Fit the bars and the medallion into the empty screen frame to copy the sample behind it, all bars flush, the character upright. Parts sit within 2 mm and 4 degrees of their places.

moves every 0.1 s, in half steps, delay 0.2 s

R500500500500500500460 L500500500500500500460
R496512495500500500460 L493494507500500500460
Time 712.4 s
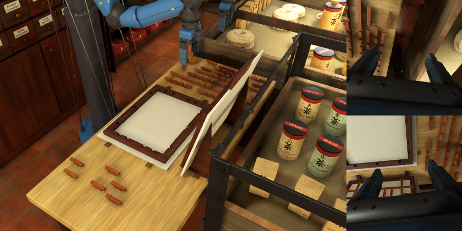C542 R514669527500600500546500589094e443635553 L563684625500600500546500589094e488638651

R492534490500500500460 L483488518500498500460
R484546480500500500460 L471484534500496500500
R479548470500498500460 L458482546500496500500
R469534453500498500461 L450488554500494500460
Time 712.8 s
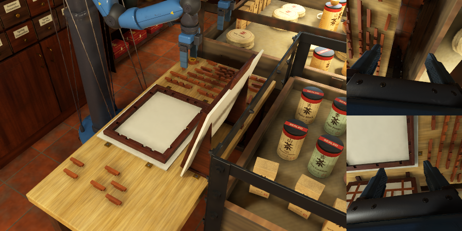C542 R512675525500600500546500589062e440636553 L559682629500600500545500589081e485639653

R456514433500498500500 L448496557500494500460
R449502421498498499500 L449502555502494501471
R448500418498496499500 L454506549
R448500418500496500500 L465512539500496500500
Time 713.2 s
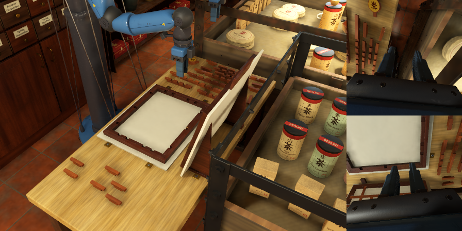C542 R503680511500600500545500590023e435638549 L548680641500600500541500591024e473643659

R448500418 L477518528
R448498418500498500500 L488516514
R448498418499496502500 L495508504
R448500418
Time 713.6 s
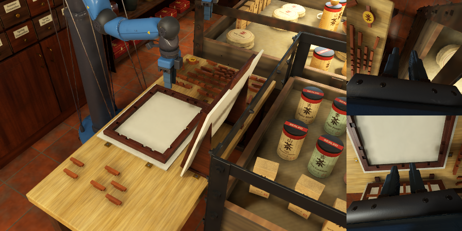C542 R492680493500600501542499591023e432637543 L543683648500600500539500592023e466645661

R448500418498498499500
R451502425498498499500
R456506433499496502500
R466512446
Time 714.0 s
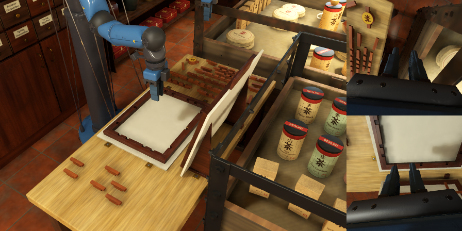C542 R480680475500600500540500591023e430635535 L542684648500600500539500592023e466645661

R476516463
R488514482
R494506494
hold
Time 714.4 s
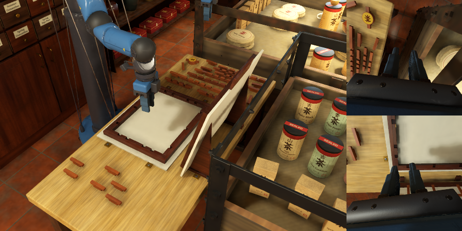C542 R475684466500600500539500592023e429634531 L542684648500600500539500592023e466645661

hold
hold
B502497498
B507488494
B514476489
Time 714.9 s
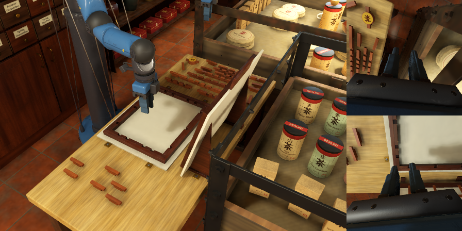C542 R474684466500600500539500592023e429634531 L542684648500600500539500592023e466645661

R501506491 B521465483
B526457479
B529451476
B529449475
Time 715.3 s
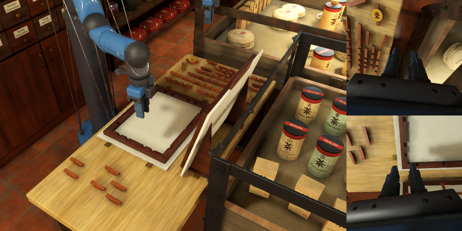C542 R469683452499600499543501590023e425634514 L544684630500600499543501590023e468645642

B529450475
B526455478
B523461481
B518470484
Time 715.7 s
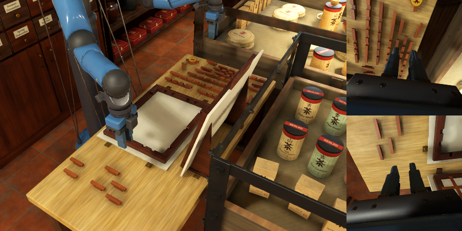C542 R456684419499600500550500587023e417634487 L545684591500600500550500587023e470645611

B512480489
B505491495
hold
R501492512498500499500
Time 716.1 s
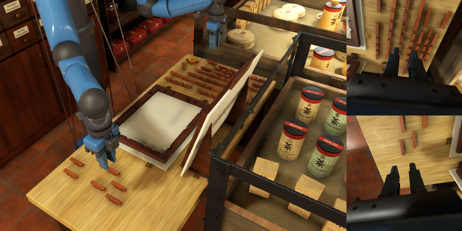C542 R448685403500600501553500585023e413634475 L544684571500600500554499584023e470645598

R500492509
hold
hold
hold
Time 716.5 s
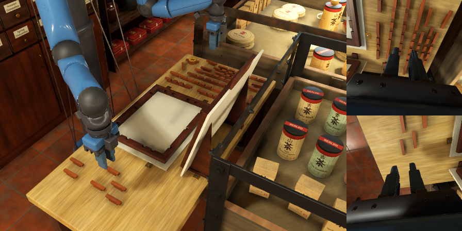C542 R448683406500600500553500585023e413634476 L544684574500600499553500584023e470645599

hold
hold
hold
hold
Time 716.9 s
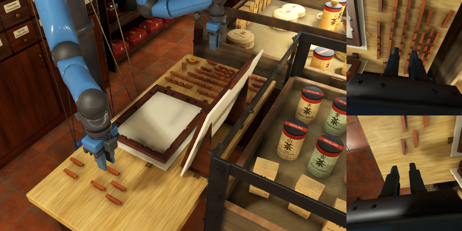C542 R448684404500600500553500585023e413634476 L544684572500600500554500584023e470645598

R500504500 L499504502
R499516497e500516500 L499514497e500516500
R499530497e500532500 L499528497e500532500
R500540500e500540500 L501538498e500540500
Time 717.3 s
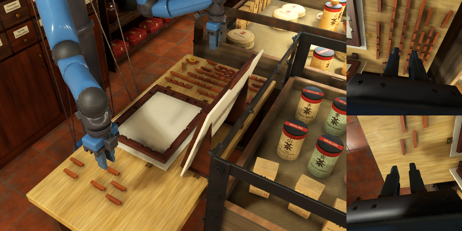C542 R448684405500600500553500585023e413635476 L544684573500600500554500584023e470646598

R500546500e500540500 L502546501e500540500
R501548503e499540502 L501550503e497540501
R499542502e500540500 L499544502e497540501
R499538502e500540500 L498538499e500540500
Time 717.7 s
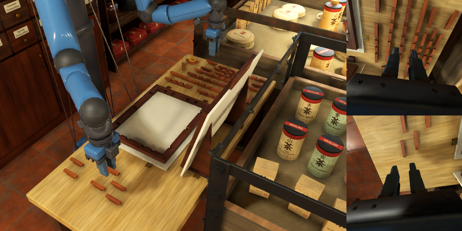C542 R448694404500600500553500585023e413644476 L544694573500600500554500584023e470655598

R500538500e500540500 L498538499e500540500
R500540500e500540500 L500540500e500540500
R500540500e500540500 L500540500e500540500
R500540500e500540500 L500540500e500540500
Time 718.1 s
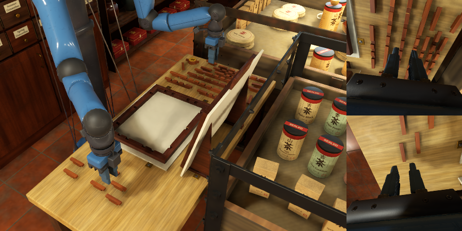C542 R448703404500600500553500585023e413653476 L544703573500600500554500584023e470664598

R500538500e500540500 L500538500e500540500
R500536500e500540500 L500536500e500540500
R500536500e500540500 L500536500e500540500
R500540500e500540500 L500540500e500540500
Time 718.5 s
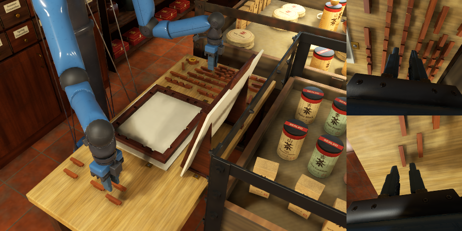C542 R448712404500600500553500585023e413662476 L544712573500600500554500584023e470673598

R500540500e500540500 L500540500e500540500
R500536500e500540500 L500536500e500540500
R499526502e500540500 L499526502e503540499
R499514502e500526500 L499514502e503526499
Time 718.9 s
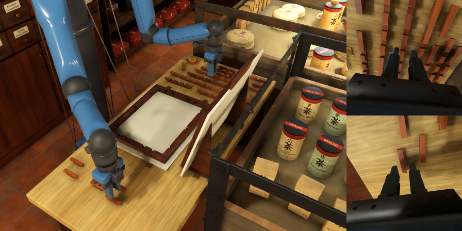C542 R448721404500600500553500585023e413671476 L544721573500600500554500584023e470682598

L500504500
hold
hold
hold
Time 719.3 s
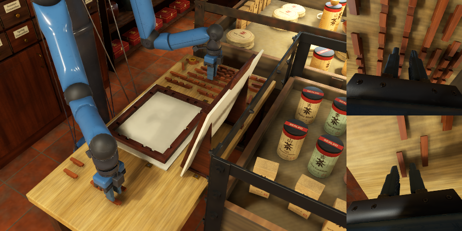C542 R448724404500600500553500585023e413674476 L544724573500600500554500584023e471685598

L500508496
L500518489
L500524491
L501526498
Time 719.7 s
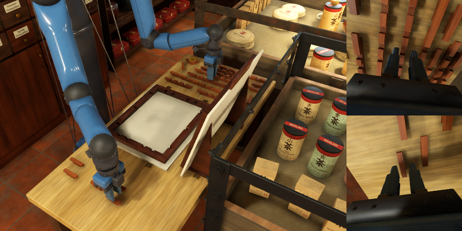C542 R448724404500600500553500585023e413674476 L544725572500600500554500584023e470685598

L500524500
L500518500
L500510500
hold
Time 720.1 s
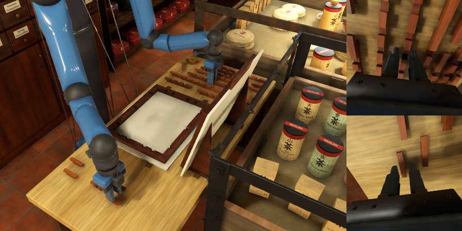C542 R448724404500600500553500585023e413674476 L544730571500600500553500584023e470685598

hold
L497500501500500500477
hold
L500498500
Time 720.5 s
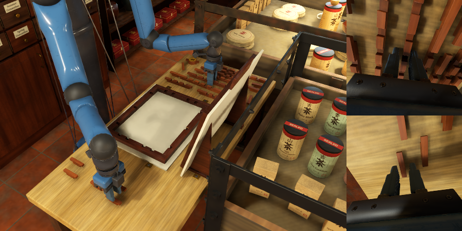C542 R448724404500600500553500585023e413674476 L544731571500600500554500584023e469685598

hold
L500500500
hold
L500496500
L500478500
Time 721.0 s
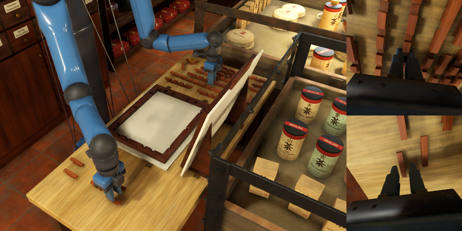C542 R448724404500600500553500585023e413674476 L544731571500600500554500584011e470685598

L498460499
L489456491
L477462479
L457476459
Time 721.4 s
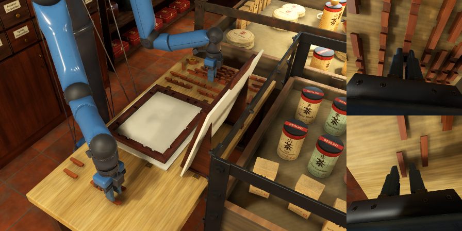C542 R448724404500600500553500585023e413674476 L543724570500600500554500584011e470685598

L440486443
L427494432
L422498426499500502500
L421500423
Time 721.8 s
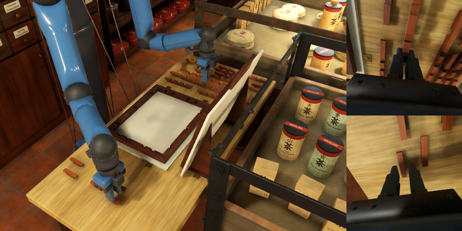C542 R448724404500600500553500585023e413674476 L531720558501600500554499584011e465686598

L422500424
L420500425
L422500426
L428502431
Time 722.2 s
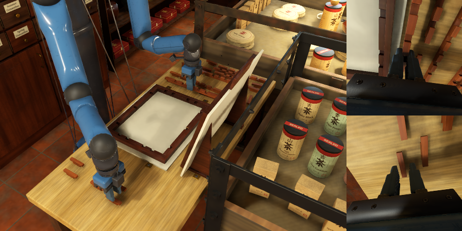C542 R448724404500600500553500585023e413674476 L513720542500600500554499584011e462686598

L438506442
L457514459
L476520476
L490514489
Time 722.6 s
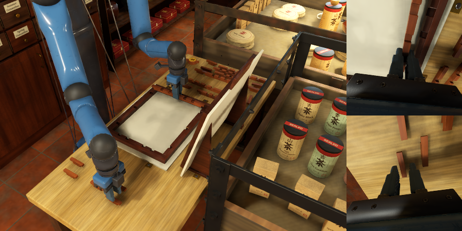C542 R448724404500600500553500585023e413674476 L500722529500600501554499584011e462686596

L497504497
hold
hold
hold
hold
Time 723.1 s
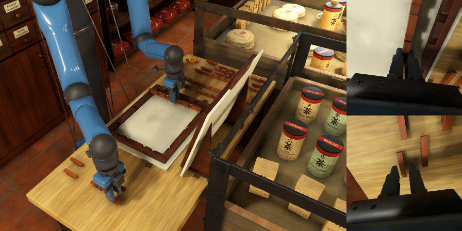C542 R448724404500600500553500585023e413674476 L498724528500600500554500584011e461686596

L501498498
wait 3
L499502502
L500504504
L500506504
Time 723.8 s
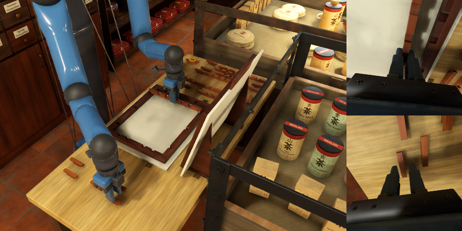C542 R448724404500600500553500585023e413674476 L498724527500600500554500584011e462686595

L499506502
L500508500
L500508500
L500508500
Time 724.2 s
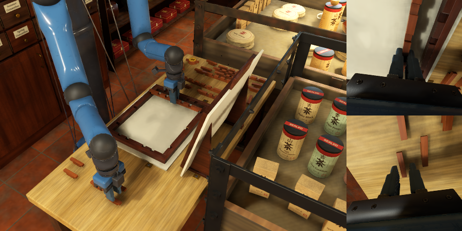C542 R448724404500600500553500585023e413674476 L498725528500600500554500584011e461686596

L499508502
L500508500
L503504499
L505502498
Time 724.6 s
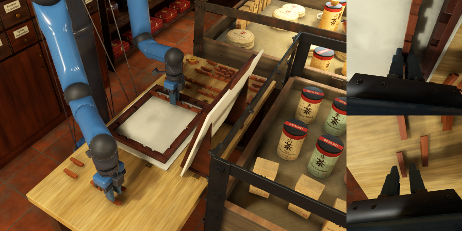C542 R448724404500600500553500585023e413674476 L498727528500600500554500584011e461686596

L506500496
L503502497
L500504500
L499506502
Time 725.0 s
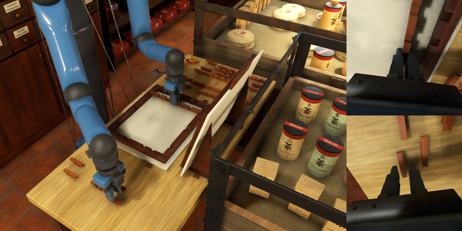C542 R448724404500600500553500585023e413674476 L499728528499600500554500584011e461686596

R501500498 L497506501
L497504501
hold
hold
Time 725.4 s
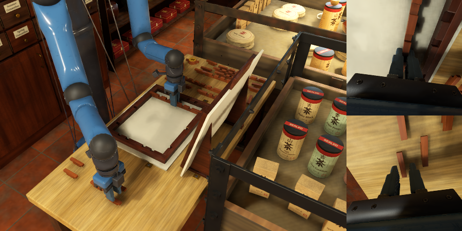C542 R448724404500600500553500585023e413674476 L499729528500600500554500584011e461686596

L499504502
L499506502500502500513
L497506501
hold
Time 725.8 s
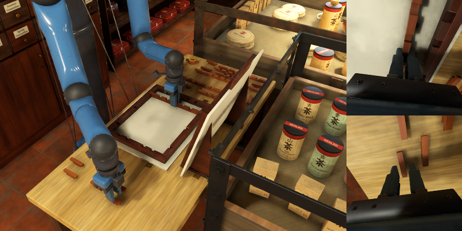C542 R448724404500600500553500585023e413674476 L499729528500600500554500584011e461686597

hold
hold
L500500500
L500496500
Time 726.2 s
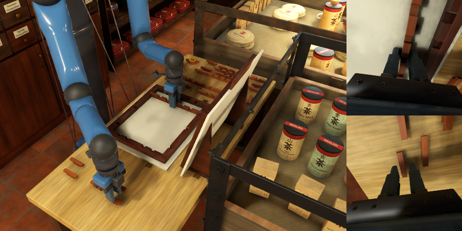C542 R448724404500600500553500585023e413674476 L499730528500600500554500584024e461686597

L500480500
L504462502
L520460513
L541466527500500500494
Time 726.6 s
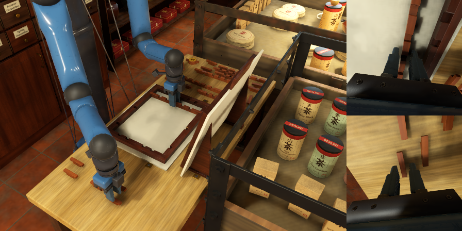C542 R448724404500600500553500585023e413674476 L499726528500600500554500584024e461686596

L561478540
L576488551
L586496558
L590500562
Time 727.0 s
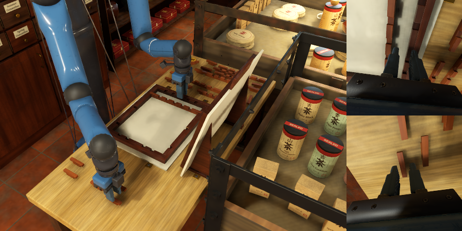C542 R448724404500600500553500585023e413674476 L511720536499600500554501584019e463686596

L590500562
L590500562
L592500563
L592500563
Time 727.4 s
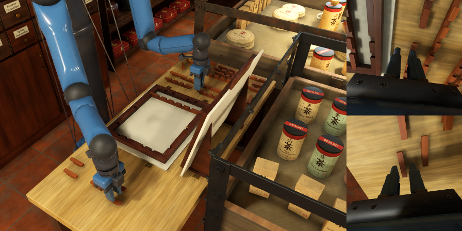C542 R448724404500600500553500585023e413674476 L531720550499600499554501584018e469685594

L590500562
L592500563
L592500563
L591500560
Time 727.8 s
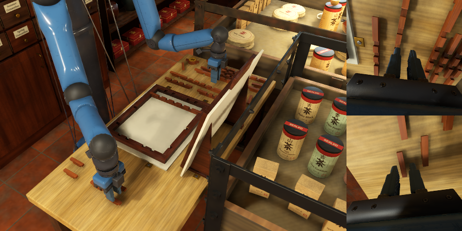C542 R448724404500600500553500585023e413674476 L552720564499600499554501584018e481683593

L593500561
L591500560
L584504557501502498500
L574510550
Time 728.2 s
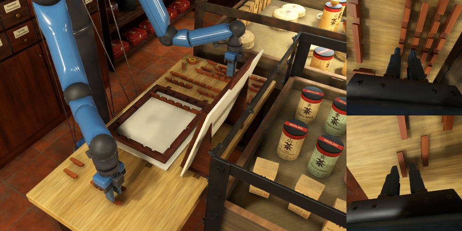C542 R448724404500600500553500585023e413674476 L572720577499600500554501584018e496677594

L554514537
L534516522
L516512509
hold
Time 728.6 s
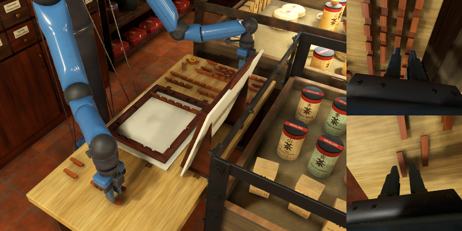C542 R448724404500600500553500585023e413674476 L584723586499600500555501583018e506672596

hold
hold
L500500500
L500508500
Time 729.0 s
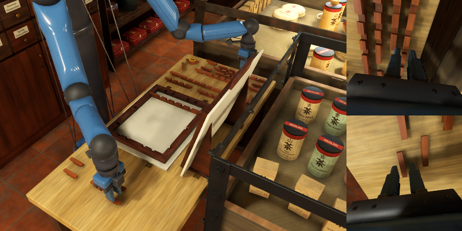C542 R448724404500600500553500585023e413674476 L585724586500600500555500583018e506672596

L499522502500498500500
L499530502
L499530502
L500520500
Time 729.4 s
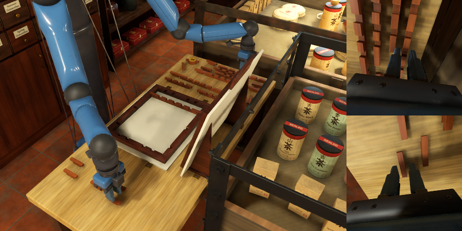C542 R448724404500600500553500585023e413674476 L585728586500600500554500584018e506672597

L500508500
hold
hold
L500500500500500500482
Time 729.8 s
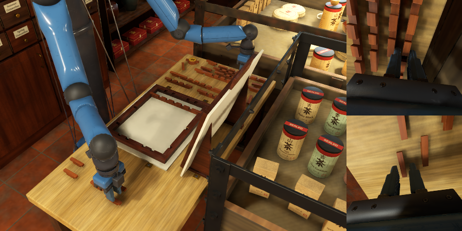C542 R448724404500600500553500585023e413674476 L585731586500600500554500584018e506672597

hold
hold
hold
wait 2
L500486500
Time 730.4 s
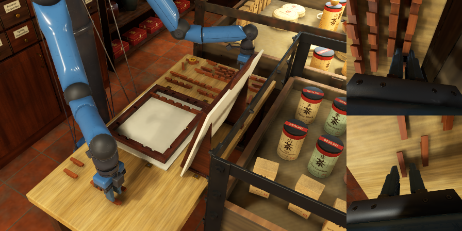C542 R448724404500600500553500585023e413674476 L585731586500600500554500584011e506672597

L500466500
L493456497
L481460489
L463470475
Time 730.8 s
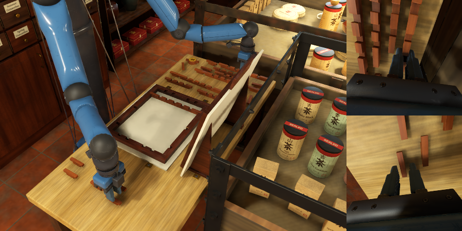C542 R448724404500600500553500585023e413674476 L584725586500600500554500584011e505672597

L439480460
L423488448
L412496441
L410500438
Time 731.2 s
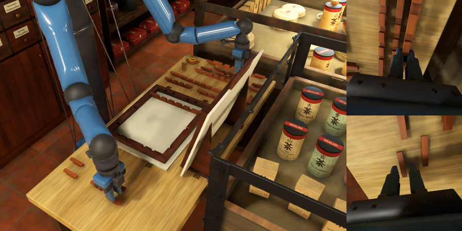C542 R448724404500600500553500585023e413674476 L572720578500600500554500584011e495677594

L410500436
L411500434
L412502432
L413502430
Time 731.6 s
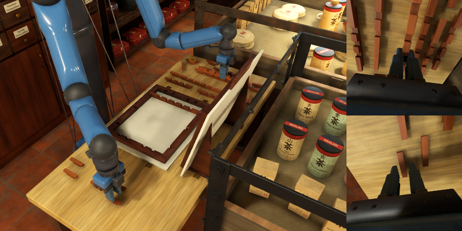C542 R448724404500600500553500585023e413674476 L552720563500600500554500584011e481682593

L413500430
L415500429
L416500428
L417500426
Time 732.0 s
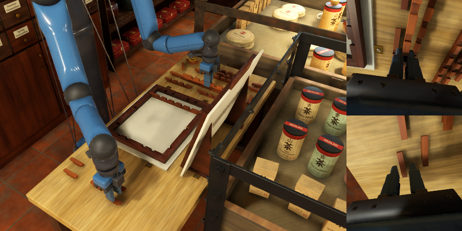C542 R448724404500600500553500585023e413674476 L533720548500600500554499584011e471685593

L420502425
L420502425
L419500422
L422500419
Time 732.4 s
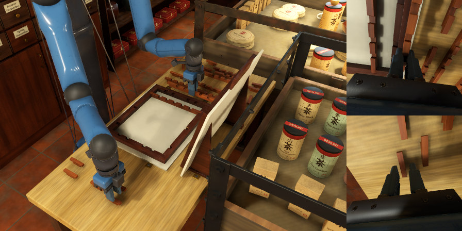C542 R448724404500600500553500585023e413674476 L514720532500600501554499584011e467685591

L422500419
L423500417
L426500416
L426500415
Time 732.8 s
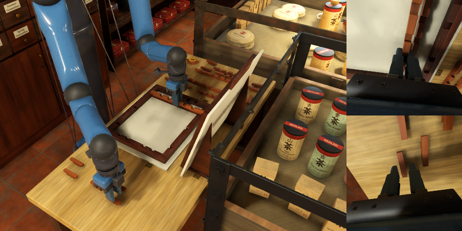C542 R448724404500600500553500585023e413674476 L497720514500600501554499584011e466684584

L426500415
L429500414
L430498412
L435500416499498502500
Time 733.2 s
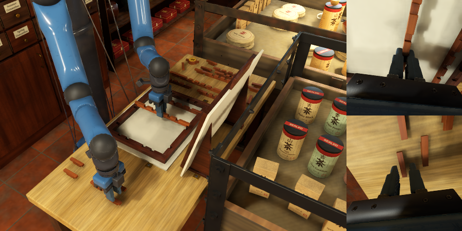C542 R448724404500600500553500585023e413674476 L481721496500600501554499584011e464680572

L442502424
L456508441
L471518461
L486518478
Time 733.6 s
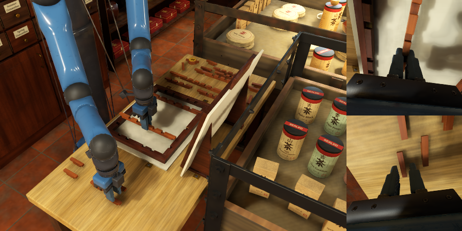C542 R448724404500600500553500585023e413674476 L468722480500600501554499584011e461674558

hold
hold
hold
hold
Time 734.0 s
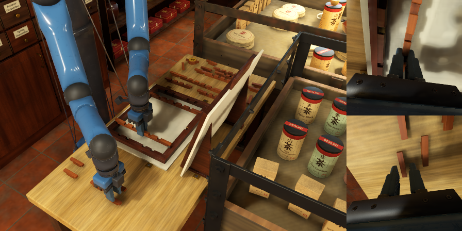C542 R448724404500600500553500585023e413674476 L466724477499600500554500584011e461673557

L500502500
L500506500
L500508500
L500510500
L500510500
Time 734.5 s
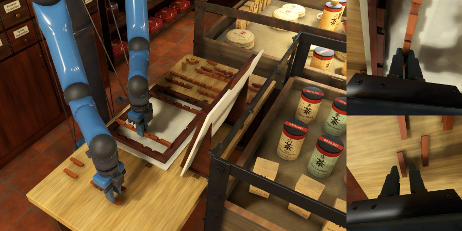C542 R448724404500600500553500585023e413674476 L466725477499600500554500584011e461673557

L500510500
L500506500
L503502499
L505502498
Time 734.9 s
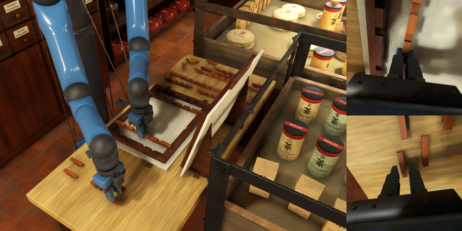C542 R448724404500600500553500585023e413674476 L466727477499600500554500584011e461673557

L506502496499500497500
L503502497
L503502499
L500504500
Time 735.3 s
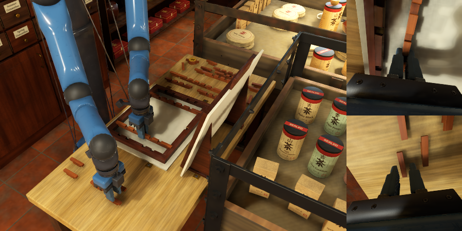C542 R448724404500600500553500585023e413674476 L467728477500600500554500584011e461673556

L497506501
L497506501
hold
hold
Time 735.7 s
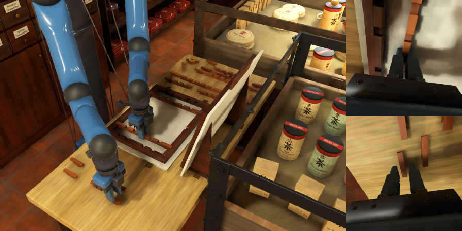C542 R448724404500600500553500585023e413674476 L467729477500600500554500584011e461673557

hold
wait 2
L497498501
hold
hold
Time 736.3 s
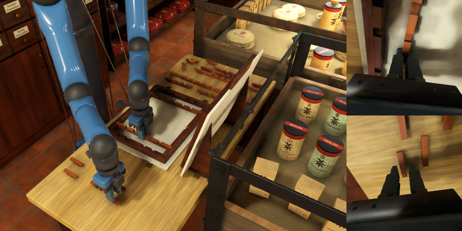C542 R448724404500600500553500585023e413674476 L467729477500600500554500584011e461674557

L497504501
L499506502501500503513
hold
L499504502500500500500
hold
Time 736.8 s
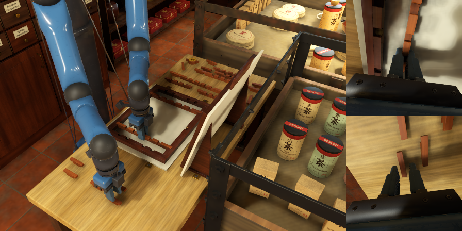C542 R448724404500600500553500585023e413674476 L466729477500600500554500584014e461673557

L500498500
L500480500
L501460503
L512458518
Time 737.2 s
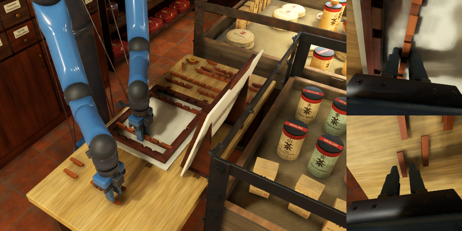C542 R448724404500600500553500585023e413674476 L466728477500600500554500584024e461674557

L527468538
L540480557
L549490572500502500500
L556496582
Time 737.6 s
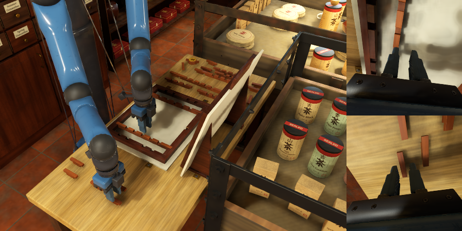C542 R448724404500600500553500585023e413674476 L472721485500600500554500584024e462677563

L558500585
L558500585501502498500
L558500585
L559500583
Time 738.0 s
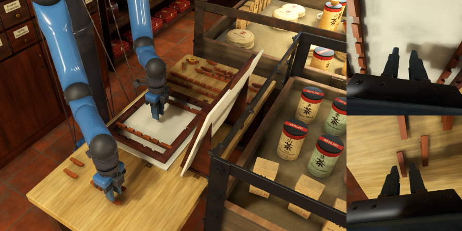C542 R448724404500600500553500585023e413674476 L485720503500600499555501584024e464682578

L559502583
L558502585502502501500
L558500585
L560500586501502498500
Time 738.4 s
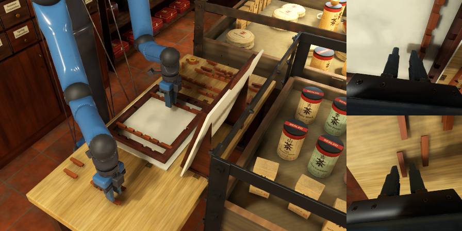C542 R448724404500600500553500585023e413674476 L498720522499600499556501583024e464685591

L560500586
L558500585
L559500583503502499500
L561500584
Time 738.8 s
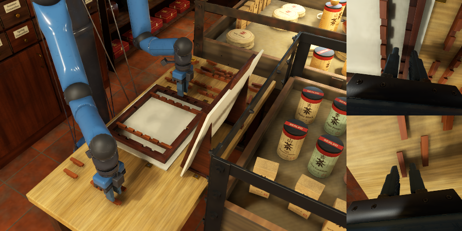C542 R448724404500600500553500585023e413674476 L511720541500600499557501582024e461686599

L559502583
L555506577
L549510568501502498500
L536516551
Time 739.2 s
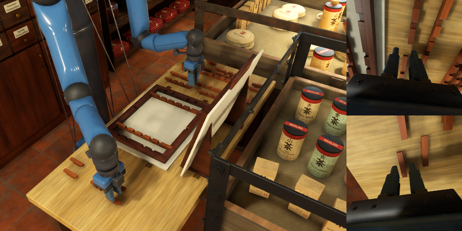C542 R448724404500600500553500585023e413674476 L523721559500600500557501582024e460686601

L523518532
L511512514
hold
L502500501
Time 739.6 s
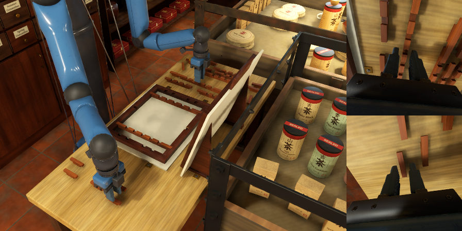C542 R448724404500600500553500585023e413674476 L529724567500600500558500581024e460686602

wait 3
L501500498
L503500499
hold
hold
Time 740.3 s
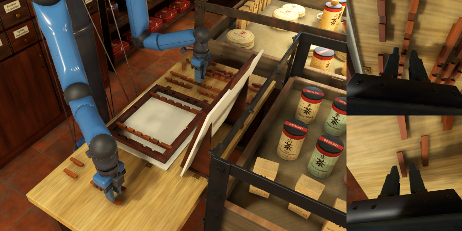C542 R448724404500600500553500585023e413674476 L529724567500600500558500581024e460686602

hold
L500514500
L500530500
L497532501
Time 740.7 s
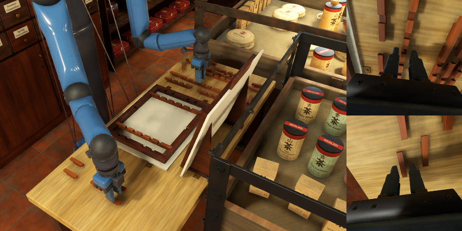C542 R448724404500600500553500585023e413674476 L530725567500600500558500581024e460686602

L497526501
L500516500
hold
hold
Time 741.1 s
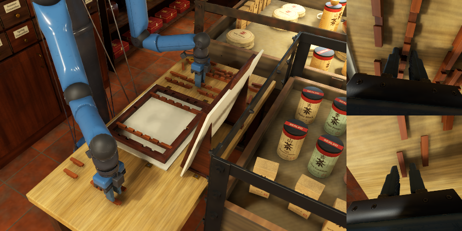C542 R448724404500600500553500585023e413674476 L529731567500600500558500581024e459686602

L499498502500500500476
hold
hold
hold
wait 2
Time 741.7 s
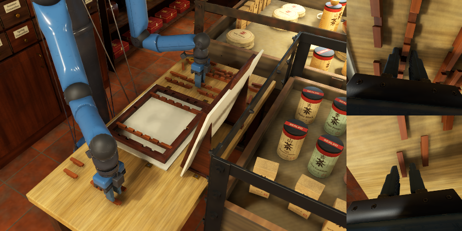C542 R448724404500600500553500585023e413674476 L529731567500600500558500581014e458686602

L500496500
L500478500
L499460497
L494458495500504500500
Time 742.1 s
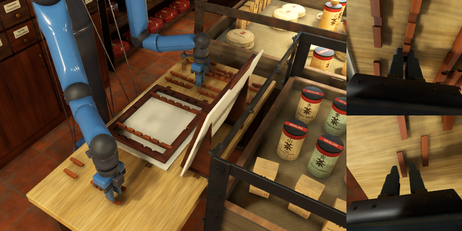C542 R448724404500600500553500585023e413674476 L529730567500600500558500581011e459686602

L485464489500510500500
L473474477500518500500
L461484465499526502500
L453492459501532503500
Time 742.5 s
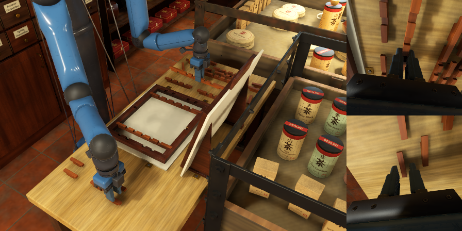C542 R448724404500600500553500585023e413674476 L527722565501600500562500578011e459686602

L451498458502534501500
L449500457500536500500
L449500457497536501500
L449500457499534502500
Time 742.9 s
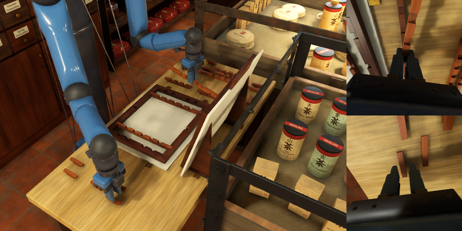C542 R448724404500600500553500585023e413674476 L517720556500600501580499561011e457686603

L449500457500534500500
L449500457500536500500
L449500457499536502500
L449498457499534502500
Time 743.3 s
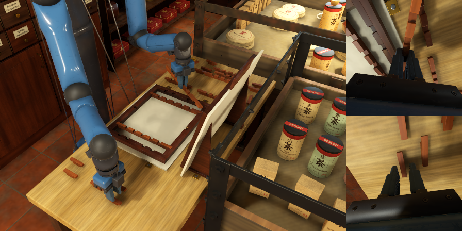C542 R448724404500600500553500585023e413674476 L505720546501600501593499537011e456686605

L449498457499534502500
L451500458499536502500
L452500456500536500500
L450500456498534499500
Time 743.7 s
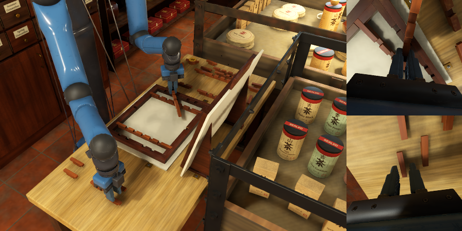C542 R448724404500600500553500585023e413674476 L494720537500600501599500510011e457686603

L449500457499534502500
L449498457499534502500
L450498456500536500500
L449500457500536500500
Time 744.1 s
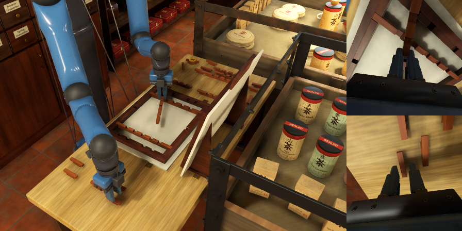C542 R448724404500600500553500585023e413674476 L482720527500600501599500483011e459686599

L451500458499534502500
L455502463499530502500
L462506468499526502500
L473512477500518500500
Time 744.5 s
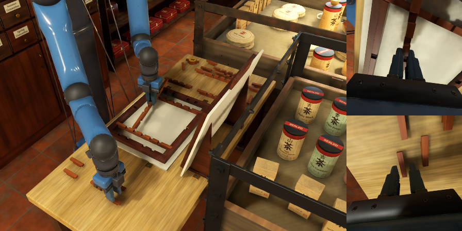C542 R448724404500600500553500585023e413674476 L471721518500600501591500457011e459685592

L484516486498512499500
L494512495
L498504499
hold
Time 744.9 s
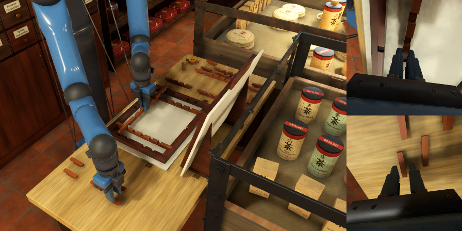C542 R448724404500600500553500585023e413674476 L466724513501600500584500446011e459685590

hold
L499502502
L499506502
L501510503
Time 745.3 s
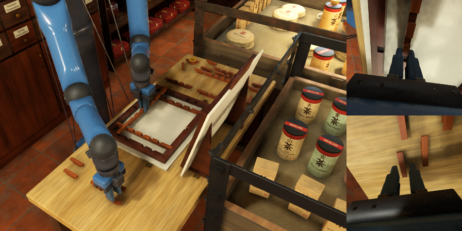C542 R448724404500600500553500585023e413674476 L466724513500600500584500446011e459685591

L502510501
L500510500
L500510500
L498508499
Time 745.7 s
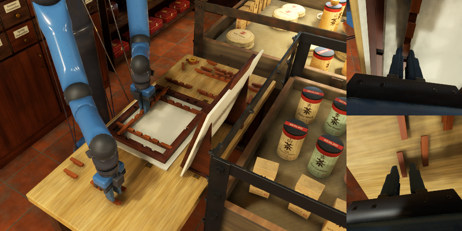C542 R448724404500600500553500585023e413674476 L466726513501600500584500446011e459685591

L498504499
L497506497
L496506494
hold
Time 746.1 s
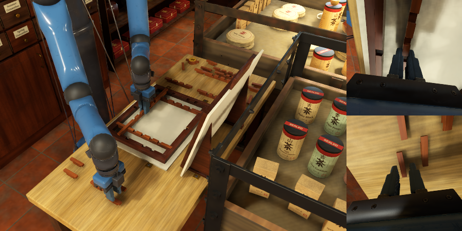C542 R448724404500600500553500585023e413674476 L466727513500600499584499446011e459685591

L498504499
L500506500
L499506502
L501504503
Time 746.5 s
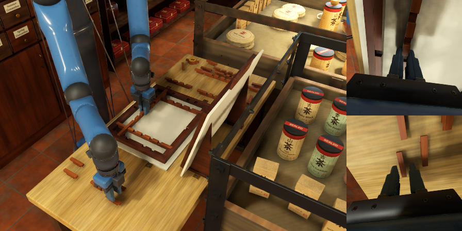C542 R448724404500600500553500585023e413674476 L466728513501600500584500446011e459685591

hold
hold
hold
R496516500 L500502500
R492530499 L498506499
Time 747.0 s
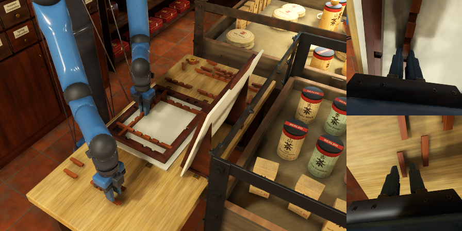C542 R448724404500600500553500585023e413674476 L466729513500600500584499446011e459685592

R494532499
R498526499
R498516499
hold
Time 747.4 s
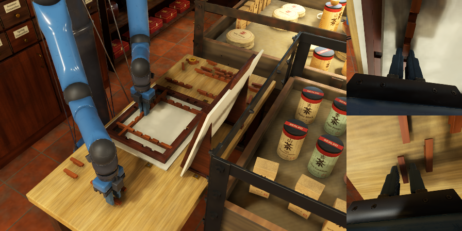C542 R447730404500600500553500585023e412674476 L466729513501600500584499446011e459685592

hold
R500500500500500500476 L500506500502500501513
hold
L500506500500500500500
hold
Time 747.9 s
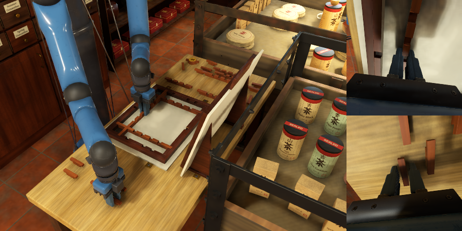C542 R447731404500600500553500585023e412674476 L466729513500600500584500446011e459685591

hold
hold
R500496500 L500496500
R500478500 L500480500
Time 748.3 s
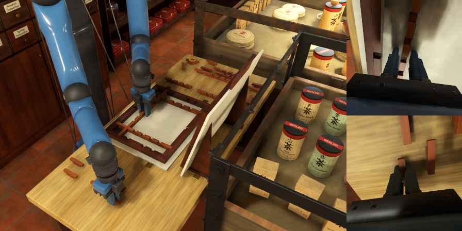C542 R447731404500600500553500585011e412674476 L466730513500600500584500446024e459685592

R500460500 L501462503500498500500
R501456507500496500500 L517460512500492500500
R501462518500490500500 L536468523500484500500
R503476532500480500500 L554480535500474500500
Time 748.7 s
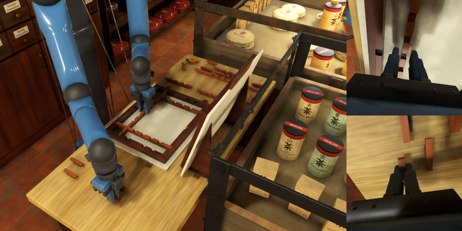C542 R447725404500600500553500585011e412674476 L467724514500600500585500447024e459685591

R506486546500472500500 L567488545500468500500
R506492555501466503500 L578496550500464500500
R505498557501464503500 L582498552500462500500
R507500558501464503500 L582500552501462498500
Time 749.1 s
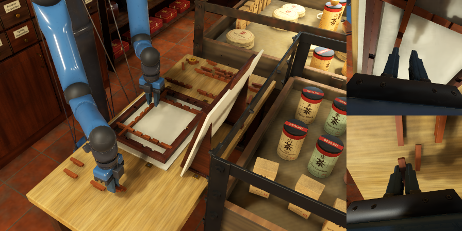C542 R448720412500600500538500593011e411678483 L480720522500600500594500466024e460686596

R504500559502464501500 L582500552501462498500
R505500557502464501500 L582500552501462498500
R506502560500464500500 L581500554503462499500
R506500560500464500500 L581500554502462501500
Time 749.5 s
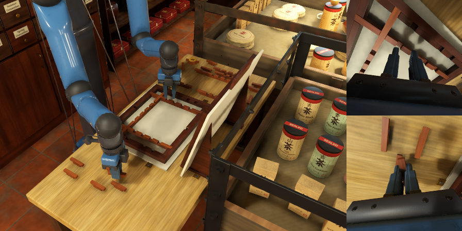C542 R449720425499600500510500599011e409681492 L498720533500600499600500495024e460686600

R507500558500466500500 L582500552500462500500
R507500558502466501500 L582500552501460498500
R504500559502464501500 L584500553501460498500
R505500557500462500500 L585500551501462498500
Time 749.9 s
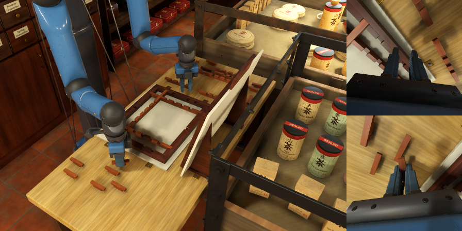C542 R451720438498600499483501599011e405684501 L516720545499600500597501525024e462686598

R507500558500464500500 L583500550501462498500
R506500560501464498500 L584500553501462498500
R506500560501464498500 L584500553501462498500
R507500558502464501500 L582500552501462498500
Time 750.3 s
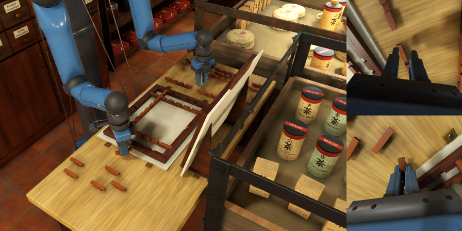C542 R452720451498600499456501590011e400685509 L534720557499600499585501552024e470685596

R507500558502464501500 L582500552503462499500
R505500557500464500500 L575504547502464501500
R505500557500466500500 L567508541500470500500
R505504553500468500500 L550514531501478498500
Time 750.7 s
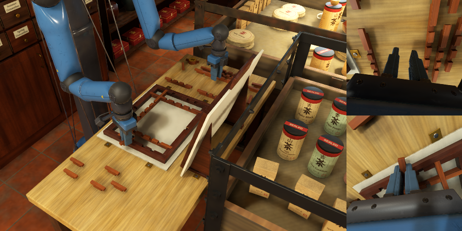C542 R453720464499600499433500574011e395686515 L553721568500600500567500575024e482682595

R504508545502472501500 L529518519501486498500
R503514532503482499500 L512512508
R501518518501490498500 L504502502501498498500
R501512507
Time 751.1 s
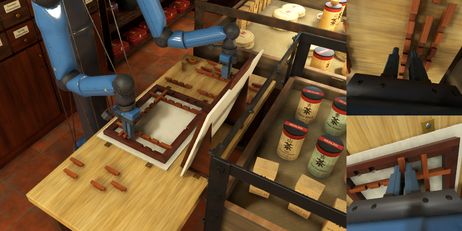C542 R455721475499600499417500556011e391686518 L562724574499600500555500584024e486681595

R501504503500498500500 L498498499500500500500
R500500500 L500500500
hold
hold
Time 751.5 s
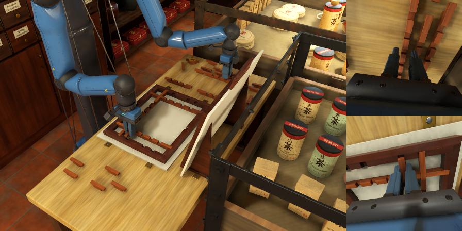C542 R455724477499600499416500553011e389686518 L562724574500600500554500584024e486681595

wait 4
R501502498
R500506496
R499508497
R500510500
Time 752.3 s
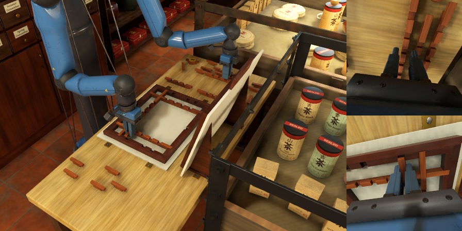C542 R455724477499600499416500554011e390686518 L562724574500600500554500584024e486681595

R500510500
R500510500
R500508500
R501504503
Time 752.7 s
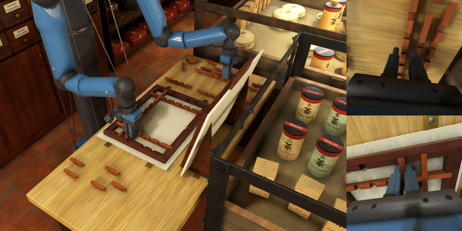C542 R455726476499600499416500554011e389686519 L562724574500600500554500584024e486681595

R502504505
R504504506
R504506506
R501506503
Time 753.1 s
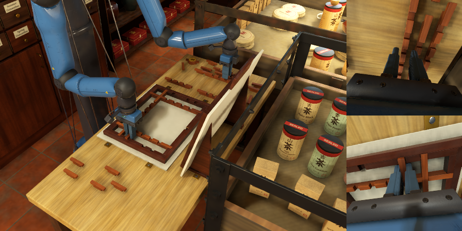C542 R455727477499600498416500554011e389686519 L562724574500600500554500584024e486681595

R500506500
hold
hold
hold
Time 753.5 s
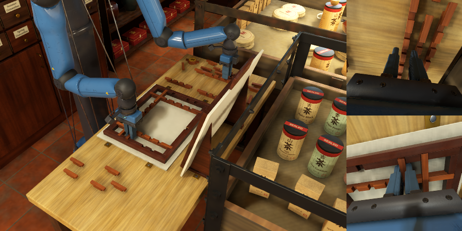C542 R455728477499600499416500554011e389686519 L562724574500600500554500584024e486681595

R500504500 L500514500
R498506499 L500528500
R499506497 L499532502
R499504497 L499528502
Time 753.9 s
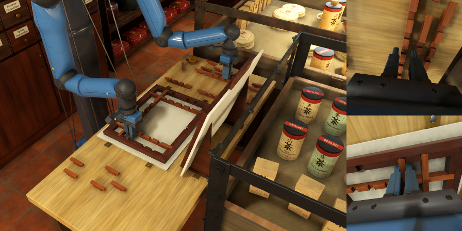C542 R455729477499600499416500554011e389686519 L562726574500600500554500584024e486681595

L498516499
hold
hold
R498504499499500502513 L500498500500500500476
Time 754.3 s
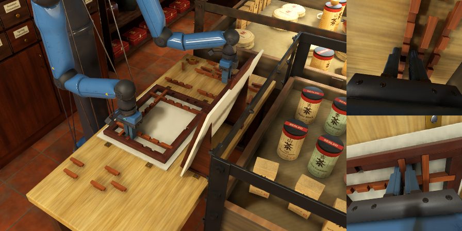C542 R455729477500600499415500553011e389686519 L562731575500600500554500584024e485681595

hold
hold
hold
hold
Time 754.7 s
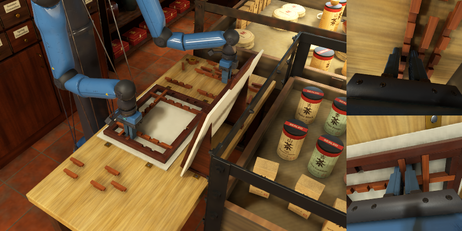C542 R455729477499600499415500553013e389686519 L562731575500600500554500584011e485681595

hold
R500496500 L500496500
R500480500 L500478500
R498462499498502499500 L498460499500498500500
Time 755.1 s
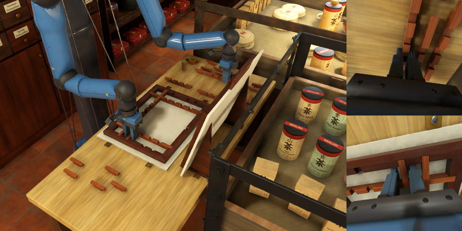C542 R455729477499600499415500553024e389686519 L562731574500600500554500584011e485681595

R492460492500508500500 L493458490500494500500
R483468484501516498500 L487464481500490500500
R474480475501524498500 L474474464500482500500
R467490472502530501500 L461484450500472500500
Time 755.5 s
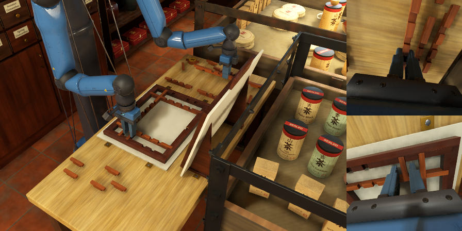C542 R453721475500600499419500559024e390686519 L561722572500600500551500586011e486681594

R464496468502532501500 L453492439500466500500
R461498465501534498500 L451498434500464500500
R461500465500536500500 L451500434498464499500
R461500465499536502500 L451500434497464501500
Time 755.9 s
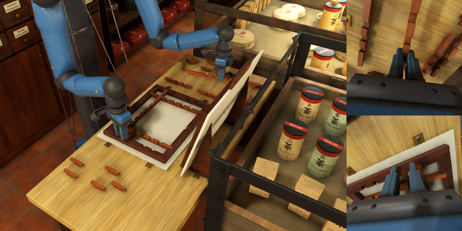C542 R445720468500600500436500577024e389686520 L551720560500600501528499596011e481682592

R461500465500534500500 L451500434499464502500
R461500465500534500500 L451500434500464500500
R461500465499534502500 L451500434498464499500
R461500465499536502500 L451500434497464501500
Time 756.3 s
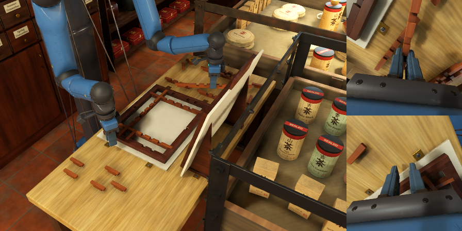C542 R436720460500600500459500591024e390686520 L540720545501600501501499600011e477683589

R461500465500536500500 L451500434499464502500
R461498465498534499500 L451498434500464500500
R462498463497534501500 L449498433500462500500
R462500463499536502500 L451500434499462502500
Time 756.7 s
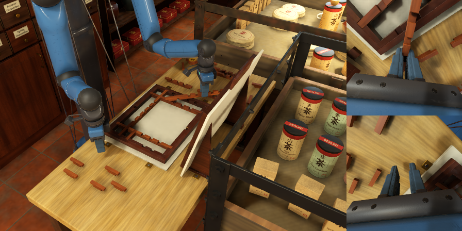C542 R428720452500600500485500599024e392686519 L529720530501600501473500596011e475683585

R461500465500536500500 L451500434497464501500
R460500467500534500500 L451500434498464499500
R461498465500534500500 L451498434500464500500
R461498465500536500500 L451498434499464502500
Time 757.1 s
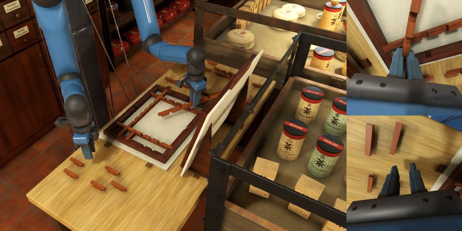C542 R419720444500600500512500599024e393686516 L517721515501600500447500585011e473681579

R461500465499536502500 L449500433497462501500
R461500465499534502500 L451500434498464499500
R464504468500532500500 L456502441500468500500
R469508471500528500500 L463506451500472500500
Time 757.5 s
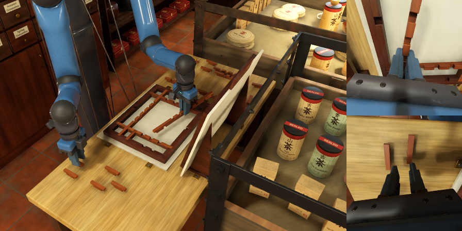C542 R410720436500600500539500592024e394686511 L506720500501600500426500567011e473679571

R479516479500520500500 L474512464499480502500
R486518487499512502500 L485516480499488502500
R494510495499506502500 L492512492
hold
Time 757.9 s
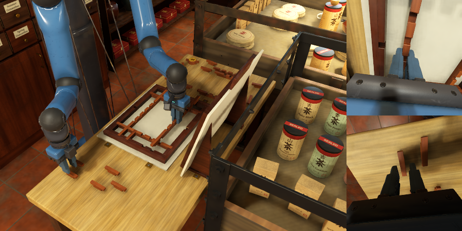C542 R405723431500600500553500585024e394686508 L500723492500600501416499554011e472677566

L499498502498500499500
hold
L500500500
hold
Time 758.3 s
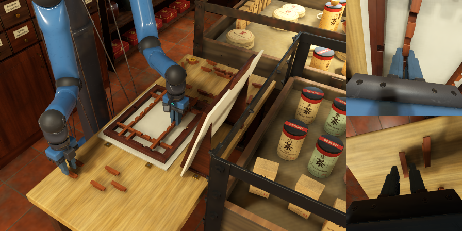C542 R405724431500600500554500584024e394686508 L500724492500600500416500554011e472677566

L500504500
L500508500
L500510500
L500510500
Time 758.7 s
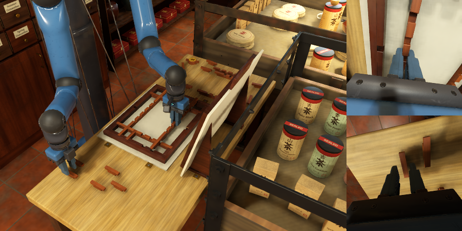C542 R405724431500600500554500584024e394686508 L500725492500600500416500554011e472677566

L500510500
L500508500
L498506499
L497504497
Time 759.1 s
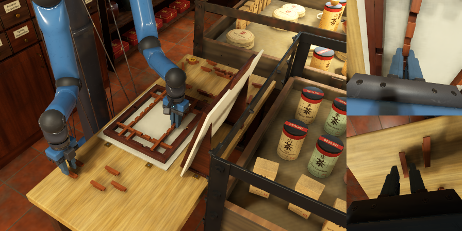C542 R405724431500600500554500584024e394686508 L500727492500600500416500554011e472677566

L497506497
L498506495
L499506497
L500504500
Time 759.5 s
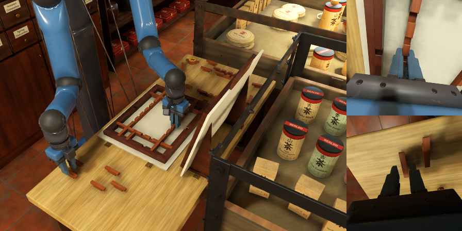C542 R405724431500600500554500584024e394686508 L500727491501600501416500554011e471677565

L501504503
L501506503
hold
hold
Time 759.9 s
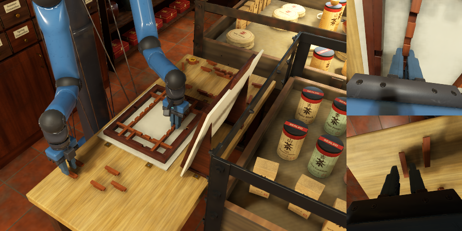C542 R405724431500600500554500584024e394686508 L500729491500600500416500554011e471677566

hold
R500516500 L500502500
R499532502 L500506500
R501532503
R502526501
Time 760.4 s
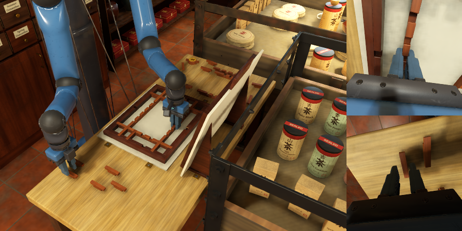C542 R405726431500600500554500584024e394686509 L500729491500600500416500554011e471677566

R500516500
hold
hold
R501500498500500500476 L499506502501500498513
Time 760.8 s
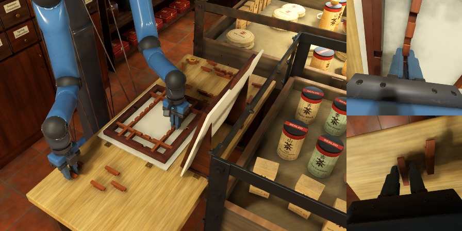C542 R405731432500600500554500584024e394686510 L500729491500600500416500554011e471677566

hold
L499506502502500501500
hold
hold
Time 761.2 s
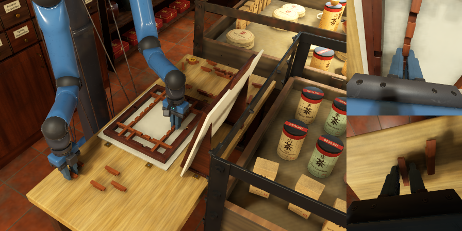C542 R405731431500600500554500584020e394686509 L500729491500600500416500554018e471677566

R499498502
R499494502 L500496500
R500478500 L500478500
R502460501 L504462502
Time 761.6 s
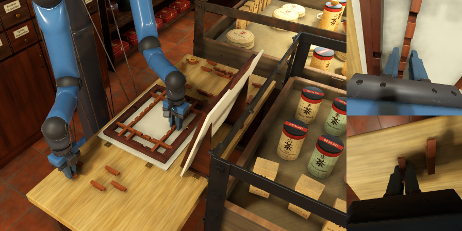C542 R405731432500600500554500584011e394686509 L500730491500600500416500554024e471677566

R508456512 L518462513500508500500
R515464524 L536468527500516500500
R530474546 L555480544500524500500
R541484564 L570490555500530500500
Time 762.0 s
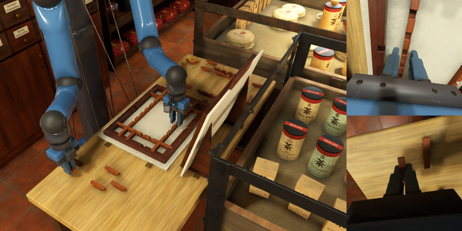C542 R406723433500600500554500584011e394686510 L502723493500600500418500557024e473677567

R549494577 L578496561500532500500
R553498583502500501500 L581498565500534500500
R555500584 L580500566501536498500
R555502584 L580500566501536498500
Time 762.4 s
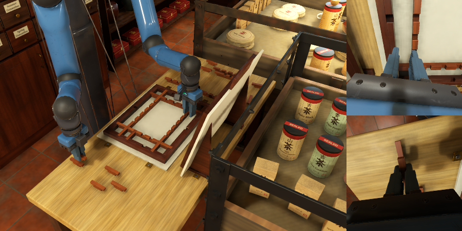C542 R415720448499600500554501584011e391686521 L518720505500600500433500574024e477679573

R555502584 L580498566502536501500
R555500584 L580498566502536501500
R555500584 L580500566501536498500
R557500584 L583500565501536498500
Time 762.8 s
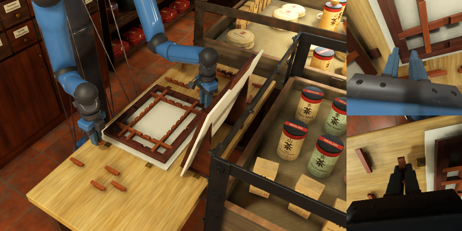C542 R427720466498600500554501584011e383685529 L536720520499600500456500590024e483679577

R557500584 L581500565501536498500
R555502584 L582500563500536500500
R557502584 L584498562500536500500
R557500583 L585498560501534498500
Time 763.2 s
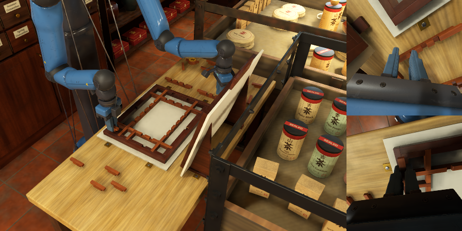C542 R439720485498600500554501584011e376684526 L554721535500600500482500598024e491676580

R557500583 L586500558501534498500
R557502584 L589500555501534498500
R552502576 L590498553501534498500
R544506563 L589500551500534500500
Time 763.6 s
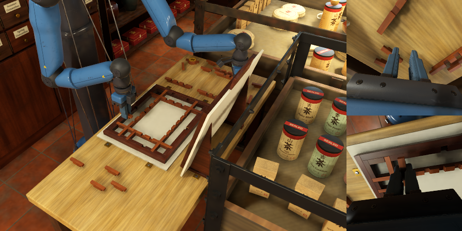C542 R452720503499600500554501584011e378685519 L573720548500600500509500600024e504671582

R532514547 L583504546500530500500
R520520529 L573508537501526498500
R509514510 L552512525501518498500
R501504503 L533514515501510498500
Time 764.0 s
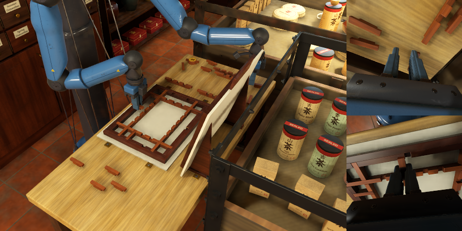C542 R460723516499600500554501584011e384686516 L593721559499600500532500595024e518660584

R500500500 L515510507501506498500
hold
hold
L501500498
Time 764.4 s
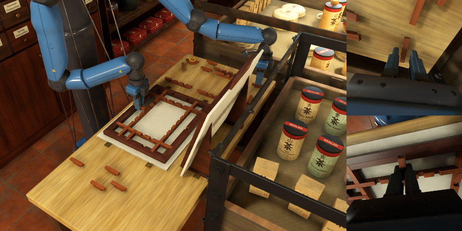C542 R461724517499600501554500584011e384686516 L599724562500600500540500592024e523656584

hold
hold
R500500500
R500504500
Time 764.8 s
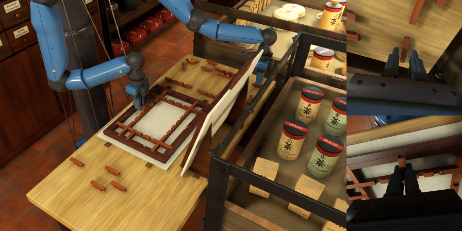C542 R461724517499600501554500584011e384686516 L599724562500600500540500592024e523656584

R498508499
R498510499
R500510500
R500510500
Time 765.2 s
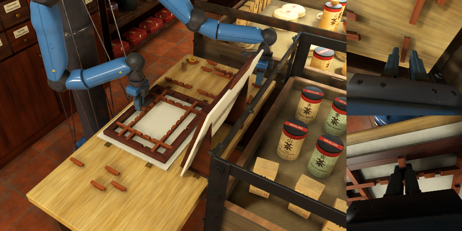C542 R460725516499600501554500584011e383685516 L599724562500600500540500592024e523656584

R500508500
R500506500
R503502499
R505502498
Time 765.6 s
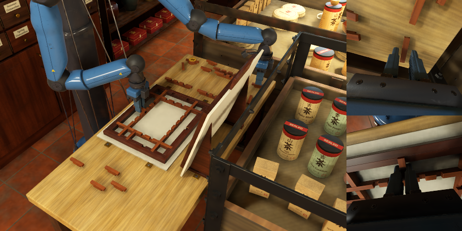C542 R461727516499600501554500584011e383685516 L599724562500600500540500592024e523656584

R506504496
R503504497 L500500500
R501504498
hold
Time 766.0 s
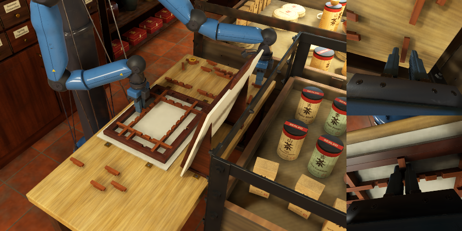C542 R461728516499600501554500584011e384686516 L599724562500600500540500592024e523656584

hold
hold
R500504500 L500516500
R499508502 L500530500
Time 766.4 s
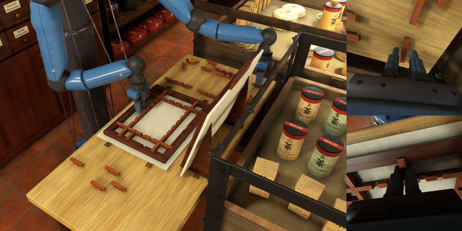C542 R461728516499600501554500584011e383685516 L599724562500600500540500592024e523656584

R497508501 L502532501
L500526500
R498504499 L497514501
L500504500
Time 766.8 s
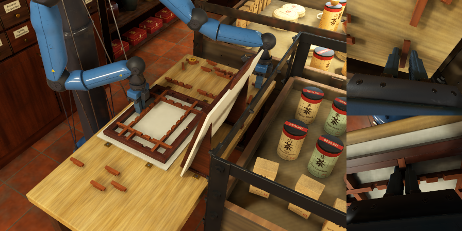C542 R461729516499600500554500584011e383685516 L599730562500600500540500592024e524654583

hold
R498504499501498503513 L500500500500500500476
hold
R497504501500500500500
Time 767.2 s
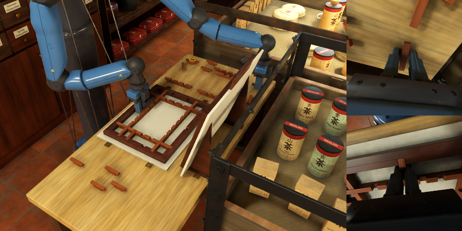C542 R461729516499600500553500585011e383685516 L599731562500600500540500592024e524654583

hold
hold
R500498500
R500496500 L500496500
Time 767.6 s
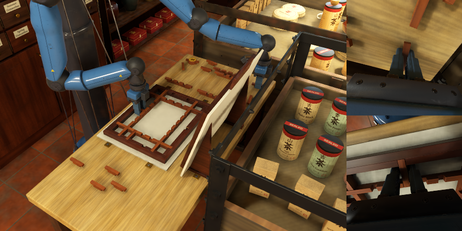C542 R461730516499600500553500585024e382685516 L599731562500600500540500592011e524654583

R500480500 L501478498
R497462497 L498460499
R487460481 L488456497500496500500
R473468462 L472462494499490502500
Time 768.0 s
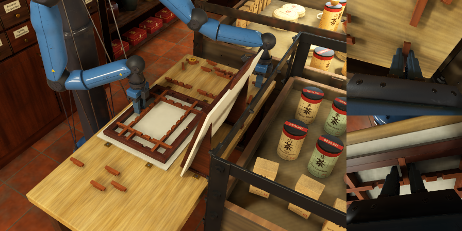C542 R460725516499600500553500585024e383685516 L599727562500600500540500592010e523655584

R461480441 L448474488499482502500
R450490425498500499500 L429486483500472500500
R446496415 L414494481501466498500
R445498408 L408498481499466497500
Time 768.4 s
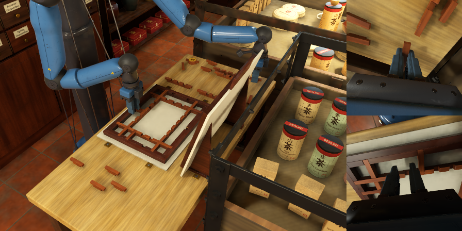C542 R452720504500600501553500585024e378685519 L589721559500600500526500596010e513665585

R445500408 L406502480498464499500
R445500408 L407502478499464502500
R443500407 L407502478501464503500
R443500407 L406502480502464501500
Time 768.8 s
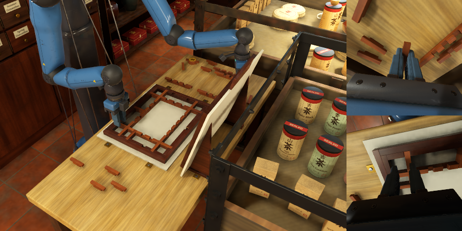C542 R440720484500600501553499585024e377684527 L568720555502600500500500600010e495676586

R440502408 L406502480500462500500
R437500411 L406500480499462502500
R431500414 L407500478499464502500
R428500420 L409500479500466500500
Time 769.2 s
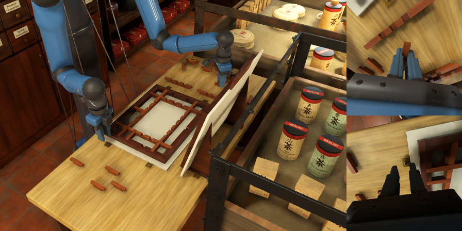C542 R427720464500600501553499585024e386685528 L547720550502600501471500596010e480682589

R431504430 L409500479500464500500
R435510440 L406502480499464502500
R452516456 L406502480499464502500
R468518473 L409500479499464502500
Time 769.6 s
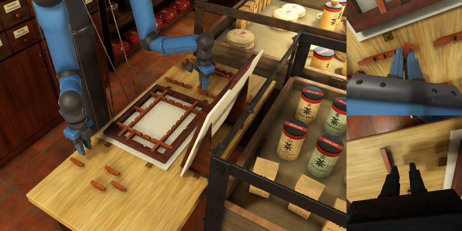C542 R412721448500600501553499585024e392686522 L527720546502600501447500585010e467685595

R485512489 L409500479499464502500
R497504497 L410500480499464502500
L418502483499468502500
L429508483499474502500
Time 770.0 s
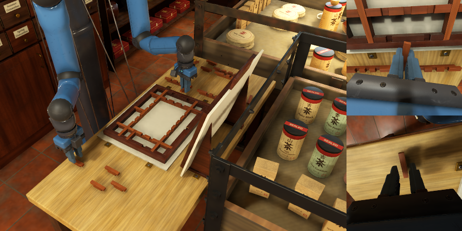C542 R407724445500600500553500585024e392686521 L506720541501600501425500567010e459686601

L450516489500480500500
L470520493500488500500
L486514496499494502500
hold
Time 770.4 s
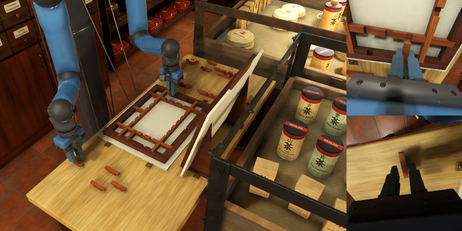C542 R407724445500600500553500585024e392686521 L494723539501600502416500554010e456686605

hold
hold
hold
L501504498
L501508498
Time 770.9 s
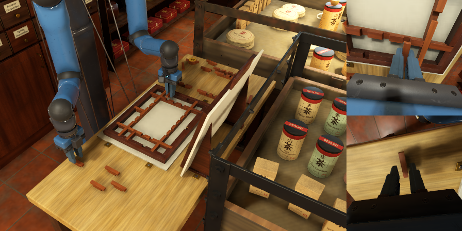C542 R408724445500600500553500585024e392686521 L494724539500600501416500554010e456686605

L500510500
L500510500
L500510500
L500508500
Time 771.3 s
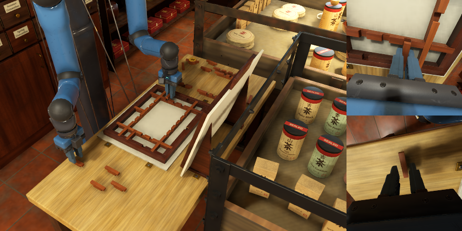C542 R408724445500600500553500585024e392686521 L494726538500600501416500554010e456686605

L499506497
hold
L496502494
L496502494
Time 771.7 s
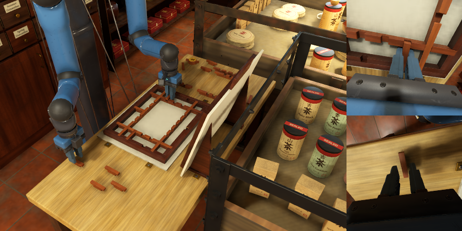C542 R408724445500600500553500585024e392686521 L494727538501600502416500553010e456686606

L497502497
R498500499 L499506497
hold
hold
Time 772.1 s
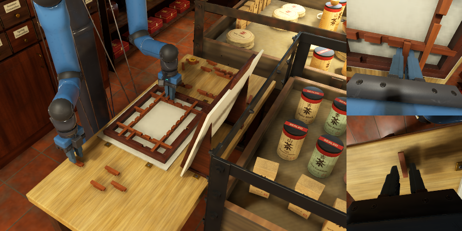C542 R408724445500600500553500585024e392686521 L494728538501600502416500554010e456686606

hold
R500516500 L500504500
R500530500 L500508500
R500532500 L500508500
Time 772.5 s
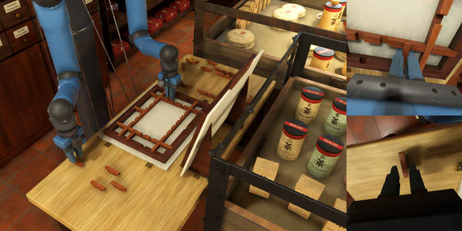C542 R407725445500600500553500585024e392686521 L494728538501600501416500554010e456686606

R500526500 L502504501
R500516500
hold
hold
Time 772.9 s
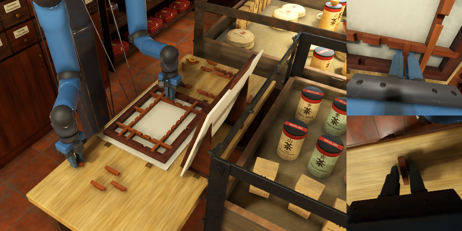C542 R407731445500600500553500585024e392686522 L494729538500600501416500554010e456686606

R500498500500500500476 L502502501501500498513
hold
hold
hold
hold
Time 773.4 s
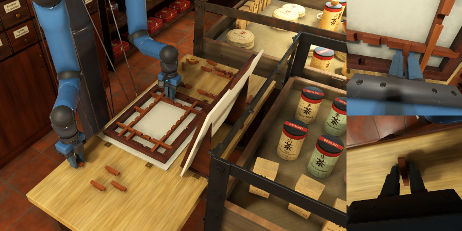C542 R407731445500600500553500585023e392686522 L494729538501600501416500554023e456686606

hold
R500496500 L498496499
R500478500 L498480499
R502460501500502500500 L501462503500502500500
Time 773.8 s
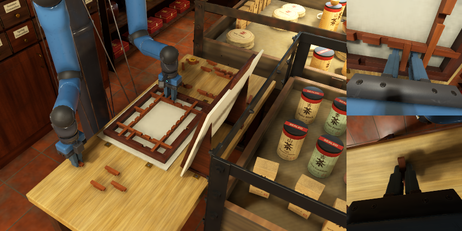C542 R407731445500600500553500585011e392686522 L494730538501600501416500554023e456686606

R507458503500506500500 L512460508499508502500
R515464507500510500500 L527468514499516502500
R526474510501518498500 L539480522500524500500
R540484513501528498500 L547490527500530500500
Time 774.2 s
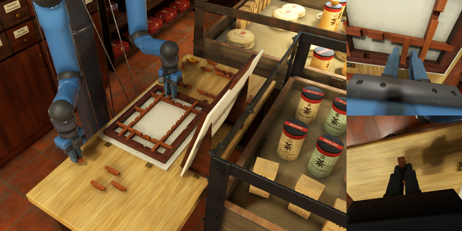C542 R408723445500600500556500583011e392686521 L496722539501600501418500557023e456686604

R548494515500532500500 L553496533499532502500
R552498517499534497500 L557500534499534502500
R552500517499536497500 L558500532500536500500
R552500517499538497500 L556500532501536498500
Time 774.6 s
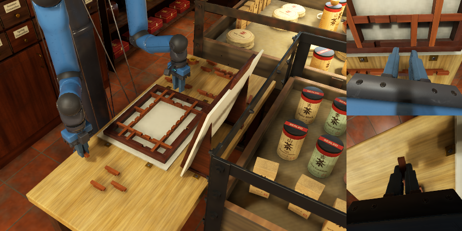C542 R417720448500600499572500569011e392686520 L507720545500600500433500574023e457686603

R552500517500538500500 L555500533501534498500
R552500517500536500500 L557498534501534498500
R552498517501536498500 L558498532500536500500
R552498517501536498500 L556500532500536500500
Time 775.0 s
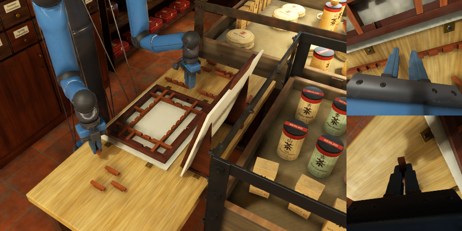C542 R429720452500600499589501546011e392686519 L519720553500600500456500590023e461686600

R551500518500536500500 L556500532501536498500
R549500518500536500500 L557500534501536498500
R550500516501536498500 L557500534501536498500
R552500517501538498500 L555500533500536500500
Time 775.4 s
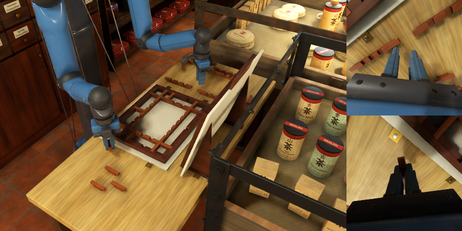C542 R441720456500600498598501520011e394686516 L532720560500600500482500598023e467685598

R552498517500538500500 L556498532502534501500
R551498518500536500500 L558498532503534499500
R551500518501536498500 L558500532501536498500
R552500517501536498500 L557500534500536500500
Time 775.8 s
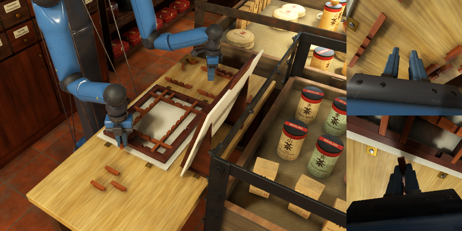C542 R452720460499600499600501491011e398686512 L545720567499600500509500600023e475684596

R550500516500536500500 L555498533500534500500
R549500518500536500500 L556500532501534498500
R545502516499532497500 L552504530501532498500
R538506513501528498500 L545508527500528500500
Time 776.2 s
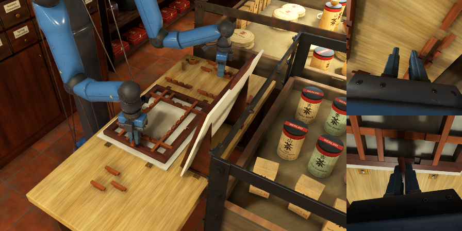C542 R464720463499600499593501464011e403685509 L558720575499600500535500594023e485682596

R527512508500520500500 L532514521500522500500
R515518505500512500500 L521518512501514498500
R507514503
L502502501
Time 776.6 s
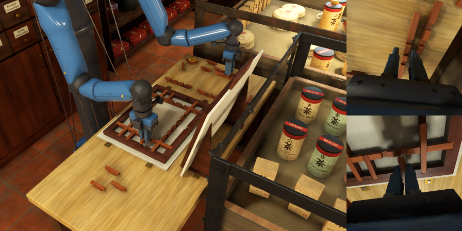C542 R471723466499600499585500448011e407685508 L567723580499600500553500585023e490680596

L499500502500500500500
hold
hold
R499502502
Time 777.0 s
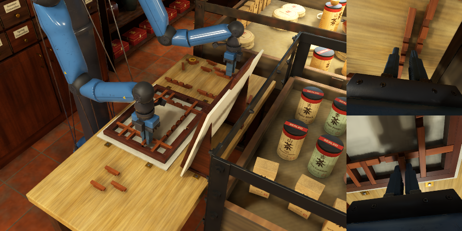C542 R472724466499600499584500446011e407685508 L567724581500600500554500584023e490680596

R500504504
R501508503
R500510500
R500510500
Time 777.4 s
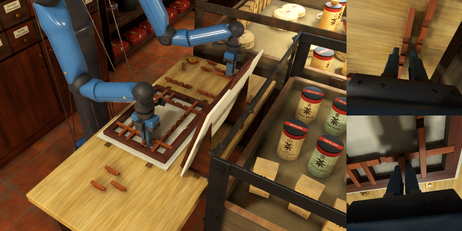C542 R472724467499600499584500446011e406685508 L567724581500600500554500584023e490680596

R500510500
R498506499
R496502498
R495502496
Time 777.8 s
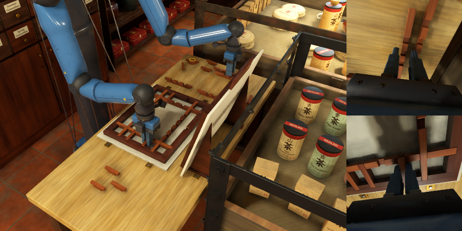C542 R472727466499600499584500446011e406685508 L567724581500600500554500584023e490680596

R494502493
R496504494
R499506497 L499498497
hold
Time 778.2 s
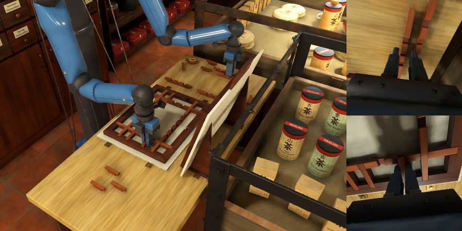C542 R472727466500600500585500447011e406685508 L567724581500600500554500584023e490680596

hold
hold
hold
R497504497
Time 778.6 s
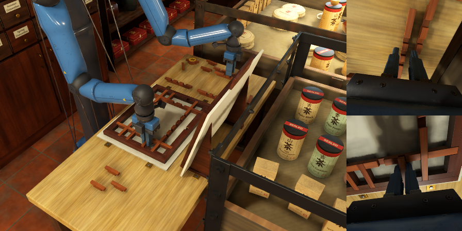C542 R472727466499600499585500447011e406685508 L567724580500600500554500584023e490680596

R497500497
R497494497
R499494497497500503500
R499496497492500503500
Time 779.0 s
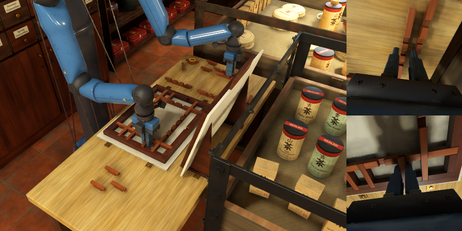C542 R472727466500600499585500447011e406685508 L567724580500600500554500584023e490680596

R499500497494500504500
R500504500
R501504503
R503502503
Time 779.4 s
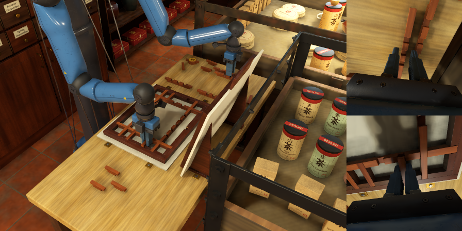C542 R471726466497600496584500446011e406685508 L567724580500600500554500584023e490680596

R504500506
R504500506
R501502503
R499506502501500498500
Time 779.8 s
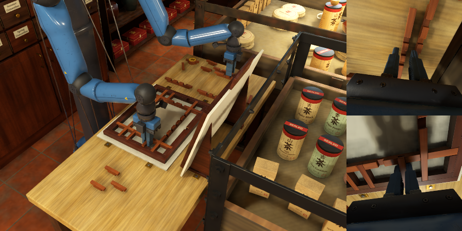C542 R472727466497600495584500446011e406685509 L567724580500600500554500584023e490680596

hold
hold
hold
R500504500
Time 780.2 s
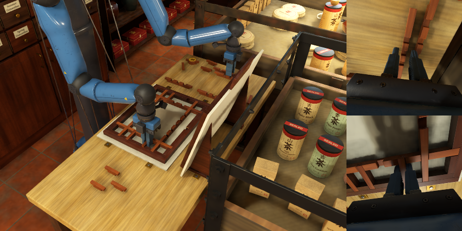C542 R472728466497600495584500446011e406685509 L567724580500600500554500584023e490680596

R500508500
R500508500
R498504499500500500513
hold
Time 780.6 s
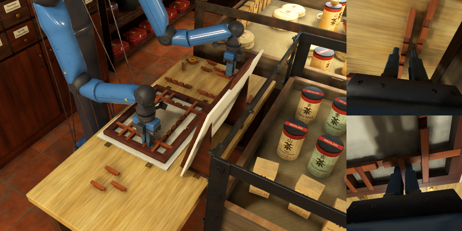C542 R472729466498600496584500446011e406685509 L567724580500600500554500584023e490680596

hold
hold
R501498498 L503498499
R500480500 L512498492
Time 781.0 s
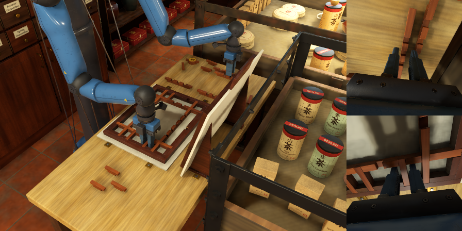C542 R472729466498600496584500446024e405685509 L567724580500600500554500584023e490680596

R498462499 L524496485
R494460499503492499500 L533496480
R486470498503484499500 L533496480
R476482494503476499500 L519496487
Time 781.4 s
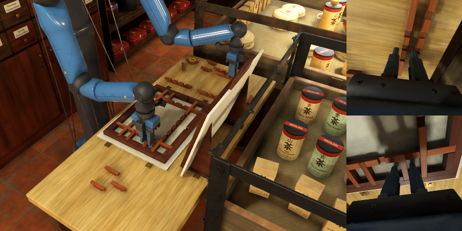C542 R471723466498600496586500449024e406685508 L572723577500600500554500584023e495677594

R470490493505470498500
R466494493505468498500 L500498500
R464498493503466499500
R464500493502464501500
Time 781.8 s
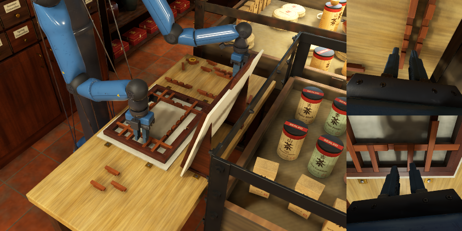C542 R465720465500600499595500468024e403685509 L575723576500600500554500584023e498676593

R466500493500466500500
R466500493500466500500
R465500491500464500500
R465500491500464500500
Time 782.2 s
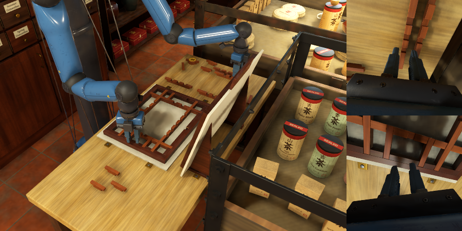C542 R457720463500600500600500494024e398686512 L575723576500600500554500584023e498676593

R464500493499466502500
R464498493499466502500
R464500493500464500500
R465500491500464500500
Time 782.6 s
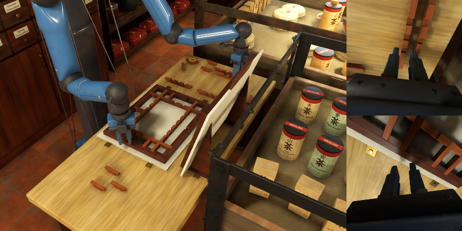C542 R449720461500600500598500521024e395686515 L575723576500600500554500584023e498676593

R465500491499466502500
R464500493499466502500
R465500491500464500500
R465500491500464500500
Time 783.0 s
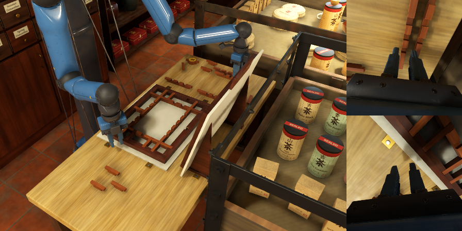C542 R441720459500600500588500547024e392686517 L575723576500600500554500584023e498676593

R464500493500464500500
R464498493500464500500
R465498491499466502500
R468500492499468502500
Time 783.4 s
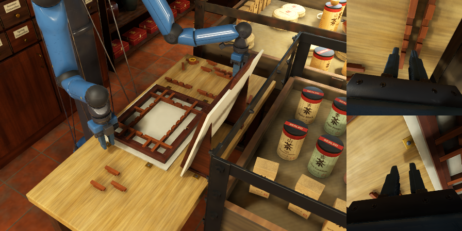C542 R433720457501600500572499570024e390686520 L575723576500600500554500584023e498676593

R472500494500472500500
R478500495500480500500
R486500496500488500500
R494500499499494502500
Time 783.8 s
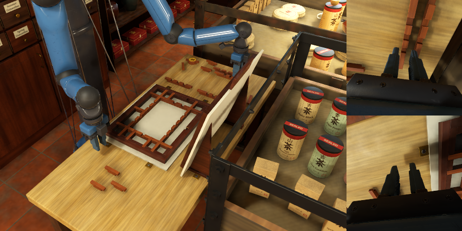C542 R427720456500600500556500583024e390686522 L575723576500600500554500584023e498676593

hold
R500500500500500500500
hold
L500502500
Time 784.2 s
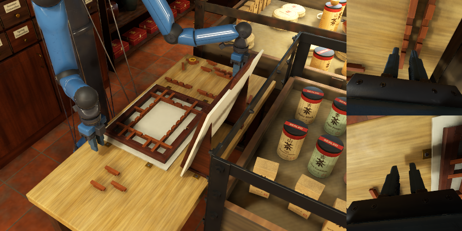C542 R426720456500600500554500584024e390686523 L575723576500600500554500584023e498676593

L499518502
L497534501
L500536500
L500528500
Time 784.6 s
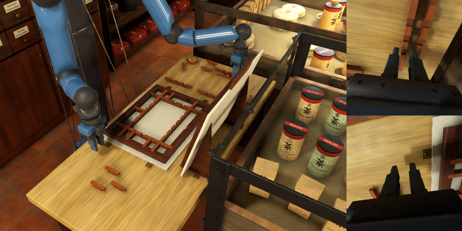C542 R426720456500600500554500584024e390686523 L575727576500600500554500584023e497676594

L500514500
hold
hold
L500498500500500500476
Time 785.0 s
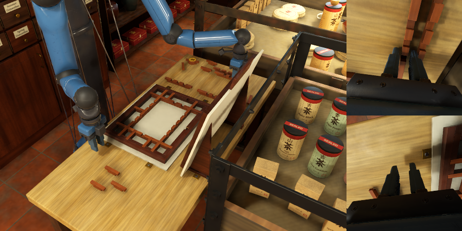C542 R426720456500600500554500584024e390686523 L575731576500600500554500584023e497677594

hold
hold
hold
hold
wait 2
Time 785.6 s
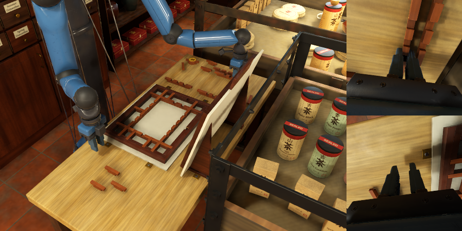C542 R426720456500600500554500584024e390686523 L575731576500600500554500584011e497677594

L499492502
L499480502
L500460500
L499446497
L501458492
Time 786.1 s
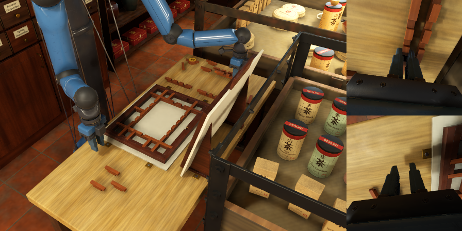C542 R426720456500600500554500584024e390686523 L575728576500600500554500584011e497676594

L505480485
L508492473
L507496464
L508500462
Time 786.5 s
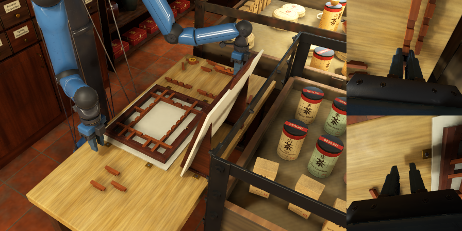C542 R426720456500600500554500584024e390686523 L575720573500600500554500584011e499675592

L509504465
L504520476
L504534486
L502538495
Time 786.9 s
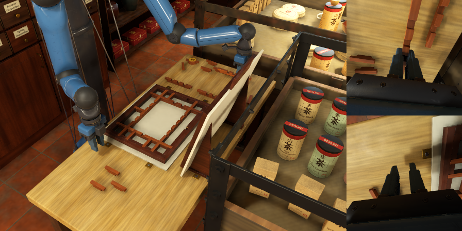C542 R426720456500600500554500584024e390686523 L577721565500600500554500584011e502673589

L501532498
L500522500
L499514502
L499508502
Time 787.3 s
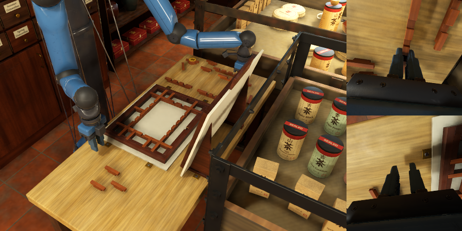C542 R426720456500600500554500584024e390686523 L577729564500600500554500584011e501673589

L498506499500500500515
hold
L500500500
hold
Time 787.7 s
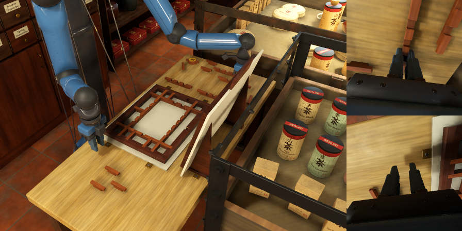C542 R426720456500600500554500584024e390686523 L577731564500600500554500584011e501674589

L500496500
L500478500
L497462501
L488468508
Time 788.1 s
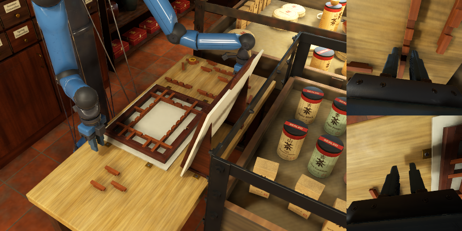C542 R426720456500600500554500584024e390686523 L577730564500600500554500584026e501674589

L478486514500500500497
L478494514
L484496512
L488498508
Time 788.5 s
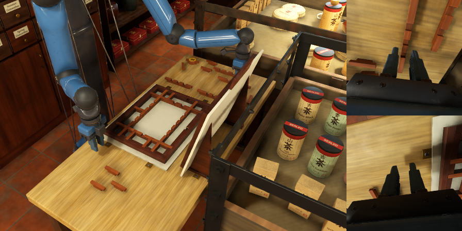C542 R426720456500600500554500584024e390686523 L574724566500600500554500584024e498676590

L492500503
L497498501
hold
hold
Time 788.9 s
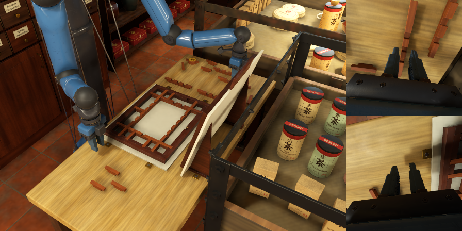C542 R426720456500600500554500584024e390686523 L572724568500600500554500584023e496676591

L500516500
L500530500
L500532500
L500526500
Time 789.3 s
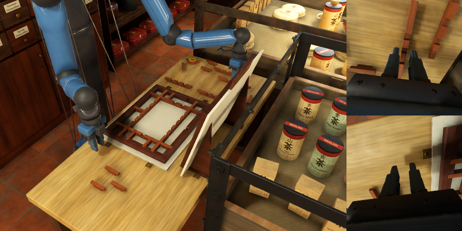C542 R426720456500600500554500584024e390686523 L572727568500600500554500584023e496677591

L500514500
L500504500
hold
L499500502500500500477
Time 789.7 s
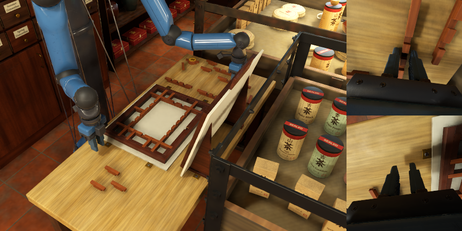C542 R426720456500600500554500584024e390686523 L572731568500600500554500584023e496677591

hold
hold
hold
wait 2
R501498498 L500496500
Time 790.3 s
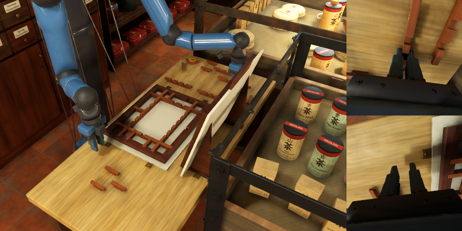C542 R426720456500600500554500584024e390686523 L572731568500600500554500584011e496677591

R502498481 L500478500
R505500460 L499458497
R509500436 L489456491
R513500418 L478464481
R513500407 L459476464
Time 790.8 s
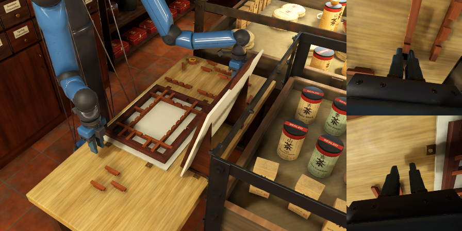C542 R427720450500600500554500584024e394686515 L572725567500600500554500584011e496677591

R512500405 L440486449
R511502411 L428492441
R510508423 L423498437
R507514444 L421500436
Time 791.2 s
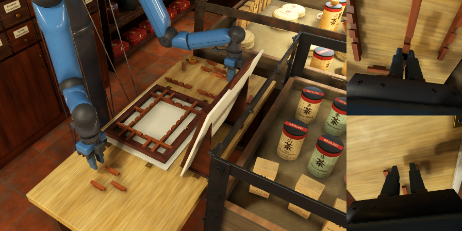C542 R430720429500600501554500584024e401684498 L561720559500600501554499584011e488680589

R506516463 L419500435
R503510484 L421500436
L423500437
L421500436
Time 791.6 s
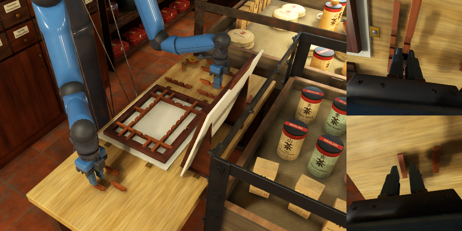C542 R432724418500600501554500584024e403682491 L543720544500600501554499584011e479682587

L422500434
L422500434
L422500434
L422500434
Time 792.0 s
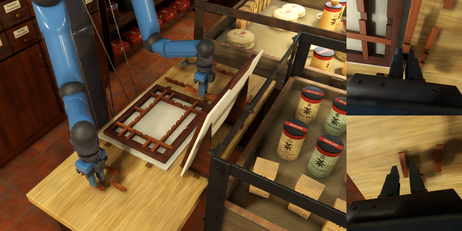C542 R432724418500600500554500584024e403682491 L526720530500600501554499584011e473683585

L421500436
L421498436
L422498434
L422500434
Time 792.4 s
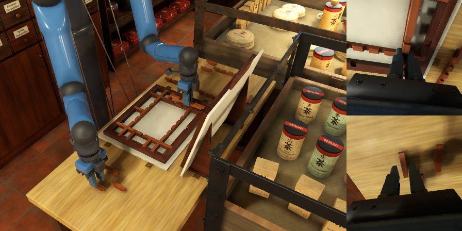C542 R432724418500600500554500584024e403682491 L508720515500600501554499584011e469683581

L422500434
L422500434
L424500435
L431502443
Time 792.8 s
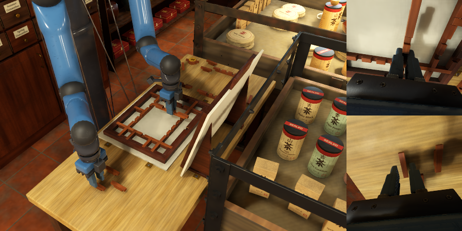C542 R432724418500600500554500584024e403682491 L491721501500600501554499584011e466681573

L441506452
L458512466
L476518480
L491512491
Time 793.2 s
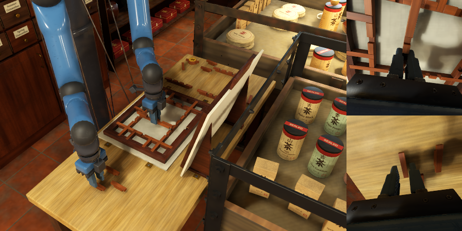C542 R432724418500600500554500584024e403682491 L476722489500600501554499584011e463678566

hold
L500500500
hold
hold
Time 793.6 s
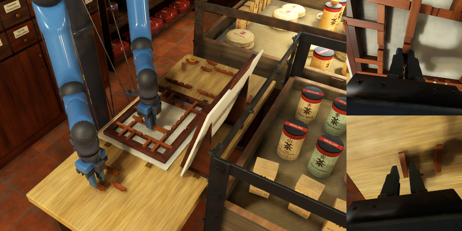C542 R432724418500600500554500584024e403682491 L474724487500600500554500584011e463678565

L500498500
L500500500
L500506500
L500510500
L499510502
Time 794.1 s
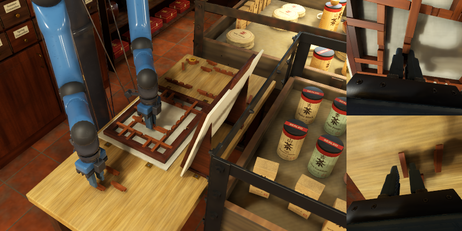C542 R432724418500600500554500584024e403682491 L474724487500600500554500584011e463678565

L499508502
L500508500
L500508500
L503504499
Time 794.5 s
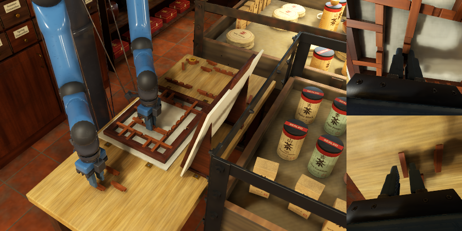C542 R432724418500600500554500584024e403682491 L474726487500600500554500584011e463678566

L505502498
L506502496
hold
R500500500 L500504500
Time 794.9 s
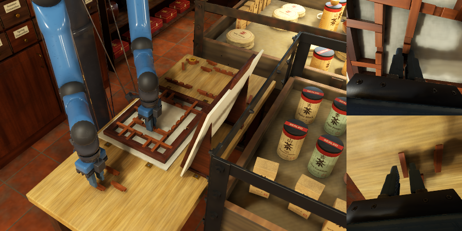C542 R432724418500600500554500584024e403682491 L475727487499600501554500584011e463678565

L500506500
L497508501
hold
hold
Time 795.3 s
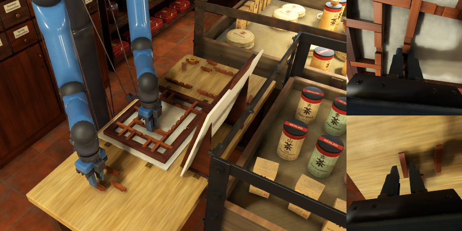C542 R432724418500600500554500584024e403682491 L475728487500600500554500584011e463678565

L499500502
hold
hold
L500504500
L500506500500500500513
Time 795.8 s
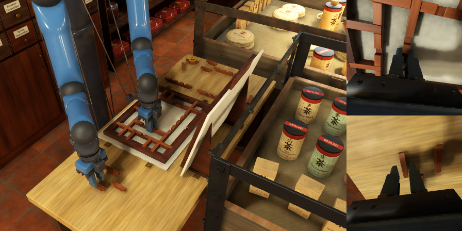C542 R432724418500600500554500584024e403682491 L474729487500600500554500584011e463678566

hold
hold
hold
hold
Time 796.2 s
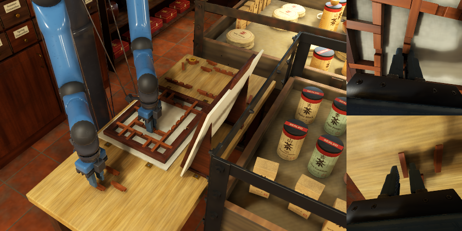C542 R432724418500600500554500584024e403682491 L474729487500600500554500584015e463678566

hold
L500496500
L500478500
L503462503
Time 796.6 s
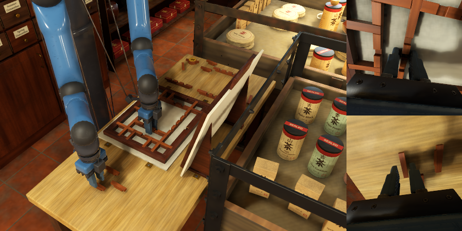C542 R432724418500600500554500584024e403682491 L474730487500600500554500584024e463678566

L518460514
L535468529
L555480544
L569490557
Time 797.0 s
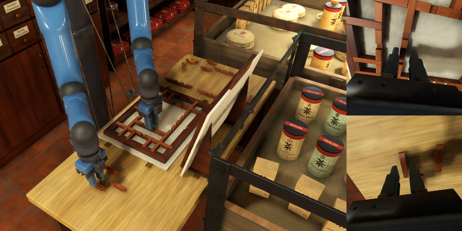C542 R432724418500600500554500584024e403682491 L477722489500600500554500584024e464679567

L577496563
L581498565
L582500567
L582502567
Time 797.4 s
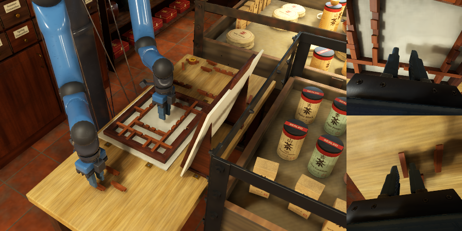C542 R432724418500600500554500584024e403682491 L493720502499600500554500584024e468681576

L582500567
L582500567
L583500565
L582500567
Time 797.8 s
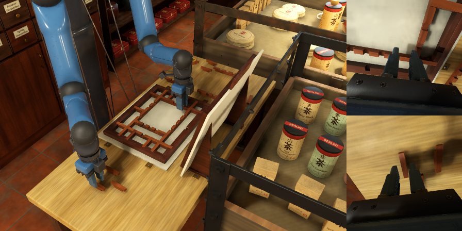C542 R432724418500600500554500584024e403682491 L511720517499600500554500584024e471683583

L580500566
L580500566
L574504559
L567508552
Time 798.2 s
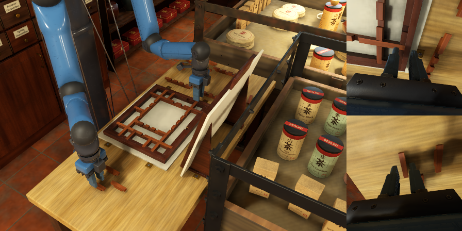C542 R432724418500600500554500584024e403682491 L529720531499600500554501584024e475683586

L549514537
L531518525
L512512512
hold
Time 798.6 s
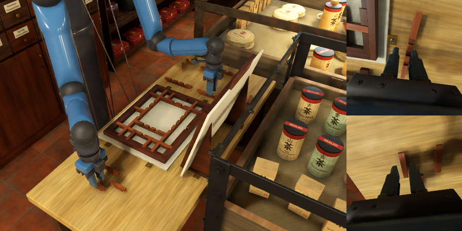C542 R432724418500600500554500584024e403682491 L542723542499600500554500584024e479682587

L500500500
hold
L500502500
L500514500
L497528501
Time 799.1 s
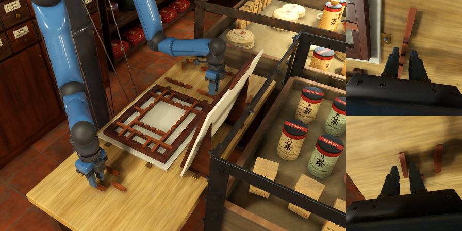C542 R432724418500600500554500584024e403682491 L543724543500600500554500584024e479682588

L497530501
L500526500
L500514500
L500504500
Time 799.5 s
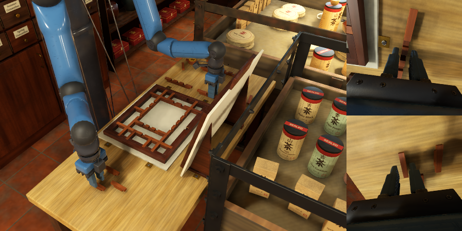C542 R432724418500600500554500584024e403682491 L543730543500600500554500584024e478682588

hold
L500498500498502499476
hold
L500500500500500500500
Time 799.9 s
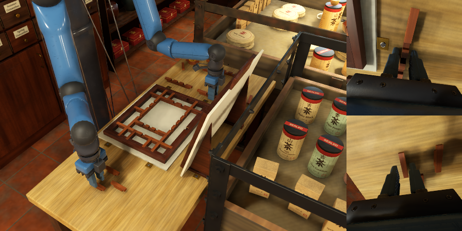C542 R432724418500600500554500584024e403682491 L543731543500600500554500584024e478683588

hold
hold
hold
L500496500
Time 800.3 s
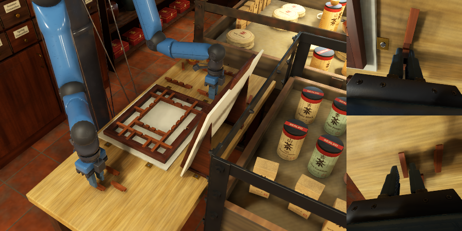C542 R432724418500600500554500584024e403682491 L543731543500600500554500584011e478683588

L500478500
L498460499
L487458494
L474464489
L451474478
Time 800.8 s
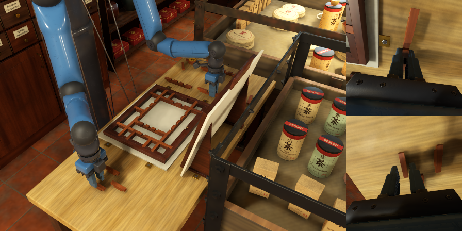C542 R432724418500600500554500584024e403682491 L542725542500600500554500584011e478682588

L430484466
L417494461
L411498458
L410500457
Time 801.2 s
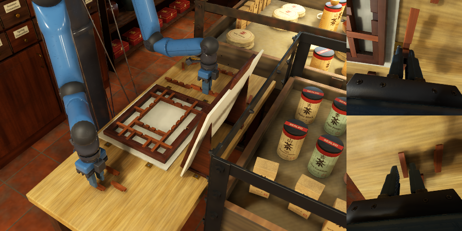C542 R432724418500600500554500584024e403682491 L530720536500600500554500584011e472684589

L410500457
L410500457
L411500458
L420504462501498503500
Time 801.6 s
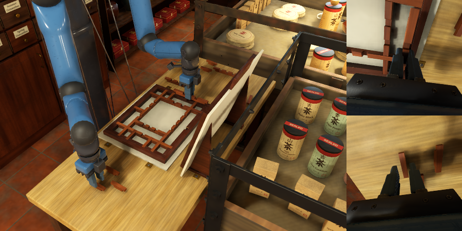C542 R432724418500600500554500584024e403682491 L510720527501600500554500584011e466685590

L431506467
L452514476
L472520485
L487514494
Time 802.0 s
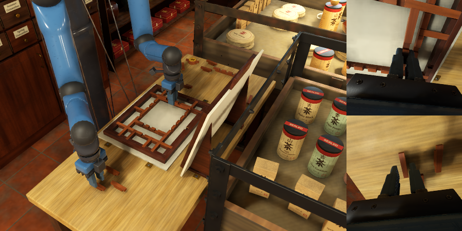C542 R432724418500600500554500584024e403682491 L493721519500600501554499584011e463685589

hold
hold
hold
L500502500
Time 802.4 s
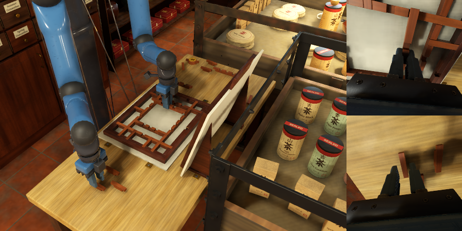C542 R432724418500600500554500584024e403682491 L491724518499600501554500584011e463685590

L500506500
L500508500
L500510500
L500510500
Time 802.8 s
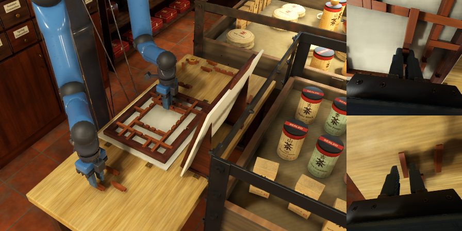C542 R432724418500600500554500584024e403682491 L491725518499600501554500584011e463685590

L500510500
L500508500
L503504499
L503502497498500499500
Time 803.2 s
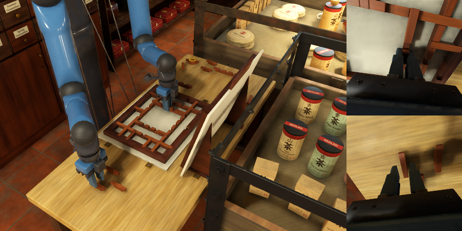C542 R432724418500600500554500584024e403682491 L491727518499600501554500584011e463685590

L506502496
L503502499
L503504499
L500506500
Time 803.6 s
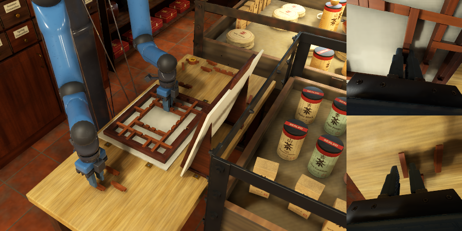C542 R431724418500600500554500584024e403682491 L491727518499600500554500584011e463685590

L499506502
L497506501
L497502501
hold
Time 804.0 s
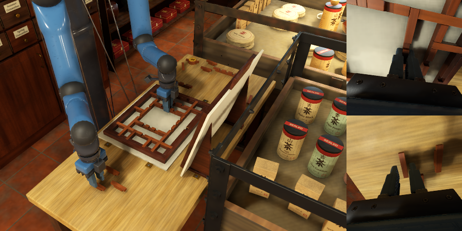C542 R432724418500600500554500584024e403682491 L491729518499600500554500584011e462685591

hold
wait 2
L500504500
L500506500500500500513
hold
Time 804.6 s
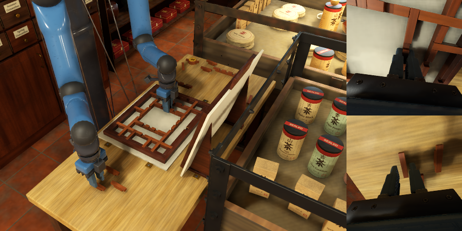C542 R432724418500600500554500584024e403682491 L491729518500600500554500584011e462685591

hold
hold
hold
hold
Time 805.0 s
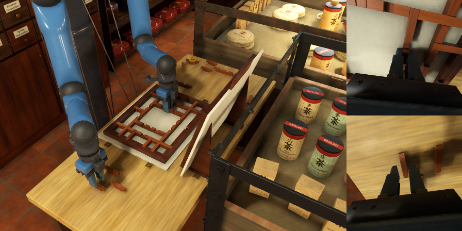C542 R432724418500600500554500584024e403682491 L491729518500600500554500584021e462685591

L500496500
L500480500
L502462505
L505460522
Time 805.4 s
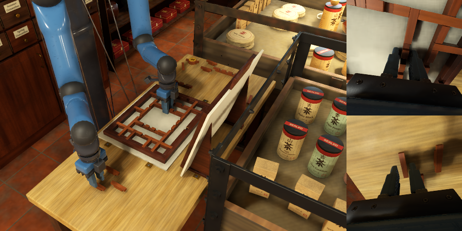C542 R432724418500600500554500584024e403682491 L491728518499600500554500584024e462685591

L511468544
L517480569
L521488586
L522496598
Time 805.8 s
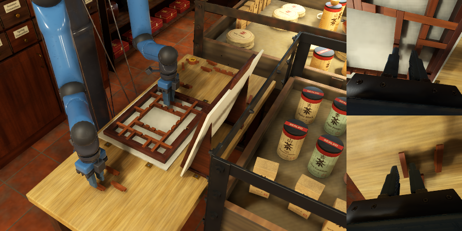C542 R432724418500600500554500584024e403682491 L493721527499600500554500584024e461686596

L524500603501500498500
L524500603
L523500600
L522506593
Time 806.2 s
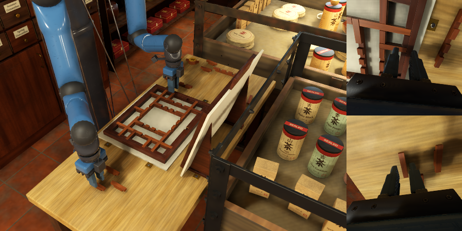C542 R432724418500600500554500584024e403682491 L499720549500600499554501584024e452686610

L521510581
L515516559
L509520539
L506512520
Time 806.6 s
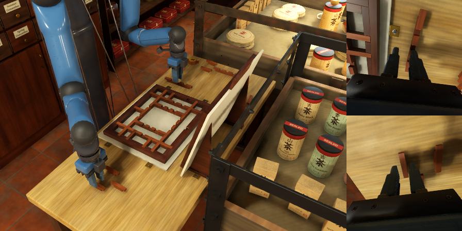C542 R432724418500600500554500584024e403682491 L503722567500600499554501584024e442684615

hold
hold
hold
L500518500
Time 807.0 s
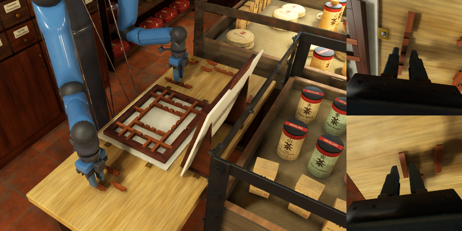C542 R432724418500600500554500584024e403682491 L504724569500600500554500584024e440684615

L498532499
L497532501
L499526502
L500514500
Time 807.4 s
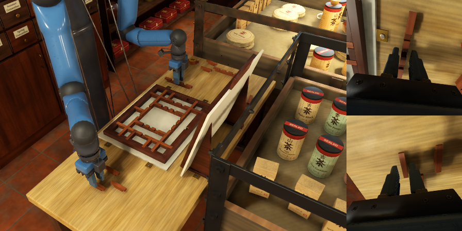C542 R432724418500600500554500584024e403682491 L503729569500600500554500584024e440683616

L500504500
hold
L500500500500498500476
hold
hold
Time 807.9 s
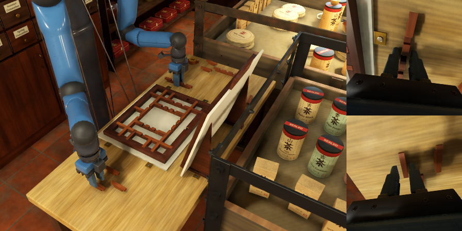C542 R432724418500600500554500584024e403682491 L503731569500600500554500584024e439683616

hold
hold
hold
L500496500
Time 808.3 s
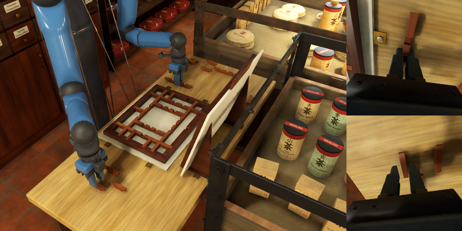C542 R432724418500600500554500584024e403682491 L503731569500600500553500585011e439683616

L500478500
L500460500
L496456494500496500500
L493462486500490500500
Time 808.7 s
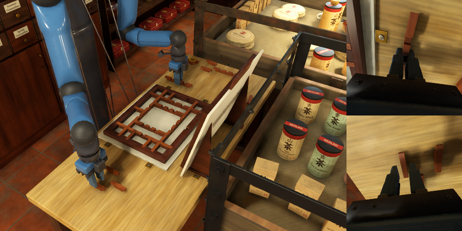C542 R432724418500600500554500584024e403682491 L503727569500600500553500585011e440683616

L488474473500482500500
L484486462500472500500
L481494454500466500500
L480498452499466502500
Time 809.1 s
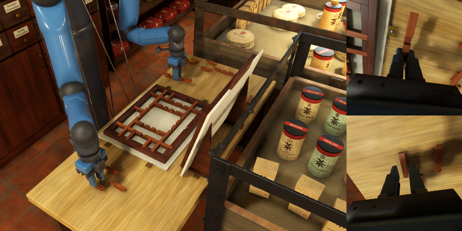C542 R432724418500600500554500584024e403682491 L501720563501600500541499591011e444684615

L479500449497464501500
L479500449498464499500
L479500449500464500500
L478500451499464502500
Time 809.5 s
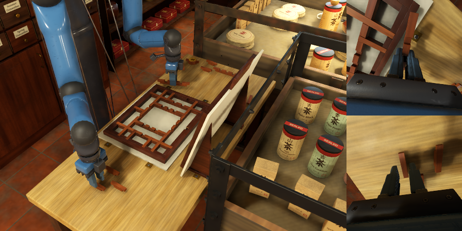C542 R432724418500600500554500584024e403682491 L496720552501600500514500599011e450685613

L478500451499464502500
L478498451500464500500
L479498449498462499500
L479500449498462499500
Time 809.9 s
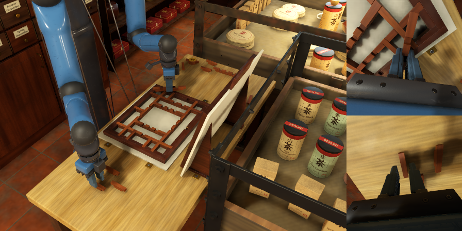C542 R432724418500600500554500584024e403682491 L491720541501600501487499599011e455686608

L478500451499464502500
L478498451499464502500
L479498449500464500500
L479500449500464500500
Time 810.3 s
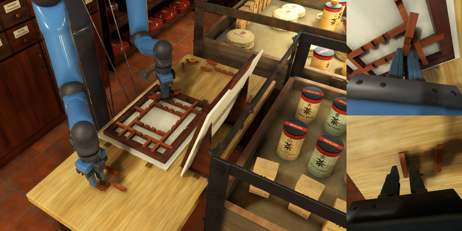C542 R432724418500600500554500584024e403682491 L487720530500600500459500591011e458686601

L478500451498464499500
L478498451498464499500
L480498452499464502500
L480500452499464502500
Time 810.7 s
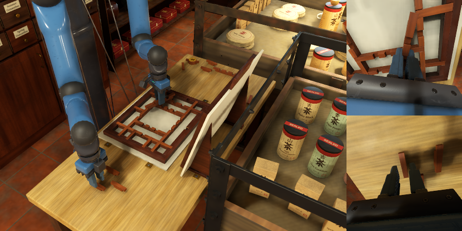C542 R432724418500600500554500584024e403682491 L482720519501600501436500577011e461685592

L480502456500468500500
L482506461500472500500
L488514473498480499500
L494518484498490499500
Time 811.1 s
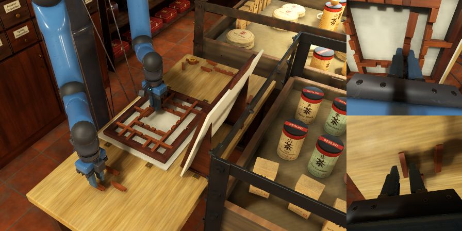C542 R432724418500600500554500584024e403682491 L477721509500600501419500558011e462684584

L498512495499496502500
L500504500499498502500
hold
hold
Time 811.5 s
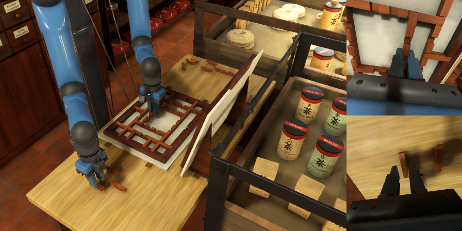C542 R432724418500600500554500584024e403682491 L477724507500600500416500554011e462684583

L500500500
L498504499
L498508499
L500510500
L500510500
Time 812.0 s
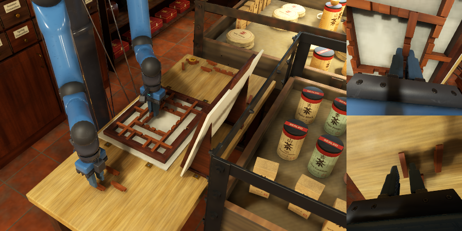C542 R432724418500600500554500584024e403682491 L477725506500600500416500554011e461684583

L500510500
L500508500
L498504499
L497502497
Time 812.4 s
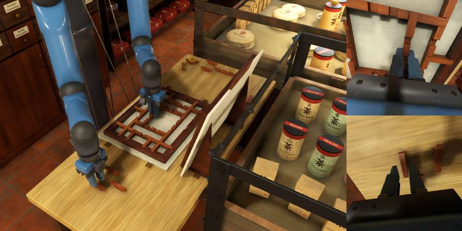C542 R432724418500600500554500584024e403682491 L477727506500600500416500554011e461684583

L498502495
L498504495
L499504497
L500506500
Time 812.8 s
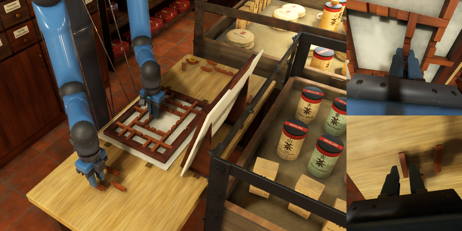C542 R432724418500600500554500584024e403682491 L476727506500600501416500554011e461684583

L501506503
L501506503
hold
hold
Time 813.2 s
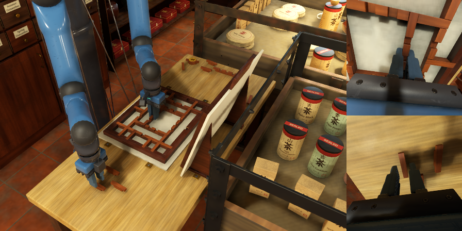C542 R432724418500600500554500584024e403682491 L476729506500600500416500554011e461684583

hold
R500516500 L500502500
R500530500 L500506500
R500532500
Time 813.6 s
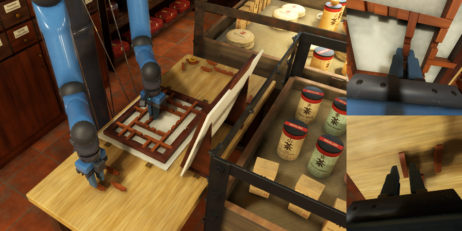C542 R432724418500600500554500584024e403682491 L477729506500600500416500554011e461684583

R500528500
R499516502
R500504500
hold
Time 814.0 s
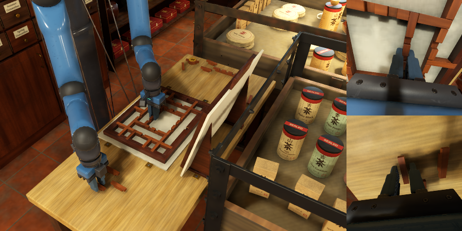C542 R432731418500600500554500584024e403682492 L476729506500600500416500554011e461684584

R500500500500500500476 L500504500501500498513
hold
hold
hold
hold
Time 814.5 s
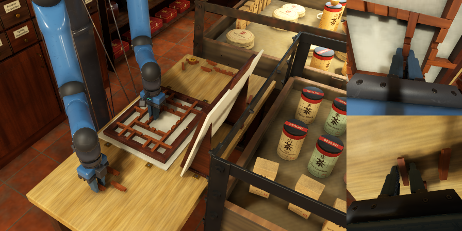C542 R432731418500600500554500584020e403682492 L477729506500600500416500554011e461684584

L500502500
R500496500 L500496500
R500478500 L500480500
R501460503 L501462503
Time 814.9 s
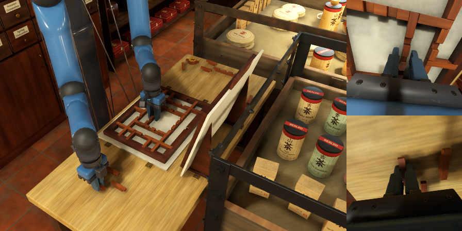C542 R432731418500600500554500584011e403682492 L476730506501600501416500554024e461684584

R506456511 L512460516500508500500
R510462526 L527466532500516500500
R519474550 L542478547500524500500
R529486572 L553490559500530500500
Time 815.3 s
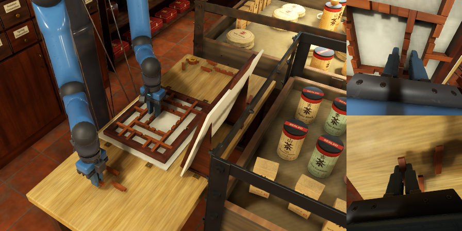C542 R432723420500600500554500584011e403682493 L478722508501600500418500557024e462684585

R536494586 L559498568500532500500
R538498591502500501500 L562500572500534500500
R537500593 L563500570502536501500
R537500593502500501500 L561500569502536501500
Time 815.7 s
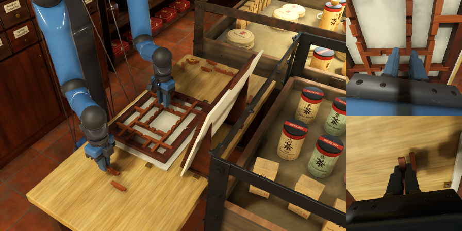C542 R439720436500600500554501584011e401685504 L491720522500600499433501574024e461686594

R538500591 L561500569501534498500
R538502591 L563500570501534498500
R537502593 L563500570501536498500
R539500594 L562500572501536498500
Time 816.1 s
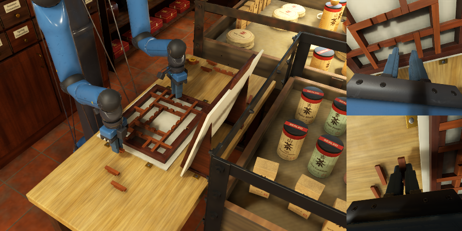C542 R447720457499600500554501584011e396686514 L504720537500600500455500590024e460686600

R540500592 L563500570502536501500
R540500592 L565500571502536501500
R540500592 L565500571501536498500
R538502591 L564500568501534498500
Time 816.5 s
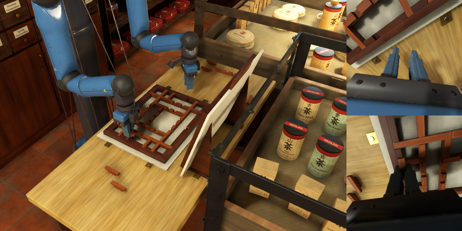C542 R456720478499600500554501584011e391686517 L518720553499600500482500598024e460686601

R535504584 L564500568501534498500
R530506570 L565500571501536498500
R522514549 L565500571503536499500
R515520531 L563500570503536499500
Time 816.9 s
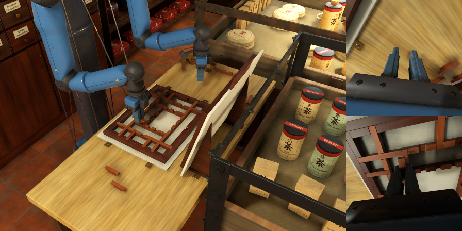C542 R464721497499600500554501584011e391686517 L532720569500600499509501600024e464686600

R507514514 L564500568501536498500
L564500568501534498500
R500500500 L561504564503532499500
L554508557502528501500
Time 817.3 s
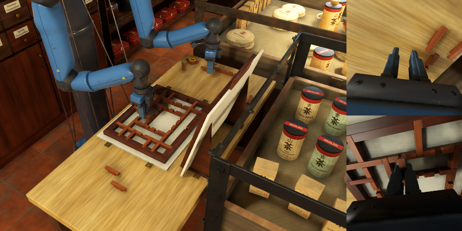C542 R466724503499600501554500584011e391686517 L546720584500600499536501593024e473685600

L539514541500520500500
L524518526501514498500
L510512511
hold
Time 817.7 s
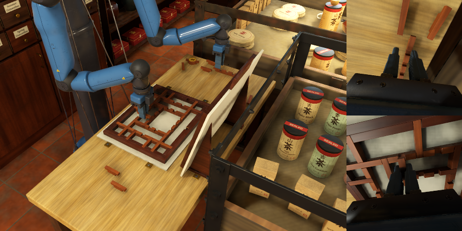C542 R466724503499600501554500584011e391686517 L556723595500600499552501585024e479683601

hold
hold
hold
R500504500
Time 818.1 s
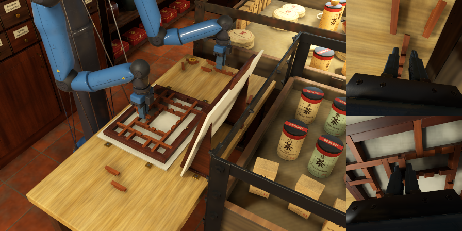C542 R466724502499600501554500584011e391686517 L557724596500600500554500584024e479683601

R500508500
R498510499
R500510500
R500510500
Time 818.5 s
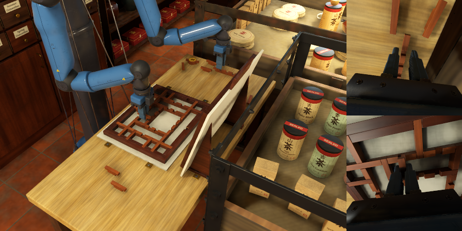C542 R466725502499600501554500584011e391686517 L557724596500600500554500584024e479683601

R500508500
R501506498
R503504497
R506504496
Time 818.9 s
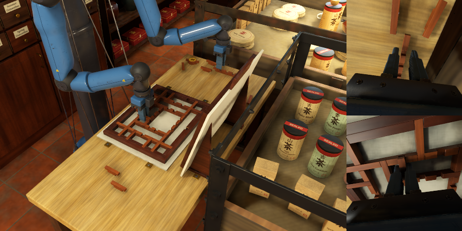C542 R466727502499600501554500584011e391686517 L557724596500600500554500584024e479683601

R506504496
R503506497
R500504500
R500504500
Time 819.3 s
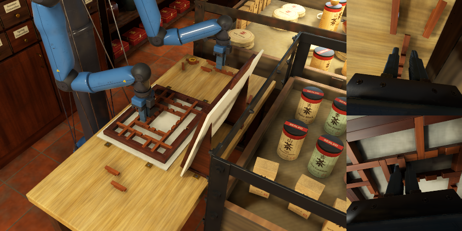C542 R467727502499600501554500584011e391686517 L557724596500600500554500584024e479683601

hold
hold
hold
R499502502 L500516500
R497506501 L499530502
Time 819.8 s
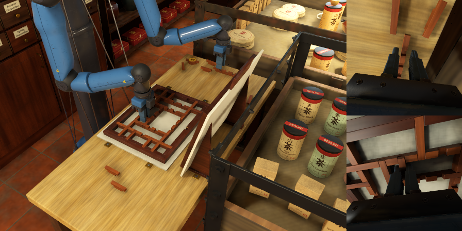C542 R467728502499600501554500584011e391686517 L557724596500600500554500584024e479683601

R497508501 L499532502
L500526500
R499504502 L500514500
hold
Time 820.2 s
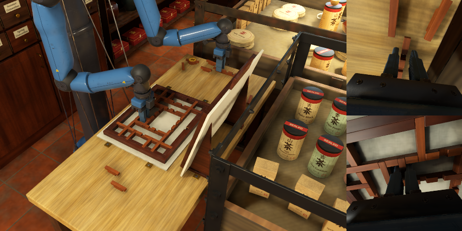C542 R467729502499600500554500584011e390686517 L557730596500600500554500584024e478684601

L500500500
R499504502502500501513 L500500500500500500476
hold
hold
hold
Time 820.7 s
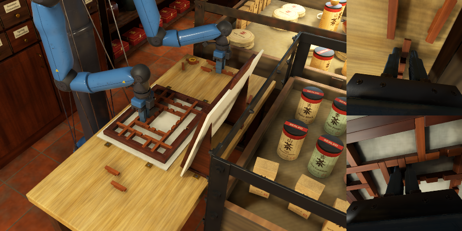C542 R467729502499600500554500584011e390686517 L557731596500600500554500584024e478684601

hold
hold
hold
R500500500
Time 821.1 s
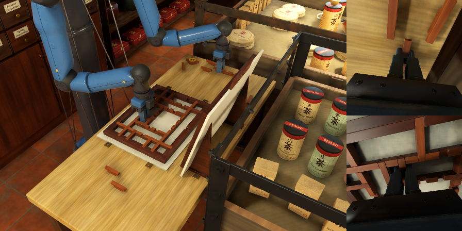C542 R466729502499600500554500584020e390686517 L557731596500600500554500584011e478684601

R500496500 L500496500
R500478500 L500478500
R500462496 L499460497
R492462479 L493458490500506500500
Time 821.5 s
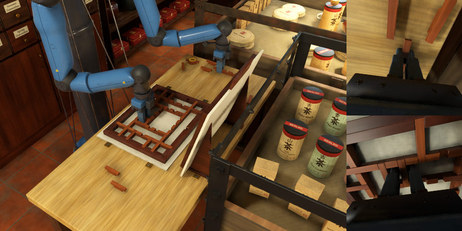C542 R466729502499600501554500584024e390686517 L557730596500600500554500584011e478684601

R483468460 L485464480500512500500
R476480437498500499500 L471474461500518500500
R472490422 L461484445499526502500
R467496413 L454494436499534502500
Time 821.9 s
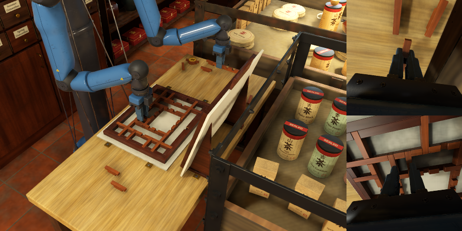C542 R464721496499600501554500584024e391686517 L555722593501600500559500581011e477684600

R465500406 L450498430502536501500
R465500406 L449500427500536500500
R465500406498500499500 L450500430499536502500
R465500406 L450500430499536502500
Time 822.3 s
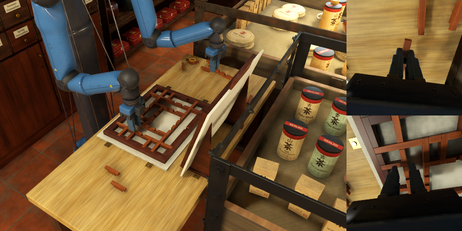C542 R457720476500600501554500584024e393686516 L545720578500600501577499563011e470685599

R465500406 L449500429499536502500
R466500404 L450500430498536499500
R466502404 L451500428498536499500
R468504414 L451500428499536502500
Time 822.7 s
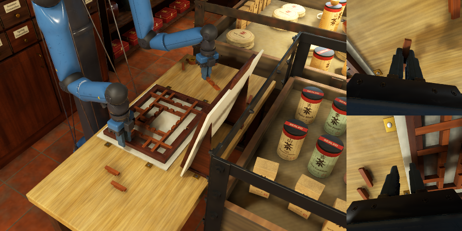C542 R449720455501600501554499584024e398686510 L533720562500600501592500539011e466686598

R473508424 L450500430499536502500
R481516444 L450500430500536500500
R489518465 L449500429500536500500
R494510484 L449498427499536502500
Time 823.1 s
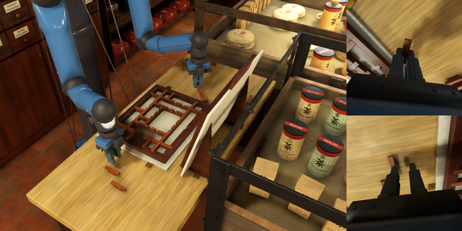C542 R443722437501600500554499584024e402684502 L522720546500600501599500512011e465685596

R497502497 L451498428497536501500
L450500430497536501500
L450500430499536502500
R500500500 L451498428500536500500
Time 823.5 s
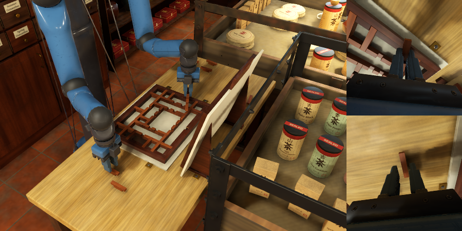C542 R441724434500600500554500584024e402684501 L511720530501600501599500484011e466685591

L452500430500534500500
L456502437499532502500
L463506446497528501500
L473514462497520501500
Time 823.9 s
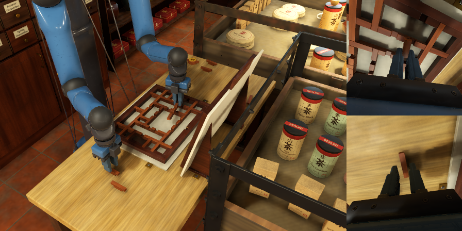C542 R442724434500600500554500584024e402684501 L500720515501600501591500458011e467683583

L484518477500512500500
L493512490
hold
hold
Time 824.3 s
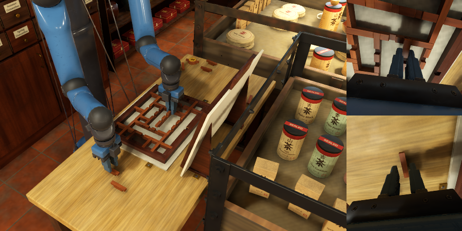C542 R442724434500600500554500584024e402684501 L495724507500600501584500446011e466683579

hold
L500504500
L500508500
L500508500
L500508500
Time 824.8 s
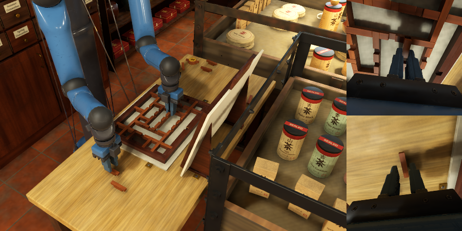C542 R442724434500600500554500584024e402684501 L495724507501600501584500446011e466683580

L500510500
L500510500
L498506499
L497502497
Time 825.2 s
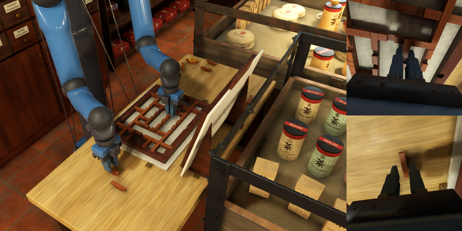C542 R442724434500600500554500584024e402684501 L495727507501600501584500446011e466683580

L497502497
L497502497
L498504499
L500504500
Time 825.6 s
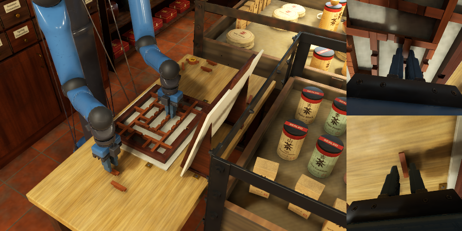C542 R442724434500600500554500584024e402684501 L494727506501600501584500446011e466683580

L501506503
L503506503
hold
hold
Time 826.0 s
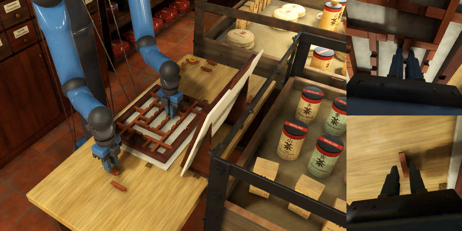C542 R441724434500600500554500584024e402684501 L494728507501600501584500446011e466683580

hold
hold
L500504500
L498506499500500500513
hold
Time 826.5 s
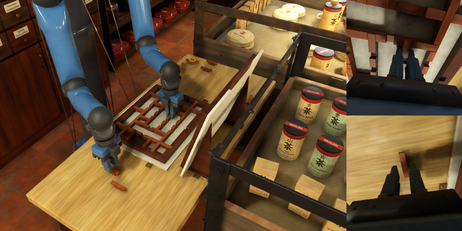C542 R442724434500600500554500584024e402684501 L495729507501600501584500446011e466683580

hold
hold
L500502500
L500500500500500500500
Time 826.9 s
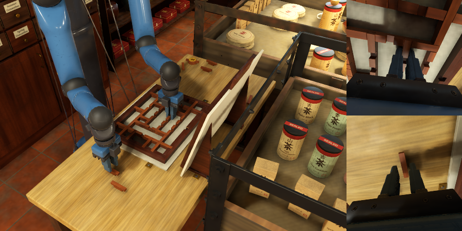C542 R442724434500600500554500584024e402684501 L495729507500600500584500446024e466683580

L500496500
L499478502
L504462502
L521462507
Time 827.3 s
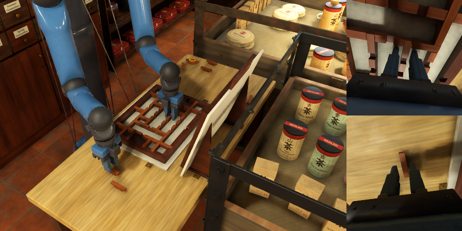C542 R442724434500600500554500584024e402684501 L495729507500600501584500446024e466683580

L542468514500498500500
L561480525500496500500
L577490534500496500500
L584496542500496500500
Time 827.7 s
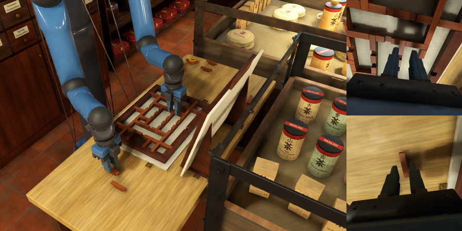C542 R441724434500600500554500584024e402684501 L501721509500600500585500447024e469682579

L587498545500496500500
L588500548500494500500
L588500548
L587500545501496498500
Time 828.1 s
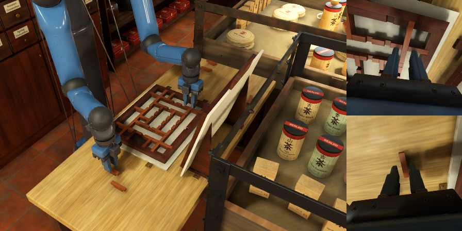C542 R442724434500600500554500584024e402684501 L520720518499600500587500450024e475682581

L589500542501494498500
L593498537
L595498533500496500500
L595500527500496500500
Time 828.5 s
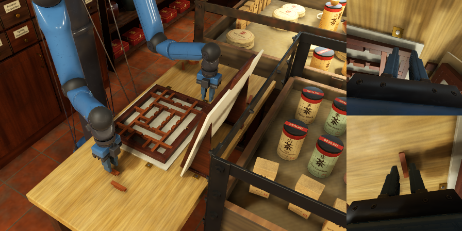C542 R441724434500600500554500584024e402684501 L540720528500600500589500453024e484679580

L596500521501496498500
L599498514501496498500
L597498508501496498500
L591502503
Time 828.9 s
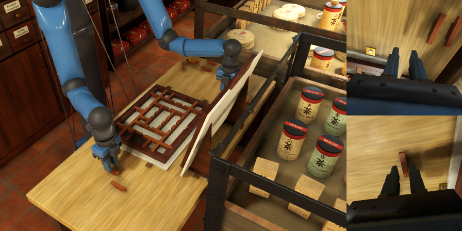C542 R442724434500600500554500584024e402684501 L561721534499600500590501456024e498672577

L581508501499498497500
L558514497
L534518498500498500500
L516512498
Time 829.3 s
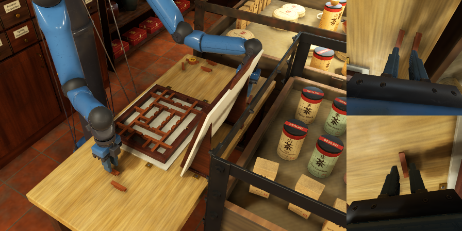C542 R442724434500600500554500584024e402684501 L581722535500600500591500458024e512662573

hold
hold
hold
hold
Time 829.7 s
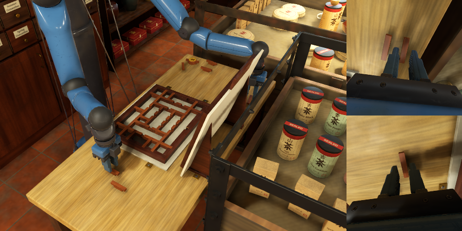C542 R442724434500600500554500584024e402684501 L584724534499600500591501458024e514660572

hold
L500514500
L500530500
L500532500
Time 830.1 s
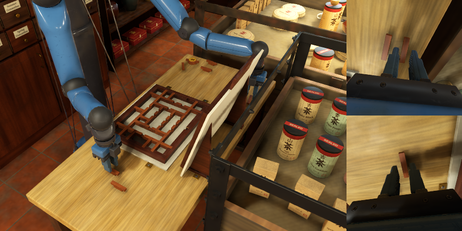C542 R442724434500600500554500584024e402684501 L584725534500600500591500458024e514660572

L500526500
L498514499
hold
hold
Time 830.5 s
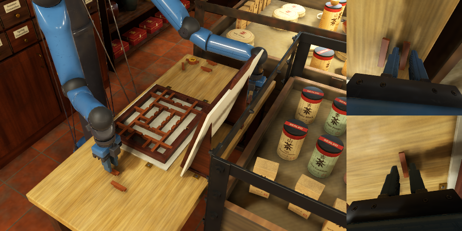C542 R442724434500600500554500584024e402684501 L584731534500600500591500458024e515659572

L500500500500498500476
hold
hold
hold
hold
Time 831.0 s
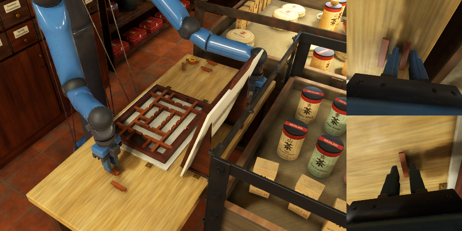C542 R442724434500600500554500584024e402684501 L584731534500600500591500459014e515659572

hold
L499496502
L500478500
L498460499
L486456498500502500500
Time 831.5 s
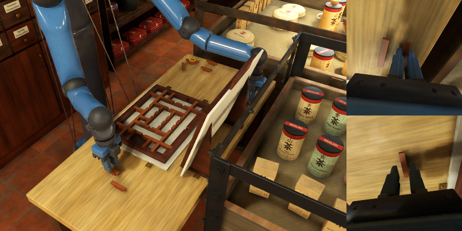C542 R442724434500600500554500584024e402684501 L584730534500600500591500459010e514659572

L468462499
L443474496500504500500
L418486492500504500500
L403494492503504499500
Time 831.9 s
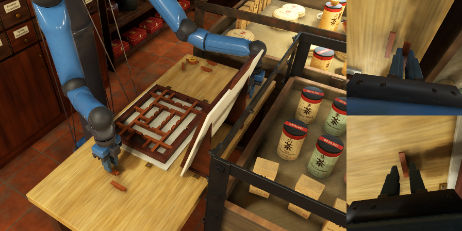C542 R442724434500600500554500584024e402684501 L579721534500600500591500458010e507666574

L397498491503506499500
L392500491502506501500
L392502491501506503500
L392502491501506503500
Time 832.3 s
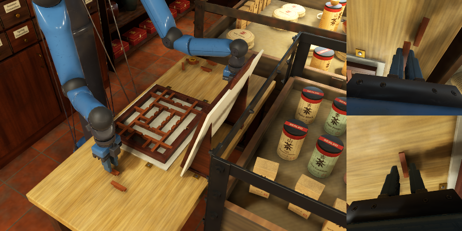C542 R441724434500600500554500584024e402684501 L557720532501600501589499454010e491676578

L393502489500508500500
L393502489500508500500
L393502489499506502500
L403504492499504502500
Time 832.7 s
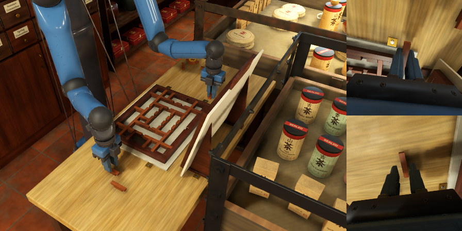C542 R442724434500600500554500584024e402684501 L534720530502600501586499450010e476682584

L420508493501504503500
L443514494501504503500
L464520497
L485514500
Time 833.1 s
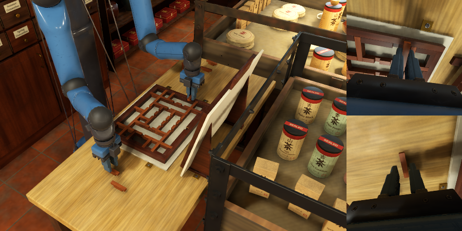C542 R441724434500600500554500584024e402684501 L514721528501600501585500447010e467685590

hold
L500500500
hold
hold
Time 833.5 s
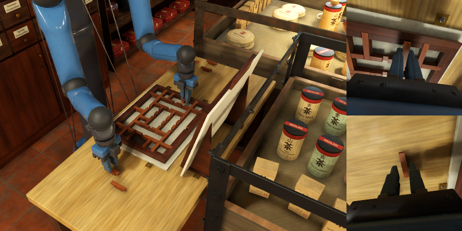C542 R442724434500600500554500584024e402684501 L511724528500600501584500446010e466685591

hold
L500502500
L501506498
L501510498
L500510500
L500510500
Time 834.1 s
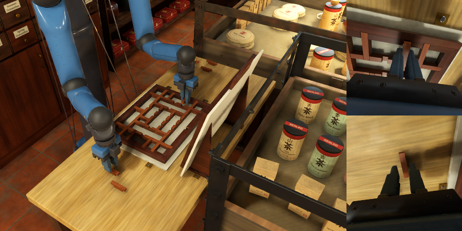C542 R442724434500600500554500584024e402684501 L511725528500600501584500446010e466685591

L500510500
L500508500
L498504499
L497504497
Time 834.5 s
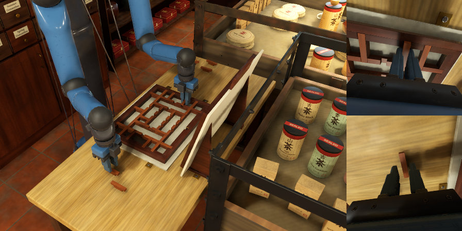C542 R442724434500600500554500584024e402684501 L511727528500600501584500446010e466685591

L496504494
L496504494
L499504497
L500504500498500499500
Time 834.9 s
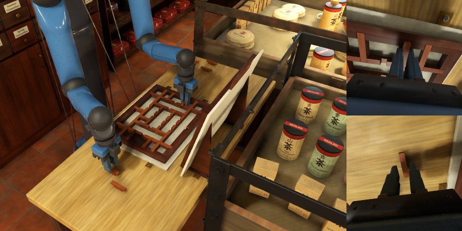C542 R442724434500600500554500584024e402684501 L511727527501600502584500446010e466685591

hold
hold
hold
L500502500
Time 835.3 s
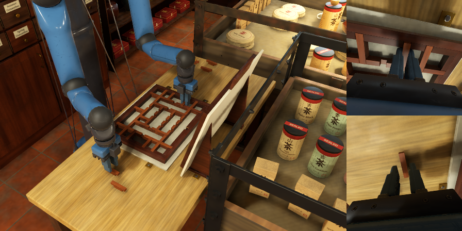C542 R441724434500600500554500584024e402684501 L511728527501600501584500446010e465685591

L500506500
L502508501
L501506503500500500513
hold
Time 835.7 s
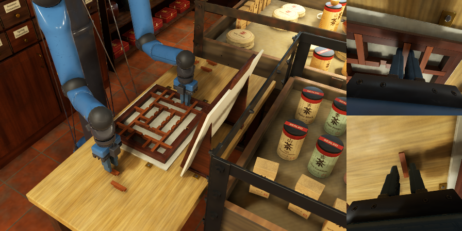C542 R441724434500600500554500584024e402684501 L511729527501600501584500446010e465685591

hold
hold
hold
hold
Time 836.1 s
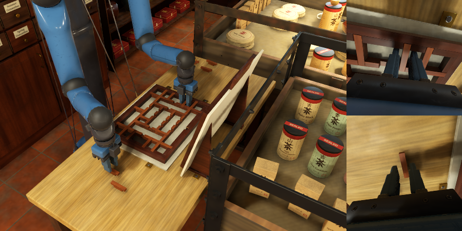C542 R442724434500600500554500584024e402684501 L511730527501600501584500446023e465685592

L500496500
L500478500
L504462502
L523460503
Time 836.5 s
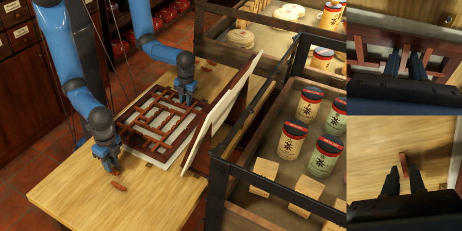C542 R441724434500600500554500584024e402684501 L511728528501600501584500446023e465685591

L545468507
L568480510499500502500
L587490515
L597496517
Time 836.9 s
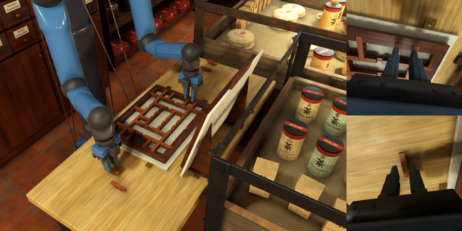C542 R441724434500600500554500584024e402684501 L520721529500600500584500446023e470684588

L602498517
L604500518
L604500518
L604498518
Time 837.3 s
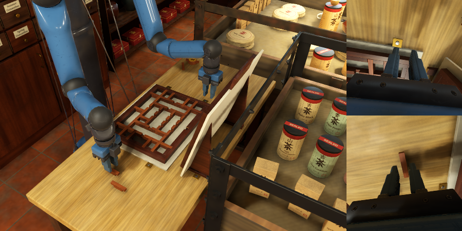C542 R442724434500600500554500584024e402684501 L543720533500600500584500446023e483680582

L602500517
L596504516
L583508515
L559514509
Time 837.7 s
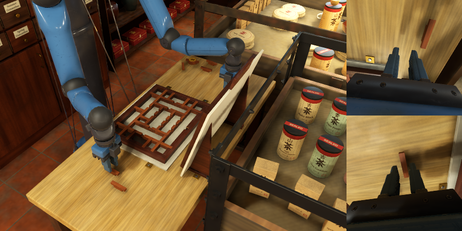C542 R442724434500600500554500584024e402684501 L565721537500600500584501446023e498673578

L537518506
L516512503
hold
hold
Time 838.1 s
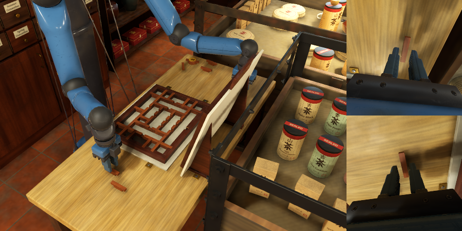C542 R442724434500600500554500584024e402684501 L575724538500600500584500446023e505668577

hold
hold
L500514500
L500530500
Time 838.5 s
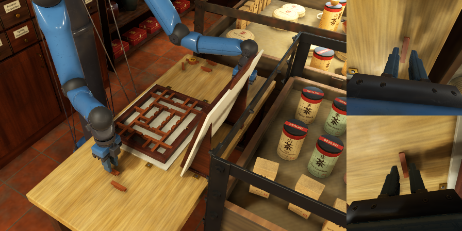C542 R442724434500600500554500584024e402684501 L574724538500600500584500446023e504669577

L500532500
L500526500
L500514500
hold
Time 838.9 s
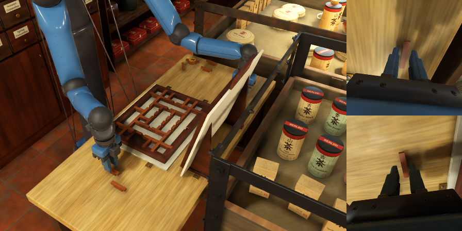C542 R442724434500600500554500584024e402684501 L575730538500600500584500446023e504669577

hold
L500498500498500499476
hold
hold
hold
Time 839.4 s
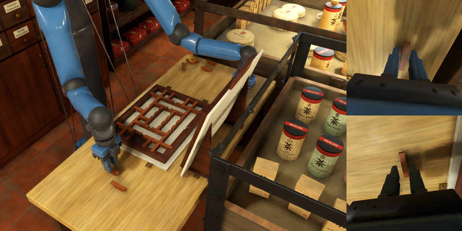C542 R442724434500600500554500584024e402684501 L575731538501600500584499446023e504669577

hold
hold
L500496500
L500478500
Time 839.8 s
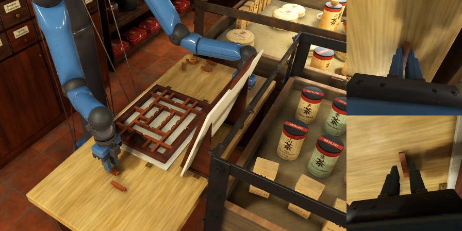C542 R442724434500600500554500584024e402684501 L575731538501600500584499446011e504669577

L498460499
L486458498
L469464495
L446474489
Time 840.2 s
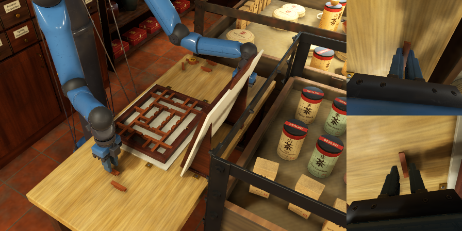C542 R442724434500600500554500584024e402684501 L574725538501600499584499446010e503670577

L425484486
L409494483502500501500
L403500481
L402500480502500501500
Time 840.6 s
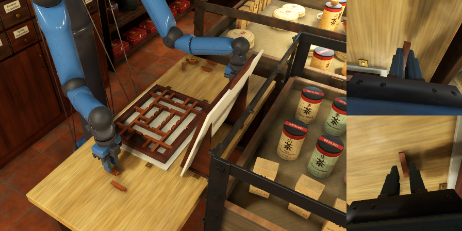C542 R442724434500600500554500584024e402684501 L561720536501600500584499446010e492676579

L402500480
L402500480
L403500481
L402500480
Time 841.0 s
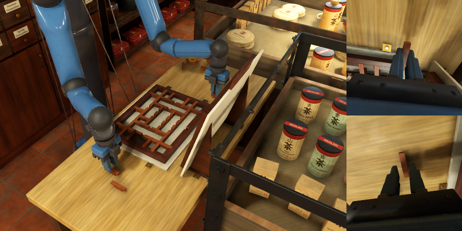C542 R442724434500600500554500584024e402684501 L539720531501600501584499446010e479681583

L402502480
L402500480
L403500481
L411504482
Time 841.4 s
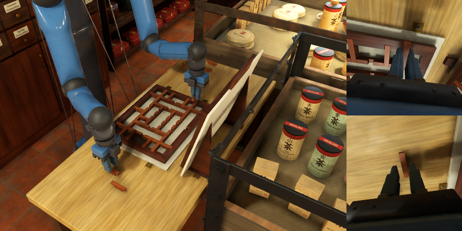C542 R442724434500600500554500584024e402684501 L517720527501600501584499446010e468684588

L426508484
L448514488
L468518492
L486514498
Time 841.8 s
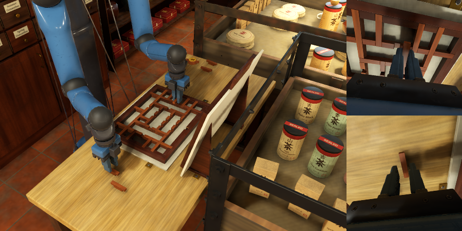C542 R441724434500600500554500584024e402684501 L499721523501600501584500446010e463685591

hold
hold
hold
L500502500
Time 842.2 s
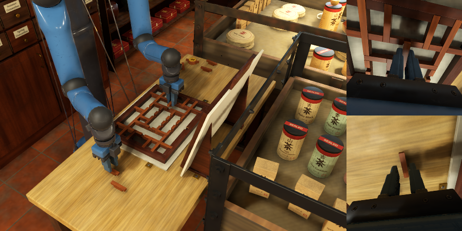C542 R442724434500600500554500584024e402684501 L496724523501600501584500446010e462685592

L499506497
L498508499
L500510500
L500510500
L500510500
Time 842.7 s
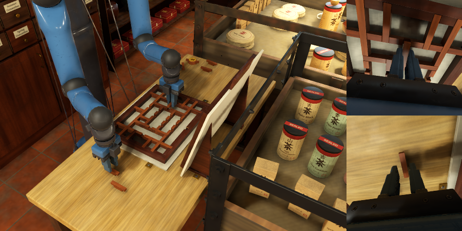C542 R442724434500600500554500584024e402684501 L496725522501600501584500446010e462685592

L498508499
L499504497
L497504497
L496504494
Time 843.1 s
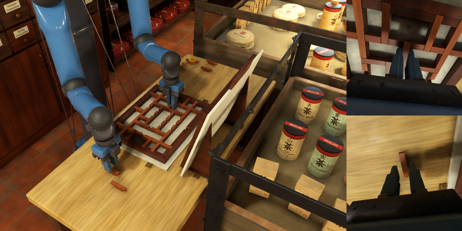C542 R441724434500600500554500584024e402684501 L496727522501600501584500446010e462685592

L496504494
L499504497
hold
L498502499
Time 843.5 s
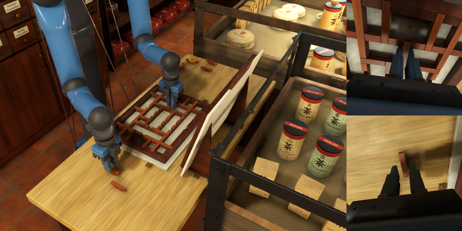C542 R442724434500600500554500584024e402684501 L495727522501600501584500446010e462685592

hold
hold
R500516500 L500504500
R500532500 L500508500
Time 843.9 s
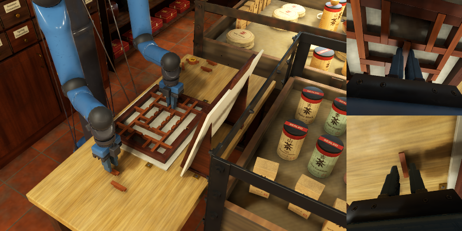C542 R442724434500600500554500584024e402684501 L495728522501600501584500446010e462685593

R500534500 L500506500
R500526500 L502504501
R500514500
hold
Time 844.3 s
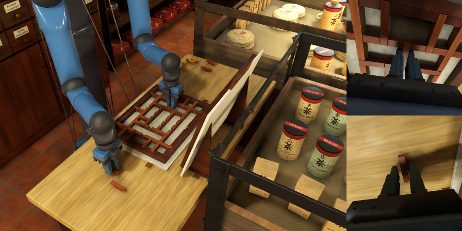C542 R441730434500600500554500584024e401685502 L495729522501600501584500446010e462685593

hold
R500500500500500500476 L502504501503500499513
hold
hold
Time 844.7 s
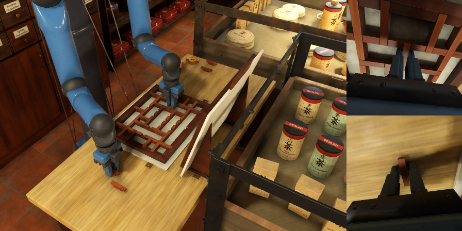C542 R441731434500600500554500584024e401685502 L495729522500600501584500446010e462685593

hold
hold
hold
hold
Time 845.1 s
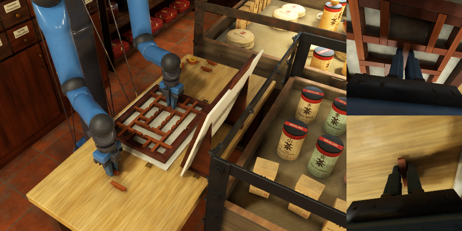C542 R441731434500600500554500584011e401685502 L496729522501600501584500446010e462685593

hold
hold
L500500500
R500496500 L498496499
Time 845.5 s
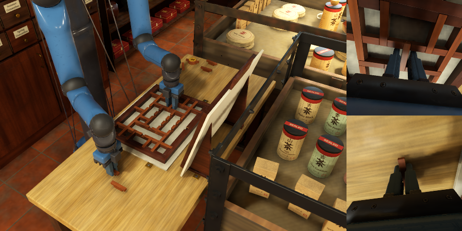C542 R441731434500600500554500584011e401685502 L496730522501600501584500446023e462685593

R500478500 L497478501
R502458501 L501462503498498499500
R509456510 L510460517498492499500
R521464522 L519468535499484502500
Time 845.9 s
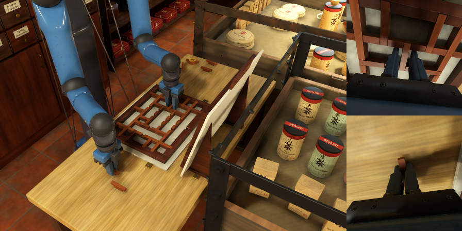C542 R442728434500600500554500584011e402684502 L496726522501600501584500446023e462685592

R539474541 L531480553499476502500
R555484559 L538490567500472500500
R564494572 L542496573500468500500
R569498577499500497500 L543500576500466500500
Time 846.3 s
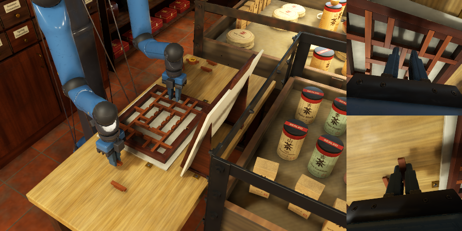C542 R448721441500600500554500584011e403685504 L501720531500600500591500459023e461686598

R571500577 L544500579500464500500
R571500578 L544500579500464500500
R571500577 L545500577500466500500
R571500577 L546500578501466498500
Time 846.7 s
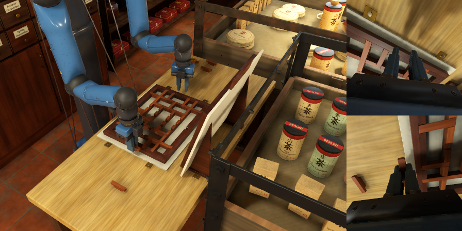C542 R463720458501600499554501584011e404685508 L511720548500600499599500484023e457686603

R571500577 L546500579503466499500
R570500575 L546500579502466501500
R564504568 L545500577500466500500
R555508559 L545500577501464498500
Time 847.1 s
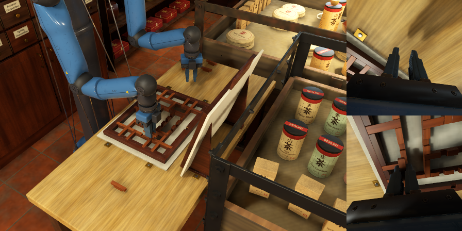C542 R479720475501600499554501584011e410684509 L521720566500600500599500511023e455686604

R539514541 L546500578503464499500
R522518523 L546500578502466501500
R510514511 L546500578502466501500
L546500578501466498500
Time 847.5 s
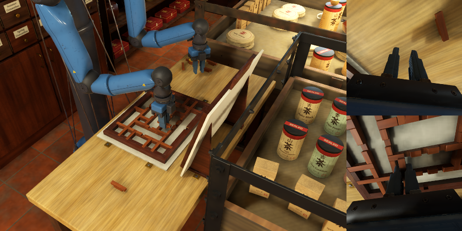C542 R489723486501600499554501584011e415683510 L531720583500600499593501537023e458686603

L546500579501464498500
L545500577503464499500
L543504572502468501500
L538510563500472500500
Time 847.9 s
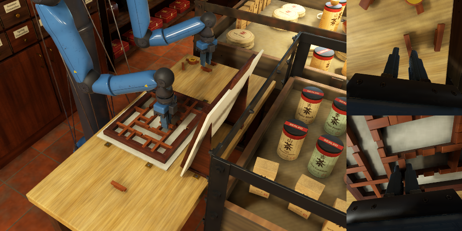C542 R490724487501600499554500584011e415683510 L540720601500600499579501561023e465686603

L528516545501480498500
L518518528503488499500
L509510515
hold
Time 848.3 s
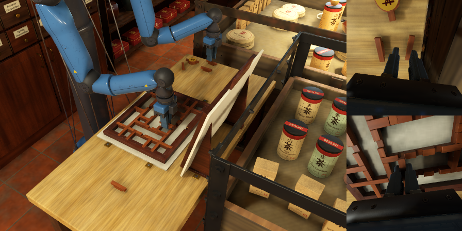C542 R490724487501600499554500584011e415683510 L548723613500600499567501575023e471685604

L500500500500500500500
hold
hold
R500504500
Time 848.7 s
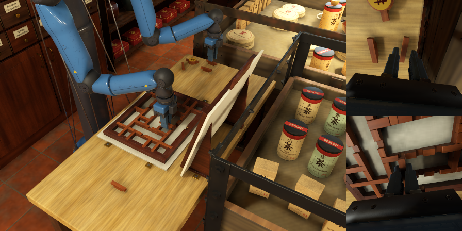C542 R490724487501600499554500584011e415683510 L548724614500600500566500575023e471685604

R498508499
R498510499
R500510500
R500510500
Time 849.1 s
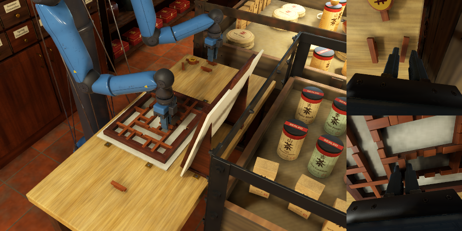C542 R490725487501600499554500584011e414683510 L548724614500600500566500575023e471685604

R500510500
R497506501
R495502502
R494502504
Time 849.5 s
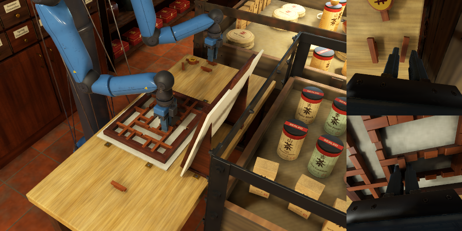C542 R490727487501600499554500584011e414683510 L548724614500600500566500575023e471685604

R494502504
R497504501
R500506500
hold
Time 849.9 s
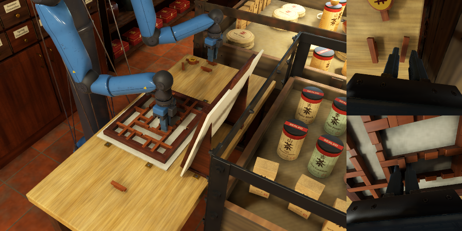C542 R489727488501600499554500584011e413684510 L548724614500600500566500575023e471685604

hold
hold
R500504500 L500514500
R501508498 L500528500
R501506498 L498532499
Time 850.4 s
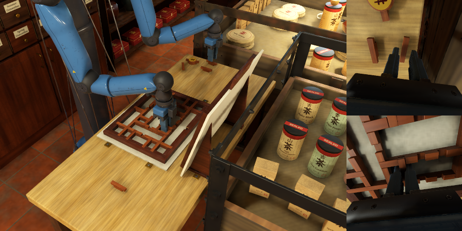C542 R489728488501600499554500584011e413684510 L548724614500600500566500575023e471685604

R501504498 L498526499
L500514500
hold
hold
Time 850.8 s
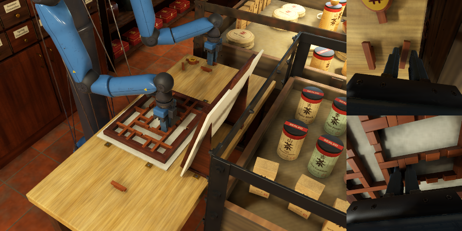C542 R489729488501600499554500584011e413684510 L548731614500600500566500575023e470685604

R501504498500500500513 L501500498500500500476
hold
hold
hold
R500496500 L500496500
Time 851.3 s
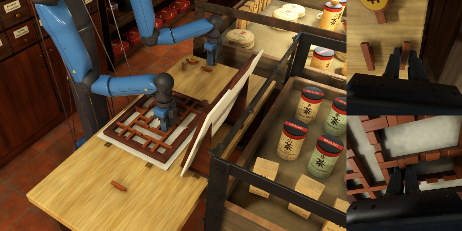C542 R490729487501600500554500584023e414684510 L548731614500600500566500575011e470685604

R499478502 L499478502
R498462499 L498460499
R490460483 L491456490
R480466462 L480464476500498500500
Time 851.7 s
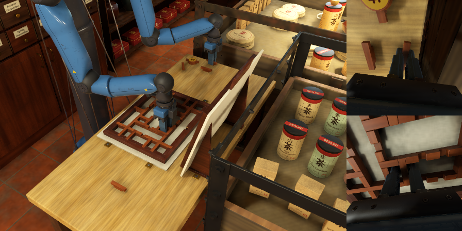C542 R489727487501600499554500584024e414683510 L548728614500600500566500575010e471685604

R468478444 L464476453
R459490429 L451484434500498500500
R454496421501500503500 L442492424502496501500
R452500417 L436498417501496503500
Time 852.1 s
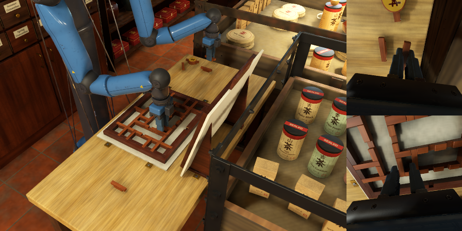C542 R484720478501600500554500584024e412684508 L543721606500600500565500576010e464686603

R452500417 L435500414499496502500
R452500417 L437500415499496502500
R452500415 L437500415499496502500
R452498415 L435500414497496501500
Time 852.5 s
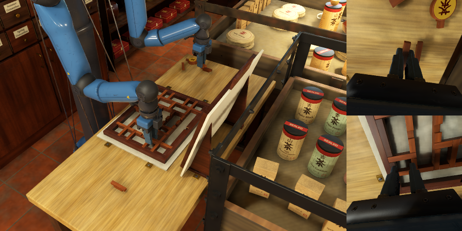C542 R473720459500600500554500584024e411683503 L529720588500600502563499578010e454686604

R452498417 L435502414497496501500
R452500417 L435502414497496501500
R454500416 L436500412497496501500
R455500419 L438500413
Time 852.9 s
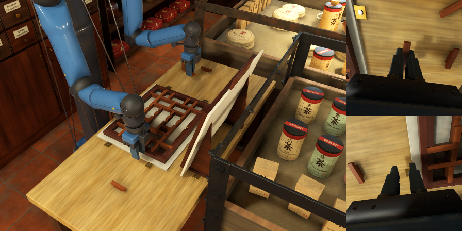C542 R463720441500600501554500584024e411682496 L514720569499600501560499580010e449685608

R457504424 L438500413499496502500
R462510433 L436500412
R472514450 L436500412497496501500
R482516468 L436500412497496501500
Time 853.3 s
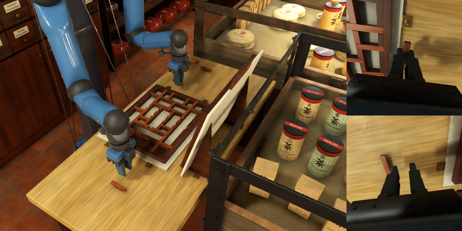C542 R453721423500600500554500584024e411680488 L500720550499600502558499581010e454686608

R491512485 L436500412499496502500
L438500413499496502500
L444502420497496501500
L451506432
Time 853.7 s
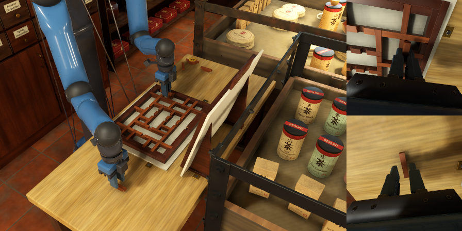C542 R449724417500600500554500584024e411679485 L486720531499600501556499583010e459686600

L465514451499498502500
L478518471
L491512485
hold
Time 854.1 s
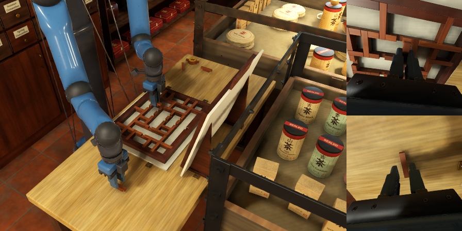C542 R449724417500600500554500584024e411679486 L476723518499600501554500584010e460685593

hold
L500500500
L500504500
L500508500
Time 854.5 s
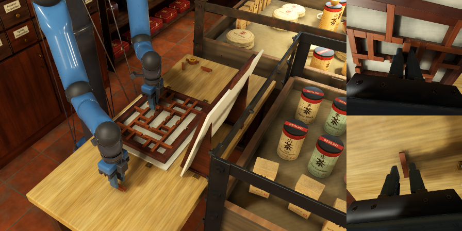C542 R450724417500600500554500584024e411679486 L476724517498600501554500584010e460685592

L501510498
L500510500
L500510500
L500510500
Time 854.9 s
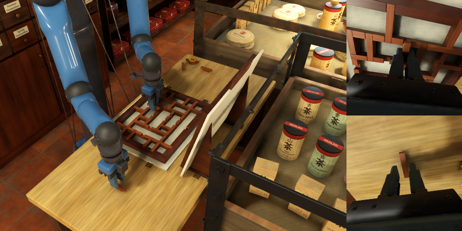C542 R449724417500600500554500584024e411679486 L476725517498600501554500584010e460685593

L503506499
L503504499
L505504498
L508504497499498497500
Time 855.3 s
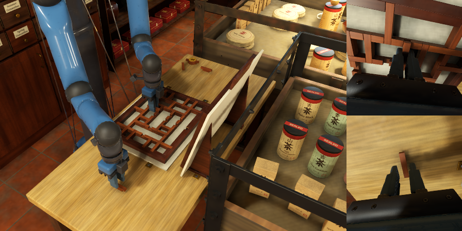C542 R449724417500600500554500584024e411679486 L476727517498600501554500584010e460685592

L505506498
L501506498
L500504500500500500500
hold
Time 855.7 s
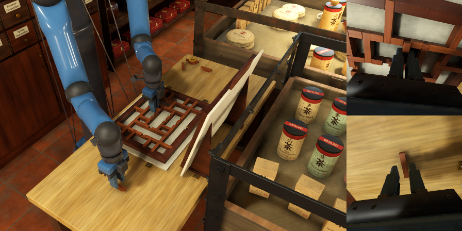C542 R449724417500600500554500584024e411679486 L476728517499600501553500584010e460685593

hold
R500514500 L500504500
R500530500 L499508502
R499534502 L497508501
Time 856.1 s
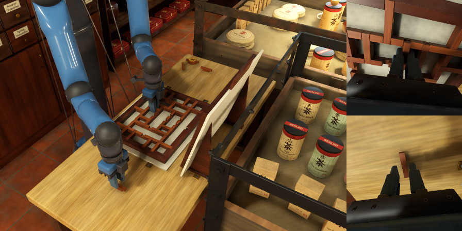C542 R450724417500600500554500584024e411679486 L476728517499600501554500584010e460685593

R501526503
R502514501
R500506500
hold
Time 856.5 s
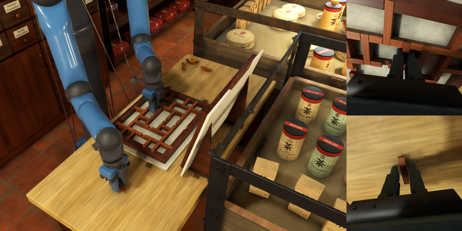C542 R450731417500600500554500584024e410679486 L476729517499600501553500585010e460685593

R498500499500500500476 L497506501500500500513
hold
hold
L499504502501502503500
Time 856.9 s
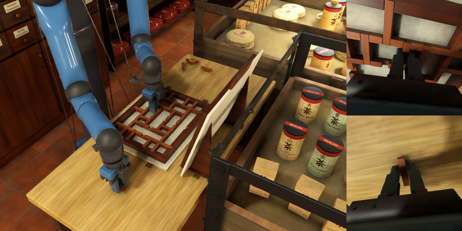C542 R449731417500600500554500584024e410679486 L476729517500600500553500585010e460685593

hold
L500498500
R501494503 L500496500
R500478500 L500480500
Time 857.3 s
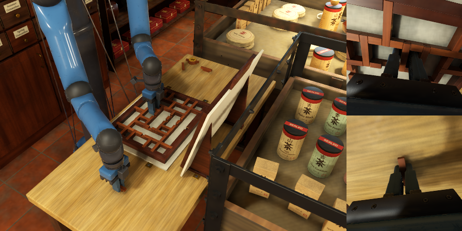C542 R449731417500600500554500584011e410679486 L476730517499600501554500584023e460686593

R501460503 L501462503
R509456510 L513460519
R519464522 L529468537
R532474541 L546480558
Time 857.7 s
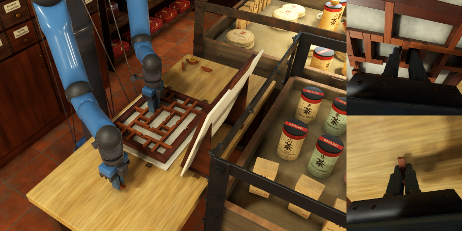C542 R450725418500600500554500584011e411679486 L477724518499600500554500584023e460686593

R547484561 L557490574499498497500
R555492573501500498500 L564496583
R560498577499500497500 L566498587
R562500578 L566500587
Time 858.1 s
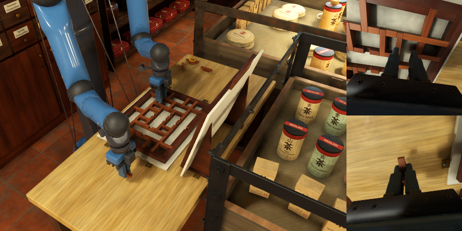C542 R458720428500600500554500584011e412681492 L487720531499600500553501585023e457686603

R561500575 L566502587
R560502577 L569500586
R562500578501500498500 L569500586
R562498578 L566500587
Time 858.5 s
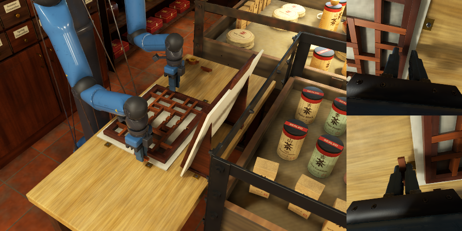C542 R472720445500600499554501584011e414682498 L502720550499600499553501585023e452686608

R560500577 L566500587
R562500578 L568500587
R562500578 L570502588
R562500578 L570502588
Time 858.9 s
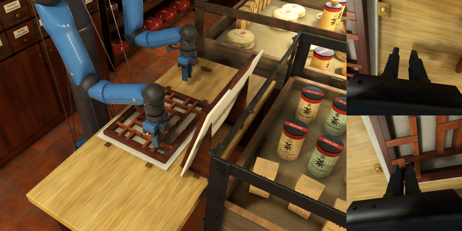C542 R485720463501600499554501584011e419681502 L517720569499600499553501585023e451686606

R561500575 L569500586
R553502568 L563504579
R544506559 L555510568
R531512542 L541516551
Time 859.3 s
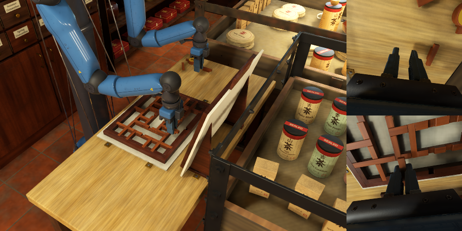C542 R499720480501600499554501584011e425680506 L532720588499600499553501585023e458686603

R520518524 L527518534
R509512510 L513512515
hold
R498500499
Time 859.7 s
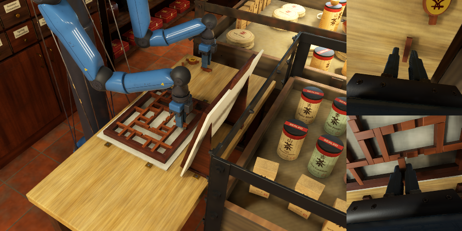C542 R505723488501600499554500584011e428679508 L540724598499600499553501585023e463686602

L500498500
hold
R500504500
R498510499
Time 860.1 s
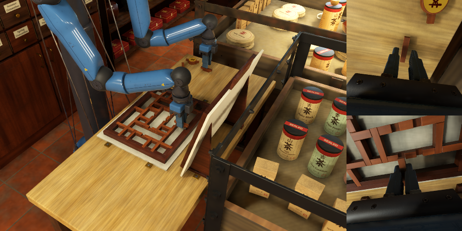C542 R505724488501600499554500584011e428679507 L540724598500600500553500585023e463686602

R498510499
R501510498
R501512498
R498510499
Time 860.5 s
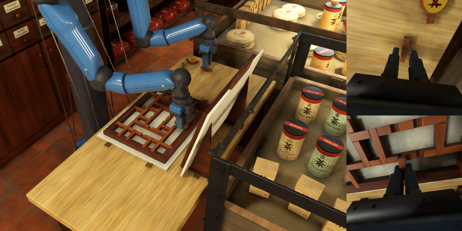C542 R505726488501600499554500584011e428679508 L540724598500600500553500585023e463686602

R497506501
R495504502
R492504503
R492504503
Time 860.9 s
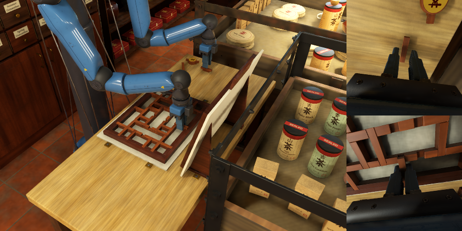C542 R505727488502600499554500584011e427679508 L540724598500600500553500585023e463686602

R495504502
R497506501
R497506501
hold
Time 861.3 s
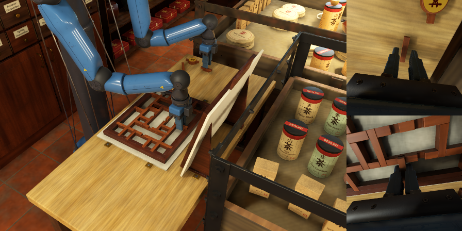C542 R505727488502600499554500584011e427679508 L540724598500600500553500585023e463686602

hold
R498506499 L500514500
R500510500 L500530500
R501508498 L499532502
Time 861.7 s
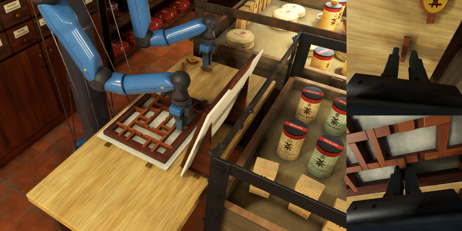C542 R505728488502600499554500584011e427679508 L540725598500600500553500585023e463686602

R501504498 L499526502
L498516499
hold
hold
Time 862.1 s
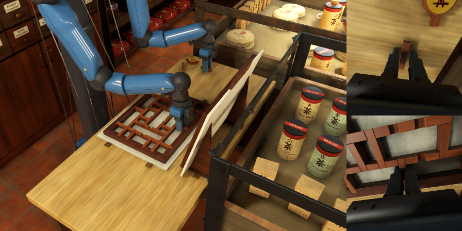C542 R505729488501600499554500584011e427679508 L540731599500600500553500585023e461686603

R501504498500500500513 L500498500500500500476
hold
hold
L501500498
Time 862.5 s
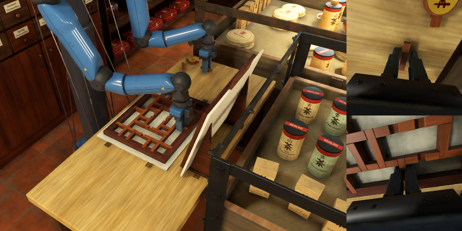C542 R505729488500600500554500584020e428679508 L540731599500600500553500585023e461686603

hold
hold
R499496502 L499496502
R500480500 L500478500
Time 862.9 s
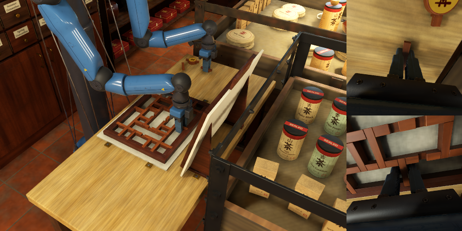C542 R505730488501600499554500584024e427679508 L540731598500600500553500585010e461686602

R496462498 L499460497
R480460491 L495458487
R457468483 L490464474
R437480474 L478474451
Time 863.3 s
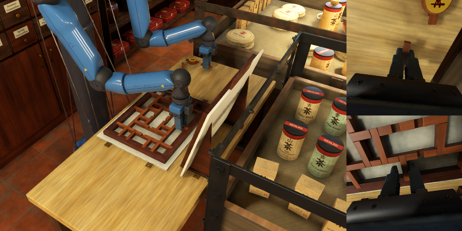C542 R503723487501600499554500584024e427679507 L540724597500600500553500585010e462686602

R421490467 L468484429
R409496464501500503500 L464492414499500497500
R407498463 L461498406
R407500463 L460500403
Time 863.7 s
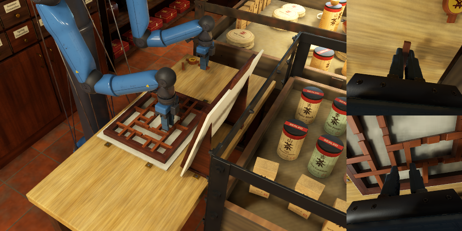C542 R487720480501600500554500584024e414683508 L533720583501600500553499585010e459686602

R405502462 L461500406
R408500461 L461500406497500501500
R408500461 L459500405
R406500460 L461500406
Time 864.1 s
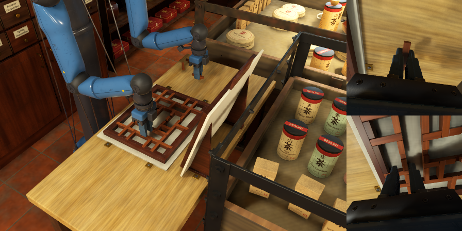C542 R466720472501600500554500584024e400686512 L525720562501600500553499585010e459686602

R405502462 L462500404
R405502462 L462500404
R408500461 L462500404
R415500464 L462500404
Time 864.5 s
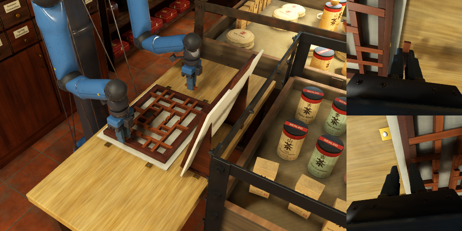C542 R445720463501600500554500584024e391686518 L516720541501600500553499585010e463686597

R424500468 L460500403
R445500476 L460500403498502499500
R466500483 L461500406
R484500493 L466504415
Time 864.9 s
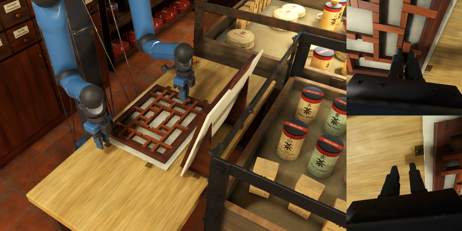C542 R429720457501600500554500584024e390686522 L507720520502600500554499584010e467684586

R495500498 L471506428
L481514450
L488518468
L495512487
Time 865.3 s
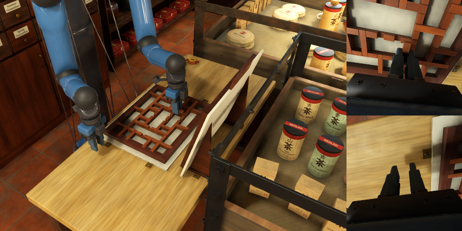C542 R426720456500600500554500584024e390686523 L500722504502600500554499584010e469681576

L499504497
hold
hold
hold
L500504500
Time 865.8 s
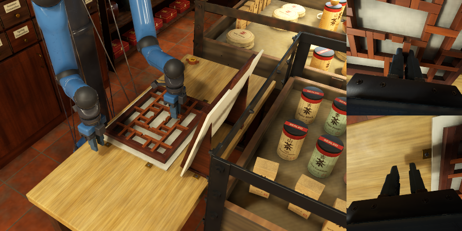C542 R426720456500600500554500584024e390686523 L499724502502600499554500584010e469681575

L503508499
L502510501
L500508500
L500510500
L500510500
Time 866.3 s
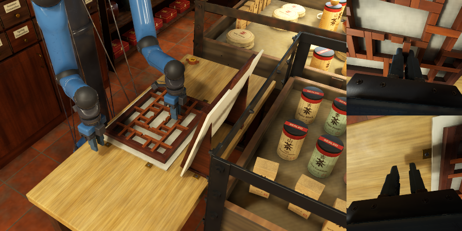C542 R426720456500600500554500584024e390686523 L500726502502600499554500584010e469681575

L497506501
L497504503
L494504504
L493504506
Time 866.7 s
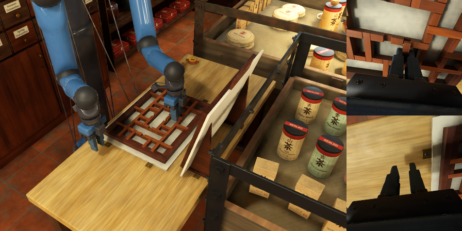C542 R426720456500600500554500584024e390686523 L499727502502600499554500584010e469681576

L496506505
L500506500
hold
hold
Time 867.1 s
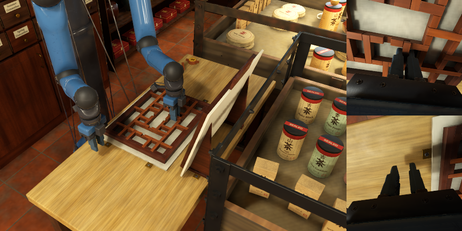C542 R426720456500600500554500584024e390686523 L499728502502600499554500584010e468681576

hold
L500504500
L503508499
L503506499
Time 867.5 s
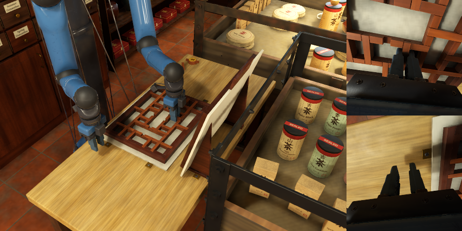C542 R426720456500600500554500584024e390686523 L499728502502600499554500584010e468681576

L503504499500500500513
hold
hold
hold
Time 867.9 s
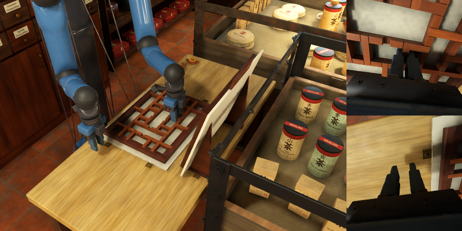C542 R426720456500600500554500584024e390686523 L499729502501600499554500584017e469681576

L500498500
L500480500
L500462504
L506460520500506500500
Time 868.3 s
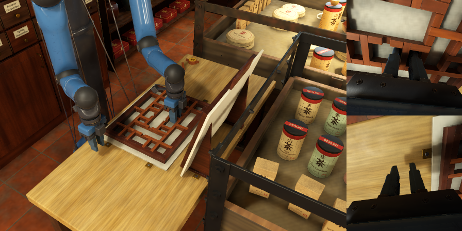C542 R426720456500600500554500584024e390686523 L499728502501600499554500584023e469681576

L514468543500512500500
L521480566501518503500
L524490583501524503500
L528496594502528501500
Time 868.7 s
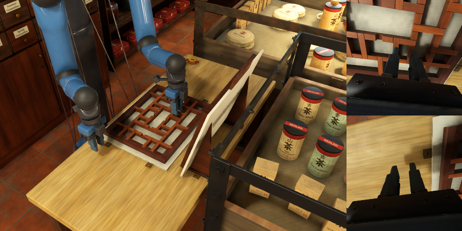C542 R426720456500600500554500584024e390686523 L502721511501600499561500579023e468683581

L531498597503528499500
L531500597502528501500
R500500500 L531500597500528500500
L531500597501528498500
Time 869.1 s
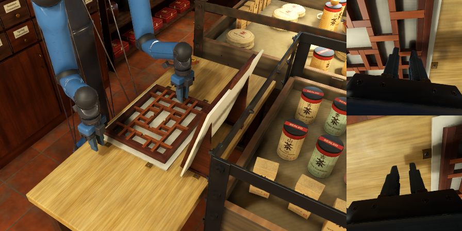C542 R426720456500600500554500584024e390686523 L509720532500600500577501564023e464685594

L530500599503528499500
L530500599503528499500
L531500597500530500500
L531502597500530500500
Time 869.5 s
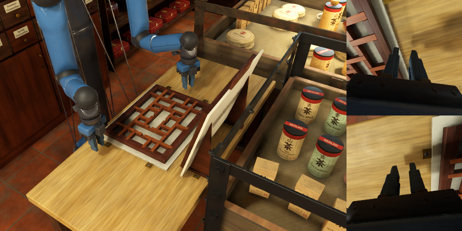C542 R426720456500600500554500584024e390686523 L516720554500600500589500546023e457686603

L533502598503528499500
L533500598503528499500
L532500600503528499500
L532500600503528499500
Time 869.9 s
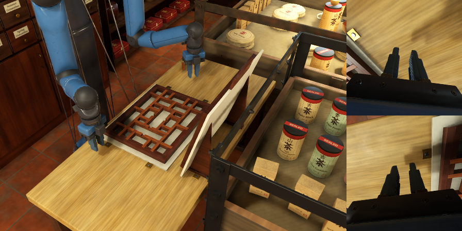C542 R426720456500600500554500584024e390686523 L523720576500600499597501525023e452686605

L531500597501528498500
L530500590501526498500
L528502580503524499500
L522502558502518501500
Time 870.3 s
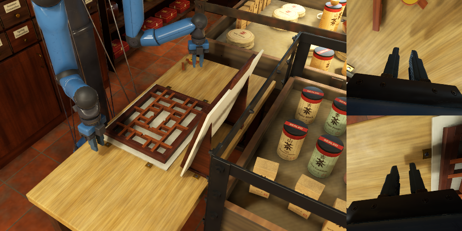C542 R426720456500600500554500584024e390686523 L529720597500600499600500504023e453686603

L514500537502510501500
L507500518503504499500
hold
hold
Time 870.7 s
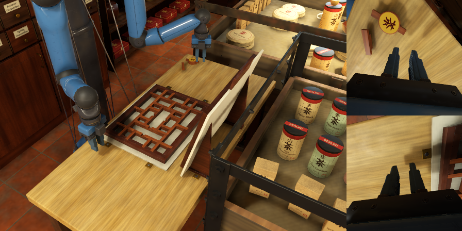C542 R426720456500600500554500584024e390686523 L532720606500600500600500495023e456686603

hold
B499497501
B495489506
B489479512
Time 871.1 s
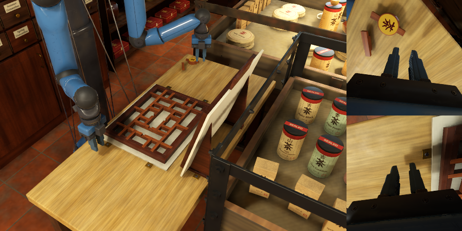C542 R426720456500600500554500584024e389686522 L532720606500600500600500495023e456686602

B484470516
B482466517
B483468517
B487474514
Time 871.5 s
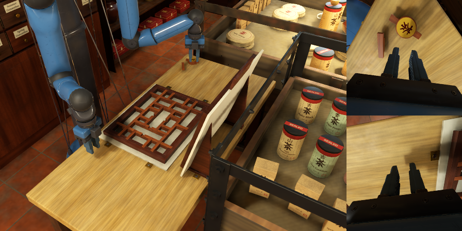C542 R419720451500600500550500587024e380686516 L519720606500600500600500500023e443686599

B492484509
hold
hold
hold
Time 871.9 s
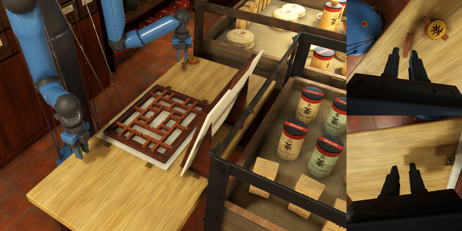C542 R414720446500600500547500588024e373686511 L509720604501600500600499503023e433686596

hold
L496496498
hold
hold
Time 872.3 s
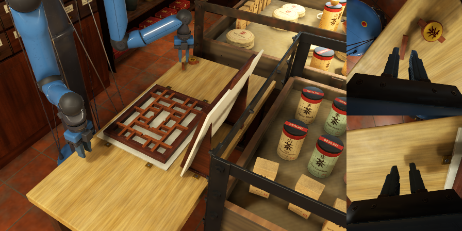C542 R416720447500600500547500588024e374686511 L510720605500600500600500503023e434686596

hold
hold
hold
L501530503
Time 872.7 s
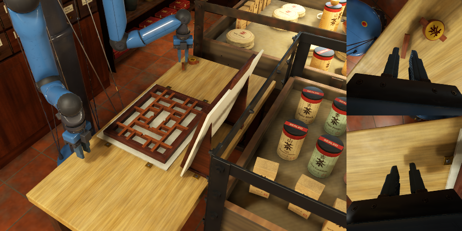C542 R415720447500600500547500588024e374686511 L510720605500600500600500503023e434686596

L501556503
L499550502
L502532501
L502516501
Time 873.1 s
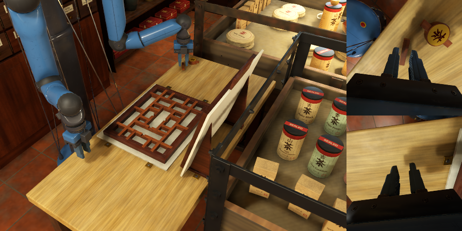C542 R415720447500600500547500588024e374686511 L510729605500600500600500503023e432686596

hold
hold
L500498500500500500476
hold
L500500500
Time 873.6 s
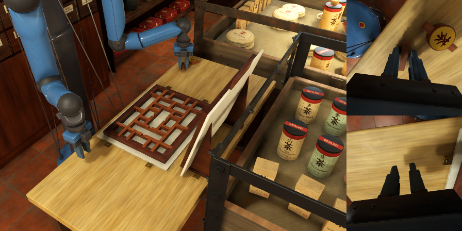C542 R415720447500600500547500588024e374686511 L510731605500600500600500503023e432686596

hold
hold
hold
L500496500
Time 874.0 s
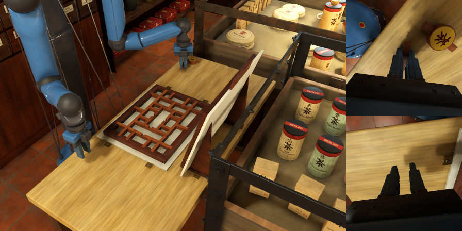C542 R415720447500600500547500588024e374686511 L510731605500600500600500503010e432686596

L500478500
L499460497
L496456486500502500500
L490464472500504500500
L483476448500508500500
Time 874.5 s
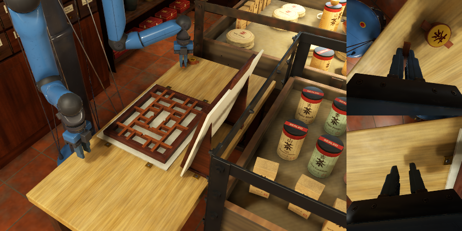C542 R415720447500600500547500588024e374686511 L510725605500600500600500502010e433686596

L475486425499510502500
L471492410497512501500
L468498403496514500500
L467500401496514500500
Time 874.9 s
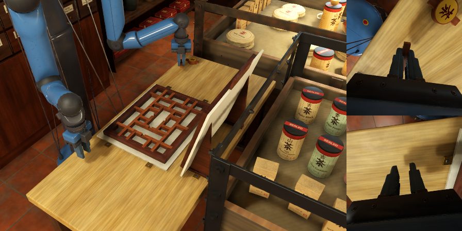C542 R415720447500600500547500588024e374686511 L506720592500600500600500496010e429686597

L467500401497514501500
L468502399499514502500
L468502399497514501500
L468500399497514501500
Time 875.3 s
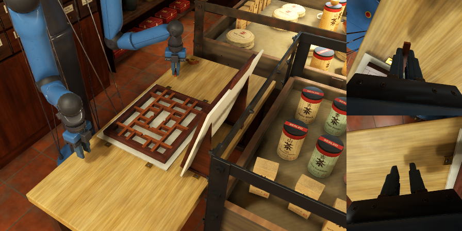C542 R415720447500600500547500588024e374686511 L499720570500600500599500485010e429686599

L468500399497514501500
L468500399499514502500
L467500401499514502500
L466500398497514501500
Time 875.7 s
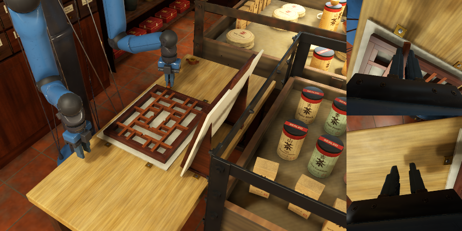C542 R415720447500600500547500588024e374686511 L491720548500600499597500475010e435686597

L466500398497514501500
L468500399500512500500
L468500399500512500500
L468500399497514501500
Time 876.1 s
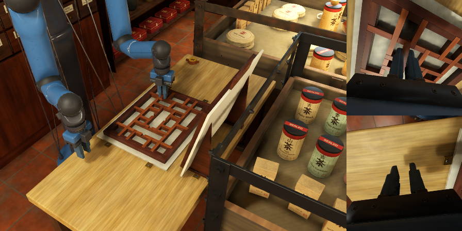C542 R415720447500600500547500588024e374686511 L484720525500600499594500465010e441685587

L468500399497514501500
L468500399499514502500
L470500400499514502500
L473502411498512499500
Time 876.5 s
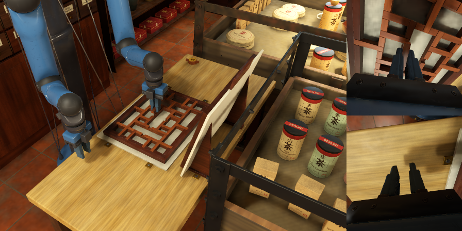C542 R415720447500600500547500588024e374686511 L477721503500600499589500455010e446682572

L475506423498510499500
L481512447497508501500
L489518469
L498514487500502500500
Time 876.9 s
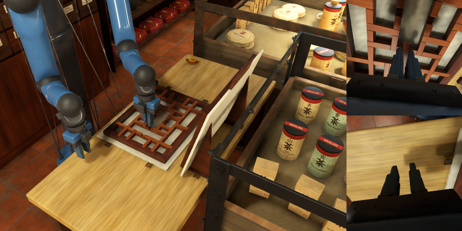C542 R415720447500600500547500588024e374686511 L471722485500600499585500448010e447678560

hold
hold
L500498500
hold
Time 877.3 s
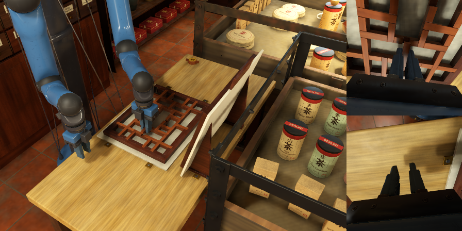C542 R415720447500600500547500588024e374686511 L470724482499600499584500446010e447677558

hold
L499500502
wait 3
L498502499
L498506499
L500508500
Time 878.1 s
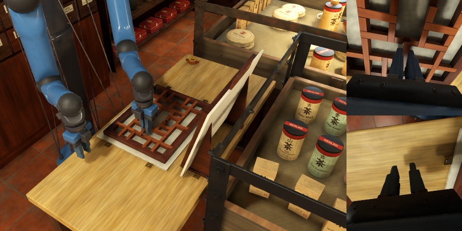C542 R415720447500600500547500588024e374686511 L470724482499600499584500446010e447677558

L499508502
L499510502
L500510500
L500508500
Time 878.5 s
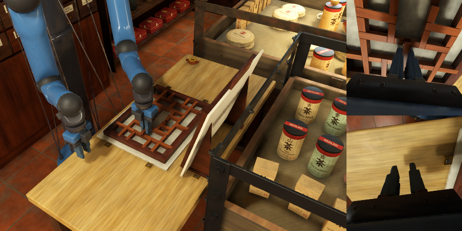C542 R415720447500600500547500588024e374686511 L470726482500600499584500446010e447677559

L501504503
L502504505
L505504507
hold
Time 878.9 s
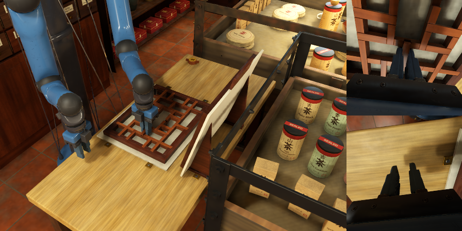C542 R415720447500600500547500588024e374686511 L470727482499600498584500446010e447677559

L501506503
L499506502
hold
hold
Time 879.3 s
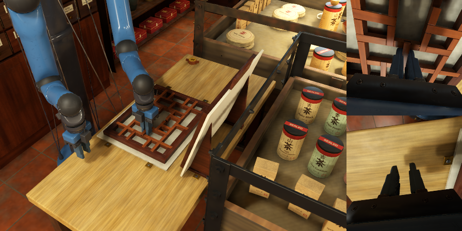C542 R415720447500600500547500588024e374686511 L470728483500600499584500446010e447678559

hold
L500504500
L498508499
L498506499
L498504499500500500513
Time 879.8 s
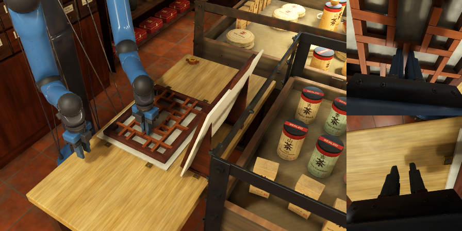C542 R415720447500600500547500588024e374686511 L470729483500600499584500447010e447677559

hold
hold
hold
hold
hold
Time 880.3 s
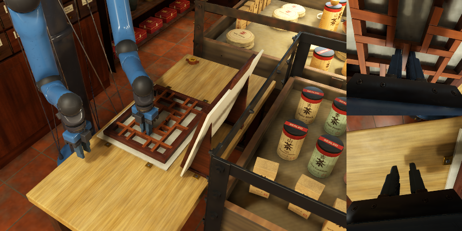C542 R415720447500600500547500588024e374686511 L470730483500600499584500446023e447677559

L500496500
L500480500
L501462503
L507460520500492500500
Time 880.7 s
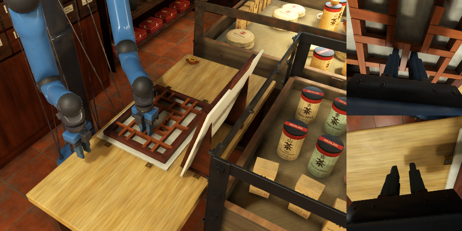C542 R415720447500600500547500588024e374686511 L470729482500600499584500446023e447677559

L517468543500484500532
L526480566500476500500
L532490583502470501500
L536496594503466499500
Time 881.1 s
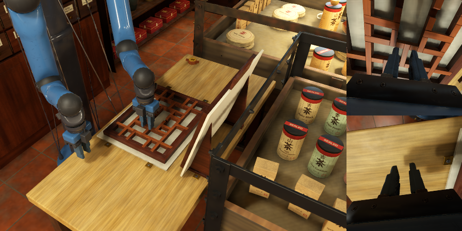C542 R415720447500600500547500588024e374686511 L472721489500600499589500454023e447680565

L537500595503464499500
L536502597503464499500
L536500597500464500500
L538500598500464500500
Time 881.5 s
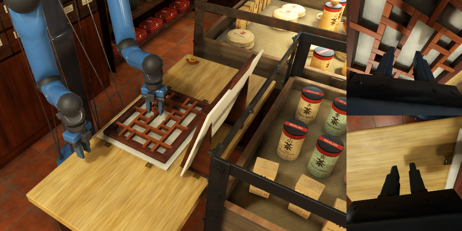C542 R415720447500600500547500588024e374686511 L481720509500600500598500479054e444684580

L538500598503464499500
L538500598503464499500
L537500595500464500500
L536502597500466500500
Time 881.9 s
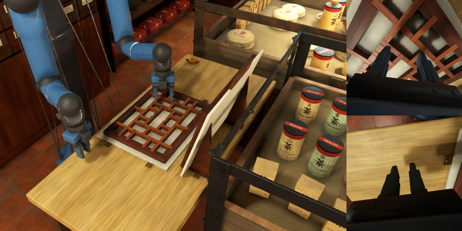C542 R415720447500600500547500588024e374686511 L489720531500600500600500507055e440686591

L538502598503464499500
L538500598503464499500
L538500598501464498500
L539500596501464498500
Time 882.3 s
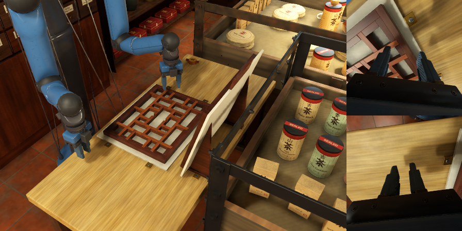C542 R415720447500600500547500588024e374686511 L497720553500600500594500534055e434686597

L541500597502464501500
L540500599502464501500
L540500599503464499500
L538502598503464499500
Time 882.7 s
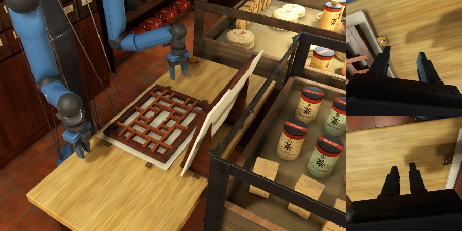C542 R415720447500600500547500588024e374686511 L506720574500600499581501558055e433686597

L539502596501464498500
L541500597501464498500
L540500599502466501500
L538504591502468501500
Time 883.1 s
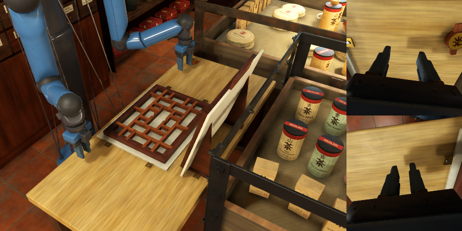C542 R415720447500600500547500588024e374686511 L514720596500600499562501579055e439686596

L533510579503472499500
L525516559503478499500
L517518536501486498500
L509510516
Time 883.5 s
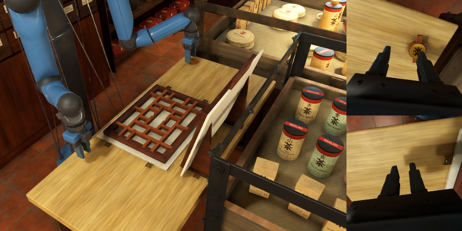C542 R415720447500600500547500588024e374686511 L521722615500600500542500591055e446685599

hold
L500500500502500501500
hold
L500502500
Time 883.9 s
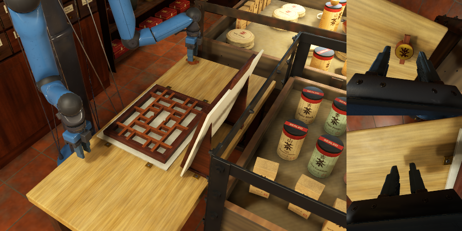C542 R415720447500600500547500588024e374686511 L523724618500600500538500592055e447685599

L500516500
L500530500
L500530500
L500526500
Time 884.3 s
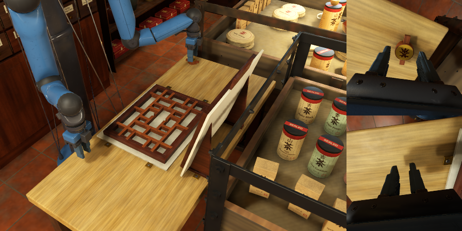C542 R415720447500600500547500588024e374686511 L523727618500600500538500592055e447685599

L500514500
L499504502
hold
L500500500500500500460
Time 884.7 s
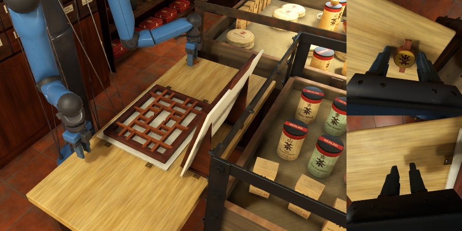C542 R415720447500600500547500588024e374686511 L523731618500600500538500592055e446685599

L500498500500500500460
L502498501500500500460
hold
L500500500500500500460
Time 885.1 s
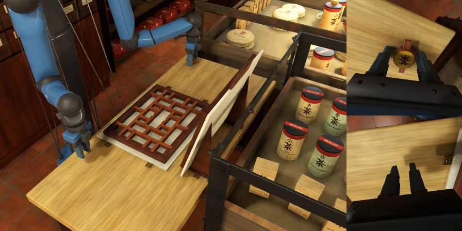C542 R415720447500600500547500588024e374686511 L523731618500600500538500592044e446685599

L500500500500500500490
L500488500500500500490
L500468500500500500490
L498458492
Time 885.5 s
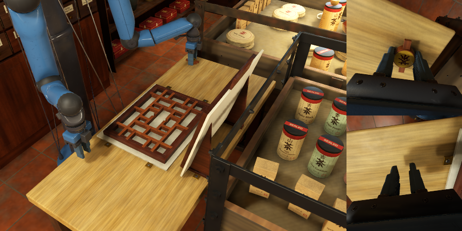C542 R415720447500600500547500588024e374686511 L523730618500600500538500592040e446685599

L493460480
L484468457
L475480432500504500500
L470490413
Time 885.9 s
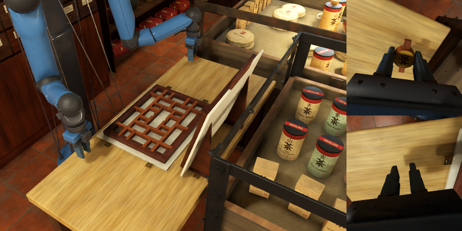C542 R415720447500600500547500588024e374686511 L521722613500600500538500592040e446685598

L466496402499504502500
L464498399498504504500
L464500399499504502500
L464502399499506502500
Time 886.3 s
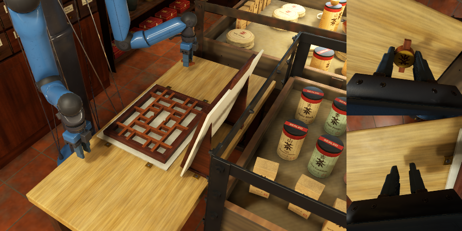C542 R415720447500600500547500588024e374686511 L514720592499600501541499591040e438686596

L465500397497506501500
L465500397497504501500
L465500397498504499500
L467500396498504499500
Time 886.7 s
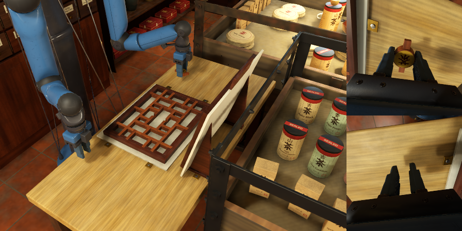C542 R415720447500600500547500588024e374686511 L506720570499600501545499589040e435686596

L467500396497504501500
L465500397499504502500
L465500397499504502500
L466500395497506501500
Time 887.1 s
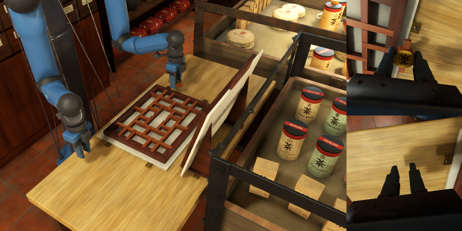C542 R415720447500600500547500588024e374686511 L498720547499600501547499588040e438686594

L466500395497506501500
L466500395
L466500395499504502500
L467502401499506502500
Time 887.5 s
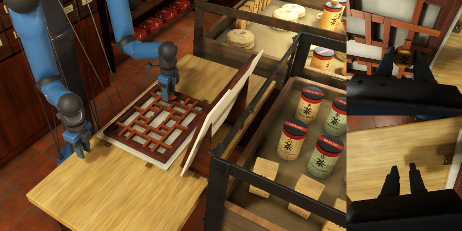C542 R415720447500600500547500588024e374686511 L490720524499600501550499586040e444685585

L470504411
L478510431498502499500
L485516456498502499500
L493516476
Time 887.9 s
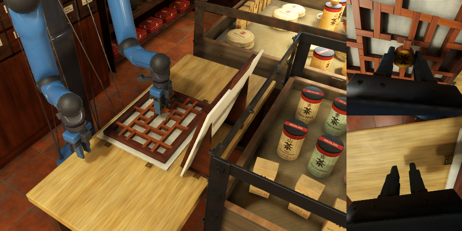C542 R415720447500600500547500588024e374686511 L484722506499600501553499585040e447682573

hold
hold
hold
L500500500
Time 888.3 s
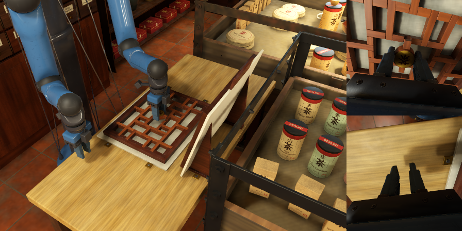C542 R415720447500600500547500588024e374686511 L483724502499600501553500585040e448682572

L498502499
L497506501500502500500
L499510502
L499510502
L499510502
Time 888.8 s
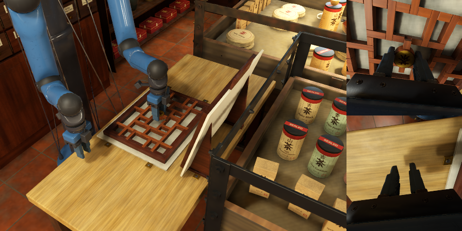C542 R415720447500600500547500588024e374686511 L482725502499600501554500584040e447682572

L500510500
L501508498
L503504499
L504504497
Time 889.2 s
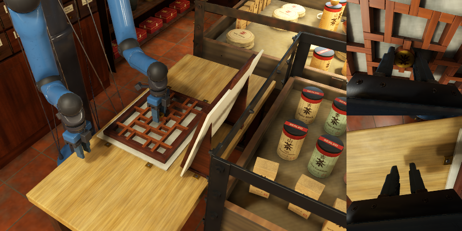C542 R415720447500600500547500588024e374686511 L482727503499600501554500584040e447682572

L506504497
L505506498
L500508500
L497504501
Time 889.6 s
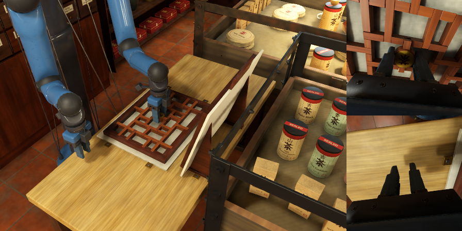C542 R415720447500600500547500588024e374686511 L483727502499600501554500584040e448682572

L496504503
L496504503
hold
hold
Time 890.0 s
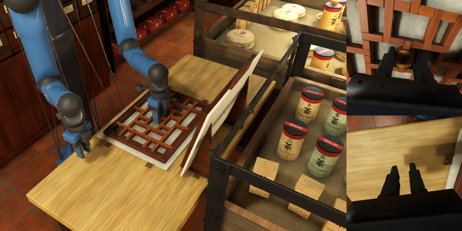C542 R415720447500600500547500588024e374686511 L483729502499600501554500584040e447682573

L500504500
L500506500500500500516
L500506500
hold
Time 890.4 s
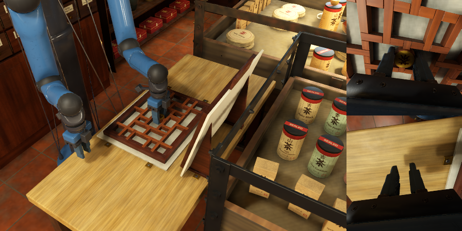C542 R415720447500600500547500588024e374686511 L483729502499600500554500584040e447682573

hold
L503496499
L500480500
L500462504
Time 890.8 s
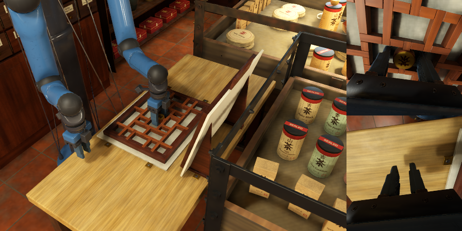C542 R415720447500600500547500588024e374686511 L483730502499600501554500584056e447682573

L505460521
L511466542500500500514
L518480569
L522490587
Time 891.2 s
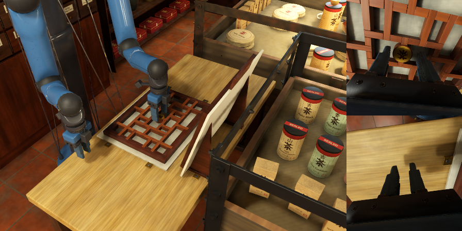C542 R415720447500600500547500588024e374686511 L483723506499600500554500584056e447683575

L523496596
L524498599499500497500
L524500599
L524500599
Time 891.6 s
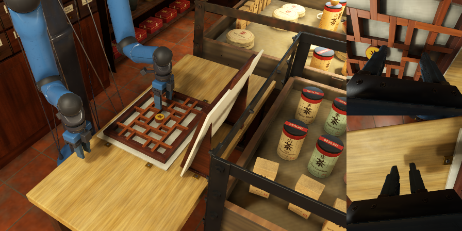C542 R415720447500600500547500588024e374686511 L488720525499600500554501584070e442685588

L525500602
L525502602
L525502602
L525500602
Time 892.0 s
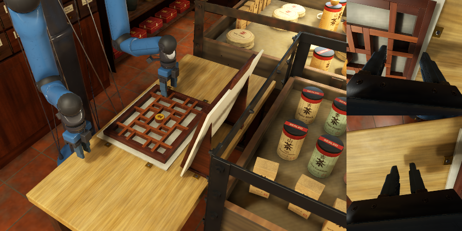C542 R415720447500600500547500588024e374686511 L494720547500600499554501584070e434686597

L526500600
L526500600
L525500593
L522502582
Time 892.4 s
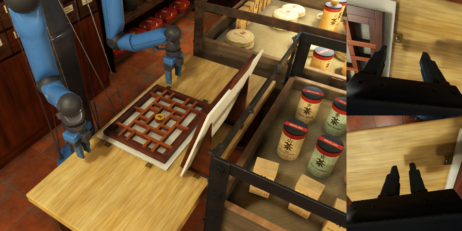C542 R415720447500600500547500588024e374686511 L499720570500600499554501584070e428686599

L515502560
L511500538
L506500519
L502500505
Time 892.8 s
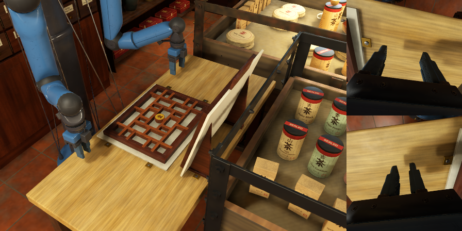C542 R415720447500600500547500588024e374686511 L503720585500600499554501584070e427686597

hold
hold
hold
hold
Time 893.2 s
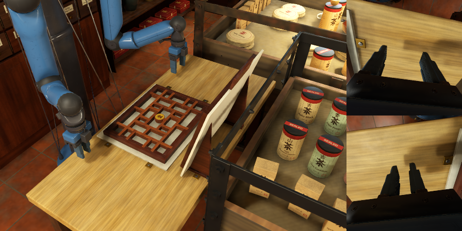C542 R415720447500600500547500588024e374686511 L503720587500600500554500584070e428686597

hold
hold
hold
hold
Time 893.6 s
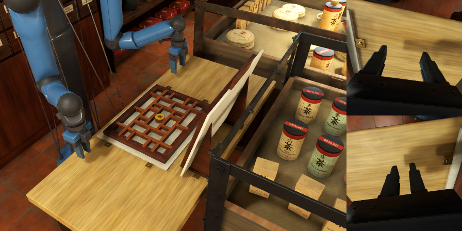C542 R415720447500600500547500588024e374686511 L503720587500600500554500584070e428686597

hold
hold
hold
hold
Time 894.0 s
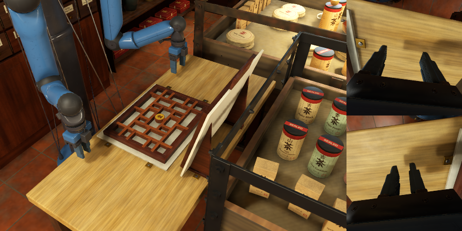C542 R415720447500600500547500588024e374686511 L503720587500600500554500584070e428686597

done
